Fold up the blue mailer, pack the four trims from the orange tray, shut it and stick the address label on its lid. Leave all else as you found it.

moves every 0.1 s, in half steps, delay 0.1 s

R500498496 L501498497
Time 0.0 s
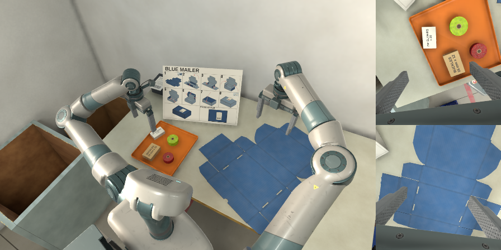C550 R575703420500600500572500430128e587649337 L433722446500600500572500430128e359693431

R500496496 L501494497
R501486497e496492505 L501486497e500486500
R501472497e497478507 L499472498e500474500
R499458498e499462506 L498458497e500460500
R498446497e498452504 L500446496e500448500
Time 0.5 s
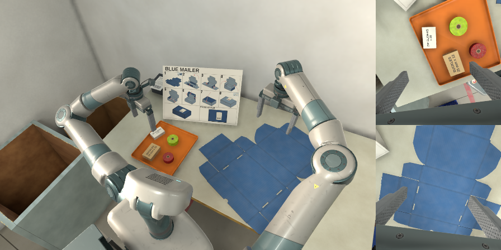C550 R575701420500600500572500430128e587647337 L433720446500600500572500430128e359691431

R500436496e494444506 L500434496e501438502
R500432496e493444504 L501430497e503434501
R501436497e494446506 L501434497e503438501
R499442498e496448505 L501442497e501442502
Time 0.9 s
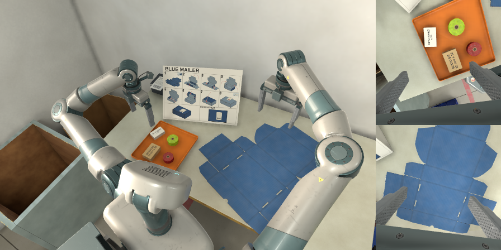C550 R575691420500600500572500430128e586637337 L433710446500600500572500430128e359681431

R501444497e497448507 L501444497e500444500
R500446496e498448504 L500446496e500444500
R500444496e498450504 L500444496e500444500
R500444496e496450505 L500444496e500446500
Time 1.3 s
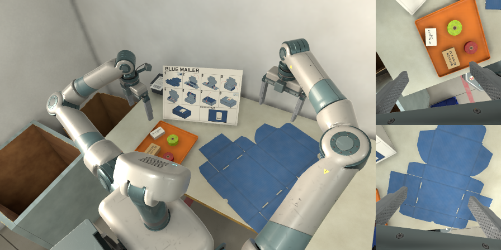C550 R575681420500600500572500430128e586628337 L433700446500600500572500430128e359671431

R501444497e496452505 L499444498e501446502
R501448497e497452507 L499446498e500448500
R499446498e497450507 L501446497e500446500
R498446497e499448506 L500444496e500444500
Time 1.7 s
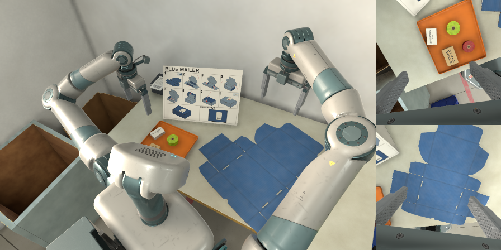C550 R575672420500600500572500430128e586619337 L433691446500600500572500430128e359662431

R500442496e496446505 L500442496e500442500
R500444496e498450504 L500444496e500444500
R500450496e499454506 L501452497e500448500
R501464497e500462504 L501464497e500460500
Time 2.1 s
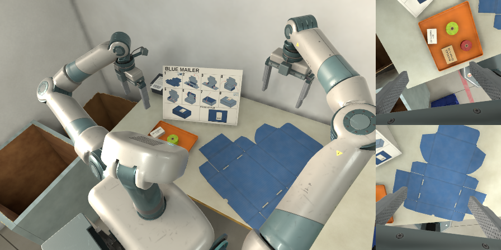C550 R575662420500600500572500430128e586609337 L433682446500600500572500430128e359653431

R501480497 L501478497e501474502
Le502488499
hold
hold
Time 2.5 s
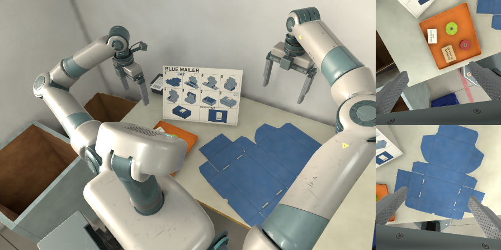C550 R575658420500600500572500430128e587604337 L433677446500600500572500430128e359648431

hold
hold
B493499498
B478498494
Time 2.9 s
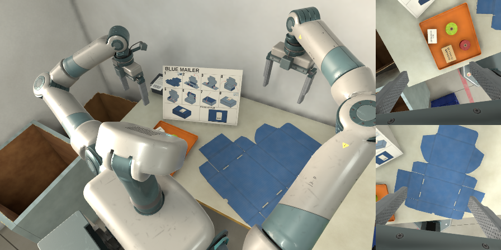C550 R575658420500600500572500430128e587604337 L433677446500600500572500430128e359648431

B464496489
B456496487
B457496488
B467497491
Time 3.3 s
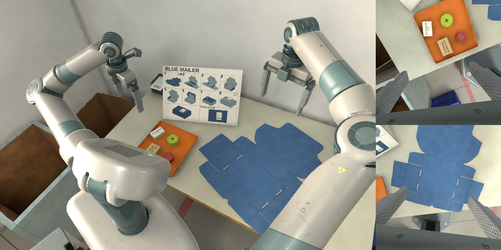C550 R569657403500600500569500428128e580603322 L427677434500600500569500428128e354649423

B484498495
hold
hold
hold
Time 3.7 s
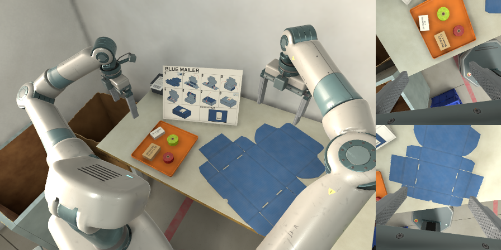C550 R566658398500600500568500427128e574604314 L425677430500600500568500427128e351647418

hold
hold
hold
hold
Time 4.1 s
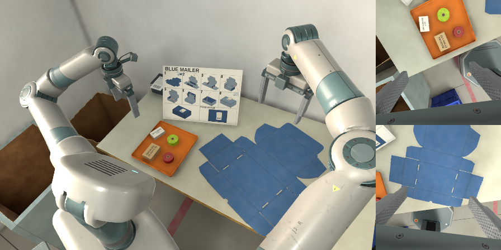C550 R566658397500600500568500427128e575604313 L426677430500600500568500427128e351648419

hold
hold
hold
hold
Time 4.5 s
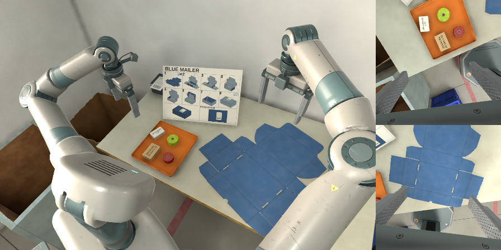C550 R567658398500600500568500427128e574604314 L426677430500600500568500427128e351648418

hold
hold
R501500497 L501500497
L502502499499498498500
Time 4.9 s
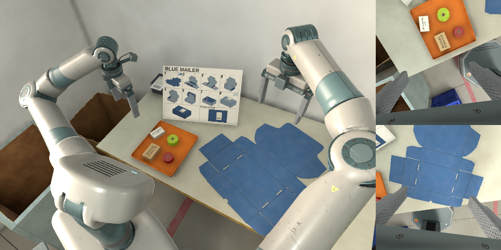C550 R566658398500600500568500427128e574604313 L426677430500600500568500427128e351648418

L502506499496498498500
L503510501495496496500
L504514502492494495500
L505518504492494495500
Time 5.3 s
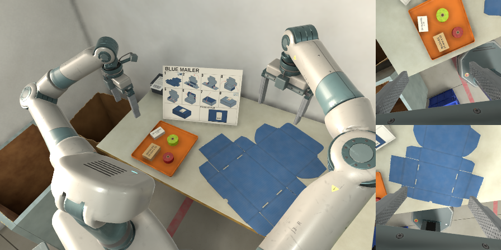C550 R567658398500600500568500427128e574604314 L426679430502600498570497428128e351649418

Re497504507 L508522505491492494500e500528500
L510528505490492492500e506538501
L515532505486490490500e502544499
L518538506485490491500e508544502
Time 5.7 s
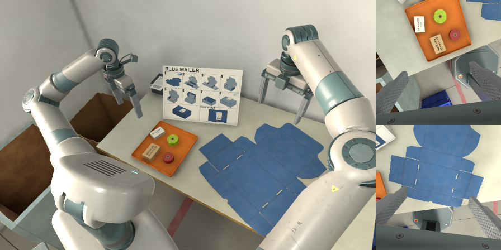C550 R567658398500600500568500427128e574604314 L428683432506599492573490432128e351654418

L523542507484490489500e511548503
L528546506484490489500e514552503
L535550507483490487500e515556502
L541556505481490488500e522558505
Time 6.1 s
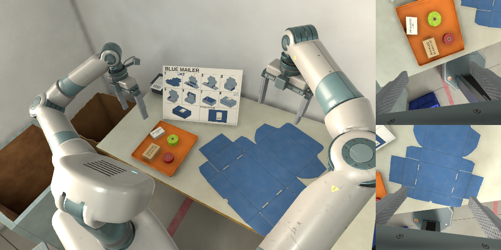C550 R567658398500600500568500427128e574604314 L432691434513598482575479438128e352663418

L548558506480492487500e528560506
L556562503478492488500e537564510
L566564499479494489500e545566512
L575566496479494489500e553568514
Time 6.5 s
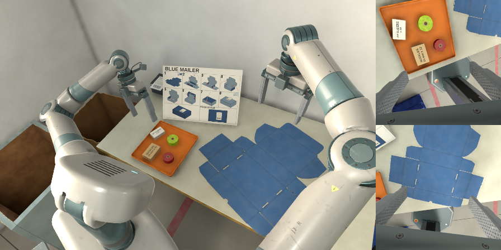C550 R567658398500600500568500427128e574604314 L440702435522593471576465446128e356673419

L585566492479496489500e562566516
L591566488480498491500e570564518
L601564485481500493500e579558522
L608562480482502494500e589554522
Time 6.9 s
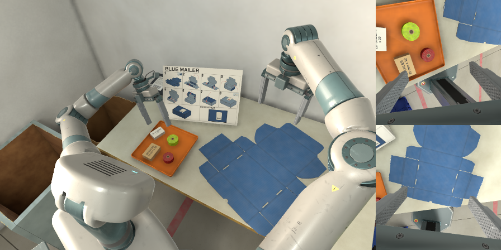C550 R567658398500600500568500427128e574604313 L455713435527587460575455452128e366684422

L615560476483504496500e597550524
L620556470486506497500e605542525
L624554465487508498500e609532524
L627548462491510501500e614522524
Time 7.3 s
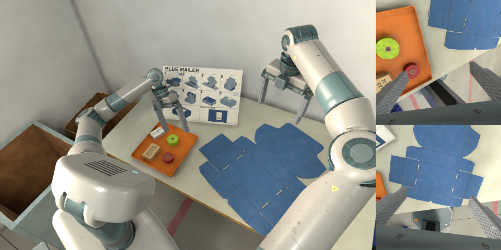C550 R567658398500600500568500427128e574604313 L475724431527582450573448455128e382693426

L627544459494512501500e618512523
L626540457499512503500e622504523
L622536458503512505500e623494520
L617532458507514507500e625484519
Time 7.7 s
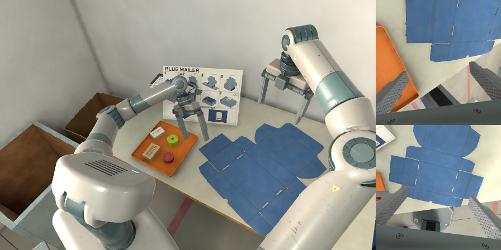C550 R567658398500600500568500427128e574604313 L497732425522580445570448452128e402696431

L611528459510514508500e624472518
L604524464512514509500e622464514
L597520471515514509500e618456509
L591516477520512509500e616448506
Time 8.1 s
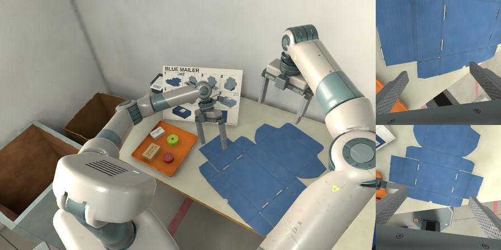C550 R567658398500600500568500427128e574604313 L516738419513584447568454443128e423692435

L585514485522512510500e612442502
L577510492525512510500e607438498
L569506502528510511500e605434494
L563500510531510509500e594430492
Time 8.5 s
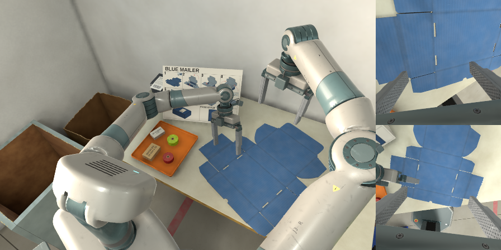C550 R567658398500600500568500427128e574604313 L531741417503590458566466433128e442682436

L557494519531508509500e587428489
L552490527532508506500e580430486
L546486533532506506500e577430483
L542480538532506506500e570432480
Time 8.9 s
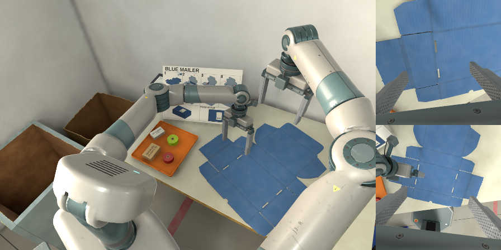C550 R567658398500600500568500427128e574604314 L540740421496597474564483425128e457670435

L539476540531504504500e563434480
L533472543531504504500e553438479
L529472543528504504500e550446478
L526470543525502503500e543448478
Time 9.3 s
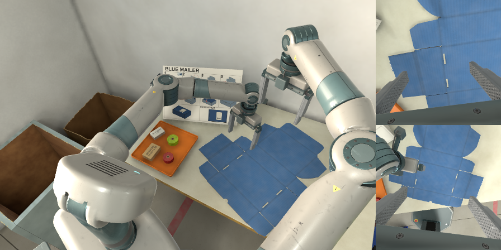C550 R567658398500600500568500427128e574604314 L547737429492599492562499422128e467658432

L522470540523502502500e538452479
L519468535522502501500e535460481
L514470531520502502500e529468482
L511476526517500501500e526478484
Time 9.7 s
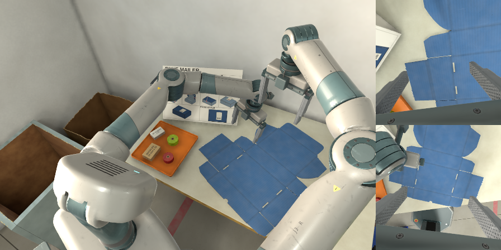C550 R567658398500600500568500427128e574604314 L551732436490599506561511422128e473649429

L509478523513500502500e519482486
L507486515509500499500e517488489
L504488507
hold
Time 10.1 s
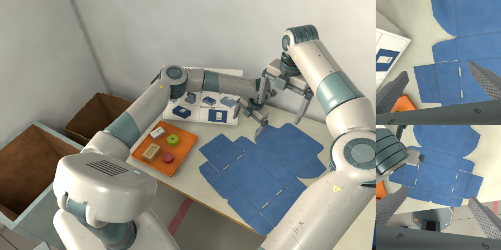C550 R567658398500600500568500427128e574604313 L552729440489599513561517423128e476645428

hold
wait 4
L497496495
hold
hold
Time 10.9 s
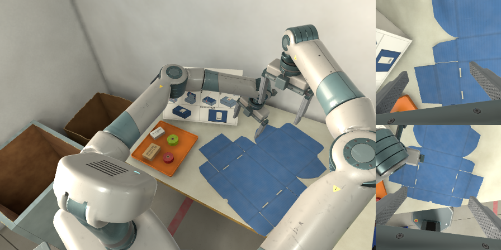C550 R567658398500600500568500427128e574604313 L552729440490599513561517423128e476644428

hold
R508504497506514510500 L490516511501500502468
R516510499514530522500 L480536524501500502460
R513514513522552543500 L472552534500500500460
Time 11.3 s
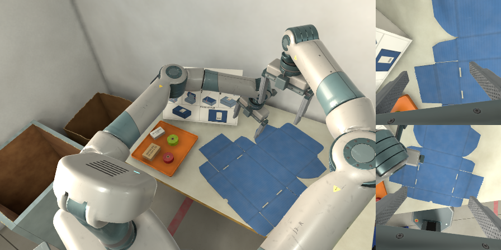C550 R567658398499600501567501426128e575604313 L552729440490599514561517423114e475644428

R502510529527570559500 L471554537500500500460
R488498545527578570500 L473556536500500500460
R481482554523580575500 L472558531500500500460
R483466560520580577500e544562465 L476560526502500499466e496536500
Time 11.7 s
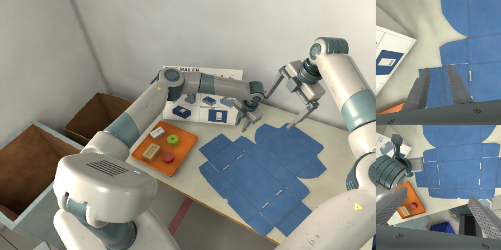C550 R568660402472594519532527409128e585613305 L547739446489598513561517423034e472650430

R489452566516580579500e538558467 L479564523e501538497
R498442569512578584500e533556470 L484566517e507540496
R508434570510576588500 L487566510
R520432567505574588500 L493546504
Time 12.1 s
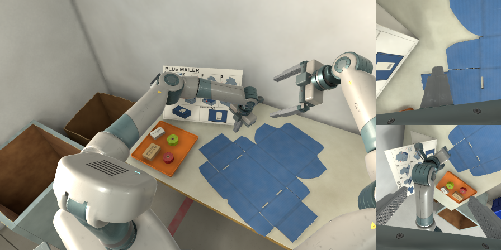C550 R565654414448572546472536411128e593622299 L544750451489598514561518423000e470656430

R534430563503570588500
R547432560500568592500 L499504498
R562434558498568595500
R573442554495566599500
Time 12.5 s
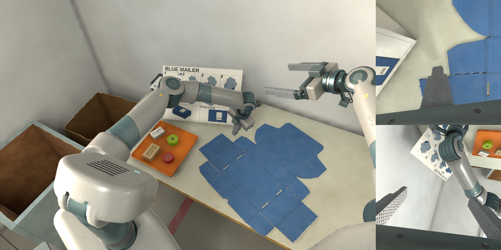C550 R570642426443542571425508435128e597630294 L543756452489598514561518423000e471659430

R583452550494562597500 L499498498
R592466542493558599500
R596480537493556599487
R602496531491556600500
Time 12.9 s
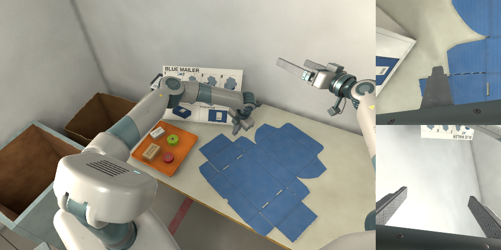C550 R584634435457516589416457467128e599636292 L543756451489598514561518423000e471660430

R605508525489556601484
R608526518489554601500
R608542511489554601487
R601562503488552599500
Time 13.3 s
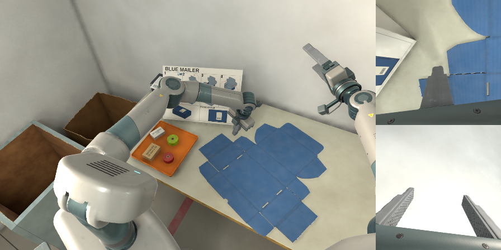C550 R602635441482505598450413495101e600637290 L543756451489598514561518423000e471660430

R592574497487550597486
R584590491486550596500
R573600485486550591500
R550574486491536565500
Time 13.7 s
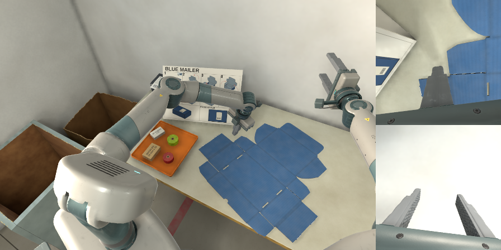C550 R619647442507511599508401510074e599632290 L543756451489598514561518423000e471660430

R525540491495520534500
R509512495
hold
hold
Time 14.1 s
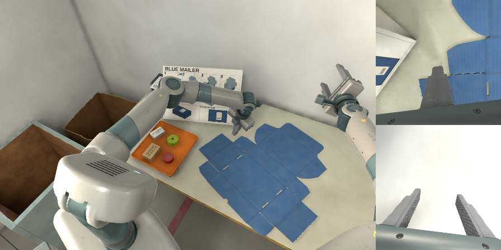C550 R625657440519519596538408511074e598629292 L543756452489598514561518423000e471660430

hold
hold
R496496498
R493494497
hold
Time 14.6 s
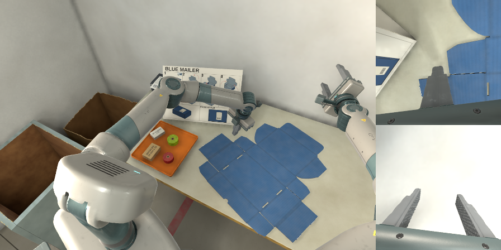C550 R626657440519519596538408511074e598628292 L543756451489598514561518423000e471660430

hold
hold
R513546487494518532486
R526596474488536564471
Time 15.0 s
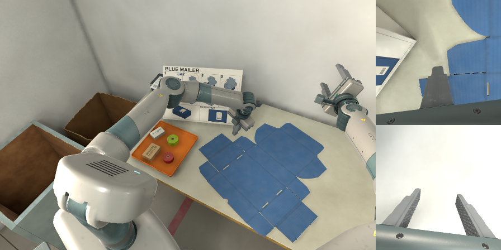C550 R625657440519519596538408511074e598628292 L543756451489598514561518423000e471660430

R528636462483550586500
R518648453480554590486e463458554
R508630453482548577500
R497602457485538559500
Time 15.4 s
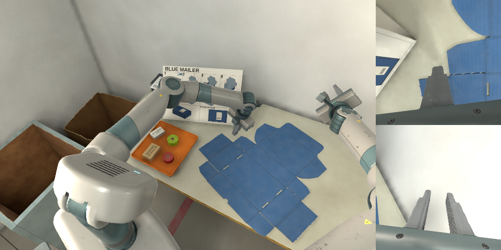C550 R629676436529538588574433505031e594623296 L543756452489598514561518423000e471660430

R491578463485530544500
R486568466485526537500
R486564469486524534486e455470556
R481570462487528536500e472490538
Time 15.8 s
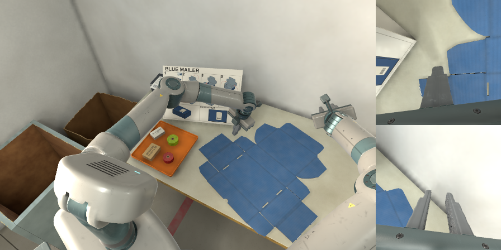C550 R629693429531555577591460493031e589617303 L543756451489598514561518423000e471660430

R471584452484532543500e498520515
R458596444480536548500e522550494
R444608431475540555489e540578478
R424620415469550564500e548602471
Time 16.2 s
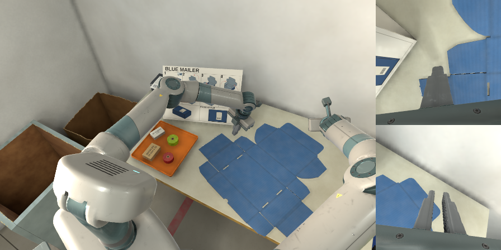C550 R626706423529569566596480478017e587617306 L543756452489598514561518423000e471660430

R407626400461556571495e540606478
R391622389455560572500
R380610382450560568500
R368594377446560564500e500552514
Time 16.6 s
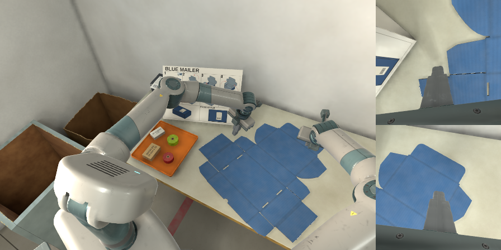C550 R612727407515590541586509450000e593631301 L543756451489598514561518423000e471660430

R383582391453550553500e497546521
R424580430469530533500
R466582467483514515500
R491586489
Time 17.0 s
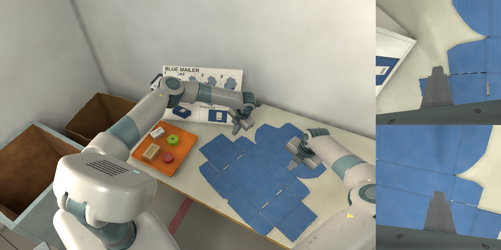C550 R593743389493599514563515424000e594638303 L543756452489598514561518423000e471659430

R499572498
R499544498
hold
hold
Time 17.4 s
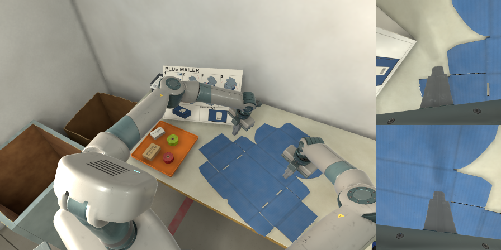C550 R592756388491599511561514422000e593648306 L543756452489598514561518423000e471660430

hold
hold
hold
hold
R501498497
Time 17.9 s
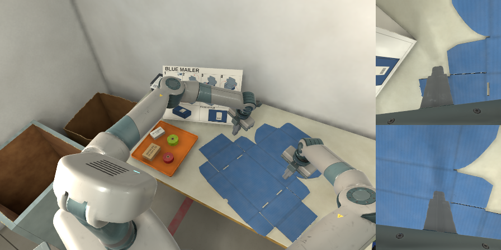C550 R592756388492599511561514422000e593648306 L543756452489598514561518423000e471659430

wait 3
R501526502 L502524496
R503550505e487548520 L506548494
R502552503e487548517 L506552491
R501536502503500501500e491530512 L506536491500502500500
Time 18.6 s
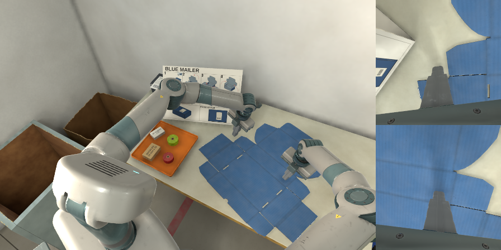C550 R593760388492599511561514422000e592651307 L543759451489598514561518423000e472662429

Re496514505 L507514489
R499508498502500499500 L508502486501500502500
L508484486505500504500
L509464488509500506500
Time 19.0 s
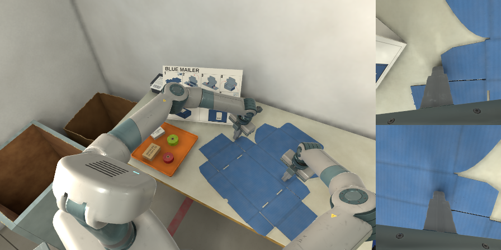C550 R593764389491599512561515422000e591653308 L545764450489598514561518422000e474665427

L511446484510500508500
L511444484508500505500
L499472498496502498500e496484505
L484508517486502490500
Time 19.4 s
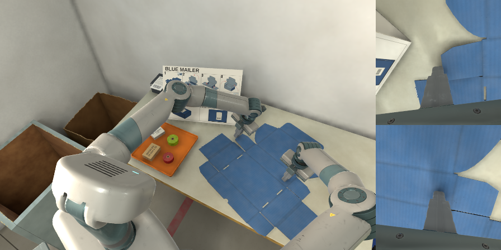C550 R593764389492599511561514422000e591653308 L545757449484597520560525424000e477661426

L480538522480500487500
L488550515482500485500
L501538494483500487500
L513514483486500490500
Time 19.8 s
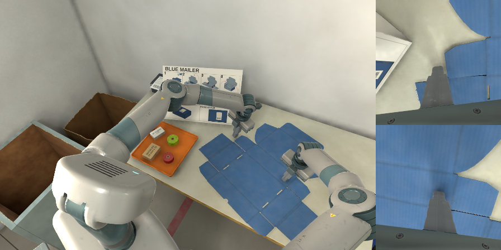C550 R593764389492599511561514422000e591653308 L544761451491599511561515422000e472664429

L518480472486500490500
L522452470484500486500
L529436459477500481500
L539434445472500477500e482484513
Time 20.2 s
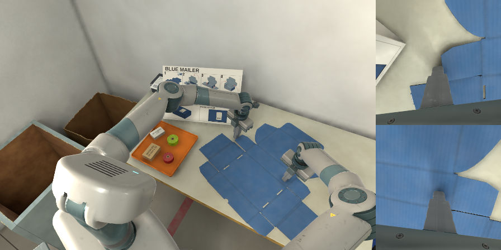C550 R593764389492599511561514422000e591653308 L545761449497600503562504421000e468665430

L553442425468500475500
L566456410465502474500
L574484395466502476500
R496508498 L566504410473500479500
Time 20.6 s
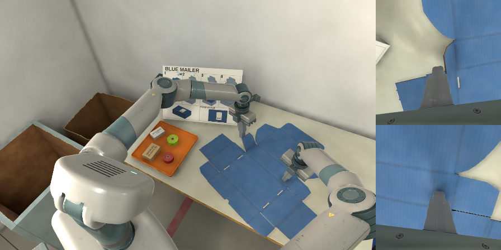C550 R593764389492599511561513422000e591653308 L553750439511599486561483422000e465663433

L558528419482500485500e532542476
L548550430488500491500e539544469
L537562446
L525564464
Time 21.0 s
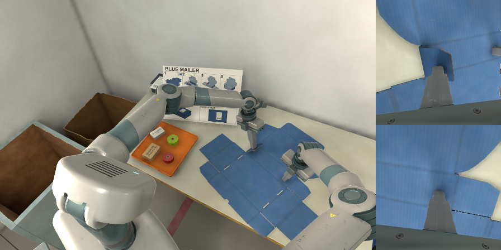C550 R593764389492599511561514422000e591653308 L564754425520595474558468425000e469669429

L512544478
R500502493499500498500 L505522490
R515482472491500494500e506502491
R538460444483500487500e513482480
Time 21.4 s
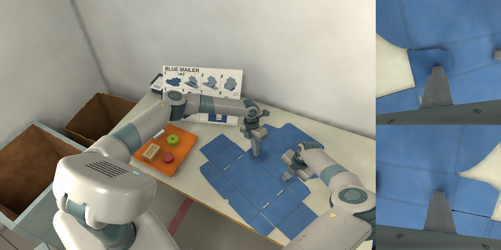C550 R593764389492599511561514422000e591653308 L567762421520594473558466426000e472674426

R565458411475500482500e521476466
R579470392473500479500e524482462
R586494381471500480500e523506458 Le507506493
R585506386473500479500e521520461
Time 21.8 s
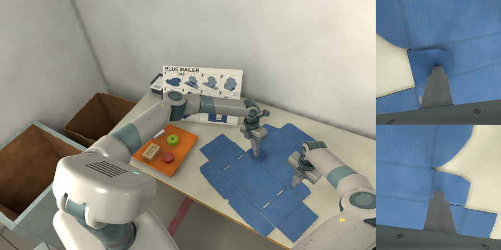C550 R602758377501600500562499421000e595649302 L567762421520594473558466426000e473674426

R558510419480500487500
R530506458
hold
hold
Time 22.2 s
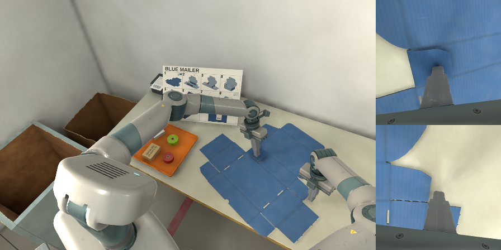C550 R614760362510599488561484422000e598651296 L568762421520594473558466426000e473674426

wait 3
R499500498
hold
hold
R496512505
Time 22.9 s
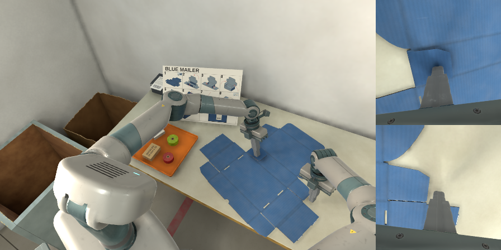C550 R614760362511599487561483422000e598651297 L568762421520594473558466426000e473674426

R494524509
R493528511
R492522510
R490512511
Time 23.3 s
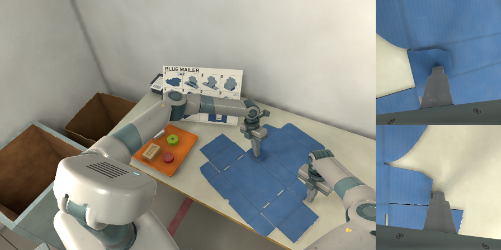C550 R614763363510599487561483422000e597654298 L568762421520594473558466426000e473674426

R490502511499500498500
R490484511495500496500
R490466511491500494500
R488448515490500492500
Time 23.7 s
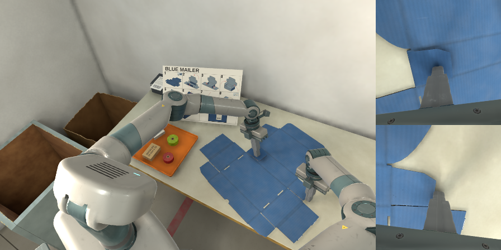C550 R613763364512598485561480423000e596655301 L568762421520594473558466426000e473674426

R488446515e486466527 L498506497
R499472498504500502500e504482495
R512508481514500510500
R515538474520502513500
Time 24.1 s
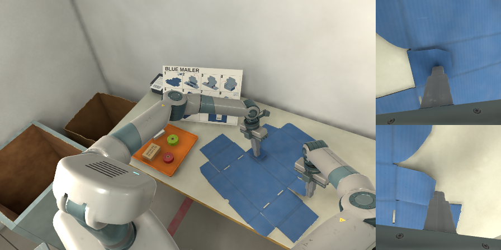C550 R612757365514597482560477423000e594649304 L568762421521594473558466426000e473674426

R511548484520502513500
R497538502517500513500
R487514517514500510500
R481480523514500510500
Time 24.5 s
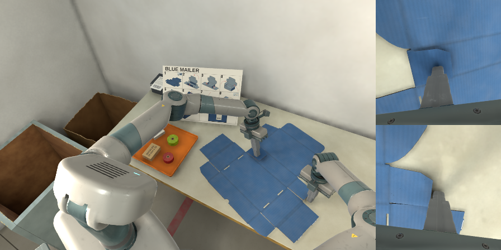C550 R613764364506600493561491421000e599654295 L568762421521594473558466426000e472674426

R477452528516500511500
R468434539525498518500
R459434551530500522500e513486468
R444442570534500524500e509496476
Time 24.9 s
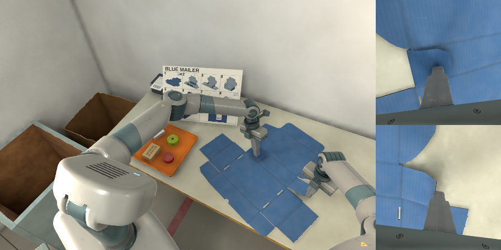C550 R611756367499600502561503421000e601653290 L567762421520594474558467426000e473674426

R432456587535500526500e502512492
R422484598534500524500e496538512
R433504589527500521500e489546521
R440528577521500515500e483556534
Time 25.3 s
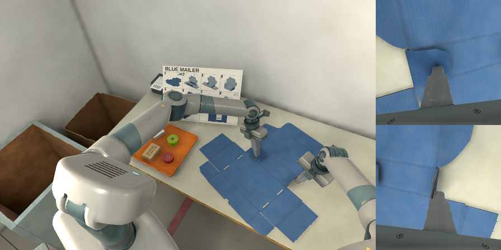C550 R600750381485597520560525424000e602653288 L568762421520594473558466426000e473674426

R449548567e475556551
R461560550508500505500e474556549
R473560536
R484542519
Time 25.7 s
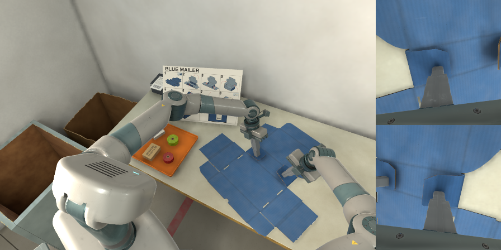C550 R591758392479594527558534426000e598661294 L568762421521594473558466426000e473674426

hold
hold
hold
R509466485490500492500 L491466512509500506500
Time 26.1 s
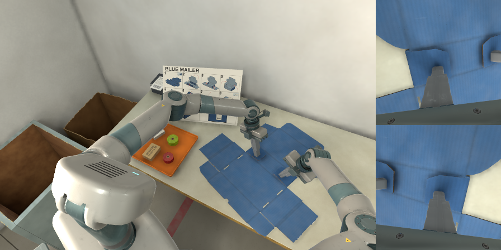C550 R590762393479594528558535426000e597665296 L568762421521594473558466426000e473674426

R521428469482500485500 L481426530518500515500
R541388441472500477500e508394505 L461386559529500520500
R545378421469500477500 L435376570534500524500
R498412417475500482500 L398410549530500522500
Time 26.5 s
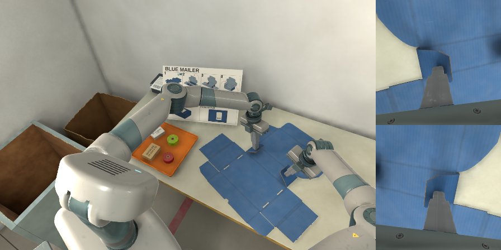C550 R595750388487598517560521423000e598655296 L564750427513598484560479423000e473666428

R436460420e510440470 L370456514523500519500e423440543
R389496427e510462470 L350492489517500516500e403460548
R371506432500500500500e509472473 L343504477515500512500e399470546
R365508433e506480480 L339506472515500512500e400476536
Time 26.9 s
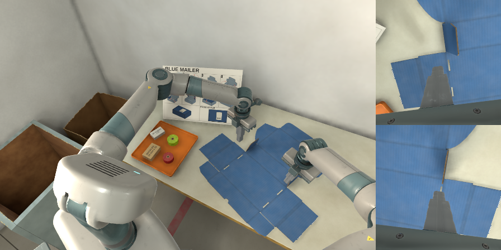C550 R585743374494599509561511422000e600641291 L542742430502600498561497421000e461653435

R364512431502500503500e503488489 L340510470515500512500e407482532
R371528432e500502500 L345524466513500513500
R379548434e500520507 L354542461513500513500
R396576438500500504500e498550515 L374572456513500513500
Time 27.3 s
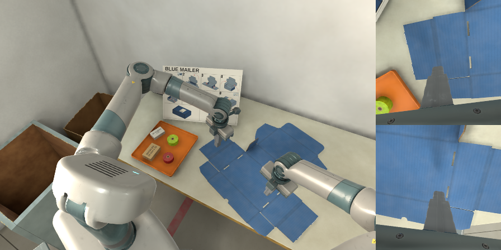C550 R563746363493599511561513422000e601638288 L516744425496600507561508421000e443649441

R413590446e500566514 L398592453513500513500
R444570462e498552513 L437574463
R473538479501500502500 L470540478
hold
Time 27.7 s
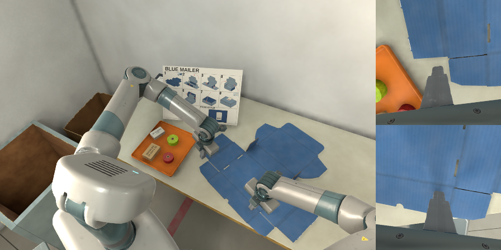C550 R550759354492599511561514422000e601646291 L500758418490599513561517422000e438654442

R497502495
hold
hold
hold
hold
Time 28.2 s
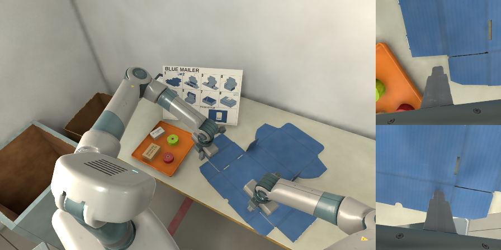C550 R549760354491599511561514422000e601647291 L499759417489599513561517422000e438655442

hold
R501498497
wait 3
R499514498 L503514493
R496528498 L505530490
R496532498 L505534490
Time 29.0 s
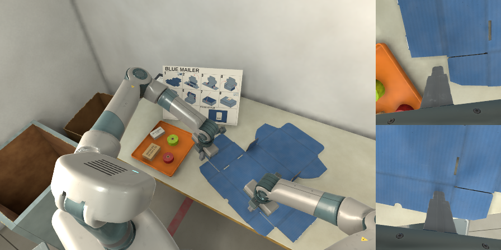C550 R549761354491599511561514422000e601648291 L500760417489599513561517422000e438655442

R496524498 L505526490
L506514487
L509502485503500501500
L509482488507500503500
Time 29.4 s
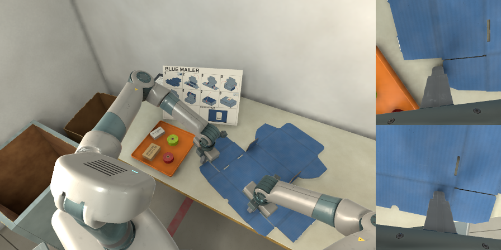C550 R549764354492599511561514422000e600651291 L501764415489598513561517422000e441659441

L509464488509500506500
L511446484510500508500
L511444484508500505500
L500472500498500497500
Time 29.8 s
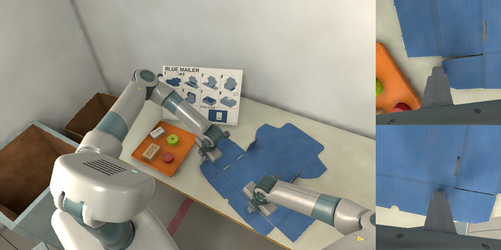C550 R549764354492599511561513422000e600651291 L501758414484597519560525424000e445657440

L485508518486500490500
L481538523482500485500
L487550513481500484500
L501538494484500486500
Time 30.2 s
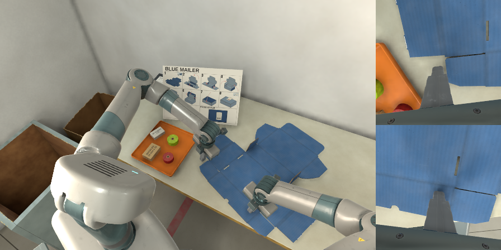C550 R549764354492599511561514422000e600651291 L500760416490599513561517422000e439656441

L513514483486500490500
L519480474486500490500
L522452470483500487500e480478505
L529436459477500481500
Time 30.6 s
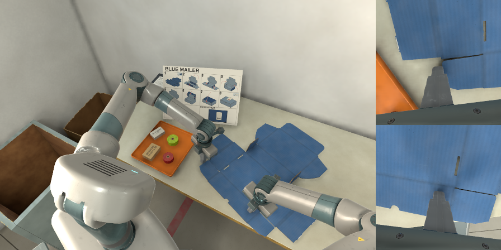C550 R549764354492599511561514422000e600651291 L501762415496600505562506422000e434660442

L539432445470500478500
R496510500 L555440426468500475500
L566456410465500474500
L573486401468500475500
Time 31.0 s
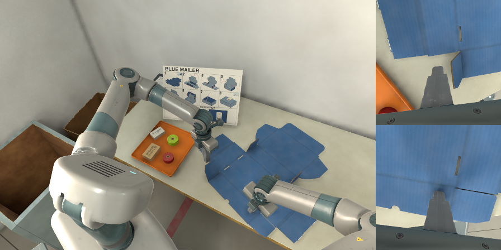C550 R549764353493599511561513422000e600651291 L507751406508599489561486422000e427655443

L567502411473500479500e525534494
L558528419481500484500e537542491
L548550430486500490500e553544486
L537564446e545550486
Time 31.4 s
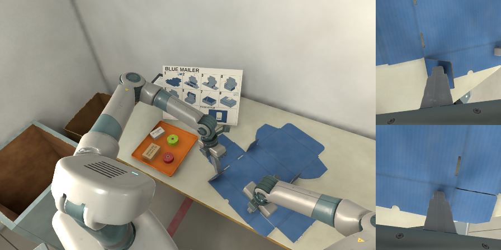C550 R549764353492599511561514422000e600651291 L519752392519595475558468425000e432661442

L525564464
L513546480
R501504494500498500500
R516484473491498494500
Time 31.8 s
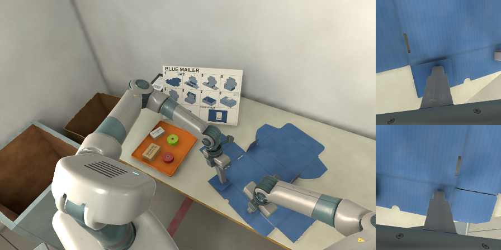C550 R549764353492599511561514422000e600651291 L523762386521594473558466426000e438668440

R539462445483500487500
R564458413477500481500e513460464
R580470394473500479500e518474449
R586494381471500480500e520504438 L501506497
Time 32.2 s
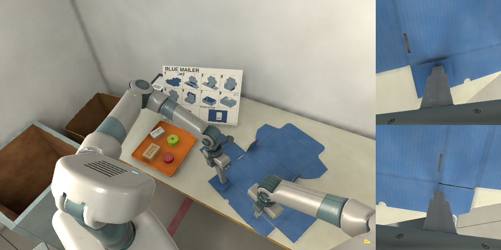C550 R557759344499600502562502421000e601646289 L523762386521594473558466426000e438669440

R584508385471500480500e520518438
R559510417480500487500
R531506455
hold
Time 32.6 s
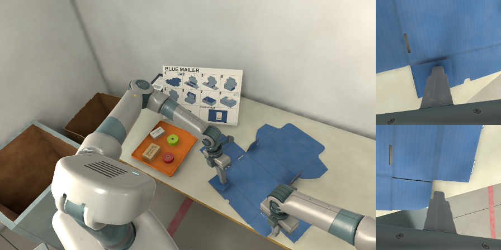C550 R570760327509599488561485422000e605647278 L524762386521594473558466426000e438669440

R502500496498500497500
hold
hold
hold
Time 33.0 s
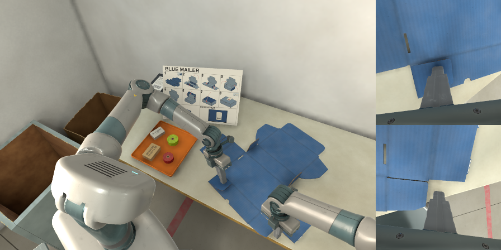C550 R570760326511599487561483423000e605647278 L524762386521594473558466426000e439669440

R496512505
R492524510
R490528511
R490522511
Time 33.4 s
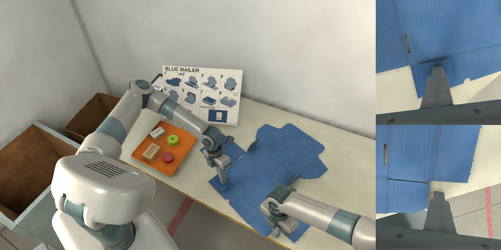C550 R570762327511598487561483423000e605649279 L524762386521594473558466426000e439669440

R490512511
R490502511
R490484511496500498500
R490466511492500495500
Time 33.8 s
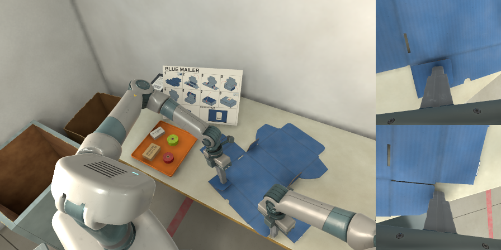C550 R569764329511598486561482423000e604651282 L524762386521594473558466426000e439669440

R488448515491500494500
R488446515494500494500e488458533
R499472498503500501500e504476488
R513508480514500510500
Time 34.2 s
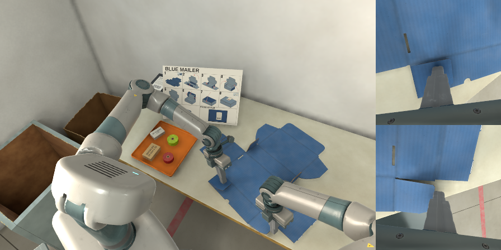C550 R567757330515597481560475424000e602646287 L524762386521594473558466426000e439668440

R518538475520500513500
R511548484521500515500
R497538502517500513500
R486516516514500510500
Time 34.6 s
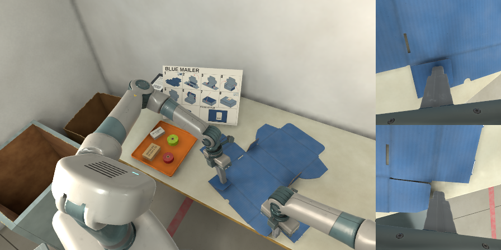C550 R570763328508599490561488422000e605649277 L524762386521594473558466426000e438669440

R481480523514500510500
R479452527516500511500
R469436538525500518500e507474458
R462434552530500522500e508476455
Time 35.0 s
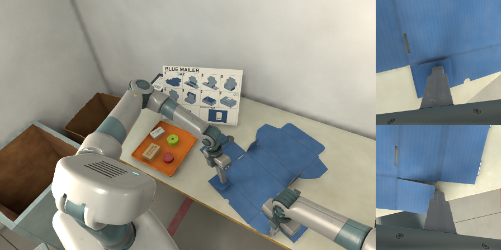C550 R567759330501600498562498421000e607650271 L524762386521594473558466426000e438669440

R447442570535500526500
R434454588535500526500
R426482597534500524500
R433504589529500520500
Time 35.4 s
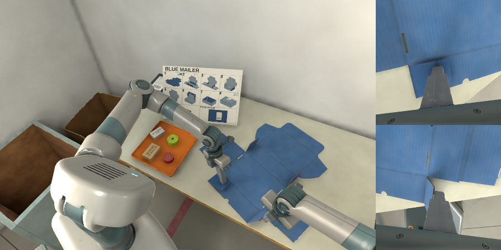C550 R559750342487598516560520423000e608647265 L524762386520594474558467426000e439668440

R440528577521500515500e491548543
R447550566514500510500e487554555
R461562550
R472560534
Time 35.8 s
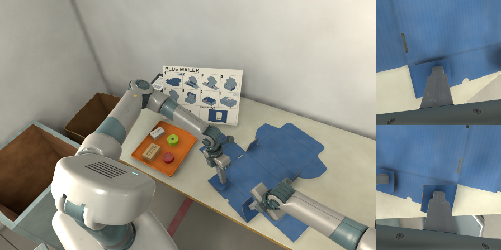C550 R548755355479594526558534426000e606655272 L524762386521594473558466426000e438669440

R485540518
R493520507
hold
hold
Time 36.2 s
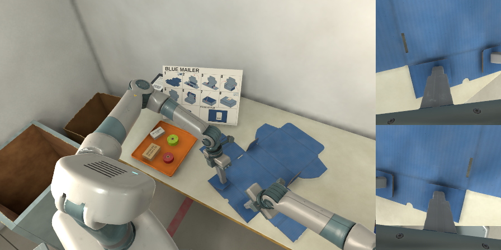C550 R546762358479594527558534426000e604662277 L524762386521594473558466426000e439668440

R508466486491500494500 L490468514509500506500
R520426471482500485500 L477426531520500513500
R541390444472500477500e502384511 L456388558530500522500e505400511
R550380425469500472540e498370508 L447376575532500525510e505392511
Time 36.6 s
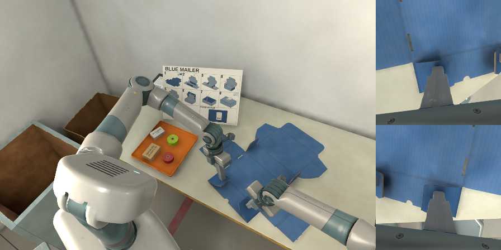C550 R548755356483596522559527424000e605658278 L522755389516596479559474424000e439665440

R534408437476502458540 L486406579524500523508e525418499
R509448466491504447540 L538444577513500520513e558452488
R498498489506504445512 L580476575504502518500
R498532501519502451500 L596488575500502519518
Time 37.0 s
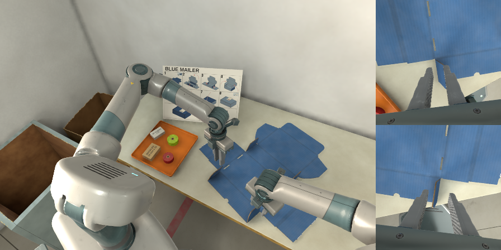C550 R553741347508599511562504422045e603639283 L521741402503600491562491422024e442650441

R500552500528500457500 L600490570499500517500
R499558498531500459500 L599490566501500516509
R496558498531500459500 L599490566500500514500
R496554500531500462460e474630537 L599490568500502514500e622512434
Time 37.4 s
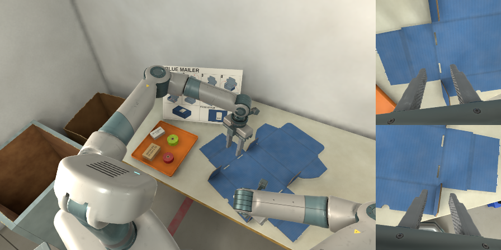C550 R553750347533591526562500421045e598647295 L538740416492599490562497422050e459650436

R496536500523500472460e482608516 L597492569
R497518499512500485469 L593498567501500506500
L578528553
R499504498498500501500 L555564539
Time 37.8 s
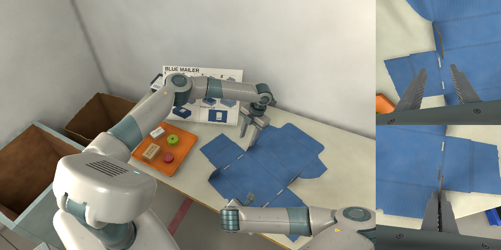C550 R553755347546581537562501421002e595665300 L555739428486598488562499421050e479653426

R506502501485500518500 L532598525
R512496504469500538500 L517608516
R518492510458500554500e540402435 L507582507
R522488512453500562500 L502548503
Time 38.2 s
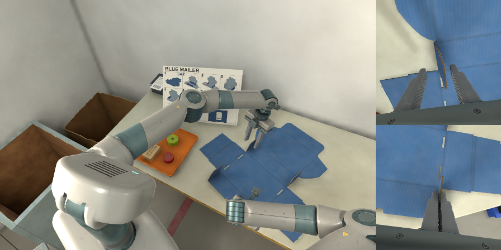C550 R554755348536589527562499422003e597661297 L561754432486598488562500421050e491664415

R524488516454502566500
R524488520454504566500
R524492523455504568500
R524496523455504568500
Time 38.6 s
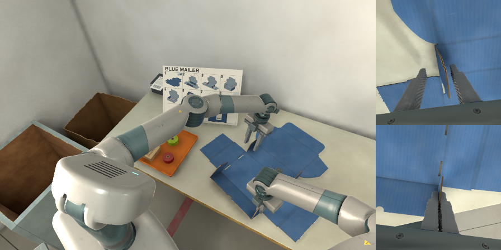C550 R558753350502600499563498422002e601648290 L561758432486598489562500421050e493668413

R521502522457504564500
R520506521460504560500 L497498499500500500460
R515510521464504553500 L497496499500500500460
R512512519467502546500 L496496498500500500460
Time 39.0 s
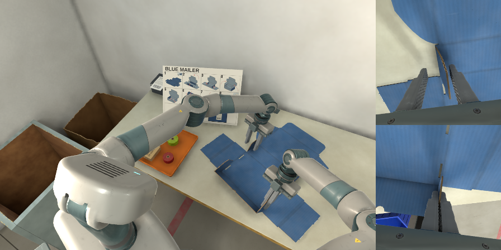C550 R562753353465589471563499422002e599656294 L561758433486598489562500421030e492668413

R511514517471502541500 L496496498500500500486
R505512511479502531500
hold
hold
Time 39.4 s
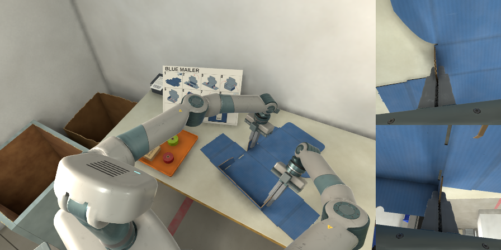C550 R565754356446572456563500422002e590670307 L561758433486598489562500422002e492668413

R496506500503502501538
hold
R497506502502502499500
R498496504
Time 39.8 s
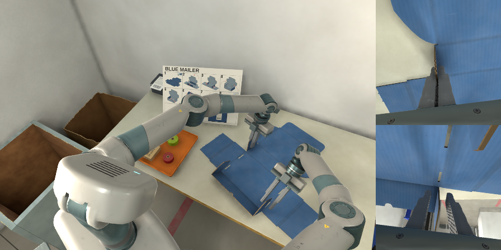C550 R564756356445571456562500422040e589672308 L561758433486598489562500422002e492668413

R499494503502502499510
R514494510510500489500
R535494526520500476505
R544492534525500468500e518450487 L496496498506500494500
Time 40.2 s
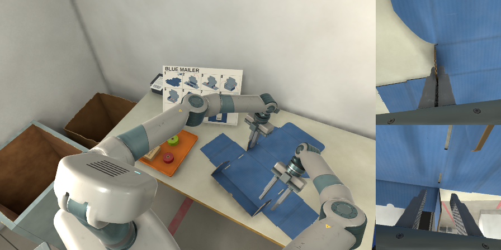C550 R566755357448575459562500422055e589671307 L561758433486598489562500421002e492668413

R542494533523500469500 L493494497512500485500e456476543
R536494527521500473500 L491490496517500478500
R532496525519502477500 L489490493519500474500
R537494529517502478500 L489490493522502467500
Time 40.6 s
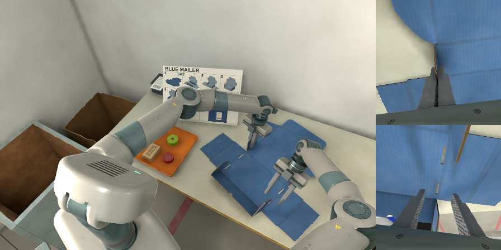C550 R573755363462587470562500422055e592663304 L561757433494600497562501422002e486664419

R544496534515500479500 L489488490528502462500
R552496538513500483500 L485488488532502457500e416462554
R557494542 L482488485536502452500
R561494545 L481490484537502449500
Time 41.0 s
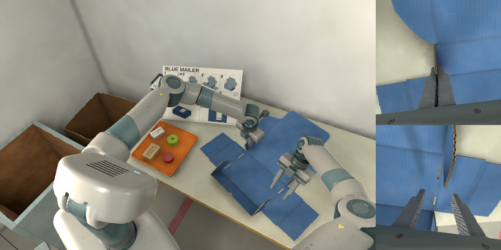C550 R581754369472593478562500421055e593660304 L559756432516598515562502422002e471657430

R561494545 L481492481536504447500
R553496540502500499460 L486492481533504454500
R532498525502500499460 L492494486521502469500
R512498509501500497460
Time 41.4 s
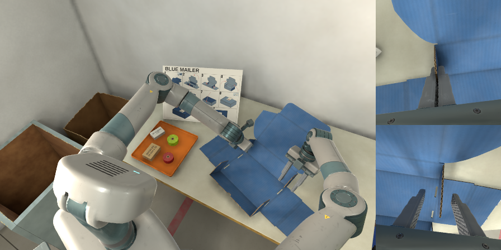C550 R591753377472594479562501421041e588663312 L556754429541585533562501421002e459658436

R504498500501500497474
hold
hold
R498498497
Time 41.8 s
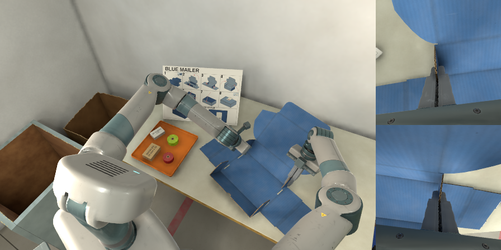C550 R592753378473594479561500421002e586663314 L556754428544582535562500421002e456660436

hold
L499498498502500499530
hold
hold
L499498498
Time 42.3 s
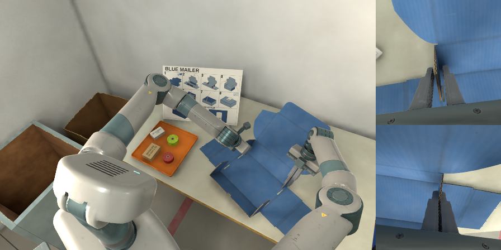C550 R592753378473594479561500421002e586663314 L556754428544582535562501421033e457660436

R498500497504500495500e503490498 L495492496
R496500493511500484500 L486476490
R492502491519500474500 L480460482
R487502487526500465500 L472450482500504500500e480466510
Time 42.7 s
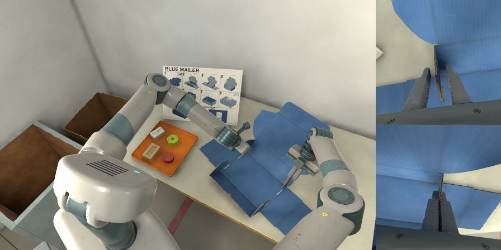C550 R591753378475595481561500421002e588661312 L555753428545582536562501421032e456660437

R484504486531498459500 L470448505504524510500e469440514
R483506484534498453500 L465448535505546520508
R479510485537498449500 L463450551506562529500
R479512485538498448500 L458452547507568531520
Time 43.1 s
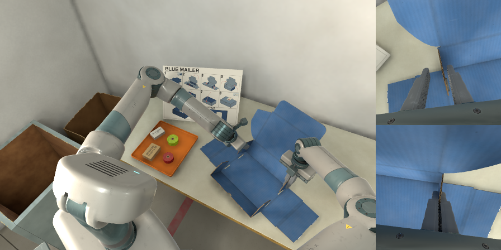C550 R590755376497600498561500421002e596651300 L550745428545584532552505415040e451650439

R479516485538498448500 L457458522507570531500
R480516487538498448500 L457466496507572531520e481450500
R484514493530500461500 L459474469508572532500e498468497
R490514499e499536503 L462482450508572532519e512472493
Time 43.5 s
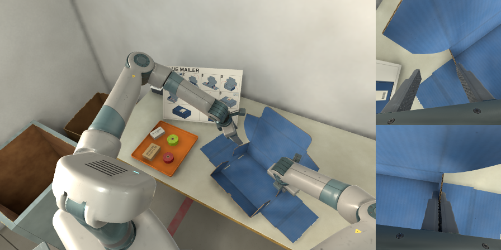C550 R587757373527594521562500421002e599646295 L543738434539590518512514402081e444636440

R497510502506500491500 L464488435508574532500
L463492429508574535520
L461496421508574535500
L459496419509574534508
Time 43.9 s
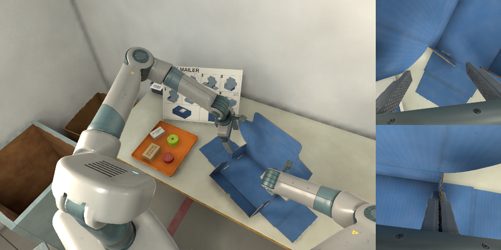C550 R585758373536589528561500421002e599650295 L537736424526596508466517407120e446631439

L454500418507570531500e550478478
L451502417506564529500
L449518428504544521500
L449536444503524512500
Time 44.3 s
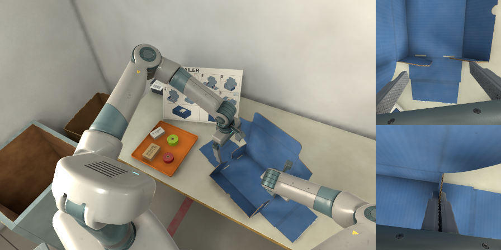C550 R585758373536589528561500421002e599650295 L530736410510599504429510430128e454627435

L462538465e501532506
hold
hold
L497500499
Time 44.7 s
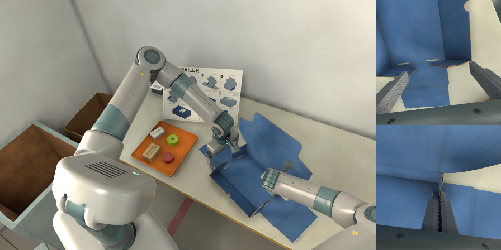C550 R585758373536589528562500421002e599650295 L523741403505600505421507439128e456630435

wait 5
L499500498
hold
hold
hold
L502510496501500497500
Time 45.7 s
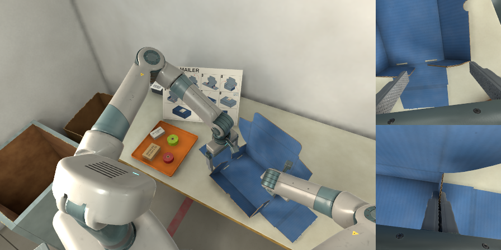C550 R585758373536589528562500421002e599650295 L523741403505600505422507438128e456631435

L507518496502502496500
L520514506
L537500522
L548490532498500501500
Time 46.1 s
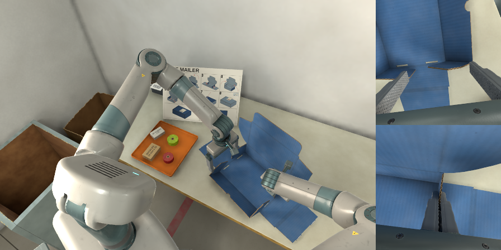C550 R585758373536589528562500421002e599650295 L524744403506600506421508439128e457632435

L550486535497496502500
L540492539496476505500
L529500539494458506472e524512492
L525510534493462507500
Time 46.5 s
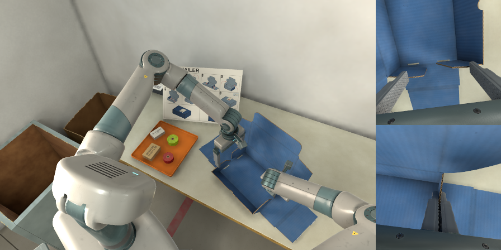C550 R585758373536589528562500421002e599650295 L531742409504600504423506436128e460633434

L527520525493478507461
L526526515
L522526510500498500489
L512520504
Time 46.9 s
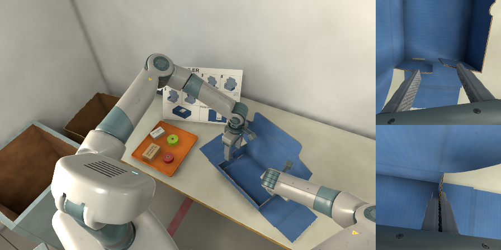C550 R585758373536589528561500421002e598650295 L536744414499600499435499424075e464637433

hold
L499510498
L496508498
hold
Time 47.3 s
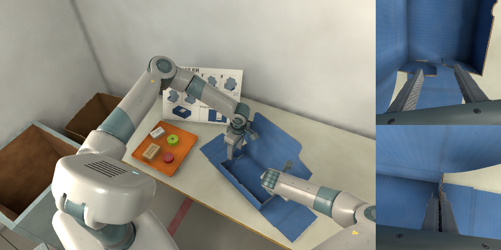C550 R585758373536589528561500421002e598650295 L538746414500600499435499424064e465638433

hold
R502506499500500500532
hold
R502504499
hold
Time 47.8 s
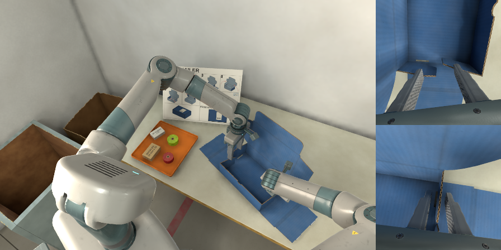C550 R586759373536589528562500421034e598650295 L538746415500600500435500424064e465638433

R486498490
R464502475500502500500
R451508467
R459514471
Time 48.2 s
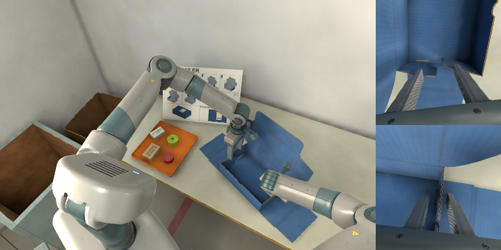C550 R584760371536589528561500421034e599651295 L538746415500600500435500424064e465638433

R475514482
hold
R493504497500500500466
hold
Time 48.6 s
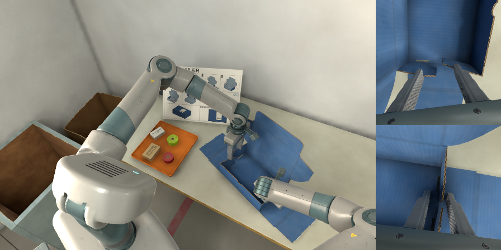C550 R578762368536589528561500421034e599654295 L538746415500600500435500424064e465638433

hold
hold
R500502500
R500508500
R500510500 L492500495
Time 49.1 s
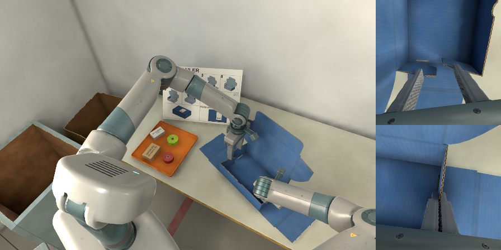C550 R578762368536589528561500421002e599654295 L538746415500600500435500424064e465638433

L485486491
L471474502503486501500
L449462527506462499500e457464515
L432468554509442499500e442464520
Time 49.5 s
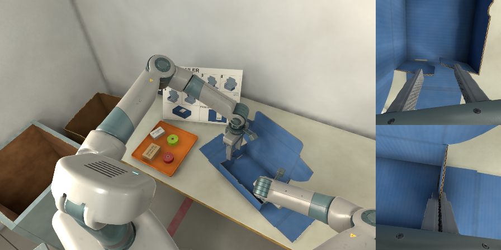C550 R578762368536589528561500421002e599654295 L536744414500600500437500423064e463637433

L428480573509430499500e427486526
L432498584509426499493e428516528
L441514591510424501500
L446524592510424501476
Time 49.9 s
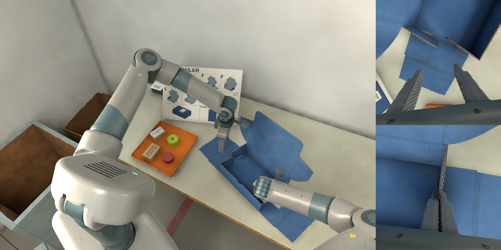C550 R578762368536589528561500421002e599654295 L524740425500600505470505405058e451633437

L452528590512426500500e462530514
L454532589512426500477e466544514
L457540586512426500500
L461554574512424500491
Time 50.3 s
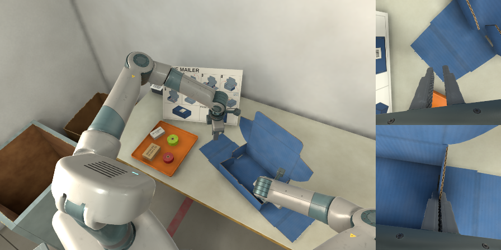C550 R578762368536589528561500421002e599654295 L516745440496599510514511402010e443638440

L469574552512424500500
L479570531510438501500
L491546512
hold
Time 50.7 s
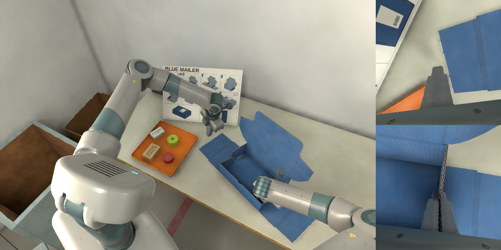C550 R578762368536589528561500421002e599654295 L509756451490599513555516418000e442647441

L499502498502496499500
hold
hold
L500516496
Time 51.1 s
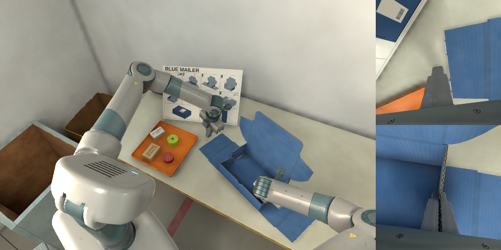C550 R578762368536589528561500421002e599654295 L509759451489598514560517422000e443648441

L500534493
L503538489e520520495
L506526487
L511512484
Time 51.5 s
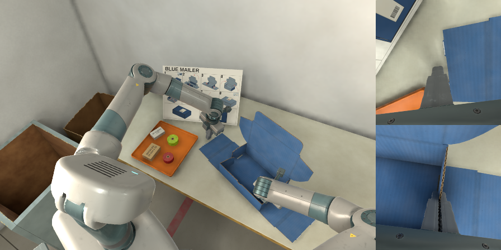C550 R578762368536589528561500421002e599655295 L509763451489598514560517422000e444651441

L510500482501500502500
L510484482509500506500
L509468485518500515500e545488486
L511450484527500521500e559490482
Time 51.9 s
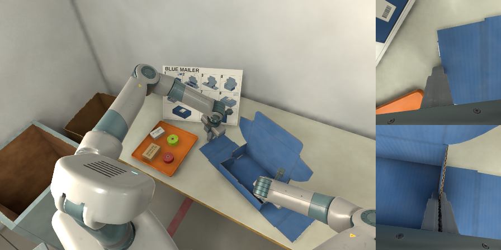C550 R578762368536589528561500421002e599655295 L510764449488598515560519422000e447651440

L515444479534500524500e573488474
L522442470535500526500
L522448470530500522500
L501482497500502500500
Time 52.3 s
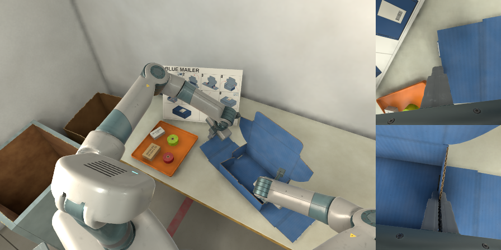C550 R578762368536589528561500421003e599654294 L512756447474591533556542428000e458648436

L477520528465502474500
L468556539445500461500
L476572529446500458500
L498556504458500467500e418548520
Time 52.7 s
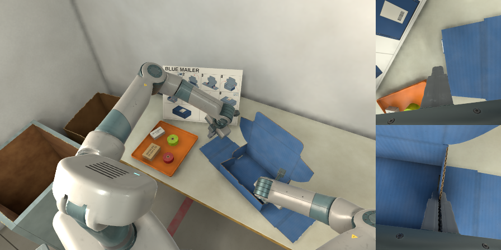C550 R579762367536589528561500421002e599654294 L510757449480595524558531425000e450649439

L514528484470500474500e454528510
L519494477471500476500
L515472479462500472500
L514460477449500463500
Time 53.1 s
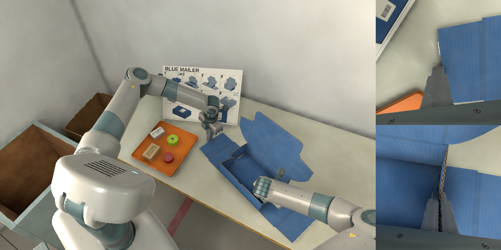C550 R578762368536589528561500421002e599655295 L511763449498600502561503421000e437655442

L518458472442500456500
L528462462445500456500
L537470449454500463500
L543484440469500477500
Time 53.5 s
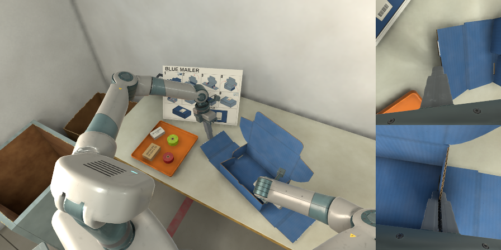C550 R578762368536589528561500421003e599655294 L512757446521594473558466426000e423661443

L541498441
L528502462e520510497
L514502477e513502499
L505500490499500498500e509502499
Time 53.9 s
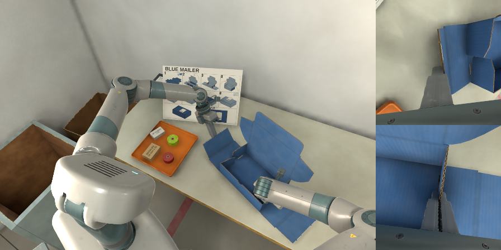C550 R578762367536589528561500421003e599655294 L519755438530587461553451431000e422666442

Le507500500
hold
L500500496
hold
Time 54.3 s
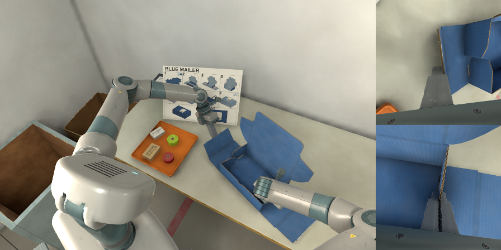C550 R578762367536589528561500421003e599655294 L520755437531586460553450432000e423665442

L504486491
L515456479
L526432465500502500515
L534424456496502498500
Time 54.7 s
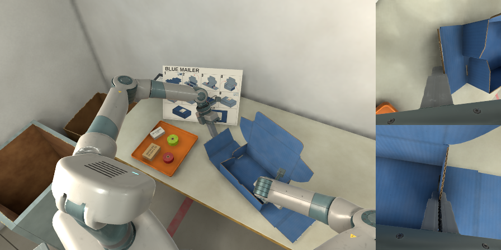C550 R578762367536589528561500421003e599655294 L520753436531586460553449432000e423664442

L543436440491500494534
L552458428486500492500
L565482408484500489533e539518495
L580502387483500487500e558532490
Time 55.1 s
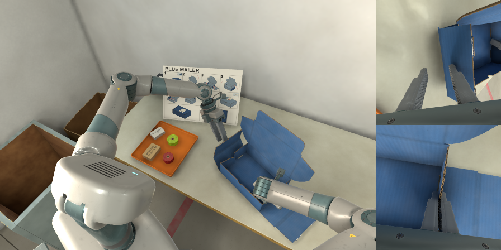C550 R578762368537589528561500421003e599655295 L527742428533584457551446433045e424661443

L583514395491498489505e564524489
L564528437512492497500e559496492
L544532484535486500482e552464496
L532530518551482499500e550438497
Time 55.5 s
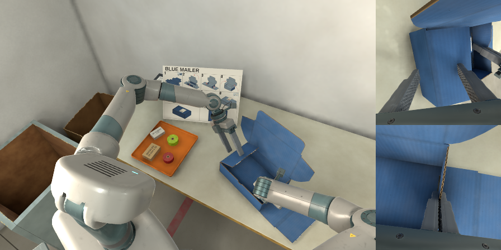C550 R578762368537589528561500421003e599655295 L540744412538580454549440437079e434663442

Re498506504 L525524534556482496464e552422496
L524522535554482492500e558422490
L526522524550486490500e558450488
L524528520548486489500
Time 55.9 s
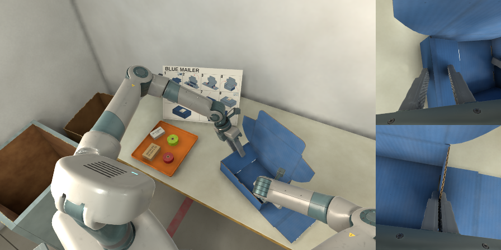C550 R579762368537589527560500420003e598655295 L545749416542589484556461427040e442651441

L523536519548488487493e531548490
L521538522556490484500e520592490
L519536523562490483491e519612486
L514530527565492479500e519610481
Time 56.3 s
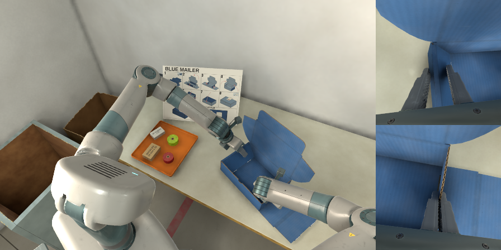C550 R579762368537589527560500420003e598655295 L549754419548587513559479422034e448654440

L509522523560494475490e520596478
L504516518544496473490
L501516516527496476490
L498518515516494483490
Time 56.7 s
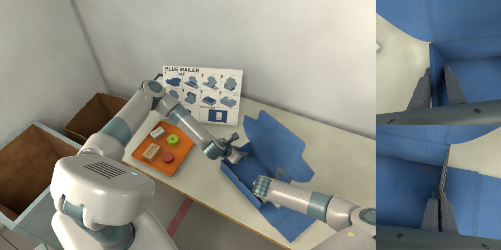C550 R579762368537589527559499420003e598655296 L551756422558570541559499419024e450669437

L497518514510494494490
L498520513506494501490
L498520513505494504490
L500520512505494504491
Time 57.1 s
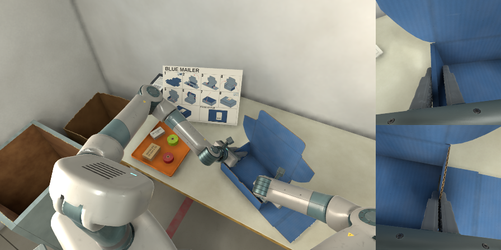C550 R579762368537589527559499420003e598655296 L551755422564562544558498419019e447674437

L500520512505494504491
hold
hold
hold
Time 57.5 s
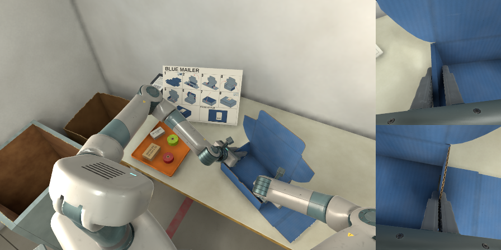C550 R579762368537589527559499420003e598655296 L551755422564562544558498419018e447674437

hold
hold
hold
hold
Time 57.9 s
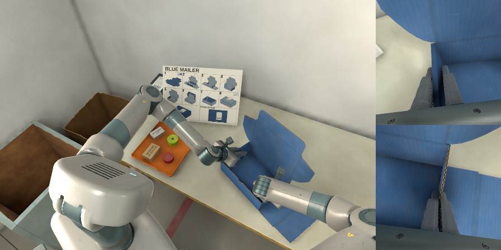C550 R579762368537589527559499420003e598655296 L550755423564562545558498419017e447674437

hold
hold
hold
L501520509
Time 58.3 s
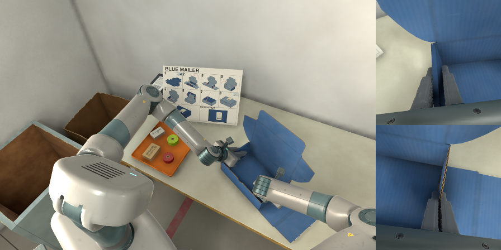C550 R579762368537589527559499420003e598655296 L550755423564562545558498419017e447674437

hold
L501520509503494505510
L501520509503494505508
hold
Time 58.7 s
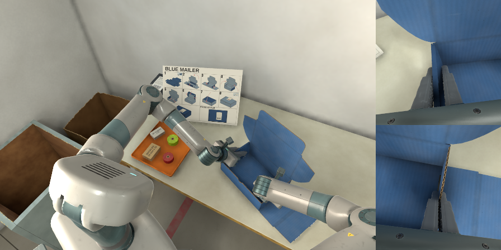C550 R578762368537589527560499420003e598655296 L550757423564563545559498419025e447674437

hold
L497498502
L500498504502504499500
L506498506502508499500
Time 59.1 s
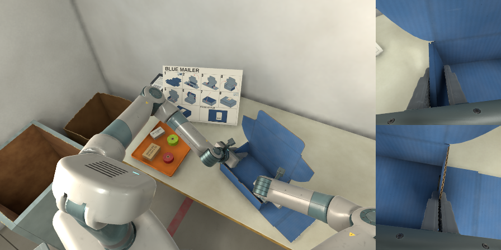C550 R578762368536589527560500420002e598654295 L551758424562563546560500420024e449676436

L506498506500508500500
hold
hold
hold
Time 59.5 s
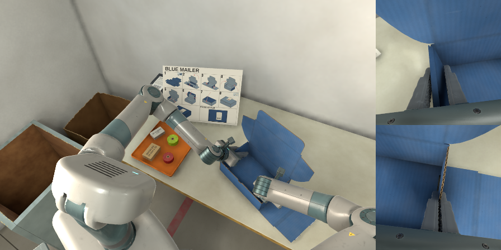C550 R578762368537589527560500420002e598654295 L552758424564563544557499418025e447675437

L498500501503500501476
hold
hold
L501500494500502500500
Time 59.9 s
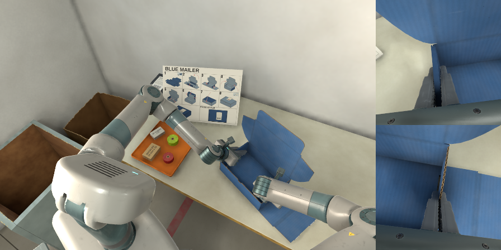C550 R578762368537589527560500420003e598654295 L551758425563563545558501418009e447675437

hold
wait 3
L502504496511512503507
L505510497522518505500e516500495
L506518499525518503500
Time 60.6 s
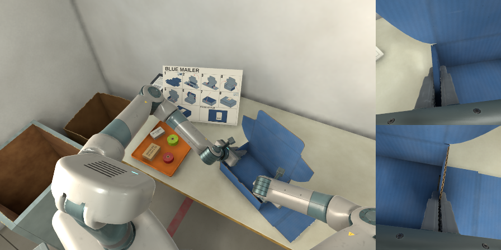C550 R578762368537589527560500420002e598655296 L552758425564562546556503417010e448675437

L507528500518512498507
L507536500512506493507
L506540501509504492500
L506536501510502489500
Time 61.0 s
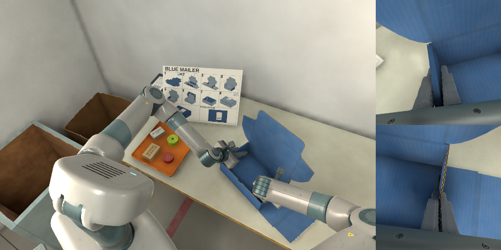C550 R578762368537589527560500420002e598655296 L552759425565559547552511415013e449675436

L506530501508502490511
L500510500495496496500
L493488500484488501500e499482506
L494478499486486500500e497480507
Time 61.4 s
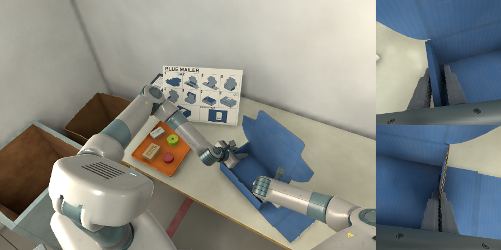C550 R578762368537589527560500420002e598655296 L552761425563564543551507415024e449675436

hold
hold
hold
L500496500
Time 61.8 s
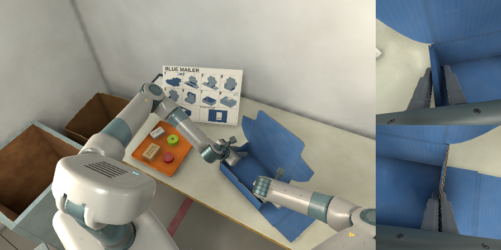C550 R578762368537589527560500420002e598655295 L551758425561566543556503417024e449672437

hold
R500508496501500502527 L484500489494500506500
L455504469482498520500
R489484490 L430506452473496533500e501450509
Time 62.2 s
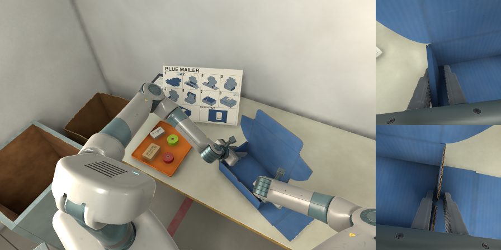C550 R578762368536589528561500420029e598655295 L550758424560568543556502417024e448672437

R474440476500502500500e502456496 L417506441467494542500e505440509
R458394467500504500500e503426493 L427506446471496537500e508450505
R448366462e502408492 L452502464e507468503
R474384446493504504500e508412467 L476500484493498511476e509484499
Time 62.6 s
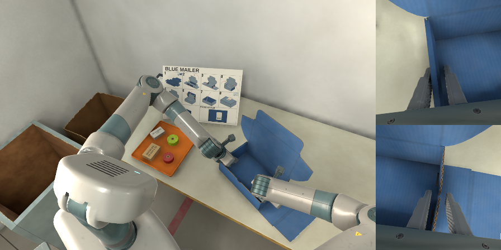C550 R574752364536589528559501420029e599649294 L538760415543585531558500418024e448664439

R529426421481504512500e520426426 Le506496499
R578474398472504520497e532448391 L499500498499500503500
R603508385467504523500e532472384
R607528384466504525483e530510385
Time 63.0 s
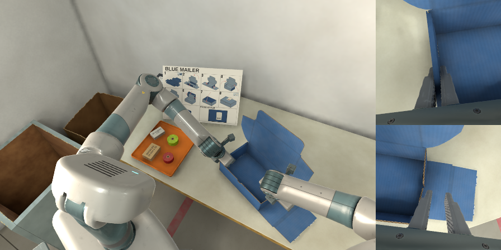C550 R579740351531594517558496419026e602635284 L536760414541586529558500419009e448662439

R607540387465504524500e526534394
R595564399465504524491e517552433
R576594418465504524500e508566483
R550594443472504520500e501560513
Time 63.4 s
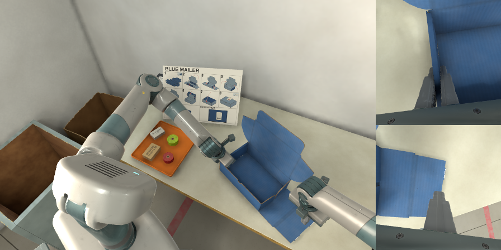C550 R597749333517599497557487419000e607638265 L536760414541586530558500419009e448662439

R524562471483502511500
R507524489
hold
hold
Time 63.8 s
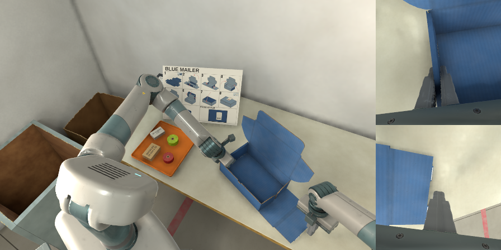C550 R602759328510599486557483420000e607646267 L536760414541586530558500419009e448662439

R499498498500500500500
hold
hold
R494518499e501528502
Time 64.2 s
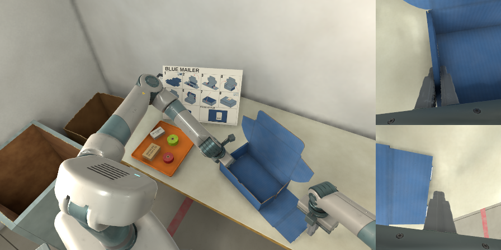C550 R602759328510599486557483420000e607646267 L536760414541586530558500419009e448662439

R492534498e503546501
R491536501e500548504 Le504498500
R490526506
R487510513
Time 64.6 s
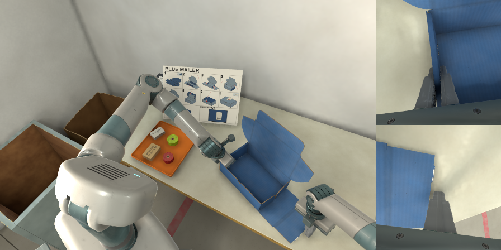C550 R601764328510599486557483420000e608651266 L536760414541586530558500419009e448662439

R485500518499500498500
R487486517491500494500
R490468514481500488500
R488452515472500482500
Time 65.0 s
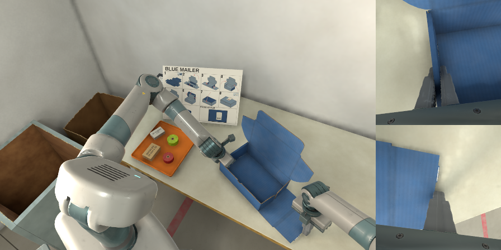C550 R600763330512598483557479420000e607652270 L536760414541586530558501419009e448662439

R485444518466500476500
R481442526465500474500
R479448527469500477500
R497478502496500498500
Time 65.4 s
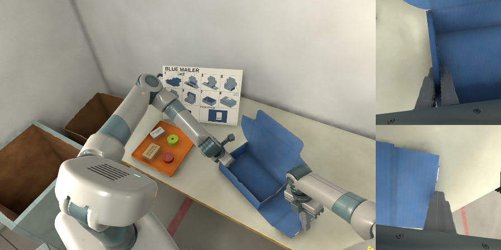C550 R598755332526590464552456427000e602648286 L536760415541586530559501419009e448662439

R519512470530498522500e534490395
R528546454553500536500e552514322
R522568463556500538500
R503564489548500532500
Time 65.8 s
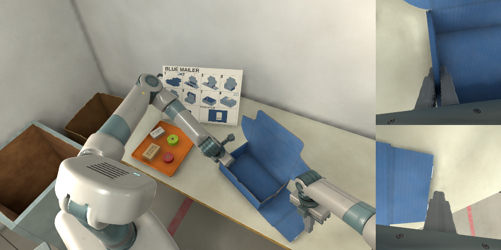C550 R601757329516596477556472422000e605646277 L536760414541586530558500419009e448662439

R488540515535500523500
R482504525531500521500
R483476522536500525500
R484462517548500532500
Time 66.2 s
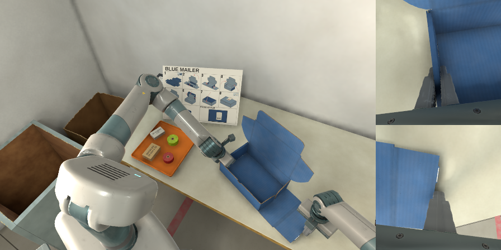C550 R600764330500600499558499419000e609654259 L536760414541586530558500419009e448662439

R482456520559500539500
R476460529560500540500
R468466543553500536500e489540429
R461478555539500525500e494530475
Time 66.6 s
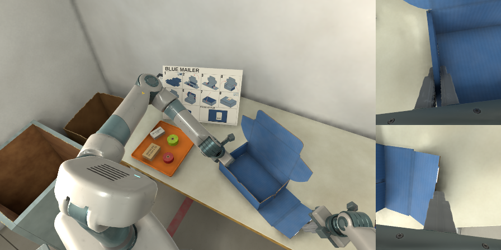C550 R598757333479593529554536424000e608658238 L536760415541586530558501419009e447662439

R458492561e501522516
R469500545
hold
R489500509
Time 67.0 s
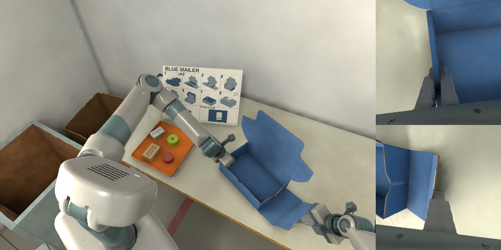C550 R592756341471587541550550430000e608662236 L536760414541586530558500419009e448662439

hold
hold
R485470514
R475440525500500500515
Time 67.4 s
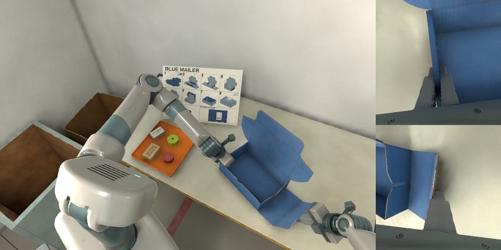C550 R592755342471586541550551430000e608662236 L536760414541586530558501419009e448662439

R466422540501500502500
R459426551506500506540
R446450569512500509531e505494542
R440474582516500511537e504510552
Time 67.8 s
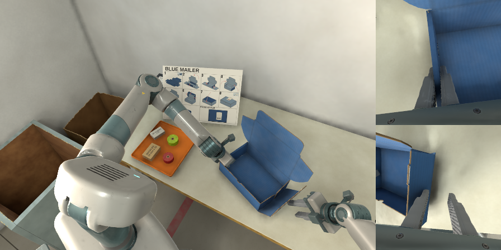C550 R587744348470585543549553431045e608658238 L536760414541586530558500419009e448662439

R426494605519498512500e502526576
R420508618517500508505e500532599
R445522593505504492500
R482530558491512475482
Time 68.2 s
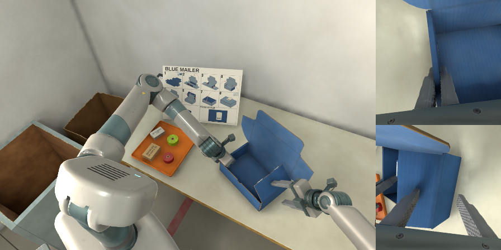C550 R575743366465579551546562436079e609660250 L536760414541586529558500419009e448662439

R518530529483516457500
R539528514482520445500
R548528513485522438479
R547534518491522433500
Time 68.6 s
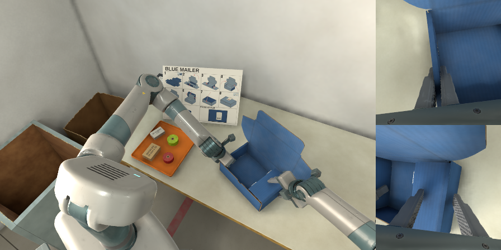C550 R577748371490588545553544427048e608654265 L536760414541586530559500419009e448662439

R544538522494520426494
R539542518496518420500
R536538513497514419490
R528528504500510425500e457562602
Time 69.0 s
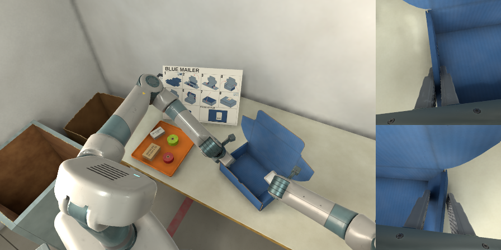C550 R584755374532585541558517420026e604657281 L536760414540587530559500419009e448662439

R521518499505504436496e459558582
R515510493511502453500e473550545
R514512492511502472494e484542519
R513512490507504484500
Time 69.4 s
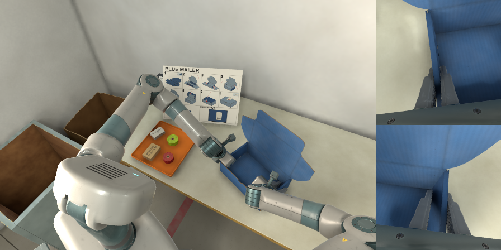C550 R586756376559566546560502420025e598666295 L536760414540587530559500419009e449662439

R511512491500506493490
R511514491496504498490
R512514493494504499490
R512514493494504499490
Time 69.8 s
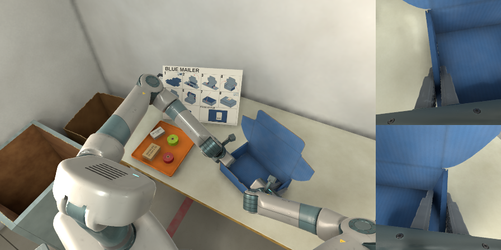C550 R586756375562562548560503420022e597669295 L536760414540587530559500419009e449662439

R510514494493504497490
hold
R510514494
hold
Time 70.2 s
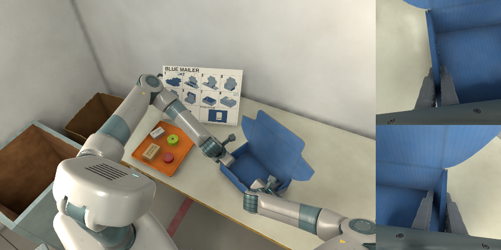C550 R586756375562562548560503420020e597669294 L536760414540587530559500419009e449662439

R510514494494504499500
hold
hold
hold
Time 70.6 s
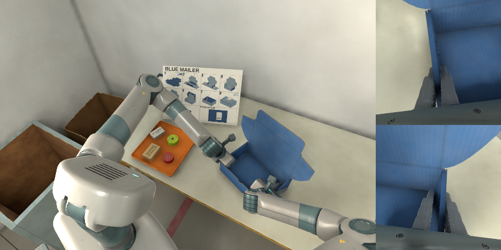C550 R586756375562562548560503420019e597669294 L536760414540587530559500419009e449662439

R509514495494504499490
hold
hold
R509514495494502499492
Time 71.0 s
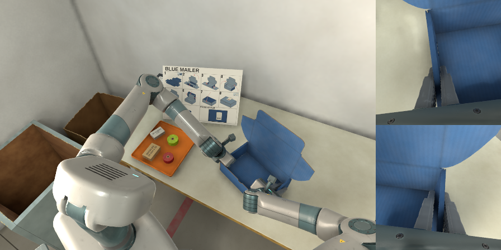C550 R586756375562562547559502419015e597669295 L536760414540587530559500419009e449662439

R507514496494502499493 L498498497
R506512499496504500494
R506512499497504499495
R506512499498504501495
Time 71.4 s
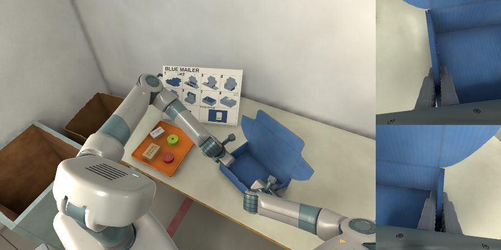C550 R587756375563562547559501420009e597669295 L536760414540587530559500419009e449662439

R506512499498504501495
hold
R504512500498504501500
hold
R504512500497502499507
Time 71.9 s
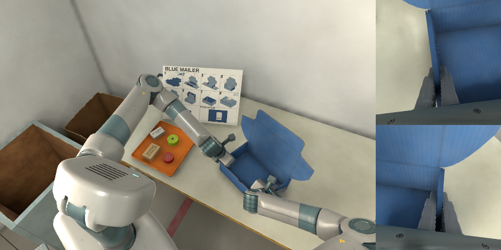C550 R587757375563562547560501420009e597669295 L536760414540587530559500420009e449662439

R506516501490494492500
R507518503484482482500e495520503
R508522505487482480500e492532503
R507530503494488483507e491542501
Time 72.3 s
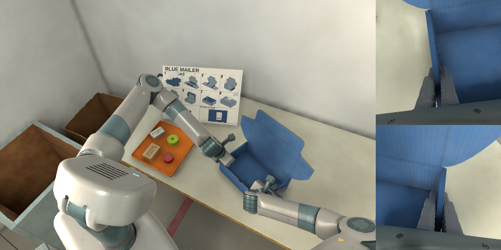C550 R587758375563561548564494423011e597669295 L536760415540587530560500420009e448662439

R506538501500494486500e488550500
R506540501504496488507e486558497
R507538500
R506532499504498488512
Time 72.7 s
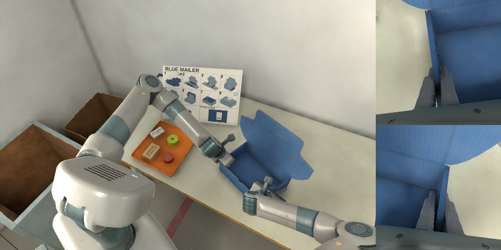C550 R587760376563560549566491425012e596673294 L535760414540587530560501420009e449662439

R504512495504504500500
R500488488504514514500
R500480488506514513500
R500478493
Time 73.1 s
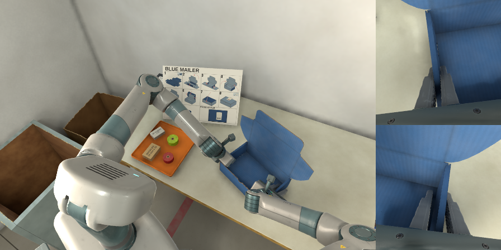C550 R587760375560566546564496423024e597674292 L536760414540587530559500419009e449662439

hold
hold
hold
R499500498500500500500
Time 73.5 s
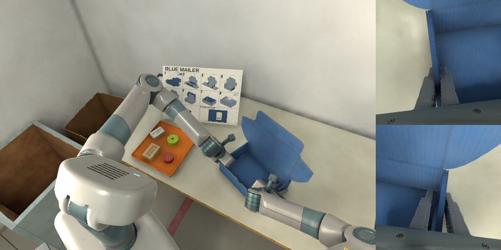C550 R587758375560565546562498422024e598673290 L536760414541587529558500419009e448662439

hold
hold
R481464484488504519500e510456496
R459428469477506535500e519416488
R444398459469508549500e522388482
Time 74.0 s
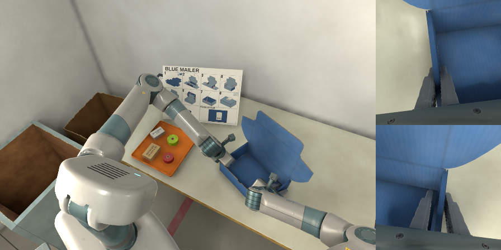C550 R585756373557570543561498421024e599672290 L536760414541587529558500419009e448662439

R447394455467506553503e522384470 L499498498500498500500
R496398460465500550500e522392449 L504498500500492500500e504504500
R552404463466494547529 L509498504500486500500e517508494
R591402460467488546500 L514500503500480500500
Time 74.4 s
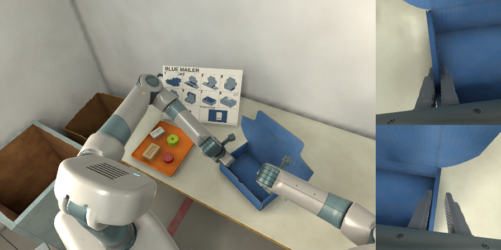C550 R581739366536590525560499420041e603653285 L536760414540587530560500420009e448662439

R600398452467486546530 L515500502502480499500
R592392443469486545500 L510498501
R578396440471486541500 L504498502500492500521
R548424456480490529500
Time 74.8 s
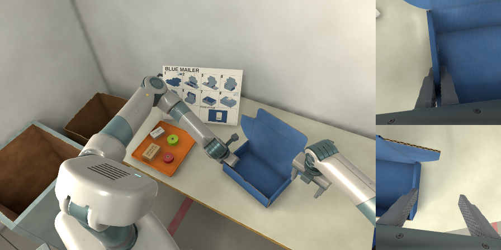C550 R598722359509599507566499425086e606640272 L539760415537587534568500426009e452664438

hold
R504486491
L498492497
L488460488499500503500
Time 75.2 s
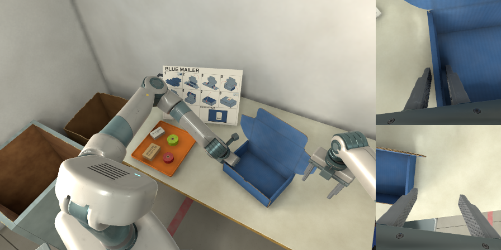C550 R603715355499600501568501427086e606637269 L539760415537587534568500427030e452664437

L478422480498500504500e491448508
L470394474494500506500e486426508
L465390482494500506500e479420511
Re499502506 L461408531493498507500e448426515
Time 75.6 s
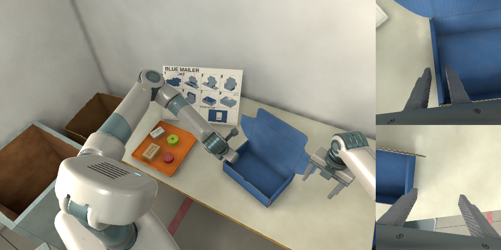C550 R603714354500600501568501427086e606637269 L535747412535588532568500427030e451657439

L452434586493494507500
L433452619489490509500
L407466616487488510500e373466520
L379482582487488510500
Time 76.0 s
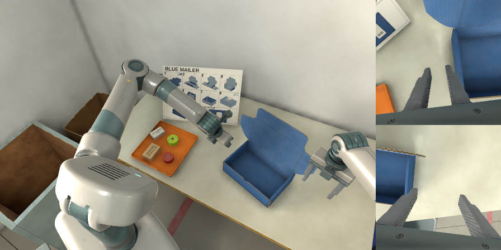C550 R603715354500600501568501427086e606637269 L526736425530591529571499429030e438646442

L356498544488488512508
L342510515488488512500
L337516502488488512511e364506493
L335518496487486513500
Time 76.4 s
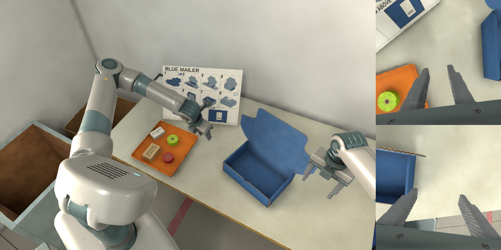C550 R603715355500600501568501427086e606636269 L502735433522595524576499435049e414644443

L337518495487486513510
L336518493487486513500
L337518495487488513510
L336518493487488513500
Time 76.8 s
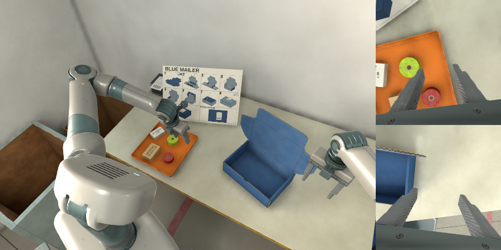C550 R603715355500600501568501427086e606637269 L474739432514597517581499441069e388646438

L336518493487488513510
L338518492489488509500
L348516493491490508500
L393510494494494506500
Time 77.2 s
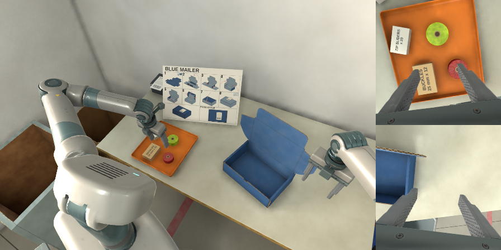C550 R603715355500600501568501427086e606637269 L446742431508599511585499447079e362651426

L446504496
hold
L497500499
hold
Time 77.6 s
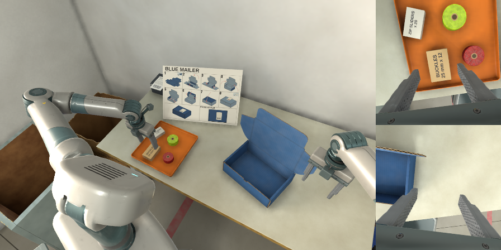C550 R603715355500600501568501427086e606637269 L436743431506599509586500448079e350654417

R498498497
hold
hold
R500498496 L500496496
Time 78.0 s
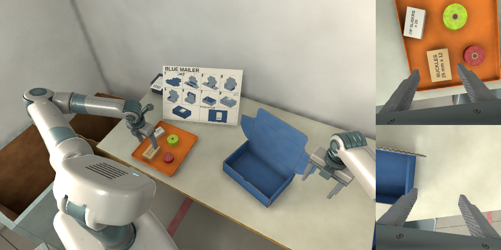C550 R602715355500600501568501427086e606637269 L435743431506599509586500448079e350654417

hold
hold
hold
L501530497500500500503
L502564496
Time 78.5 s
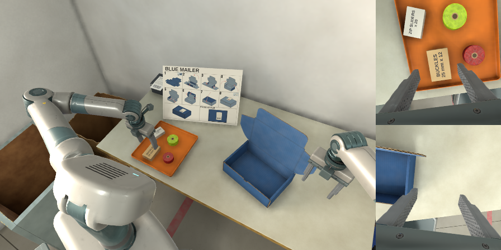C550 R602715354500600501568501427086e606637269 L435743430506599509586500448080e350654417

R501500497 L502590496
L502590496502498499497
L501568497
L501542497502500499497
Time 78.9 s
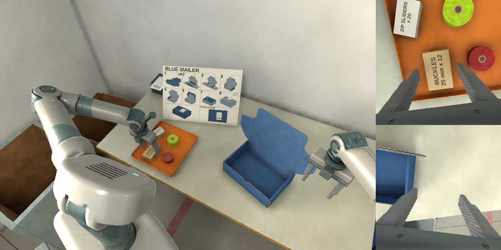C550 R603715355500600501568501427086e606637269 L436758430505599509586500449079e354655421

L499520498
L501510497500500500497
hold
L499500498500500500497
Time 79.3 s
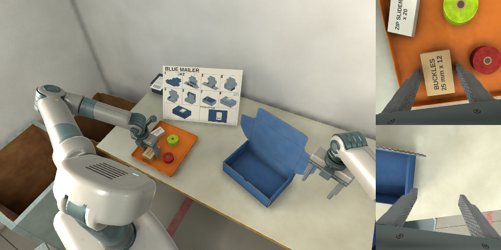C550 R602715354500600501568501427086e606637269 L436762430505599509586500449073e357655423

L499498498
L499498498500500500497
hold
L501498497500500500497
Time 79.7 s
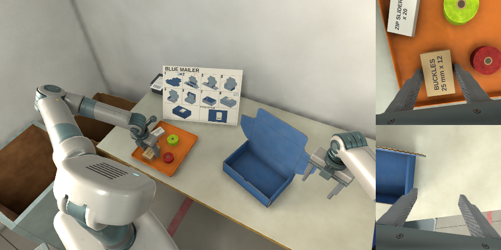C550 R603715354500600501568501427086e606637269 L436763430505599509586500449067e357655423

hold
L501498497500500500497
hold
L499498498500500500497
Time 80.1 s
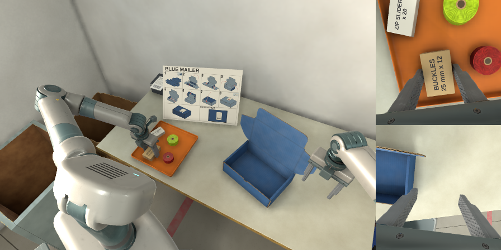C550 R603715354500600501568501427086e606637269 L436763430505599509586500449061e357655423

hold
L499496498500500500497
hold
L501496497502500499497
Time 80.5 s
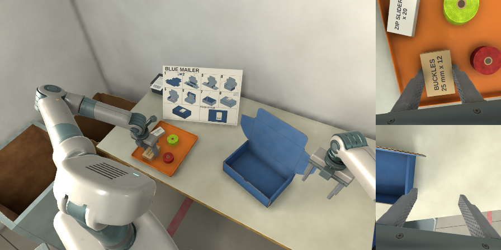C550 R603715354500600501568501427086e606637269 L436763430505599509586500449055e357655423

L501498497
L501498497500500500497
hold
hold
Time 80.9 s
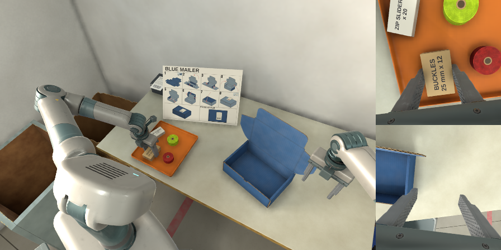C550 R603715354500600501568501427086e606637269 L436763430506599509586500449054e357655423

hold
L499498498
L499498498502500499497
L503468498
L508414497500502500500
L538382497500506500500
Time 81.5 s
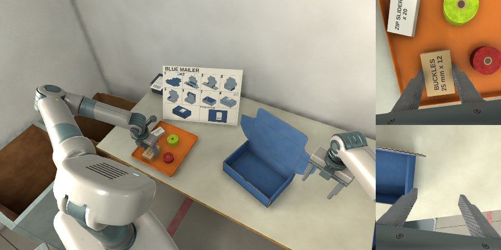C550 R603715354500600501568501427086e606637269 L436762430506599509586500449054e356655423

L583390498500512500500
L628420498501520502500
R502500499498500501500 L656450502501522502500
Re498500508 L667466500500522500500e672470580
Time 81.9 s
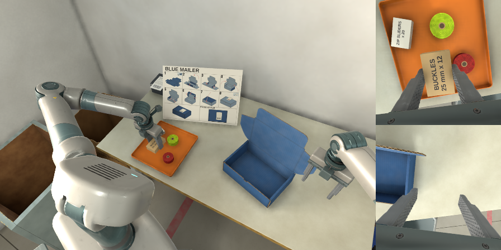C550 R602714354500600501568501427086e606637269 L447744431506599509583500444054e362653427

L669472499500522500500
L667474500500522500500
L669472499502524499500
L669474499501520497500e670480524
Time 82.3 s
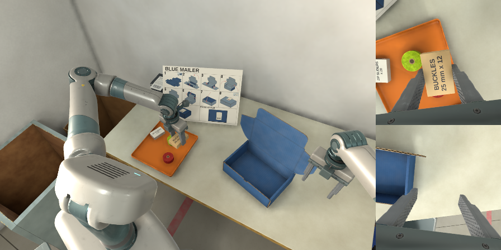C550 R603715355500600500568500427086e606636270 L476739432506600508574500433054e391648439

L669474499501514497500e666482513
L669476496e670486501
L667480489e668492490
L665484471e666498480
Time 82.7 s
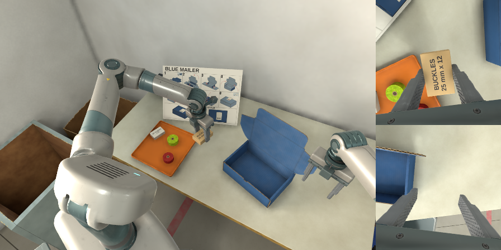C550 R603715354500600500568500427086e606636270 L505735433507599507568500426054e420644443

L659492449e664506469
L651500428e662508458
L642508410e659514449
L633520404e646524443
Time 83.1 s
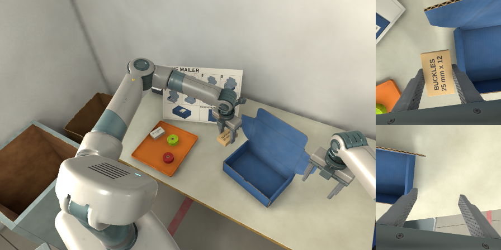C550 R603715354500600500568500427086e606636269 L534734427507600507568500426054e448644439

L623538403e637536436
Re499504506 L598572423e613556440
L558614453e578578454
L522626482e543584471
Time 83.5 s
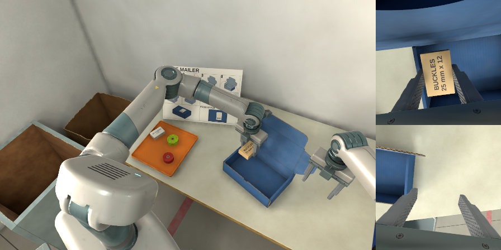C550 R603715354500600500568500427086e606636269 L556741411507599507568500426054e472649430

L502608496
L496572500
L496540500
L496520500
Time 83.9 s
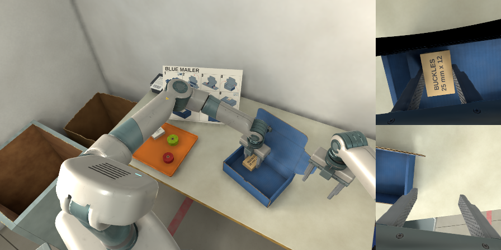C550 R603715354500600500568500427086e606636269 L559759409507599507568500426054e478661426

hold
L496502500500500500513
L497500499
hold
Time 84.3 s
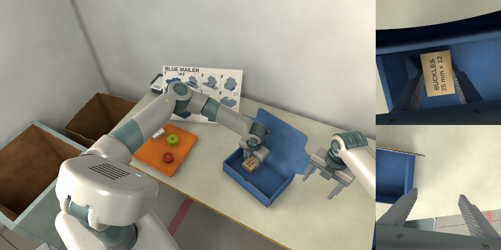C550 R603715354500600500568500427086e606636269 L559762409508599507568500426065e478663426

hold
L497478499
L497440499
L491398505e485438514
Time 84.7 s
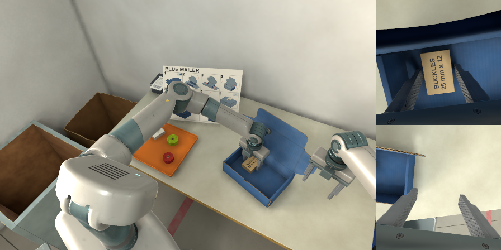C550 R603715354500600500568500427086e606636269 L559761409508599507568500426067e478662426

Re500508504 L478366514e471418522
L449370536e442418536
L414402563
L386438585
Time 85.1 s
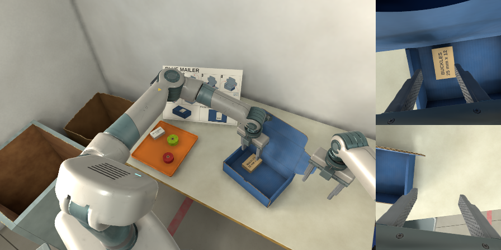C550 R603715354499600500568500427086e606636269 L554740412508599508568500426067e472650430

L367464596
L360480596e356484549
L354490588
L348500573501500502503
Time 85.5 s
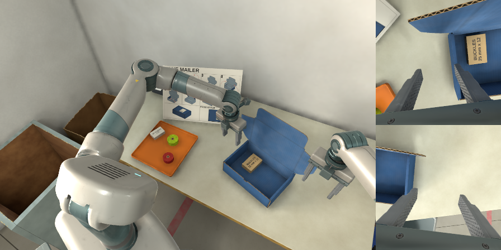C550 R603715354500600500568500427086e606637269 L532734428509599507568500426067e449645439

L341512558
L337518549501500502505e346512513
L336524543e344514502
L336526538498498501506e342514492
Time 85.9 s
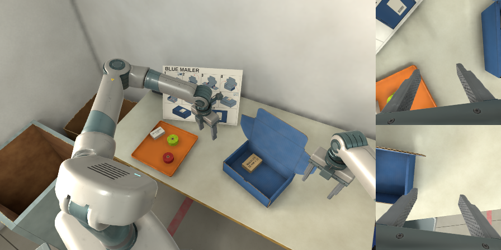C550 R603715354500600500568500427086e606637269 L505736438508599508567500426075e421645443

L337528537e347518481
L336526535498498501506
L336526535
L365520529
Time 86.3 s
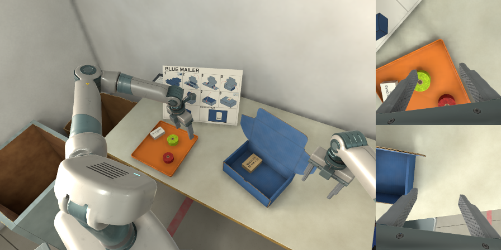C550 R603715354500600500568500427086e606637269 L476741445508599507568499427087e393648440

L416512517
L466504507501500502500
hold
L501498497
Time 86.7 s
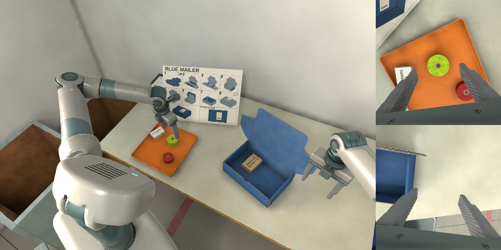C550 R602714354500600500568500427086e606637270 L462743448508599507568499427087e376650434

hold
L498502497
L499528498
L500562500
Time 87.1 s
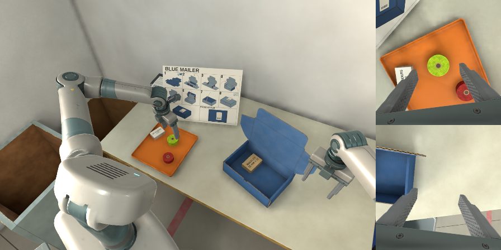C550 R602715354500600500568500427086e606637270 L462744448508599507568500427087e376651434

L502586499
L500590500500500500497e536524513
L499568498e530518510
L499542498502500499497e520512506
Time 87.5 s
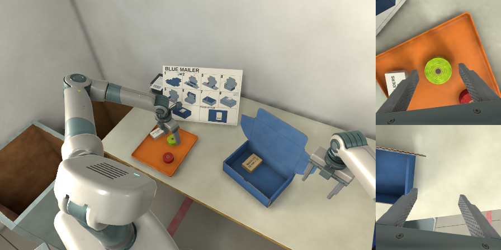C550 R603715355500600500568500427086e606637270 L462758448507600507568500427084e380654436

L500520496e512506504
L501510497502500499497
hold
R501498497 L502500499500500500497
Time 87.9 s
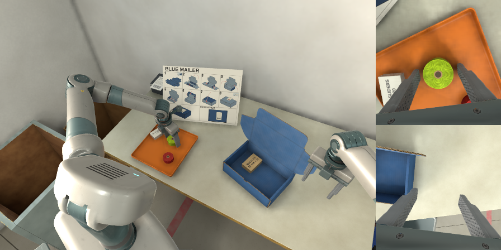C550 R602715354500600500568500427086e606637270 L462763448508599507568500427078e382655436

L499498498
L499496498500500500497
hold
L499496498500500500497
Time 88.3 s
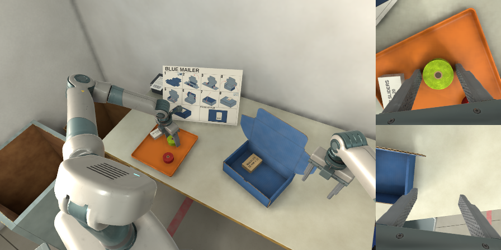C550 R603715354500600500568500427086e606637269 L462763448508599507568500427072e382656436

hold
L499498498500500500497
hold
L501498497502500499497
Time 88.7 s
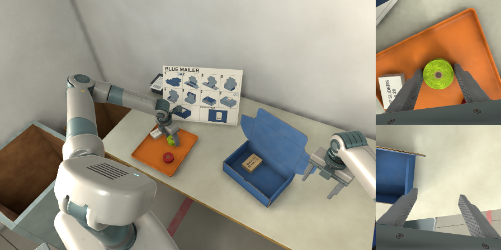C550 R603715354500600500568500427086e606637269 L462763448508599507568500427066e382655436

hold
L501498497500500500497
hold
L499498498500500500497
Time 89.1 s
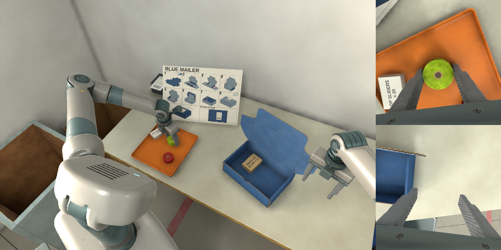C550 R603715354500600500568500427086e606637269 L462763448508599507568500427060e382656436

hold
L499498498500500500497
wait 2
L501498497501500502497
hold
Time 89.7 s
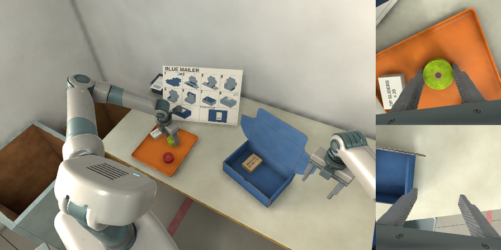C550 R603715354500600500568500427086e606637269 L462763448508599507568500427057e382656436

hold
hold
L504442495
L516392492
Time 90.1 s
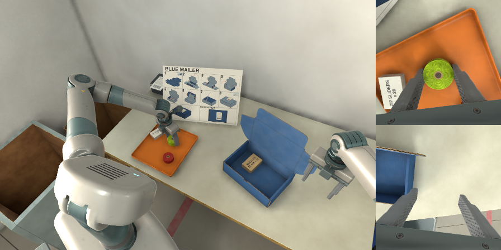C550 R603715354500600500568500427086e606637269 L462763448507599507568500427057e382656437

L556374484
L600396471e581462525
L637428463e628466536
L655450461500500500500e652474533
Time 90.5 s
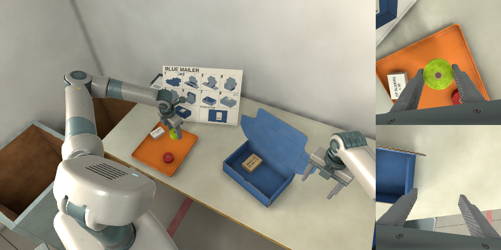C550 R602714354500600500568500427086e606637269 L470745446508599507568500427057e385651438

L660462458e661478525
L660466458e667484515
L660466455502502499500e665480504
L660470451e667488493
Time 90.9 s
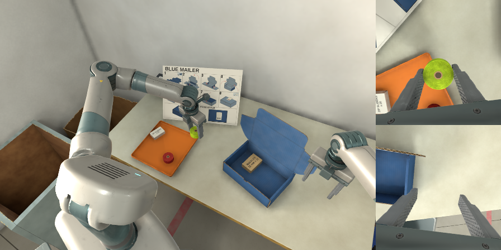C550 R603715354500600500568500427086e606637270 L497738440507599507568500427057e411646443

L658476440e665494482
L653482429e657498473
L644492413e654502464
L637500401e650504454
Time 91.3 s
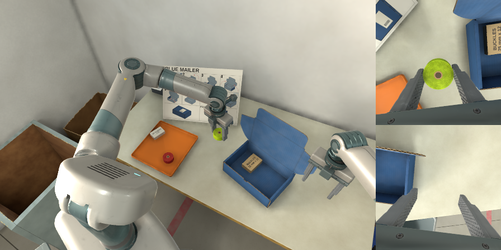C550 R603715354500600500568500427086e606636269 L525734432507599508568501426057e439644441

L631504393499500498500e645508446
L629508390
L628510391
L626512392
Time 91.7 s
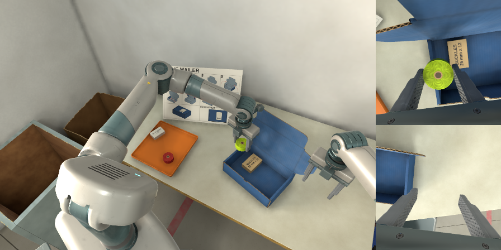C550 R603715354500600500568500427086e606637269 L549735415507600507568501426057e465645433

L621524395e630530410
L608548405
L575590435
L537624468
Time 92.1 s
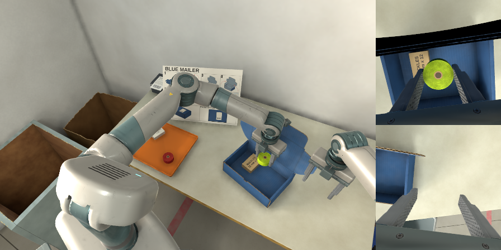C550 R603715354500600500568500427086e606637269 L571739397507600507568501426057e488649419

L509620492e523580472
L497590502
L497554502
L497530502
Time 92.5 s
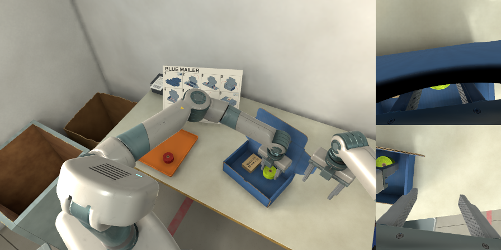C550 R603715354500600500568500427086e606637269 L576758393507600507568500426057e494662413

hold
L496504500502500499513
hold
hold
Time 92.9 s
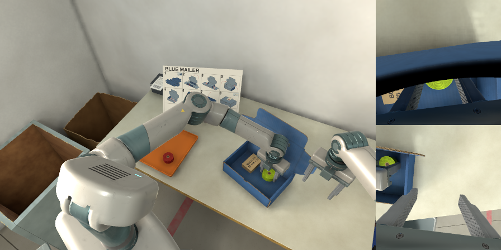C550 R603715354500600500568500427086e606637269 L576762393507599507568500426065e494665412

hold
L498492501
L498458501
L496420500
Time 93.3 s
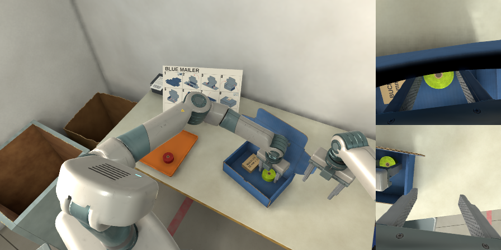C550 R603715354500600500568500427086e606637269 L576762393508599508568501426070e494664412

L490388506e488436519
L480380513e476424526
L454394533
L430420555498500501500
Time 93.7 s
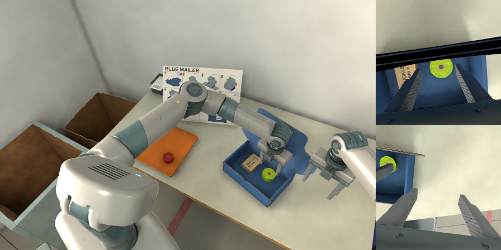C550 R603715354499600500568500427086e606637269 L574744395508599508568500426070e492654416

L409452573
L401472583e401478568
L394484584e401486564
L394488584e398488559
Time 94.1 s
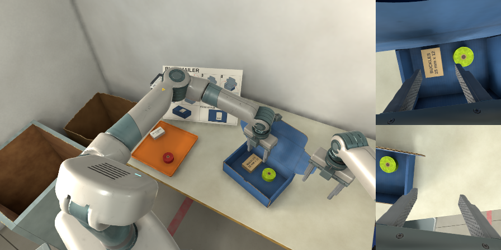C550 R603715354500600500568500427086e606637269 L559736407508599508568500426070e478647426

L394488584e394490554
L393492585e393492547
L393490585
L392490583
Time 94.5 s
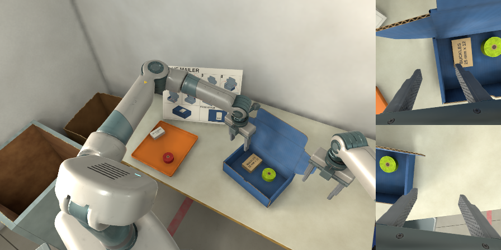C550 R603715354500600500568500427086e606637269 L541734421508599507568500426070e458644436

L387494577
L385500569e386502526
L379504559e385500519
L376508551500492500505
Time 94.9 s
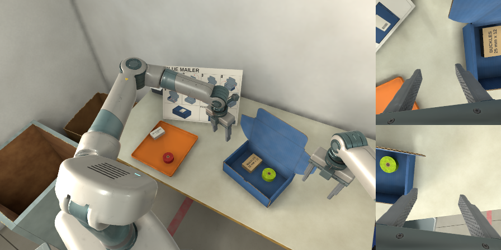C550 R603715354500600500568500427086e606637269 L521734434508599507568500426070e437644442

L373512546500470500500
L371514542500444500504
L372514539501426502500
L372514539501418502504e397510493
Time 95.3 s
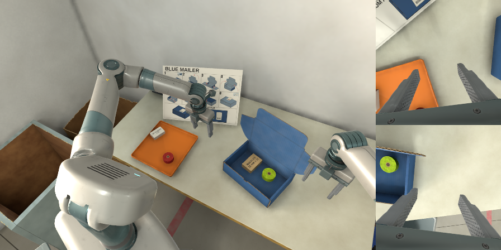C550 R603715354500600500568500427086e606637269 L500736442507599509581499442080e416645443

L374514540500418500500e401508488
L373514541498418501505
L373516541498418501500
L373514541500416500504
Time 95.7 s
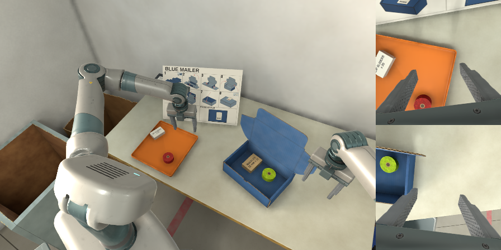C550 R603715354500600500568500427086e606636269 L478739449502599510599499487089e397647441

L373514541501416502500
L372512539501418502505
L372514539501418502500
L379514537500422500500
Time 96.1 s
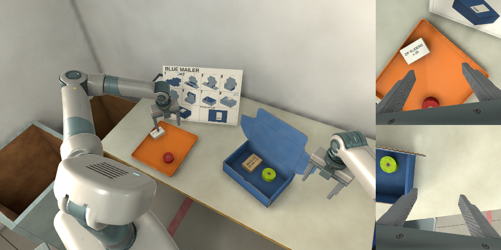C550 R603715354500600500568500427086e606637269 L456741456497599510593500536098e379650435

L414510525500444500500
L455502511
hold
hold
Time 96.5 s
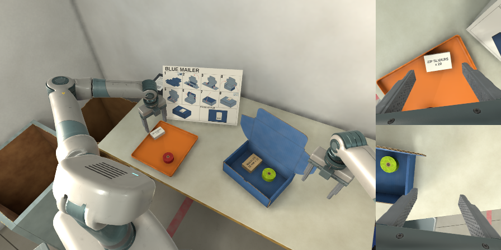C550 R602714354500600500568500427086e606637269 L442743460494600508578500563098e368652430

hold
hold
L499530498
L499564498e526506515
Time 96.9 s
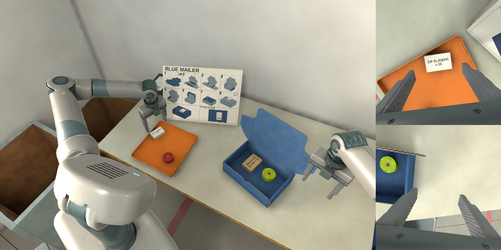C550 R603715354500600500568500427086e606637270 L442743460494599508578500563098e368652430

L499590498
L502590499500498500497
L501568497
L501542497502500499497
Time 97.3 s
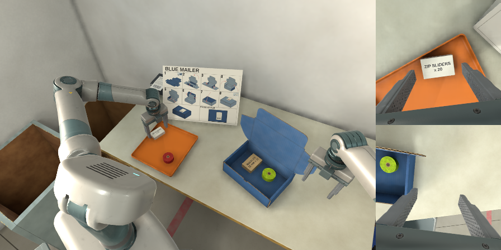C550 R603715354500600500568500427086e606637270 L442758460493599508578500563095e372654432

L498520497502500499497
L498510497502500499497
L501504497500500500497
L502500499500500500497
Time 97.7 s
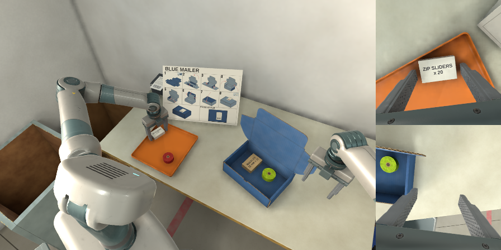C550 R602715354500600500568500427086e606637269 L442762460494599508578500563089e374655433

L501498497500500500497
L501496497500500500497
L498496497500500500497
L499496498500500500497
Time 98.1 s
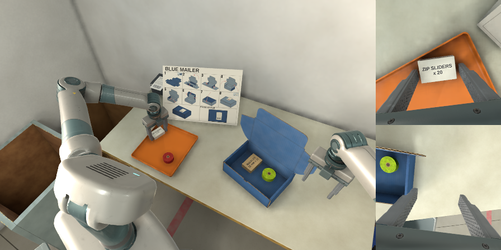C550 R603715354500600500568500427086e606637269 L442763460494599508578500563083e374655433

L499498498500500500497
L501498497500500500497
L501498497500500500497
L501496497501500502497
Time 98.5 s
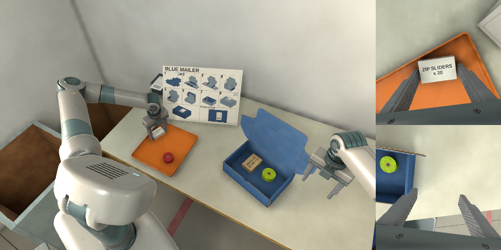C550 R603715354500600500568500427086e606637269 L442763460494599508578500563077e374655433

L501496497501500502497
L501498497500500500497
L499498498502500499497
L499498498502500499497
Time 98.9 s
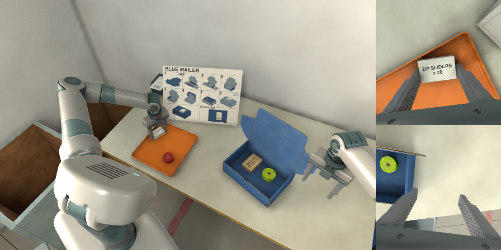C550 R603715354500600500568500427086e606637269 L442763460493599508578500563071e374655433

L499496498500500500497
hold
L501498497500500500497
hold
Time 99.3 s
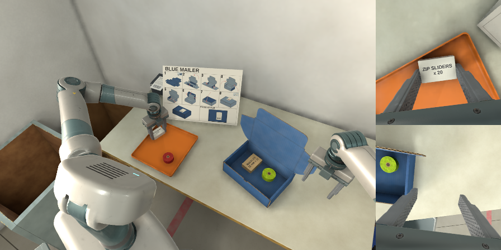C550 R602715354500600500568500427086e606637269 L442763460493599508577500563070e374655433

hold
hold
L501458497500500500497
L504420495500504500500
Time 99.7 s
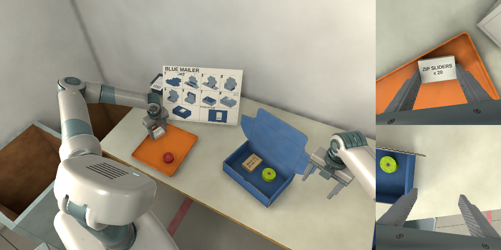C550 R603715354500600500568500427086e606637269 L442763460493599508578500563069e374655433

L523396491500520500500
L542400481500540500500
Re499500506 L570424473500560500500e537476517
L592450467500572500500
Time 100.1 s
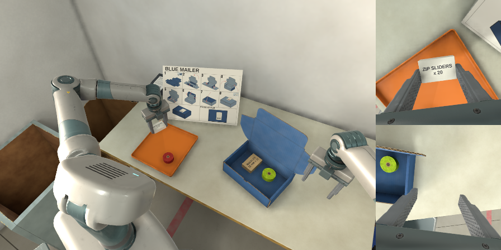C550 R602715354500600500568500427086e606637269 L446747458495599509586500551069e371652432

L604470464500578500500
L608478462500580500500
L610480460500580500500
L611480459500580500500e597484527
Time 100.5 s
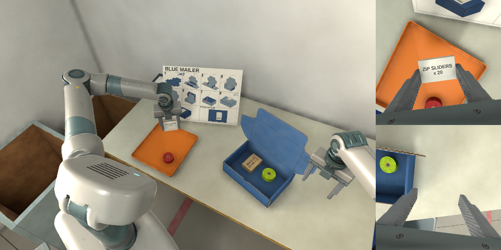C550 R603715354500600500568500427086e606636270 L464742453499599510600500507069e382649436

L611480459500580500500
L611480459500580500500
L610482460500580500500
L610482460500578500500
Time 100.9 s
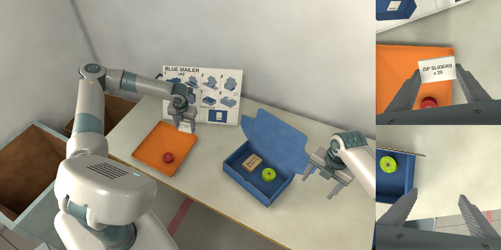C550 R603715354500600500568500427086e606636270 L484739447504599510592500460069e397647441

L611482459500568500500e604486509
L611482459502552499500e606486505
L610480458502532499500e610486500
L609480456e608494497
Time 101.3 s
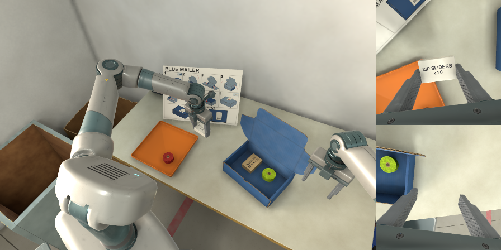C550 R603715354500600500568500427086e606636269 L503736441507599508570501429069e414645443

L605484449e610492491
L600488441
L590494428499500498500
L581496417
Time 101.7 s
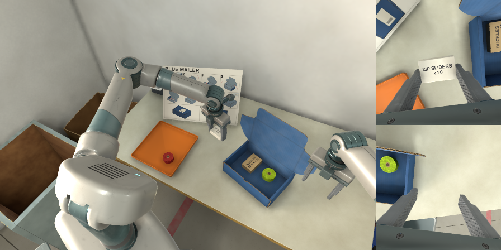C550 R603715354500600500568500427086e606636269 L521734433507599508568501426069e433643442

L568502404e596502476
L560504399
L554506394
L551508393
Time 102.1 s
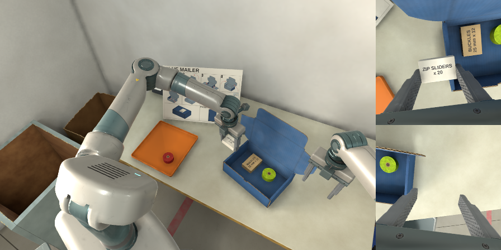C550 R603715354500600500568500427086e606636269 L534735417507599507568500426069e449643439

L550512394
L547518398e586512461
L539544415
L528570438
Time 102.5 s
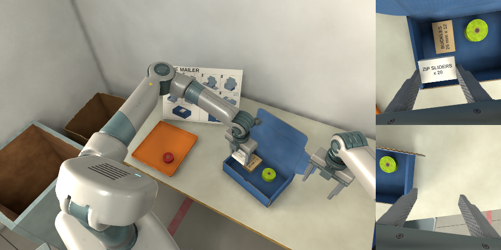C550 R603715354500600500568500427086e606636269 L543738399508599507568500426069e464645434

L514594466
L505604485
L500594496
L497574499e514546489
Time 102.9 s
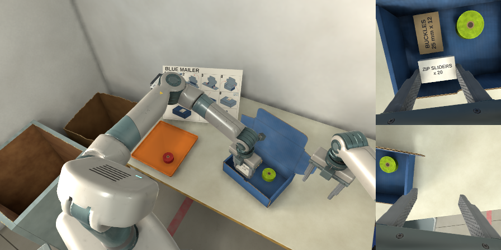C550 R603715354500600500568500427086e606637269 L546753394507599507568500426069e472654430

L497546499e511526491
L497526499e506518494
L497512499
L497504499500500500513
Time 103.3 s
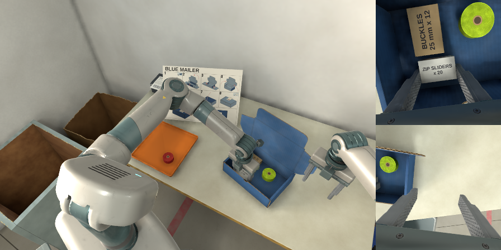C550 R603715354500600500568500427086e606636269 L546762393508599507568500426069e474660428

hold
hold
hold
L499492498
L499460498
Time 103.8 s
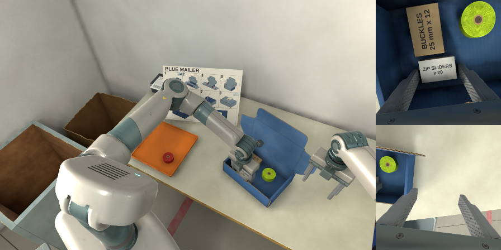C550 R603715354500600500568500427086e606636269 L546762393507599507568500426082e474661428

L498420501
L491384512e480430517
L483370529e466420521
Re500506504 L466388563e437430532
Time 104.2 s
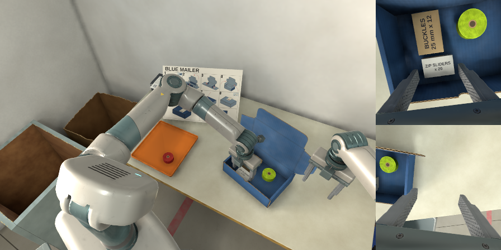C550 R603715354500600500568500427086e606636269 L546752394508599507568500426082e472654430

L448418598e412448540
L433452624
L429470636
L420482634
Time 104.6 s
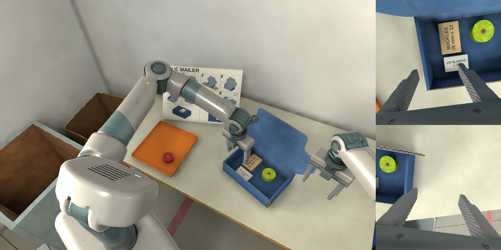C550 R603715354500600500568500427086e606637269 L538736408508599507568500426082e458644436

L409488622e388498532
L386498585e380498527
L364506546e370500522
L350516508e366506515
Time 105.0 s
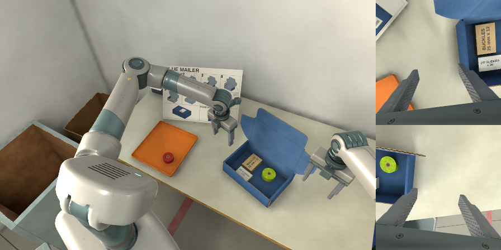C550 R603715354500600500568500427086e606636269 L523734429508599507568500426082e437643442

L346520487
L346522475
L346522471
L345522469
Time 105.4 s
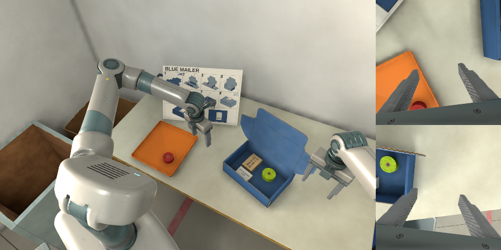C550 R603715354500600500568500427086e606637269 L497737429508599507568500426082e412645443

L345524469
L345524469501498502500e352522462
L355522470e358518453
L397514479
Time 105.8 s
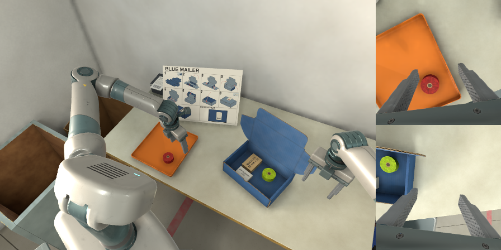C550 R603715354500600500568500427086e606637269 L470741423508599507568500426082e386649438

L448506488
L485500495498500501500
hold
hold
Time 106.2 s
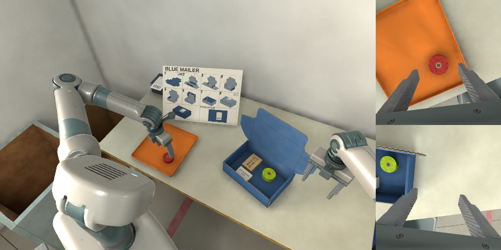C550 R602714354500600500568500427086e606637270 L457743420508599508568500427082e373651433

hold
L499530498
L500562500
L502588499
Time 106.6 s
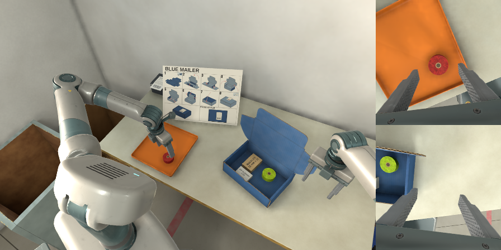C550 R602715354500600500568500427086e606637270 L458744420508599507568500427082e373651433

L502590499500500500497
L501570497
L498544497502500499497
L498522497502500499497
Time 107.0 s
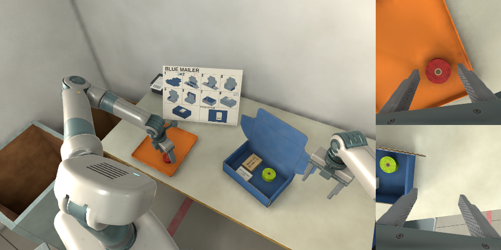C550 R603715354500600500568500427086e606637270 L458759421507600507568500427079e378656435

L499510498502500499497
L501504497500500500497
L501500497500500500497
L501498497500500500497
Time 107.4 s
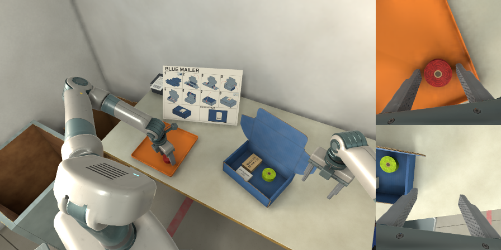C550 R603715354500600500568500427086e606637270 L458763421508599507568500427073e379657435

L499498498500500500497
L499498498500500500497
L499498498500500500497
L499498498500500500497
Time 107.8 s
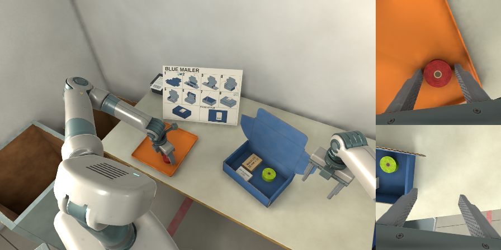C550 R603715354500600500568500427086e606637270 L458763421508599507568500427067e379657435

L499498498500500500497
L499498498500500500497
L501498497500500500497
L501498497500500500497
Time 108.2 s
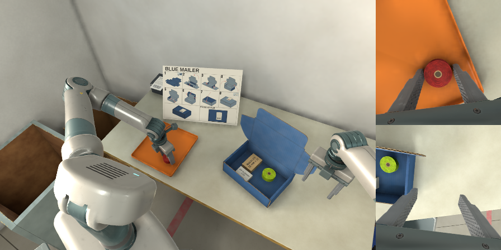C550 R603715354500600500568500427086e606637270 L458763421508599507568500427061e379657435

L501498497500500500497
L499498498500500500497
L499498498500500500497
L499498498500500500497
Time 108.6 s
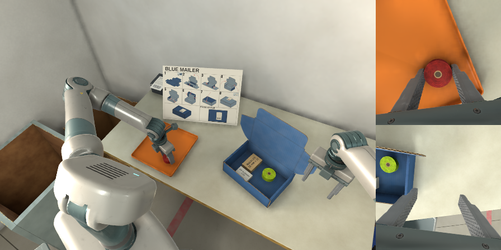C550 R603715354500600500568500427086e606637270 L458763421508599507568500427055e379657435

L499498498502500499497
hold
L501498497500500500497
hold
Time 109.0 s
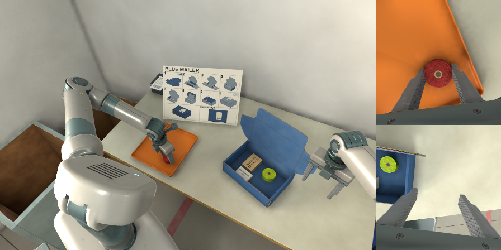C550 R603715354500600500568500427086e606637270 L458763421508599507568500427054e379658435

hold
hold
L499498498
hold
L501468497e500486500
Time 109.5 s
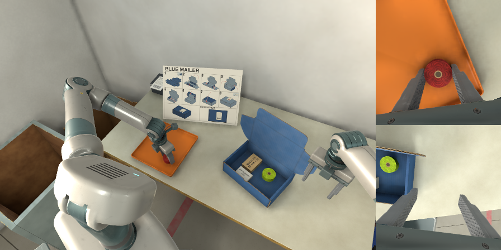C550 R603715354500600500568500427086e606637270 L458763421508599507568500427053e379658435

L506418499e489466497
L533386503
L572388510
L611416516
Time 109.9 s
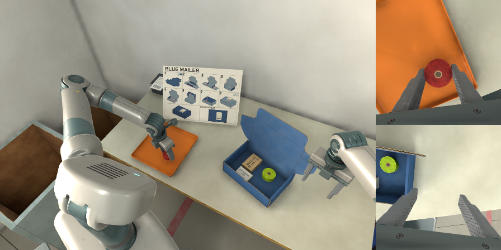C550 R602715354500600500568500427086e606637270 L459752421508599507568500427053e377653435

L639442523
L651460524e655472534
L656468524e657474525
L656468524502502499500e655476515
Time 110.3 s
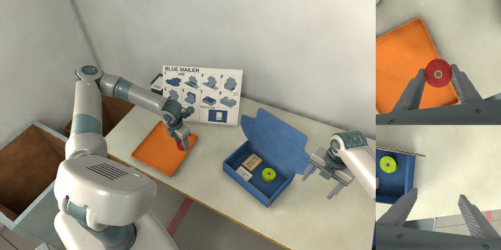C550 R603715354500600500568500427086e606637270 L480741425507600507568500427053e397648441

L656468524e651480505
L655472515e651488496
L656474502e650490487
L649480474e649492478
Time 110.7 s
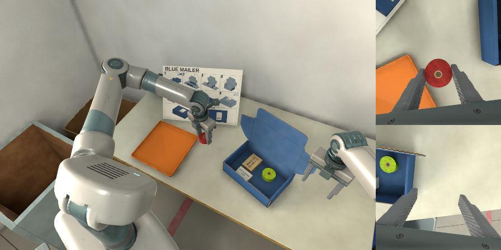C550 R603715354500600500568500427086e606636269 L507736430507600507568500426053e423644443

L636488439
L622496408
L607502384
L596506375e628506452
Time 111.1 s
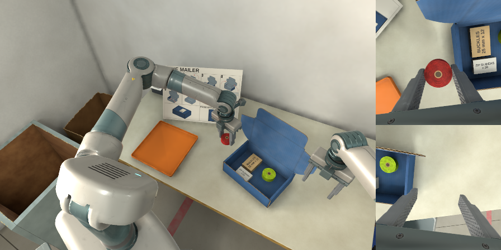C550 R603715354500600500568500427086e606637269 L532734423507600507568500426053e448643439

L593506369e627506443
L592508368e629512435
L592510368e625518428
L588518373e620522421
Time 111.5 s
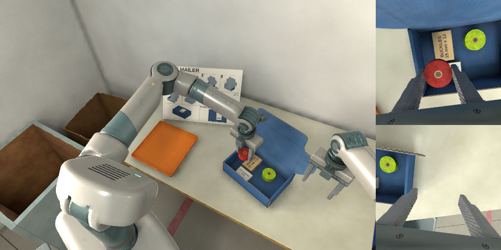C550 R603715354500600500568500427086e606637269 L549735402507599507568501426053e470644431

L582540381e609534418
L563570407
L536608445
L512620478
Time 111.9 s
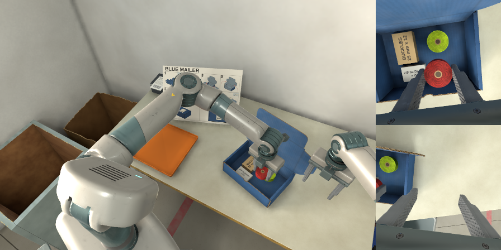C550 R603715354500600500568500427086e606637269 L564742382507599507568501426053e489649418

L501602497
L497570502
L497540502
L497518499
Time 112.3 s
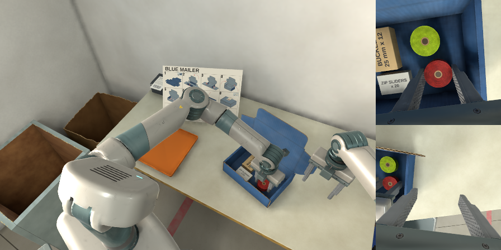C550 R603715354500600500568500427086e606637269 L566760379507599507568500426053e493661414

L497506499
L497500499500500500513
hold
hold
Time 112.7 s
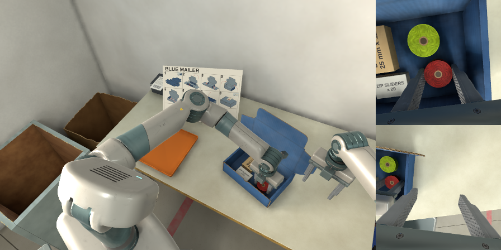C550 R603715354500600500568500427086e606637269 L566762379507599507568500426066e493663414

hold
L498478501e500482500
L498440501
L497400502
L493372504
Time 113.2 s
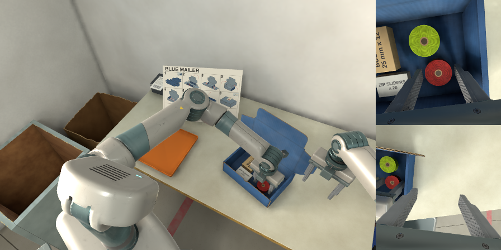C550 R603715354499600500568500427086e606637269 L567759379507599507568500426066e493660414

L487364525e472420527
L475368551e455420537
R501488516500488500500 L461386578498506501503e438432548
R505472546500464500500 L450406602499514503500e423448555
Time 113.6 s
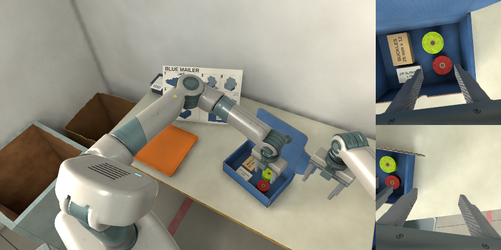C550 R603715354499600500568500427086e606636269 L565737382508599507568500426066e488646418

R511452575499444503500 L444420615498524504504e419462555
R514446588499434503500 L442430623495534508500e418472550
R514444590499430503500 L440432624494542509504e420476545
R515444589499430503500 L441432621495546510500
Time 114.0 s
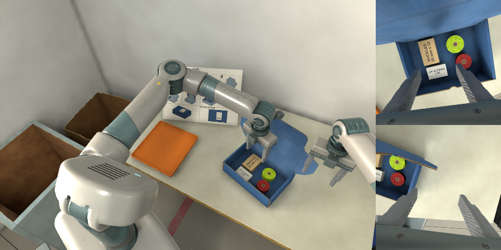C550 R605709364498600499585501448086e603635279 L556722401507600505558500419073e474638428

R512452573498442501500 L447428620496548509504
R506470543500464500500 L455428622496548509500
L481428622496548509505
L518430616495548508500
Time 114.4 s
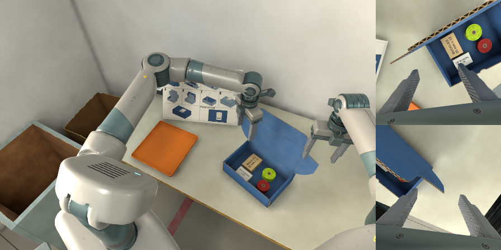C550 R607701377497600497598503480086e597633294 L547711422502600500533500406081e461634434

L537444590497538507500
L532466551499524506500
L514486519
hold
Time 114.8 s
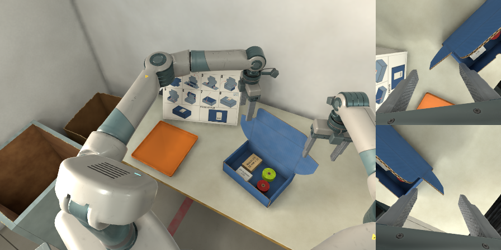C550 R607701378497600498598502482086e597633294 L550701439498600497511497401086e466633431

hold
hold
hold
hold
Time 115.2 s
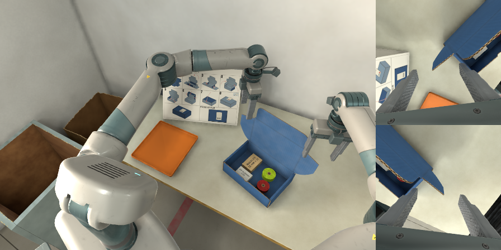C550 R607701378497600498598502482086e597633294 L550700440497600498509498400086e467633431

R500500500 L501500497
L500500500
hold
hold
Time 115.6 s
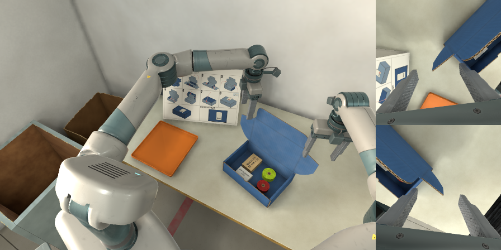C550 R607701378497600498598502482086e597633294 L551701440497600498509498400086e467633431

hold
R496522498 L498522497e508512497
R496546498 L497546495501500497500e502524503
R495566496501500497500 L495564496e499532506
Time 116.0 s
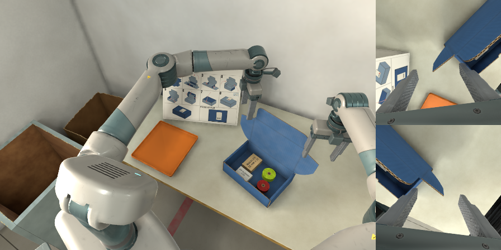C550 R607703378497600498598502482086e597634294 L551703440497600498509498400086e468633431

R495566496 L495564496502500499500
R484546489493500500500 L487544487500500507500
R472520482485500502471 L479522473500500514471
R461504479480500505500 L475502464498500520500
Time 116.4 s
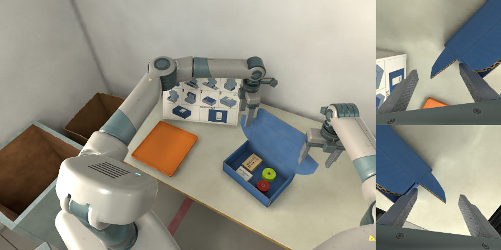C550 R606713377498600496598501482085e598639294 L550713439496600498509499400082e467638432

R455498483479500504460 L476498458499500522463
R453498489477500505472 L484496456498500523500
R452496499480500505468 L492498453498500523490
R465496500484500505500 L495498465498500515471
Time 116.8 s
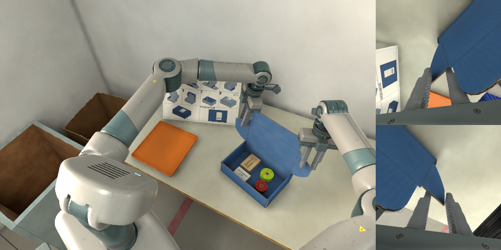C550 R599713375496598483598501482018e595639300 L546713432483599497509499400021e472638429

hold
hold
R494500494499504498500 L493496497503496501500
R482504490504520491500e506494487 L491500485509480495500
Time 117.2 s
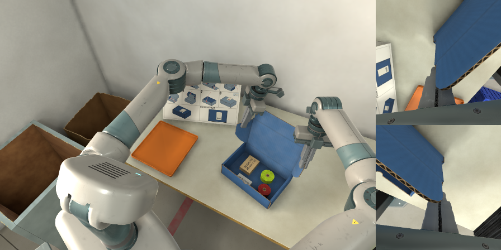C550 R595713375494598479598503482002e593640304 L546713429479598496509497400002e475638427

R468508487509538485500e516486469 L485504472514462489500e469484514
R458512486515552482500 L482508459516448483500e457482522
R456514485518556484500 L482512455515444479500e454488524
R456518490521558485500 L486514455514442477500
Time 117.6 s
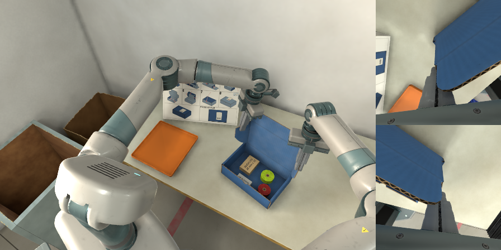C550 R590714374498599487592497462002e596637298 L544714424488599499530503405002e469636430

R458520493524558485500 L490516457510444475500
R459520495526558489500 L491520459509444473500
R460524496528554488500 L491524459507448470500
R462532488532538480500 L483534461514464466500
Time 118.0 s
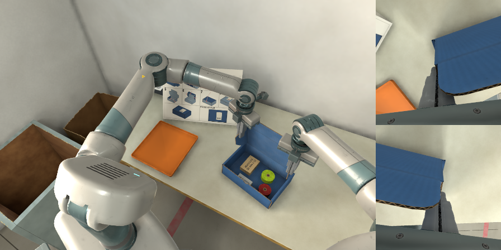C550 R583717372505600503574498433002e600636290 L542717417503600506560503420002e460635434

R463542478535520469500 L473546465524482459500
R463552471537508461500 L467556466530494458500
R465556470536502459500e506532494 L467562469532500457500e472544515
R469560472536500459500e503550508 L469568472533500458500
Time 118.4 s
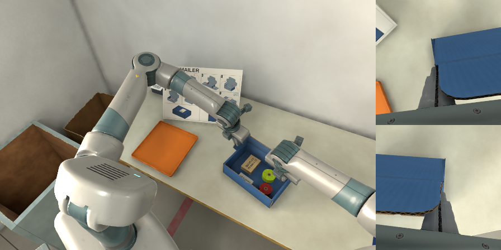C550 R577724369525594524565502424002e603637283 L539723412525594525570500428002e452636437

R473558479532500461500e499564522 L474566476531502459500
R480540487524502474500e496554524 L482548483520502471500
Re497534514 L491528489
hold
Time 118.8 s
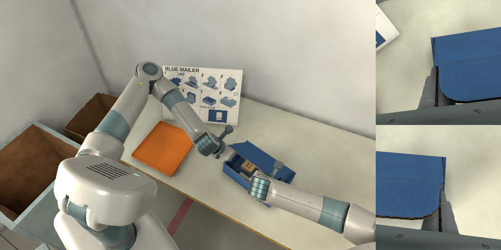C550 R573733365544580541566503425002e603647285 L535732408545579541569498428002e451647439

R497498499500500500500
hold
hold
L498506497498502504500
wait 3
L497506495498502504516
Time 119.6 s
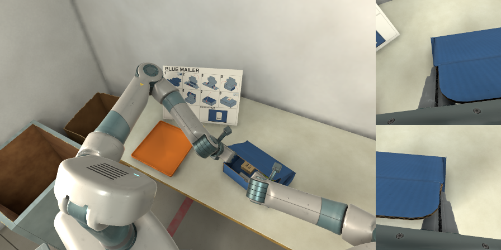C550 R573734365544580542566503425002e603649285 L535733408546579541569497428002e451649439

hold
hold
hold
L485490488496500505500
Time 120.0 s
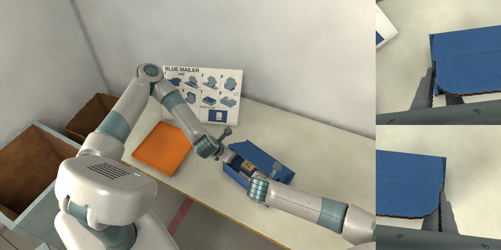C550 R573734365543580541566503425002e603648285 L535734407545580540569498428018e451649439

L462474465491498515500
L442450470488498522500e483440503
L431426503488498522500
L443400521487500517500
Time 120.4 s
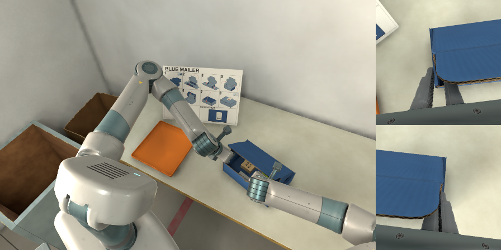C550 R573734365543580541566503425002e603648285 L530730404539584537570499428018e451645439

L466378509486500516500
L497370476485500514492e490400480
L528380443486500516500
L557410418488500515490
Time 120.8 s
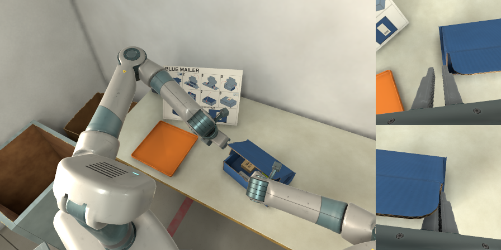C550 R573734365544580541566502425002e603648285 L523712405531590530570500428010e441629439

L580448401488500515500
L594480393488500515500e637482441
L599502390487500513500e640498434
L581508407489500509500e612504442
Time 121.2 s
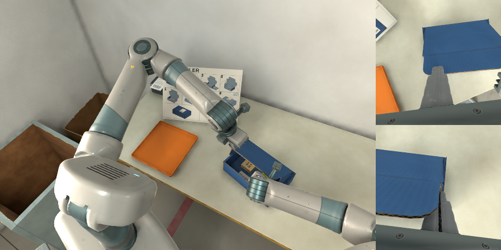C550 R573734365544580541566502425002e603648286 L535700391523595523570501428000e458619431

L547508443
L518502475497500502500
hold
hold
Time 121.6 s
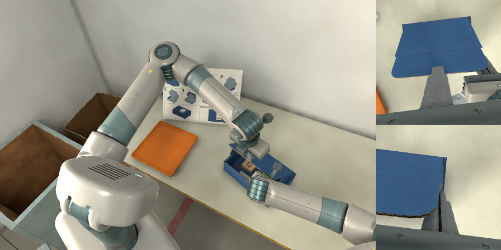C550 R573734365544580541566502425002e602648286 L546702379518597519570501429000e473619424

hold
hold
hold
L496498500
hold
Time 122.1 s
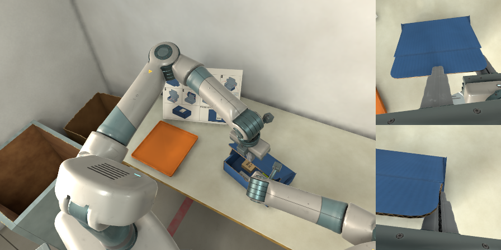C550 R573734365544580541566502425002e602648286 L546702379518597518570500428000e473619424

L496498500
hold
hold
L494506506500506500500
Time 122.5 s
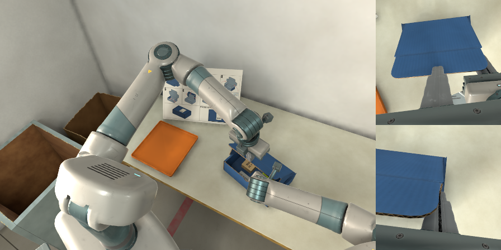C550 R573734365544580541566502425002e603648286 L546702379518597518570500428000e473619424

L490514511500510500500
L484522505
R498498501502500499516 L481524495
L486516492
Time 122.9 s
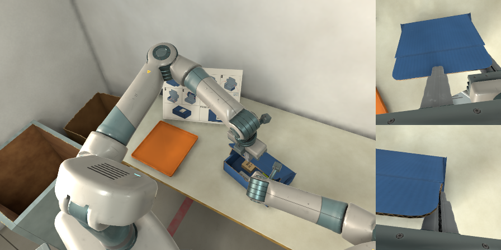C550 R573734365544580541566502425002e603648286 L544704380519597517567500425000e471621425

L491508494
hold
R494496494498500501500
R474482476491500508500e498472501
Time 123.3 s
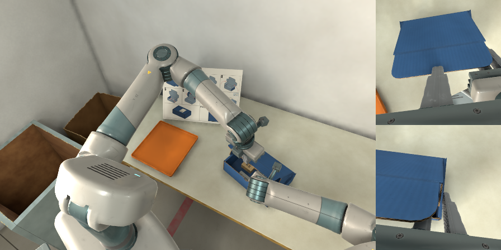C550 R573734365544580541566503425018e603649286 L543706379519597517567500425000e471622426

R459464457483496515500e502448487
R490448445488486522500e515428425
R542442443495478526500e530434347
R587442474506470532500e528450318
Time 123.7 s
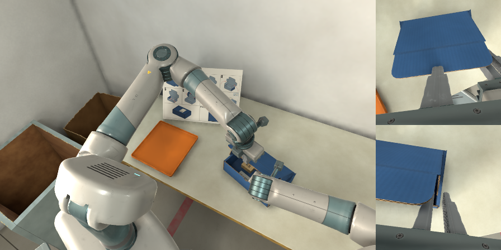C550 R570728359535586537569503428018e603641282 L543706379519597517567500425000e471622426

R609446520509466534500
R607468566512466535500
R599494596514468534506
R573518615513468532500
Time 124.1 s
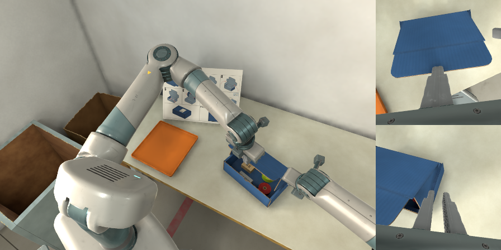C550 R587721363509589544579521442021e608635257 L543706379519597517567500425000e471622426

R542532629513466532540
R500536637514466534500
R461536639514466534540
R436534636512468530539e471604631
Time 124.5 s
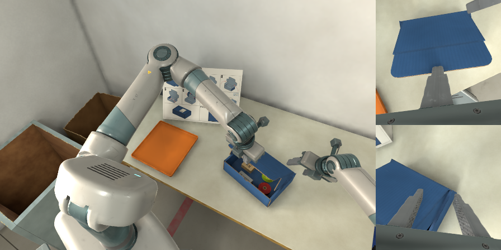C550 R594726385482585549582541460078e608645266 L543706379519597517567500425000e471622426

R422534635511472526522e458596637
R412542620507480519500e452578631
R407558597e452564609
R417556560502496503500e466544566
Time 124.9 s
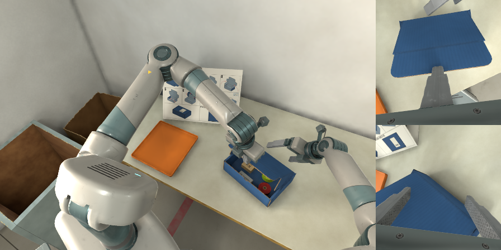C550 R582732407462578549580555475114e601661288 L543706379519597517567500425000e471622426

R437544520e484528527
R463522497e496514505
hold
hold
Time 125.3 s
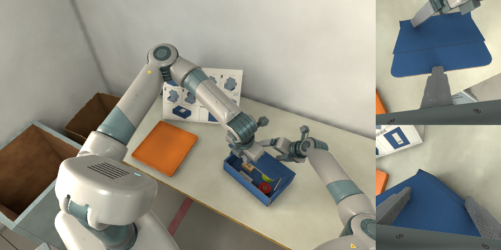C550 R573739411461578550580555476115e598666295 L543706379519597517567500425000e471622426

hold
L498502501502500496500
R494502499496500498500 L492514495516500483500
R494504499492500495500 L486528490528500469500
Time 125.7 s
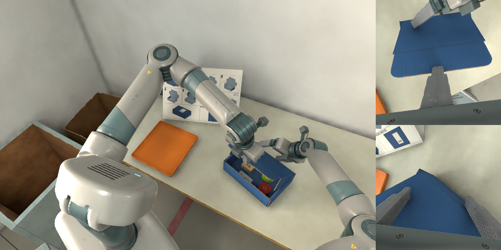C550 R572740411461578550580555476115e598666295 L543706379520596518567500425000e471622426

L483542487533500463500
L485550488530500465500
R493500497498500501500 L492556491519500477500
L500562496509500488500e529550494
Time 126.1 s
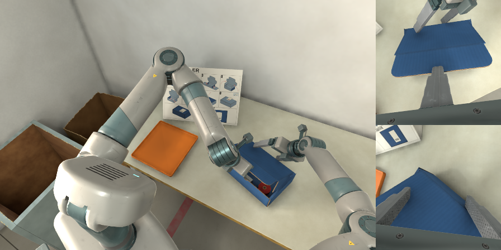C550 R573740411463580548582552475115e597664296 L540712377538586535567501425000e476624424

R491502496 L510570505e521554499
R488504496496500500500 L517576513500500500500e514558503
R485506498492500498500 L522570517490500511500e499546510
R486506500487502494500 L520556518482500520500
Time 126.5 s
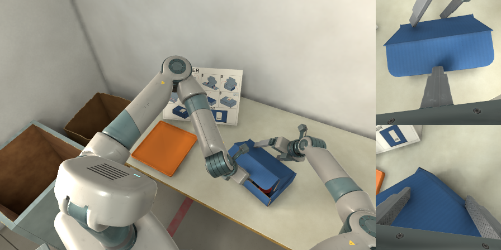C550 R573740411464580547582551476115e597664297 L541724377539585536567501425000e480632423

R486506500486502492500 L522544520484500517500
R487506498486500492500 L522536520
R489508497486500492500 L522532520497500502500
R492508498488500491500 L520526518
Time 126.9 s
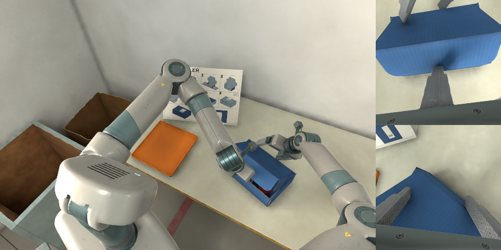C550 R572741412468585542584546472115e595661301 L544732380532591528566500425000e478637425

L516516514
hold
hold
hold
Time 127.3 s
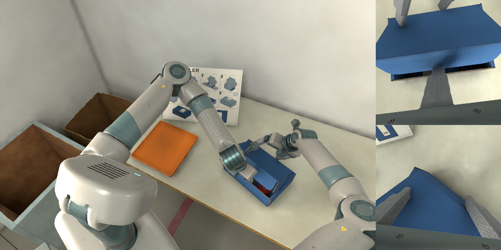C550 R572741412471587539585542470115e594659303 L546735382531591528566500425000e478640425

R493510497488498491500 L501508502
R494514499480500487500 L501516502
R493516500478500483500 L498524501
R494514501481500484500 L495526496
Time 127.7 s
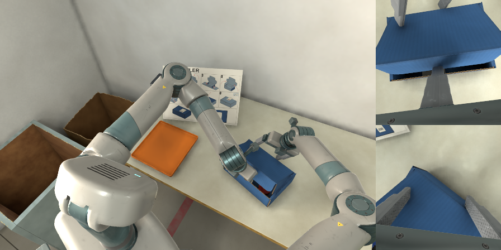C550 R571742413474590534587537468115e592657307 L546736382531591528566500425000e478641425

R494514499483500484500 L491522494498502501500e503516498
R494514499484500486500e469486545 L488514488e503506498
R494514499485500488500 L475498478498500501500
R494514499485500488500 L455484473
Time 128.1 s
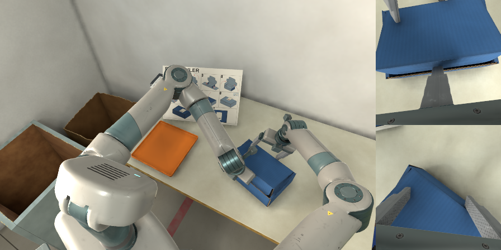C550 R571743413481595527590528465115e588654313 L545740381531591527566500425000e479643425

R494516499484500486500 L423472501
R494518499482502483500 L396464541e411472550
R494518499481502481500 L383468581e368470568
R494518501482502483500 L380476602e341472570
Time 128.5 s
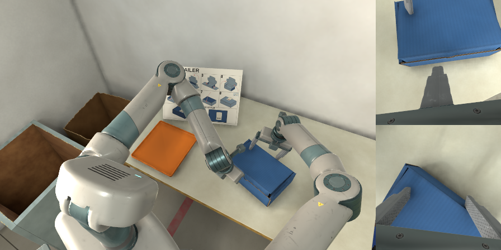C550 R571745413488597519591519464115e583652319 L532735383531591527566500425000e473641429

R496516500483500484500 L387486614501502502500e325478566
R496520498483500484500 L392494618505506504500e322484554
L397500622511516507500
R499518494492502491494 L397502622516526511510e323508525
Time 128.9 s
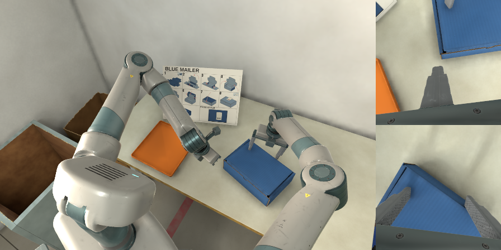C550 R571744413494599511592510463114e577651325 L512733402531591528564501423000e444637440

R507492481497502495500 L397500622523532514507e313532517
R518462461500504500460 L394500622524534516509e309544503
R537448430507506515500 L392498618526536515500e310550486
R550444406514508531460 L389496613527536514503e315538471
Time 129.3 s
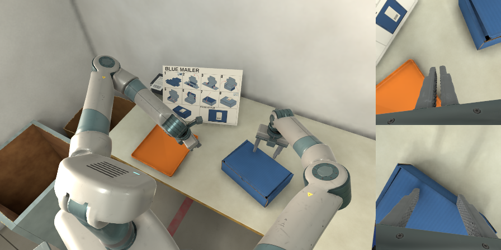C550 R572742411493599510592510462072e579649324 L494734423530590532548515414008e411641442

R561456389521508541464 L388496612527536514500e320542456
R563464386522508547460 L389498613527536514505
R563468388523508549464 L386500613526536515500
R558468396522508547500e558556354 L385502614526536515504
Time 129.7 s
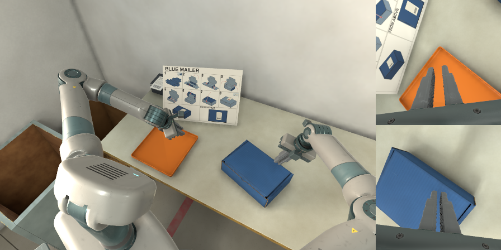C550 R582735393471593521584536460000e596649299 L474734443531587539527531409016e379648435

R541476425517506534500e534540399 L382502610526536515500
R521486459 L382500610526536515504
L382500610526536515500
L382500613527536514504
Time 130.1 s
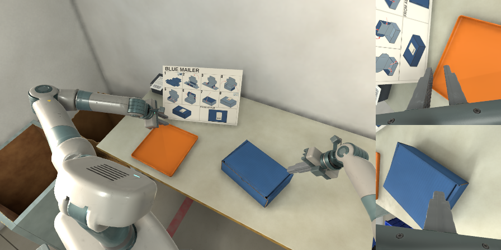C550 R589731382455584531575554461000e605656279 L454734462532584544504546411024e354654421

L387502614527536514500
L395500619527536514504
L412500627526536515500
L428502638525536513504
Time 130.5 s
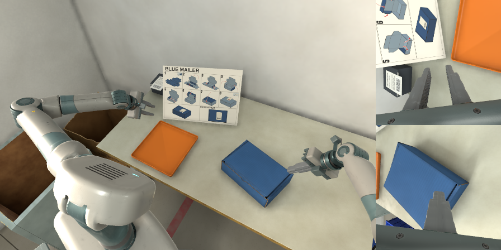C550 R589731382455584530575554461000e605656279 L435735482536580549481557420032e341657408

L455504648521528511500
L476504656516520507504
L499504658510510505500
L513504650
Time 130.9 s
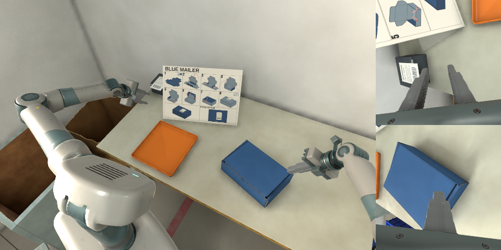C550 R589731382455584530575554461000e605656279 L426736507539577551466564431040e344655412

L515500604
L511498552
hold
hold
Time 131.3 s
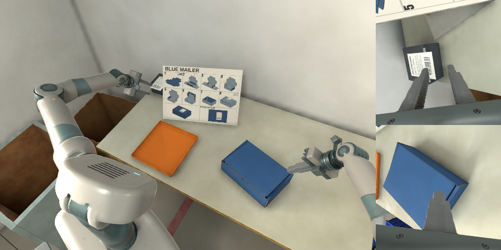C550 R589731382455584530575554461000e605656279 L428737524539576552465564432040e356654423

hold
hold
hold
hold
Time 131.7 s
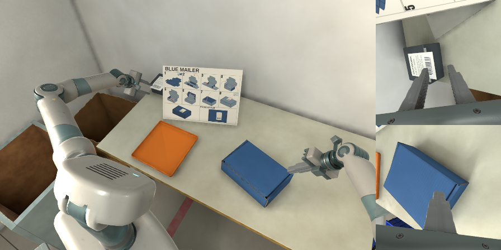C550 R589731382455584530575554461000e605656279 L428737524539576552465564432040e357654423

L503498493
hold
hold
hold
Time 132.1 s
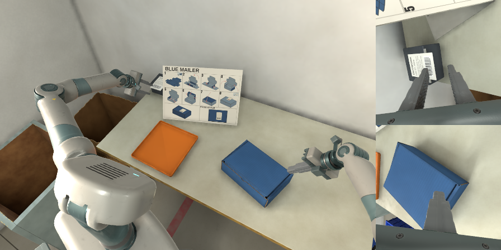C550 R589731382455584530575554461000e605656279 L428737524539576552465564432040e357654423

R454500491 L501496497
R408502484
R372502476e506484482
R365504475e503482486
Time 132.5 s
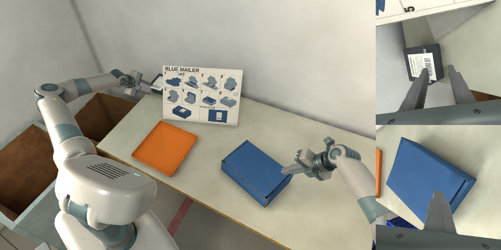C550 R580732380455584530575554461000e605655277 L429737524539576552465564432040e357654423

R367518479e499490503
R380534485e496500517
R417538490e495512519 Le506502506
R458532493
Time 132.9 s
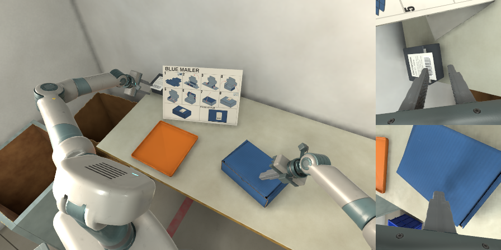C550 R558736377455584530575554461000e605653276 L428737524539576552465564432040e357654423

R487524494
R497520495
R501512497
R501508497
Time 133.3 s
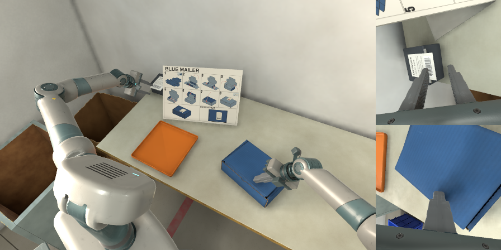C550 R555740377455584530575554461000e605655278 L428737524539576552465564432040e357654423

hold
hold
hold
R502488496 L493490443500500500493
R506470494501500497500 L487484388499498498485
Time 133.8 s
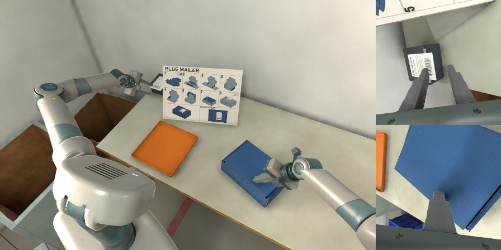C550 R555740377455584530574554461000e605655278 L428737524539576552465564432040e357654423

R516462483504506491500 L491480345491492494500
R525462473507514484500 L507478336483482487493e423512428
R535478465509522480500e509442454 L535484340473472479500
R543488464510526478500e506442456 L563494351465466474493e479510478
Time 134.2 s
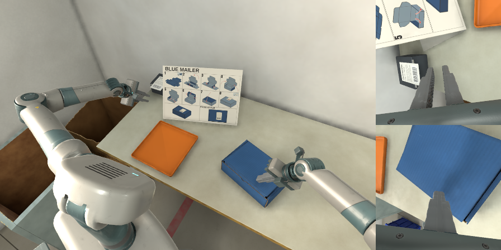C550 R558735374461586534576551459000e606651274 L428734500539577550472562426018e344655412

R545496463510526478500e504448457 L590504364460462473500e508502509
R544500461510526478500 L607510377460462473496e533500531
R541498460509524476500 L620510386460460473500
R540498459509524476500 L626510389460460473495
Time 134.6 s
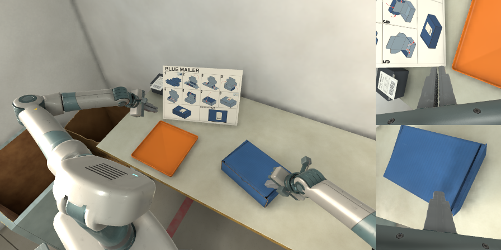C550 R566734368479587544575543450000e607641266 L444735478541581542499546411004e343656411

R540500459510526475500 L628510391460460473500
R543500459511526477500 L628512391459462471500
R542504462511526477500 L626512392459462471500
R540510466510526475500 L626516392459460471500e605492567
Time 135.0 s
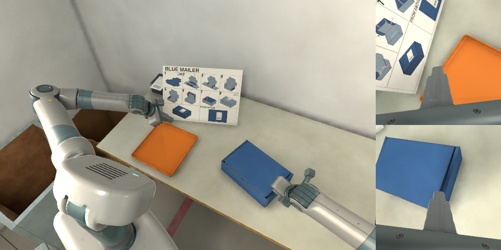C550 R573734361498586551572536441000e608642258 L466737460546582533527523407000e354654421

R533524473510526475500 L628520395462460472500
R523536481510526475500 L630524398462460472500
R512548488510524478500e498574523 L632530402460460473500
R501550497509522480500e495572538 L633536404462462472500
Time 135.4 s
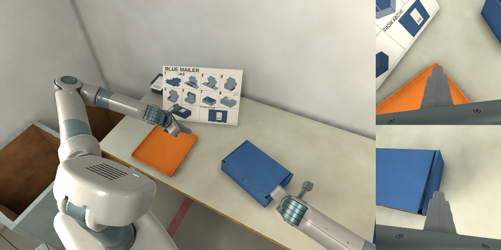C550 R579739357519582555567530432000e609651254 L489741443552581527550496414000e372653432

R495552503508514486500e492564540 L635540407467468478500
R493552507505508492500 L635544410478478483500
R493552507 L631546407486488490500e660566519
R491550508 L622546404494494494500e658564508
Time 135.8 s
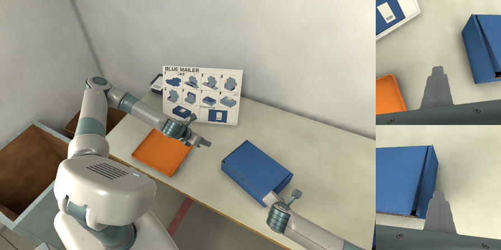C550 R578748358529578556564528428000e608662259 L512749428558578523563475426000e396662440

R487534510 L592530417
R486516511 L560514437
R482502516 L535502457
R482498516 L522498470
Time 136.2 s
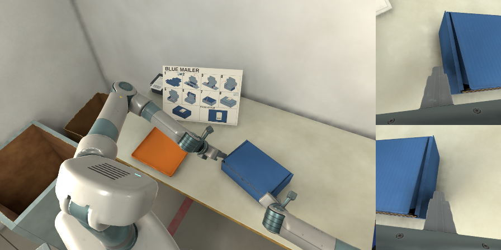C550 R576754360529578556564528428000e607668263 L528754415559578522564473428000e419671441

R487498513 L511498484
R492496510498500504500 L508496490498502501500
R500482512488498515500 L512480497487502513500
R508462516477498528500e506412522 L518462503476502526500
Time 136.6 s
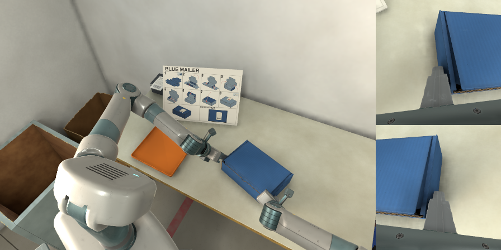C550 R575754361530579554563527427000e606668266 L529754413557579523564474428000e423673441

R514446522472498538500e506384525 L524444509467502534500
R517438524470500542500 L528438511463502539500
R520438528469500545500e496432524 L530438514463500539500e543432501
R523440530469500545500e493458530 L535438518463500539500e576430490
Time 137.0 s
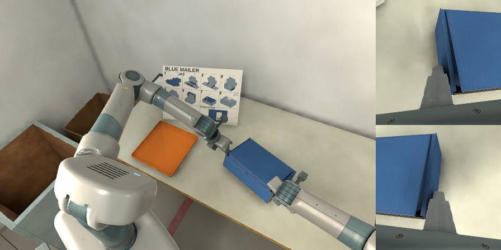C550 R579747364513592538558524422000e607652269 L533747416539592508570476433000e431659443

R525446534469500545500e490480541 L538444519461500540500e586446482
R529448536469500545500 L542446523461500540500
R531452539469500545500 L545452524462500538500
R532458541468500543500 L546456525462500538500
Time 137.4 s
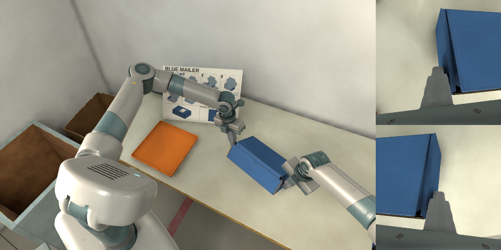C550 R584739369489598518551521417000e606646276 L538739421515598487576480438000e444649441

R529466539473500540500 L544462525464500534500
R525472536475500536500 L541470521470500531500
R521478530481500530500 L534476514473498524500
R509486523488500519500 L524482504
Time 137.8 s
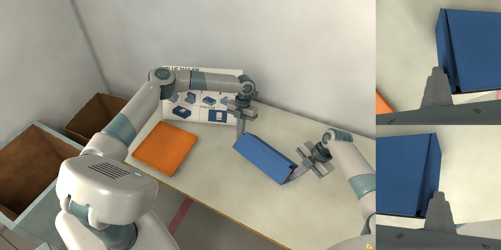C550 R591734375467595499547515413000e601650290 L545734427495595468580485441000e464651434

R500492514496500509500
L505492492497500499500
hold
R491496505
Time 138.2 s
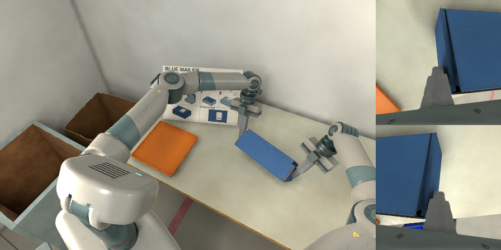C550 R592733376462592494547514413000e597653298 L546733428490593464581486442000e472654430

hold
hold
R482502497511502491500 L495500484506498487500
R471508487519502481500 L484506474514498477500e430482539
R460514478528500473500 L475510466521500469500e400476548
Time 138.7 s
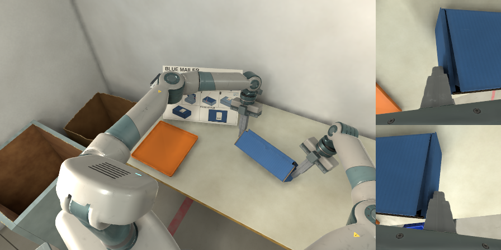C550 R592733376464593495547514413000e598652297 L546733428490593465580487442000e471653430

R455518473532500468500 L467516462526500463500e390478547
R452522471536500464500 L465520458530500458500e387480542
R452528471538500462500 L462528458531500455500e396486534
R452532471538500462500e515484437 L463532459531500455500e406498527
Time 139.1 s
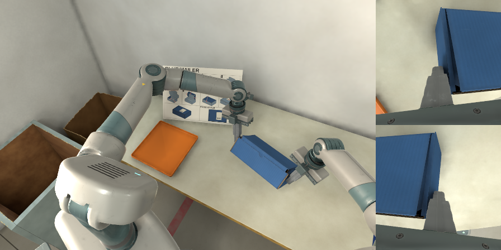C550 R587737371482598511550519416000e604647282 L541737423508598482577482439000e452648438

R454536472538498462500 L467534462529502456500
R456538475536498464500 L470538462530502458500
R460544478536498464500 L473542465530502458500
R462544481536498466500 L476542465529502459500e439584507
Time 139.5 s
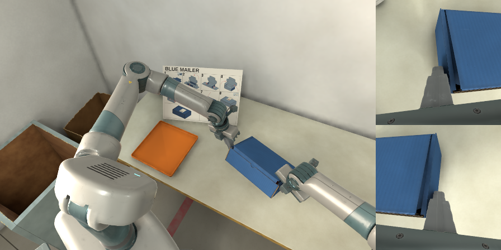C550 R581743366506595532556523420000e606646272 L535744418532595502572477435000e438649442

R468536487532498471500 L482536471524502462500e442600501
R474528492526498477500 L488528477519502470500e451592497
R479524497523498481500 L494522483515502474500
R483522499520498483500 L495520484512502478500
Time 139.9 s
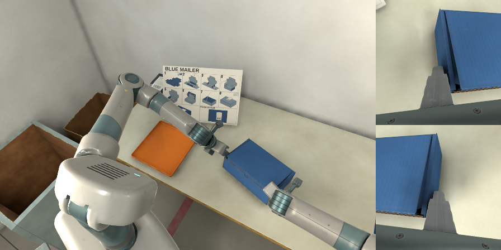C550 R577751362523585547561525425000e607658268 L531751414550585517567475430000e428664442

R486514500 L499514487
R490506499 L500504488504502491500
R501500490504498500500 L490500504
R512496478e506492468 L474496516500502496500
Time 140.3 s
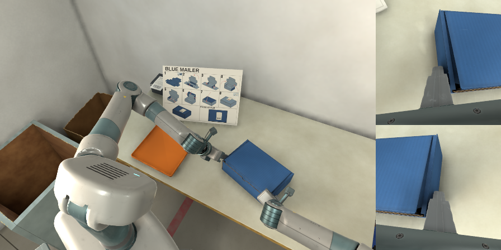C550 R575754361530579554563526427000e606666267 L530754414557579523565474428000e424671441

R516464476502494503500e510462456 L442464520
R512428481499490510500e512424455 L417434514
R497410495492478521500 L429436506
R483414506486468530500 L458462500
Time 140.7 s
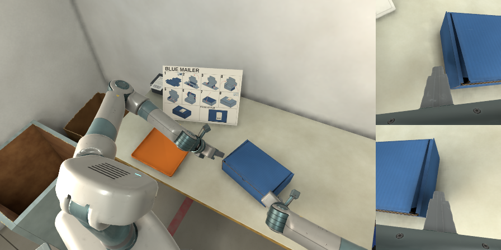C550 R578749359527579556565528429000e608661261 L522749416559578522564473428000e413668442

R473428521486462534500e497366499
R465446531487464536500e488376533 L499498498
R459458537488466533500e486412549
R453468541488468531500e490458548
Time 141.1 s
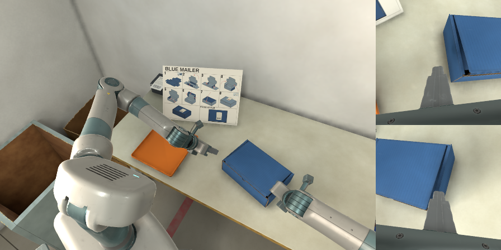C550 R574737361501586551572535440000e608640259 L517744416559578522564472428000e408665442

R448478546488468531500e497514544
R444488551488466533500e500560549
R440500551486464534500e498582558
R438518552488466533500e492590571 Le501498502
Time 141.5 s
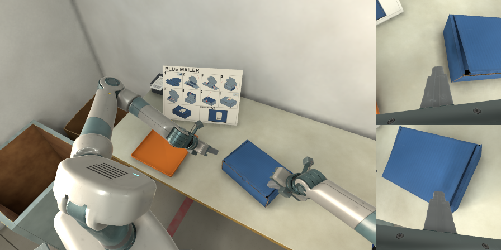C550 R566733369476588542575544451000e607638267 L517745416559578522564472428000e408665442

R442528547491472527500
R461532531496484517500
R480532513500492507500
R493530500
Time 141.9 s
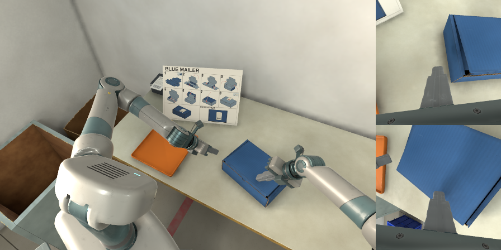C550 R557737377456585530575553461000e605651278 L517745416559578522564472428000e408665442

R498524497
R500516496
hold
hold
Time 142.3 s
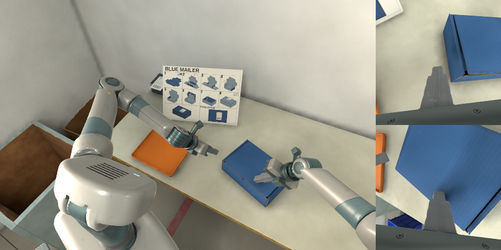C550 R556741378455584530575554462000e605655279 L517745416559578522564472428000e408665442

hold
R501500497
hold
hold
L499496498
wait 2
L499498498
hold
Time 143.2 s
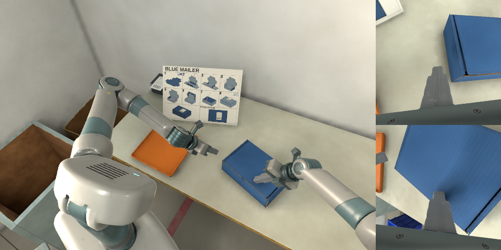C550 R556742377455584530575554462000e605655279 L517744416559578522564472428000e408665442

hold
R500508496 L458488531507506503500
R500518496 L417476560511512507500e401456488
R500522496 L386468585520520513500e365440480
R498518497 L377468590526528519500e364440471
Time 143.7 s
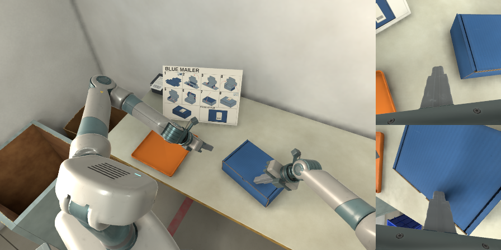C550 R556744377455584530575554462000e605656279 L509742422558578523561477424000e400662441

L376472593533534522500
R502506496 L377478595535534526510
R523476500 L380482598535534526507
R553446502e504474491 L380484598535534526500
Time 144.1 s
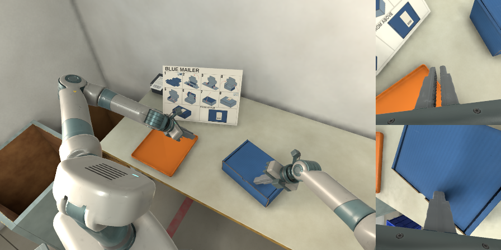C550 R556744377455584531575554462000e605657279 L487738438552581527547500412008e376653434

R591432507e504474488 L380486598535536526505
R617440510e502486496 L380488598536536525510
R634456511e499502506 L381490600536536525500
R632466512e496510517 L382494601535536526505
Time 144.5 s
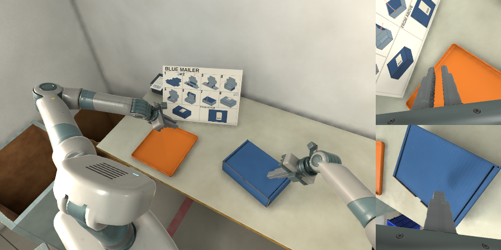C550 R572735379455584530575554462000e605653277 L466736455546582533526523406014e357653423

R594476508e495506519 L383492603535536526500
R549488503 L382494601536534525505e440514445
L384492605536534525500e453512454
L390494611536534525506
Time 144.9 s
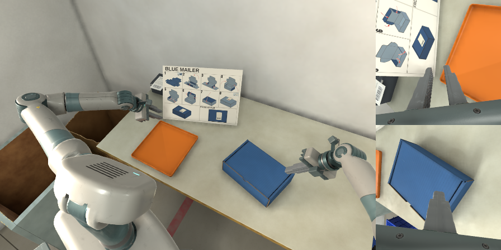C550 R587731381454584530575554462000e605654279 L445735473542581540501544410024e344655412

L407494623536536525500
L427498632535534526505
L453500644533532522500
L475502650528526518505
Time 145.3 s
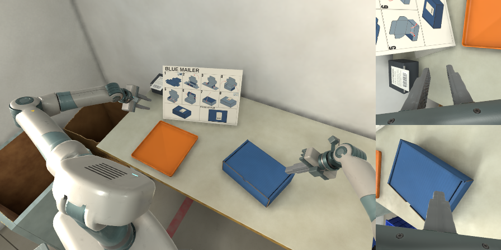C550 R587731381455584530575554462000e605654279 L430735494540578548476559423035e341656408

L494504654519518512500
L508504646511508507500
L512500603
L509496553
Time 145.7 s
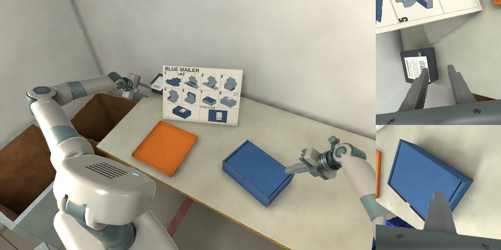C550 R587731381455584530575554462000e605654279 L427737520540576551465564432040e352654419

L504496514
hold
hold
hold
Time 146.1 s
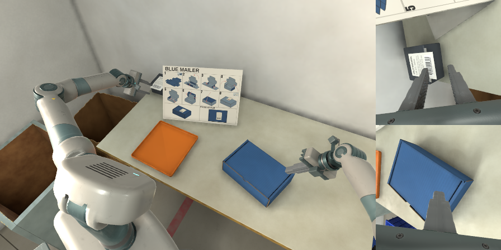C550 R587731381455584530575554462000e605654278 L428737524539576552465565432040e357654423

hold
hold
hold
hold
L516516526500500500497
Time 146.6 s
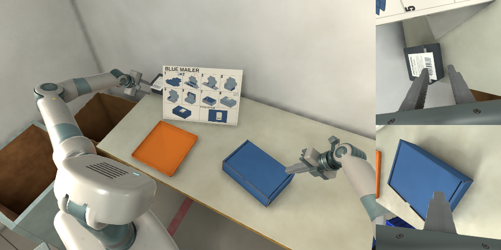C550 R587731381455584530575554462000e605654278 L428737524539576552465564432040e357654423

L531534554500500500496e580502549
L546542578
L546530582
L533506557
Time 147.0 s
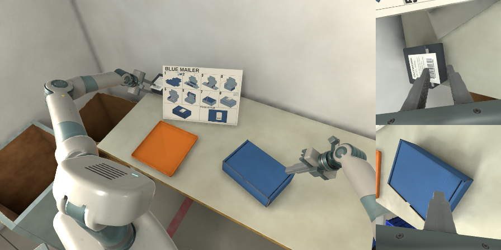C550 R587731381455584530575554462000e605655278 L432742532539576552465564432036e367654429

L514484527500500500464
L503478505
hold
hold
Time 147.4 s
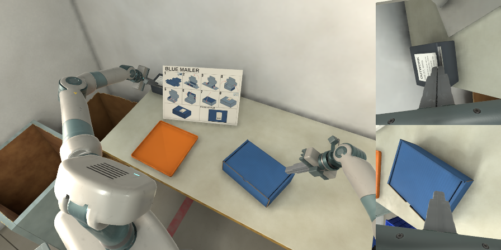C550 R587731381455584530575554462000e605654278 L436741539539576551464564432000e375656434

hold
L501500497
L501498497502500499500
L502486499
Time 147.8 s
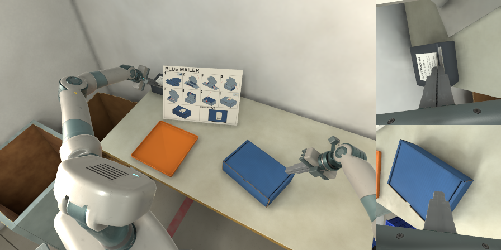C550 R587731381455584530575554462000e605655279 L436741539539576552464564432000e376656434

L504468502
L508420509
Re500502507 L508374509e492460498
L494348487500500500500
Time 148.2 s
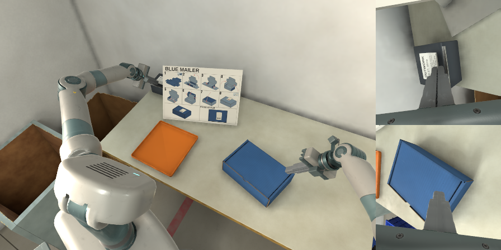C550 R587731381455584530575554462000e605655278 L437737540539576552464564432000e375654433

L476350454
L450392411
L433438379
L423476357
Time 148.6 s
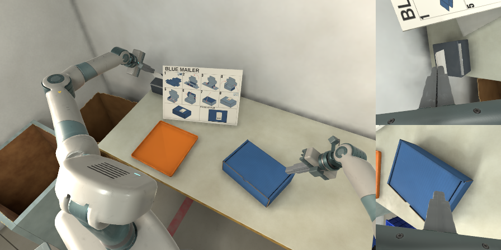C550 R587731381455584530575554462000e605654278 L434713535539576552464564432000e363649427

L430492346
L456500337
L491504334e420546413
L539506342e455532446
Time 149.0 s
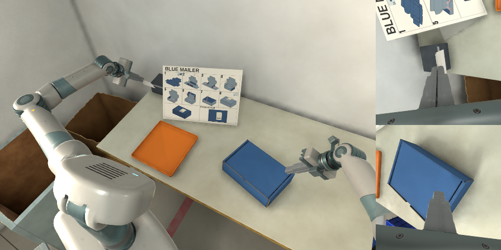C550 R587731381455584530575554462000e605654279 L423710510539576553465565433000e341657409

L580508356e488512484
L612510370497506499500e512494516
L626512377497510499500
L629510382498512501500
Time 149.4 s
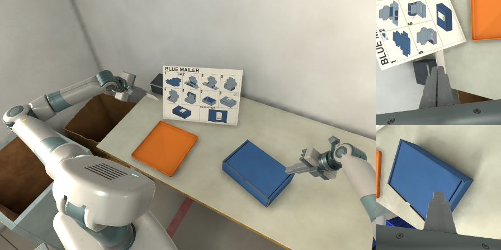C550 R587731381455584530575554462000e605654279 L434711485539576552464565433000e336661403

L631508384500512500500
L632508386499512498500
L632508386499512498500
L633508387499514498500
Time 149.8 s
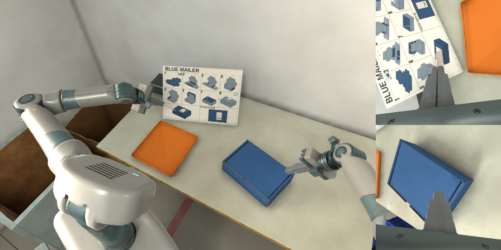C550 R587731381455584530575554462000e605654279 L456713467542576550460565435000e345655413

L633508387498514501500e636452590
L634506389498512501500e653452591
L635504391500512500500e676452584
L636504393500512500500e686462573
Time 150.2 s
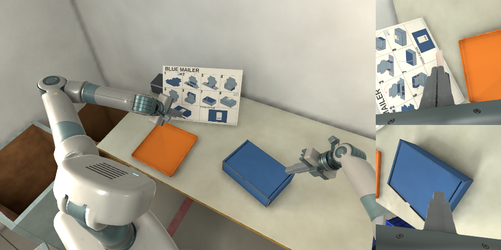C550 R587731381455584530575554462000e605654279 L480715449545576546455564438000e366647429

L637504394499512498500e696470558
L638500396499512498500e702474542
L641500397499512498500e704480526
L642500398500512500500e702488511
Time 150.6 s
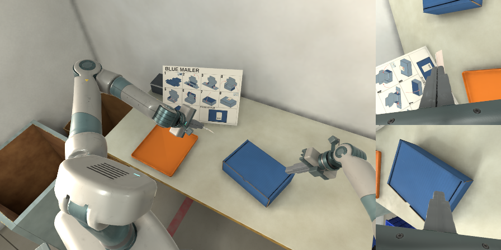C550 R587731381455584530575554462000e605654279 L504716431549576543451564441000e399641441

L640500399500512500500e696492494
L641498401500512500500e688492480
L641498401500514500500e679496467
L640500399500512500500e670500459
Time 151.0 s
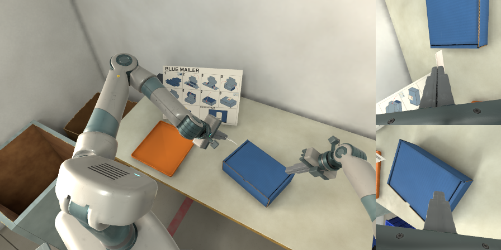C550 R587731381455584530575554462000e605654279 L529716415551576540447564444000e433639442

L640504399499512498500e661506448
L638510400499508498500e656514437
L630514406501506497500e645516429
L590510433e598514449
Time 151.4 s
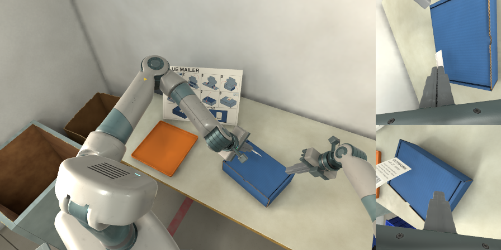C550 R587731381455584530575554462000e605654278 L553717399553577536444564448000e463639434

L545504463e550510471
Le511508495
hold
hold
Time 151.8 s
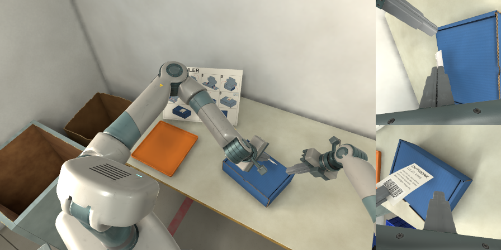C550 R587731381455584530575554462000e605654278 L566719390554576536443564449000e476641427

hold
hold
hold
L494498501
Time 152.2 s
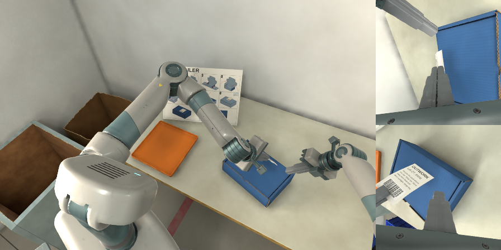C550 R587731381455584530575554462000e605654278 L565719391555576535443565449000e476641427

hold
hold
hold
hold
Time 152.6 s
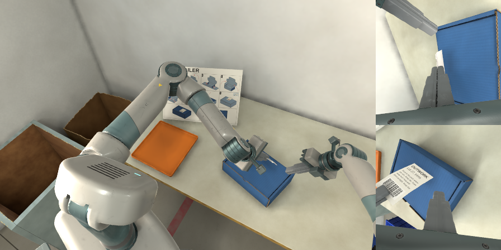C550 R587731381455584530575554462000e605654278 L565719391555576535443565449000e475641428

R497498499500498500500 L497514499
R497498499500496500500 L494532499
L483554487
R493502504 L471566476
R466514533 L465570470
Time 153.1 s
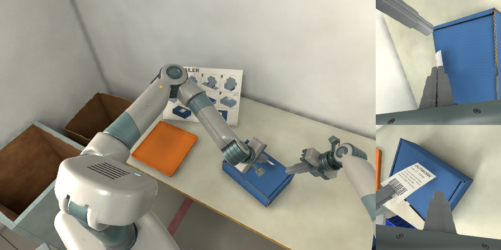C550 R587731381454584530575554463000e605654279 L564724390554576535443565449000e476645428

R438528564 L470568474e510552494
R417548587e466534596 L478560483
R417560587e461540592 L485552491
R441558560e468538569 L490532495
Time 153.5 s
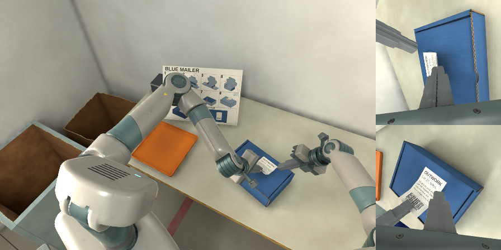C550 R579736389454584529575554463000e602657288 L560735386555576536443565449000e477654427

R468548529
R491528508 L497502495
R497514499 L499498494500500500512
hold
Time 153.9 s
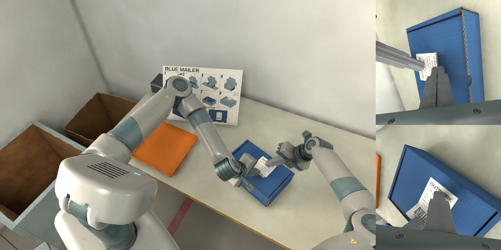C550 R572743397454584529575554463000e598662296 L558740386555576536444565449000e478657426

hold
hold
L500494496
L486480492
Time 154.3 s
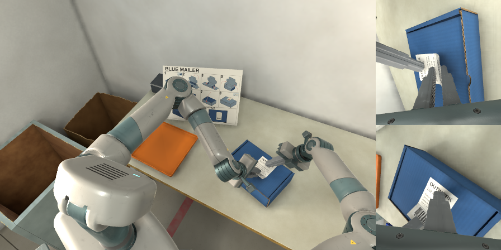C550 R572743397454584529575555463000e597662296 L558740385555576536444565449012e478657426

L475466487
L475468487
hold
hold
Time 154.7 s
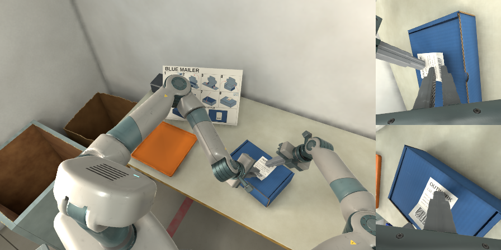C550 R572743397454584529575555463000e597662296 L556736383555576536444565449012e477655427

hold
L500498500
hold
R490502492 L476488517500500500509
R476482480 L435470547
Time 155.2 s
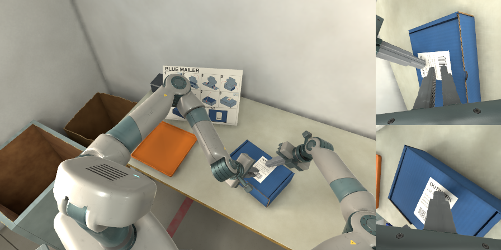C550 R572743397454584529575555463000e597662296 L555735383555576536444565449012e477654427

R461476468 L400458581500500500518
R452484461 L384456605e338454577
R462502465 L386460620500500500509e320454567
R475524478e501512494 L393466627e307454556
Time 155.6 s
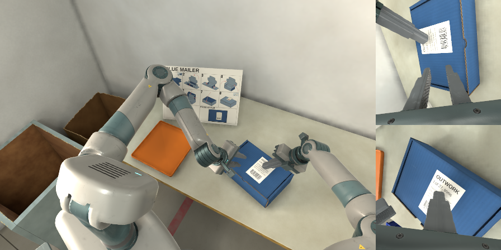C550 R566741393454584529576554463000e600659292 L539729397555576535443565449041e460649436

R491530489e497518507 L398470631498500501510
L401468632
R492502491 L416476608
R480482479 L448484565
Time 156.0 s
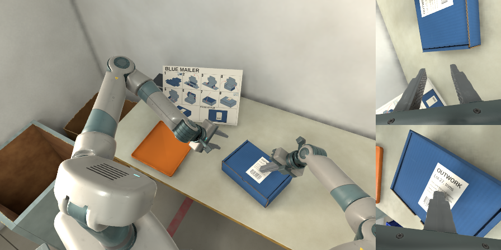C550 R564743391454584530575554463000e601659290 L521723419555576535443564449051e425642443

R466476467 L481492526
R461482463
R467504466
R479526478
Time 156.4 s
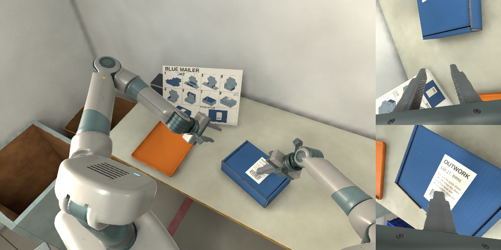C550 R559741386454584530576554463000e602657287 L517722425555576535443564448051e412641443

R489532490e497518507
hold
R498502497
R498478497
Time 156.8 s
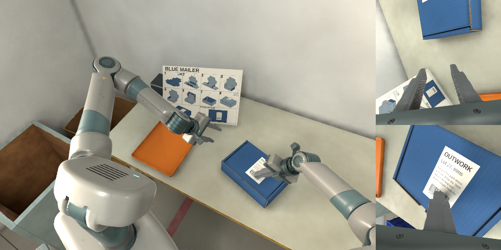C550 R558744384454584530575554463000e602657286 L517722424555576535443564448051e412641443

R513452480500498500517
R545430451
R574420422500500500525e526462413
R588422406e523460404
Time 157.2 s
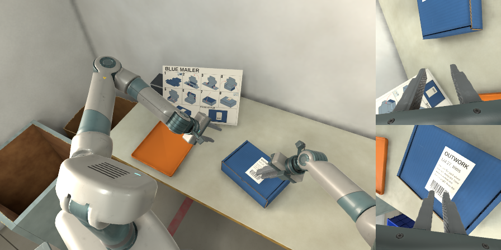C550 R562736380454584530576554463031e604654282 L517722425555576535443564448051e412642443

R593422403500500500516e519462397
R594424404e513468400
R575436420
R545460451
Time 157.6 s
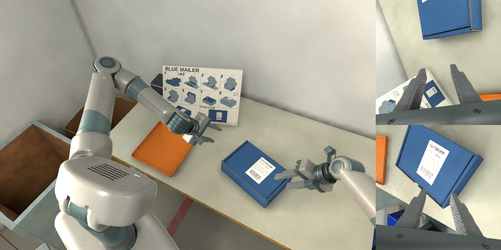C550 R578723364455584530576554463050e608647263 L517722424555576535443564448051e412641443

hold
hold
hold
hold
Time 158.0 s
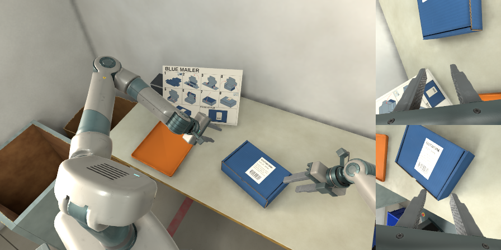C550 R582720360454584530576554463050e609645257 L517722425554576535443564448051e412641443

hold
hold
L498498497
R496498498
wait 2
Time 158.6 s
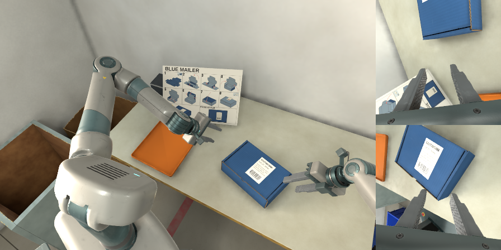C550 R582720360454584529576554463050e609645257 L517722424555576535443564448051e412641443

R499498498
hold
hold
hold
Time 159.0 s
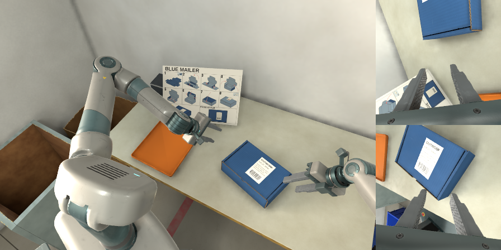C550 R582720360454584529576554463050e609645257 L517722424555576535443564448051e412641443

hold
hold
hold
hold
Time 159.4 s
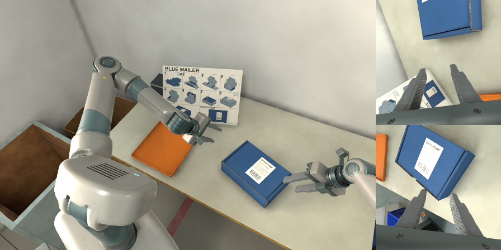C550 R582720360454584529576554463050e609645257 L517722424554576535443564448051e412641443

done
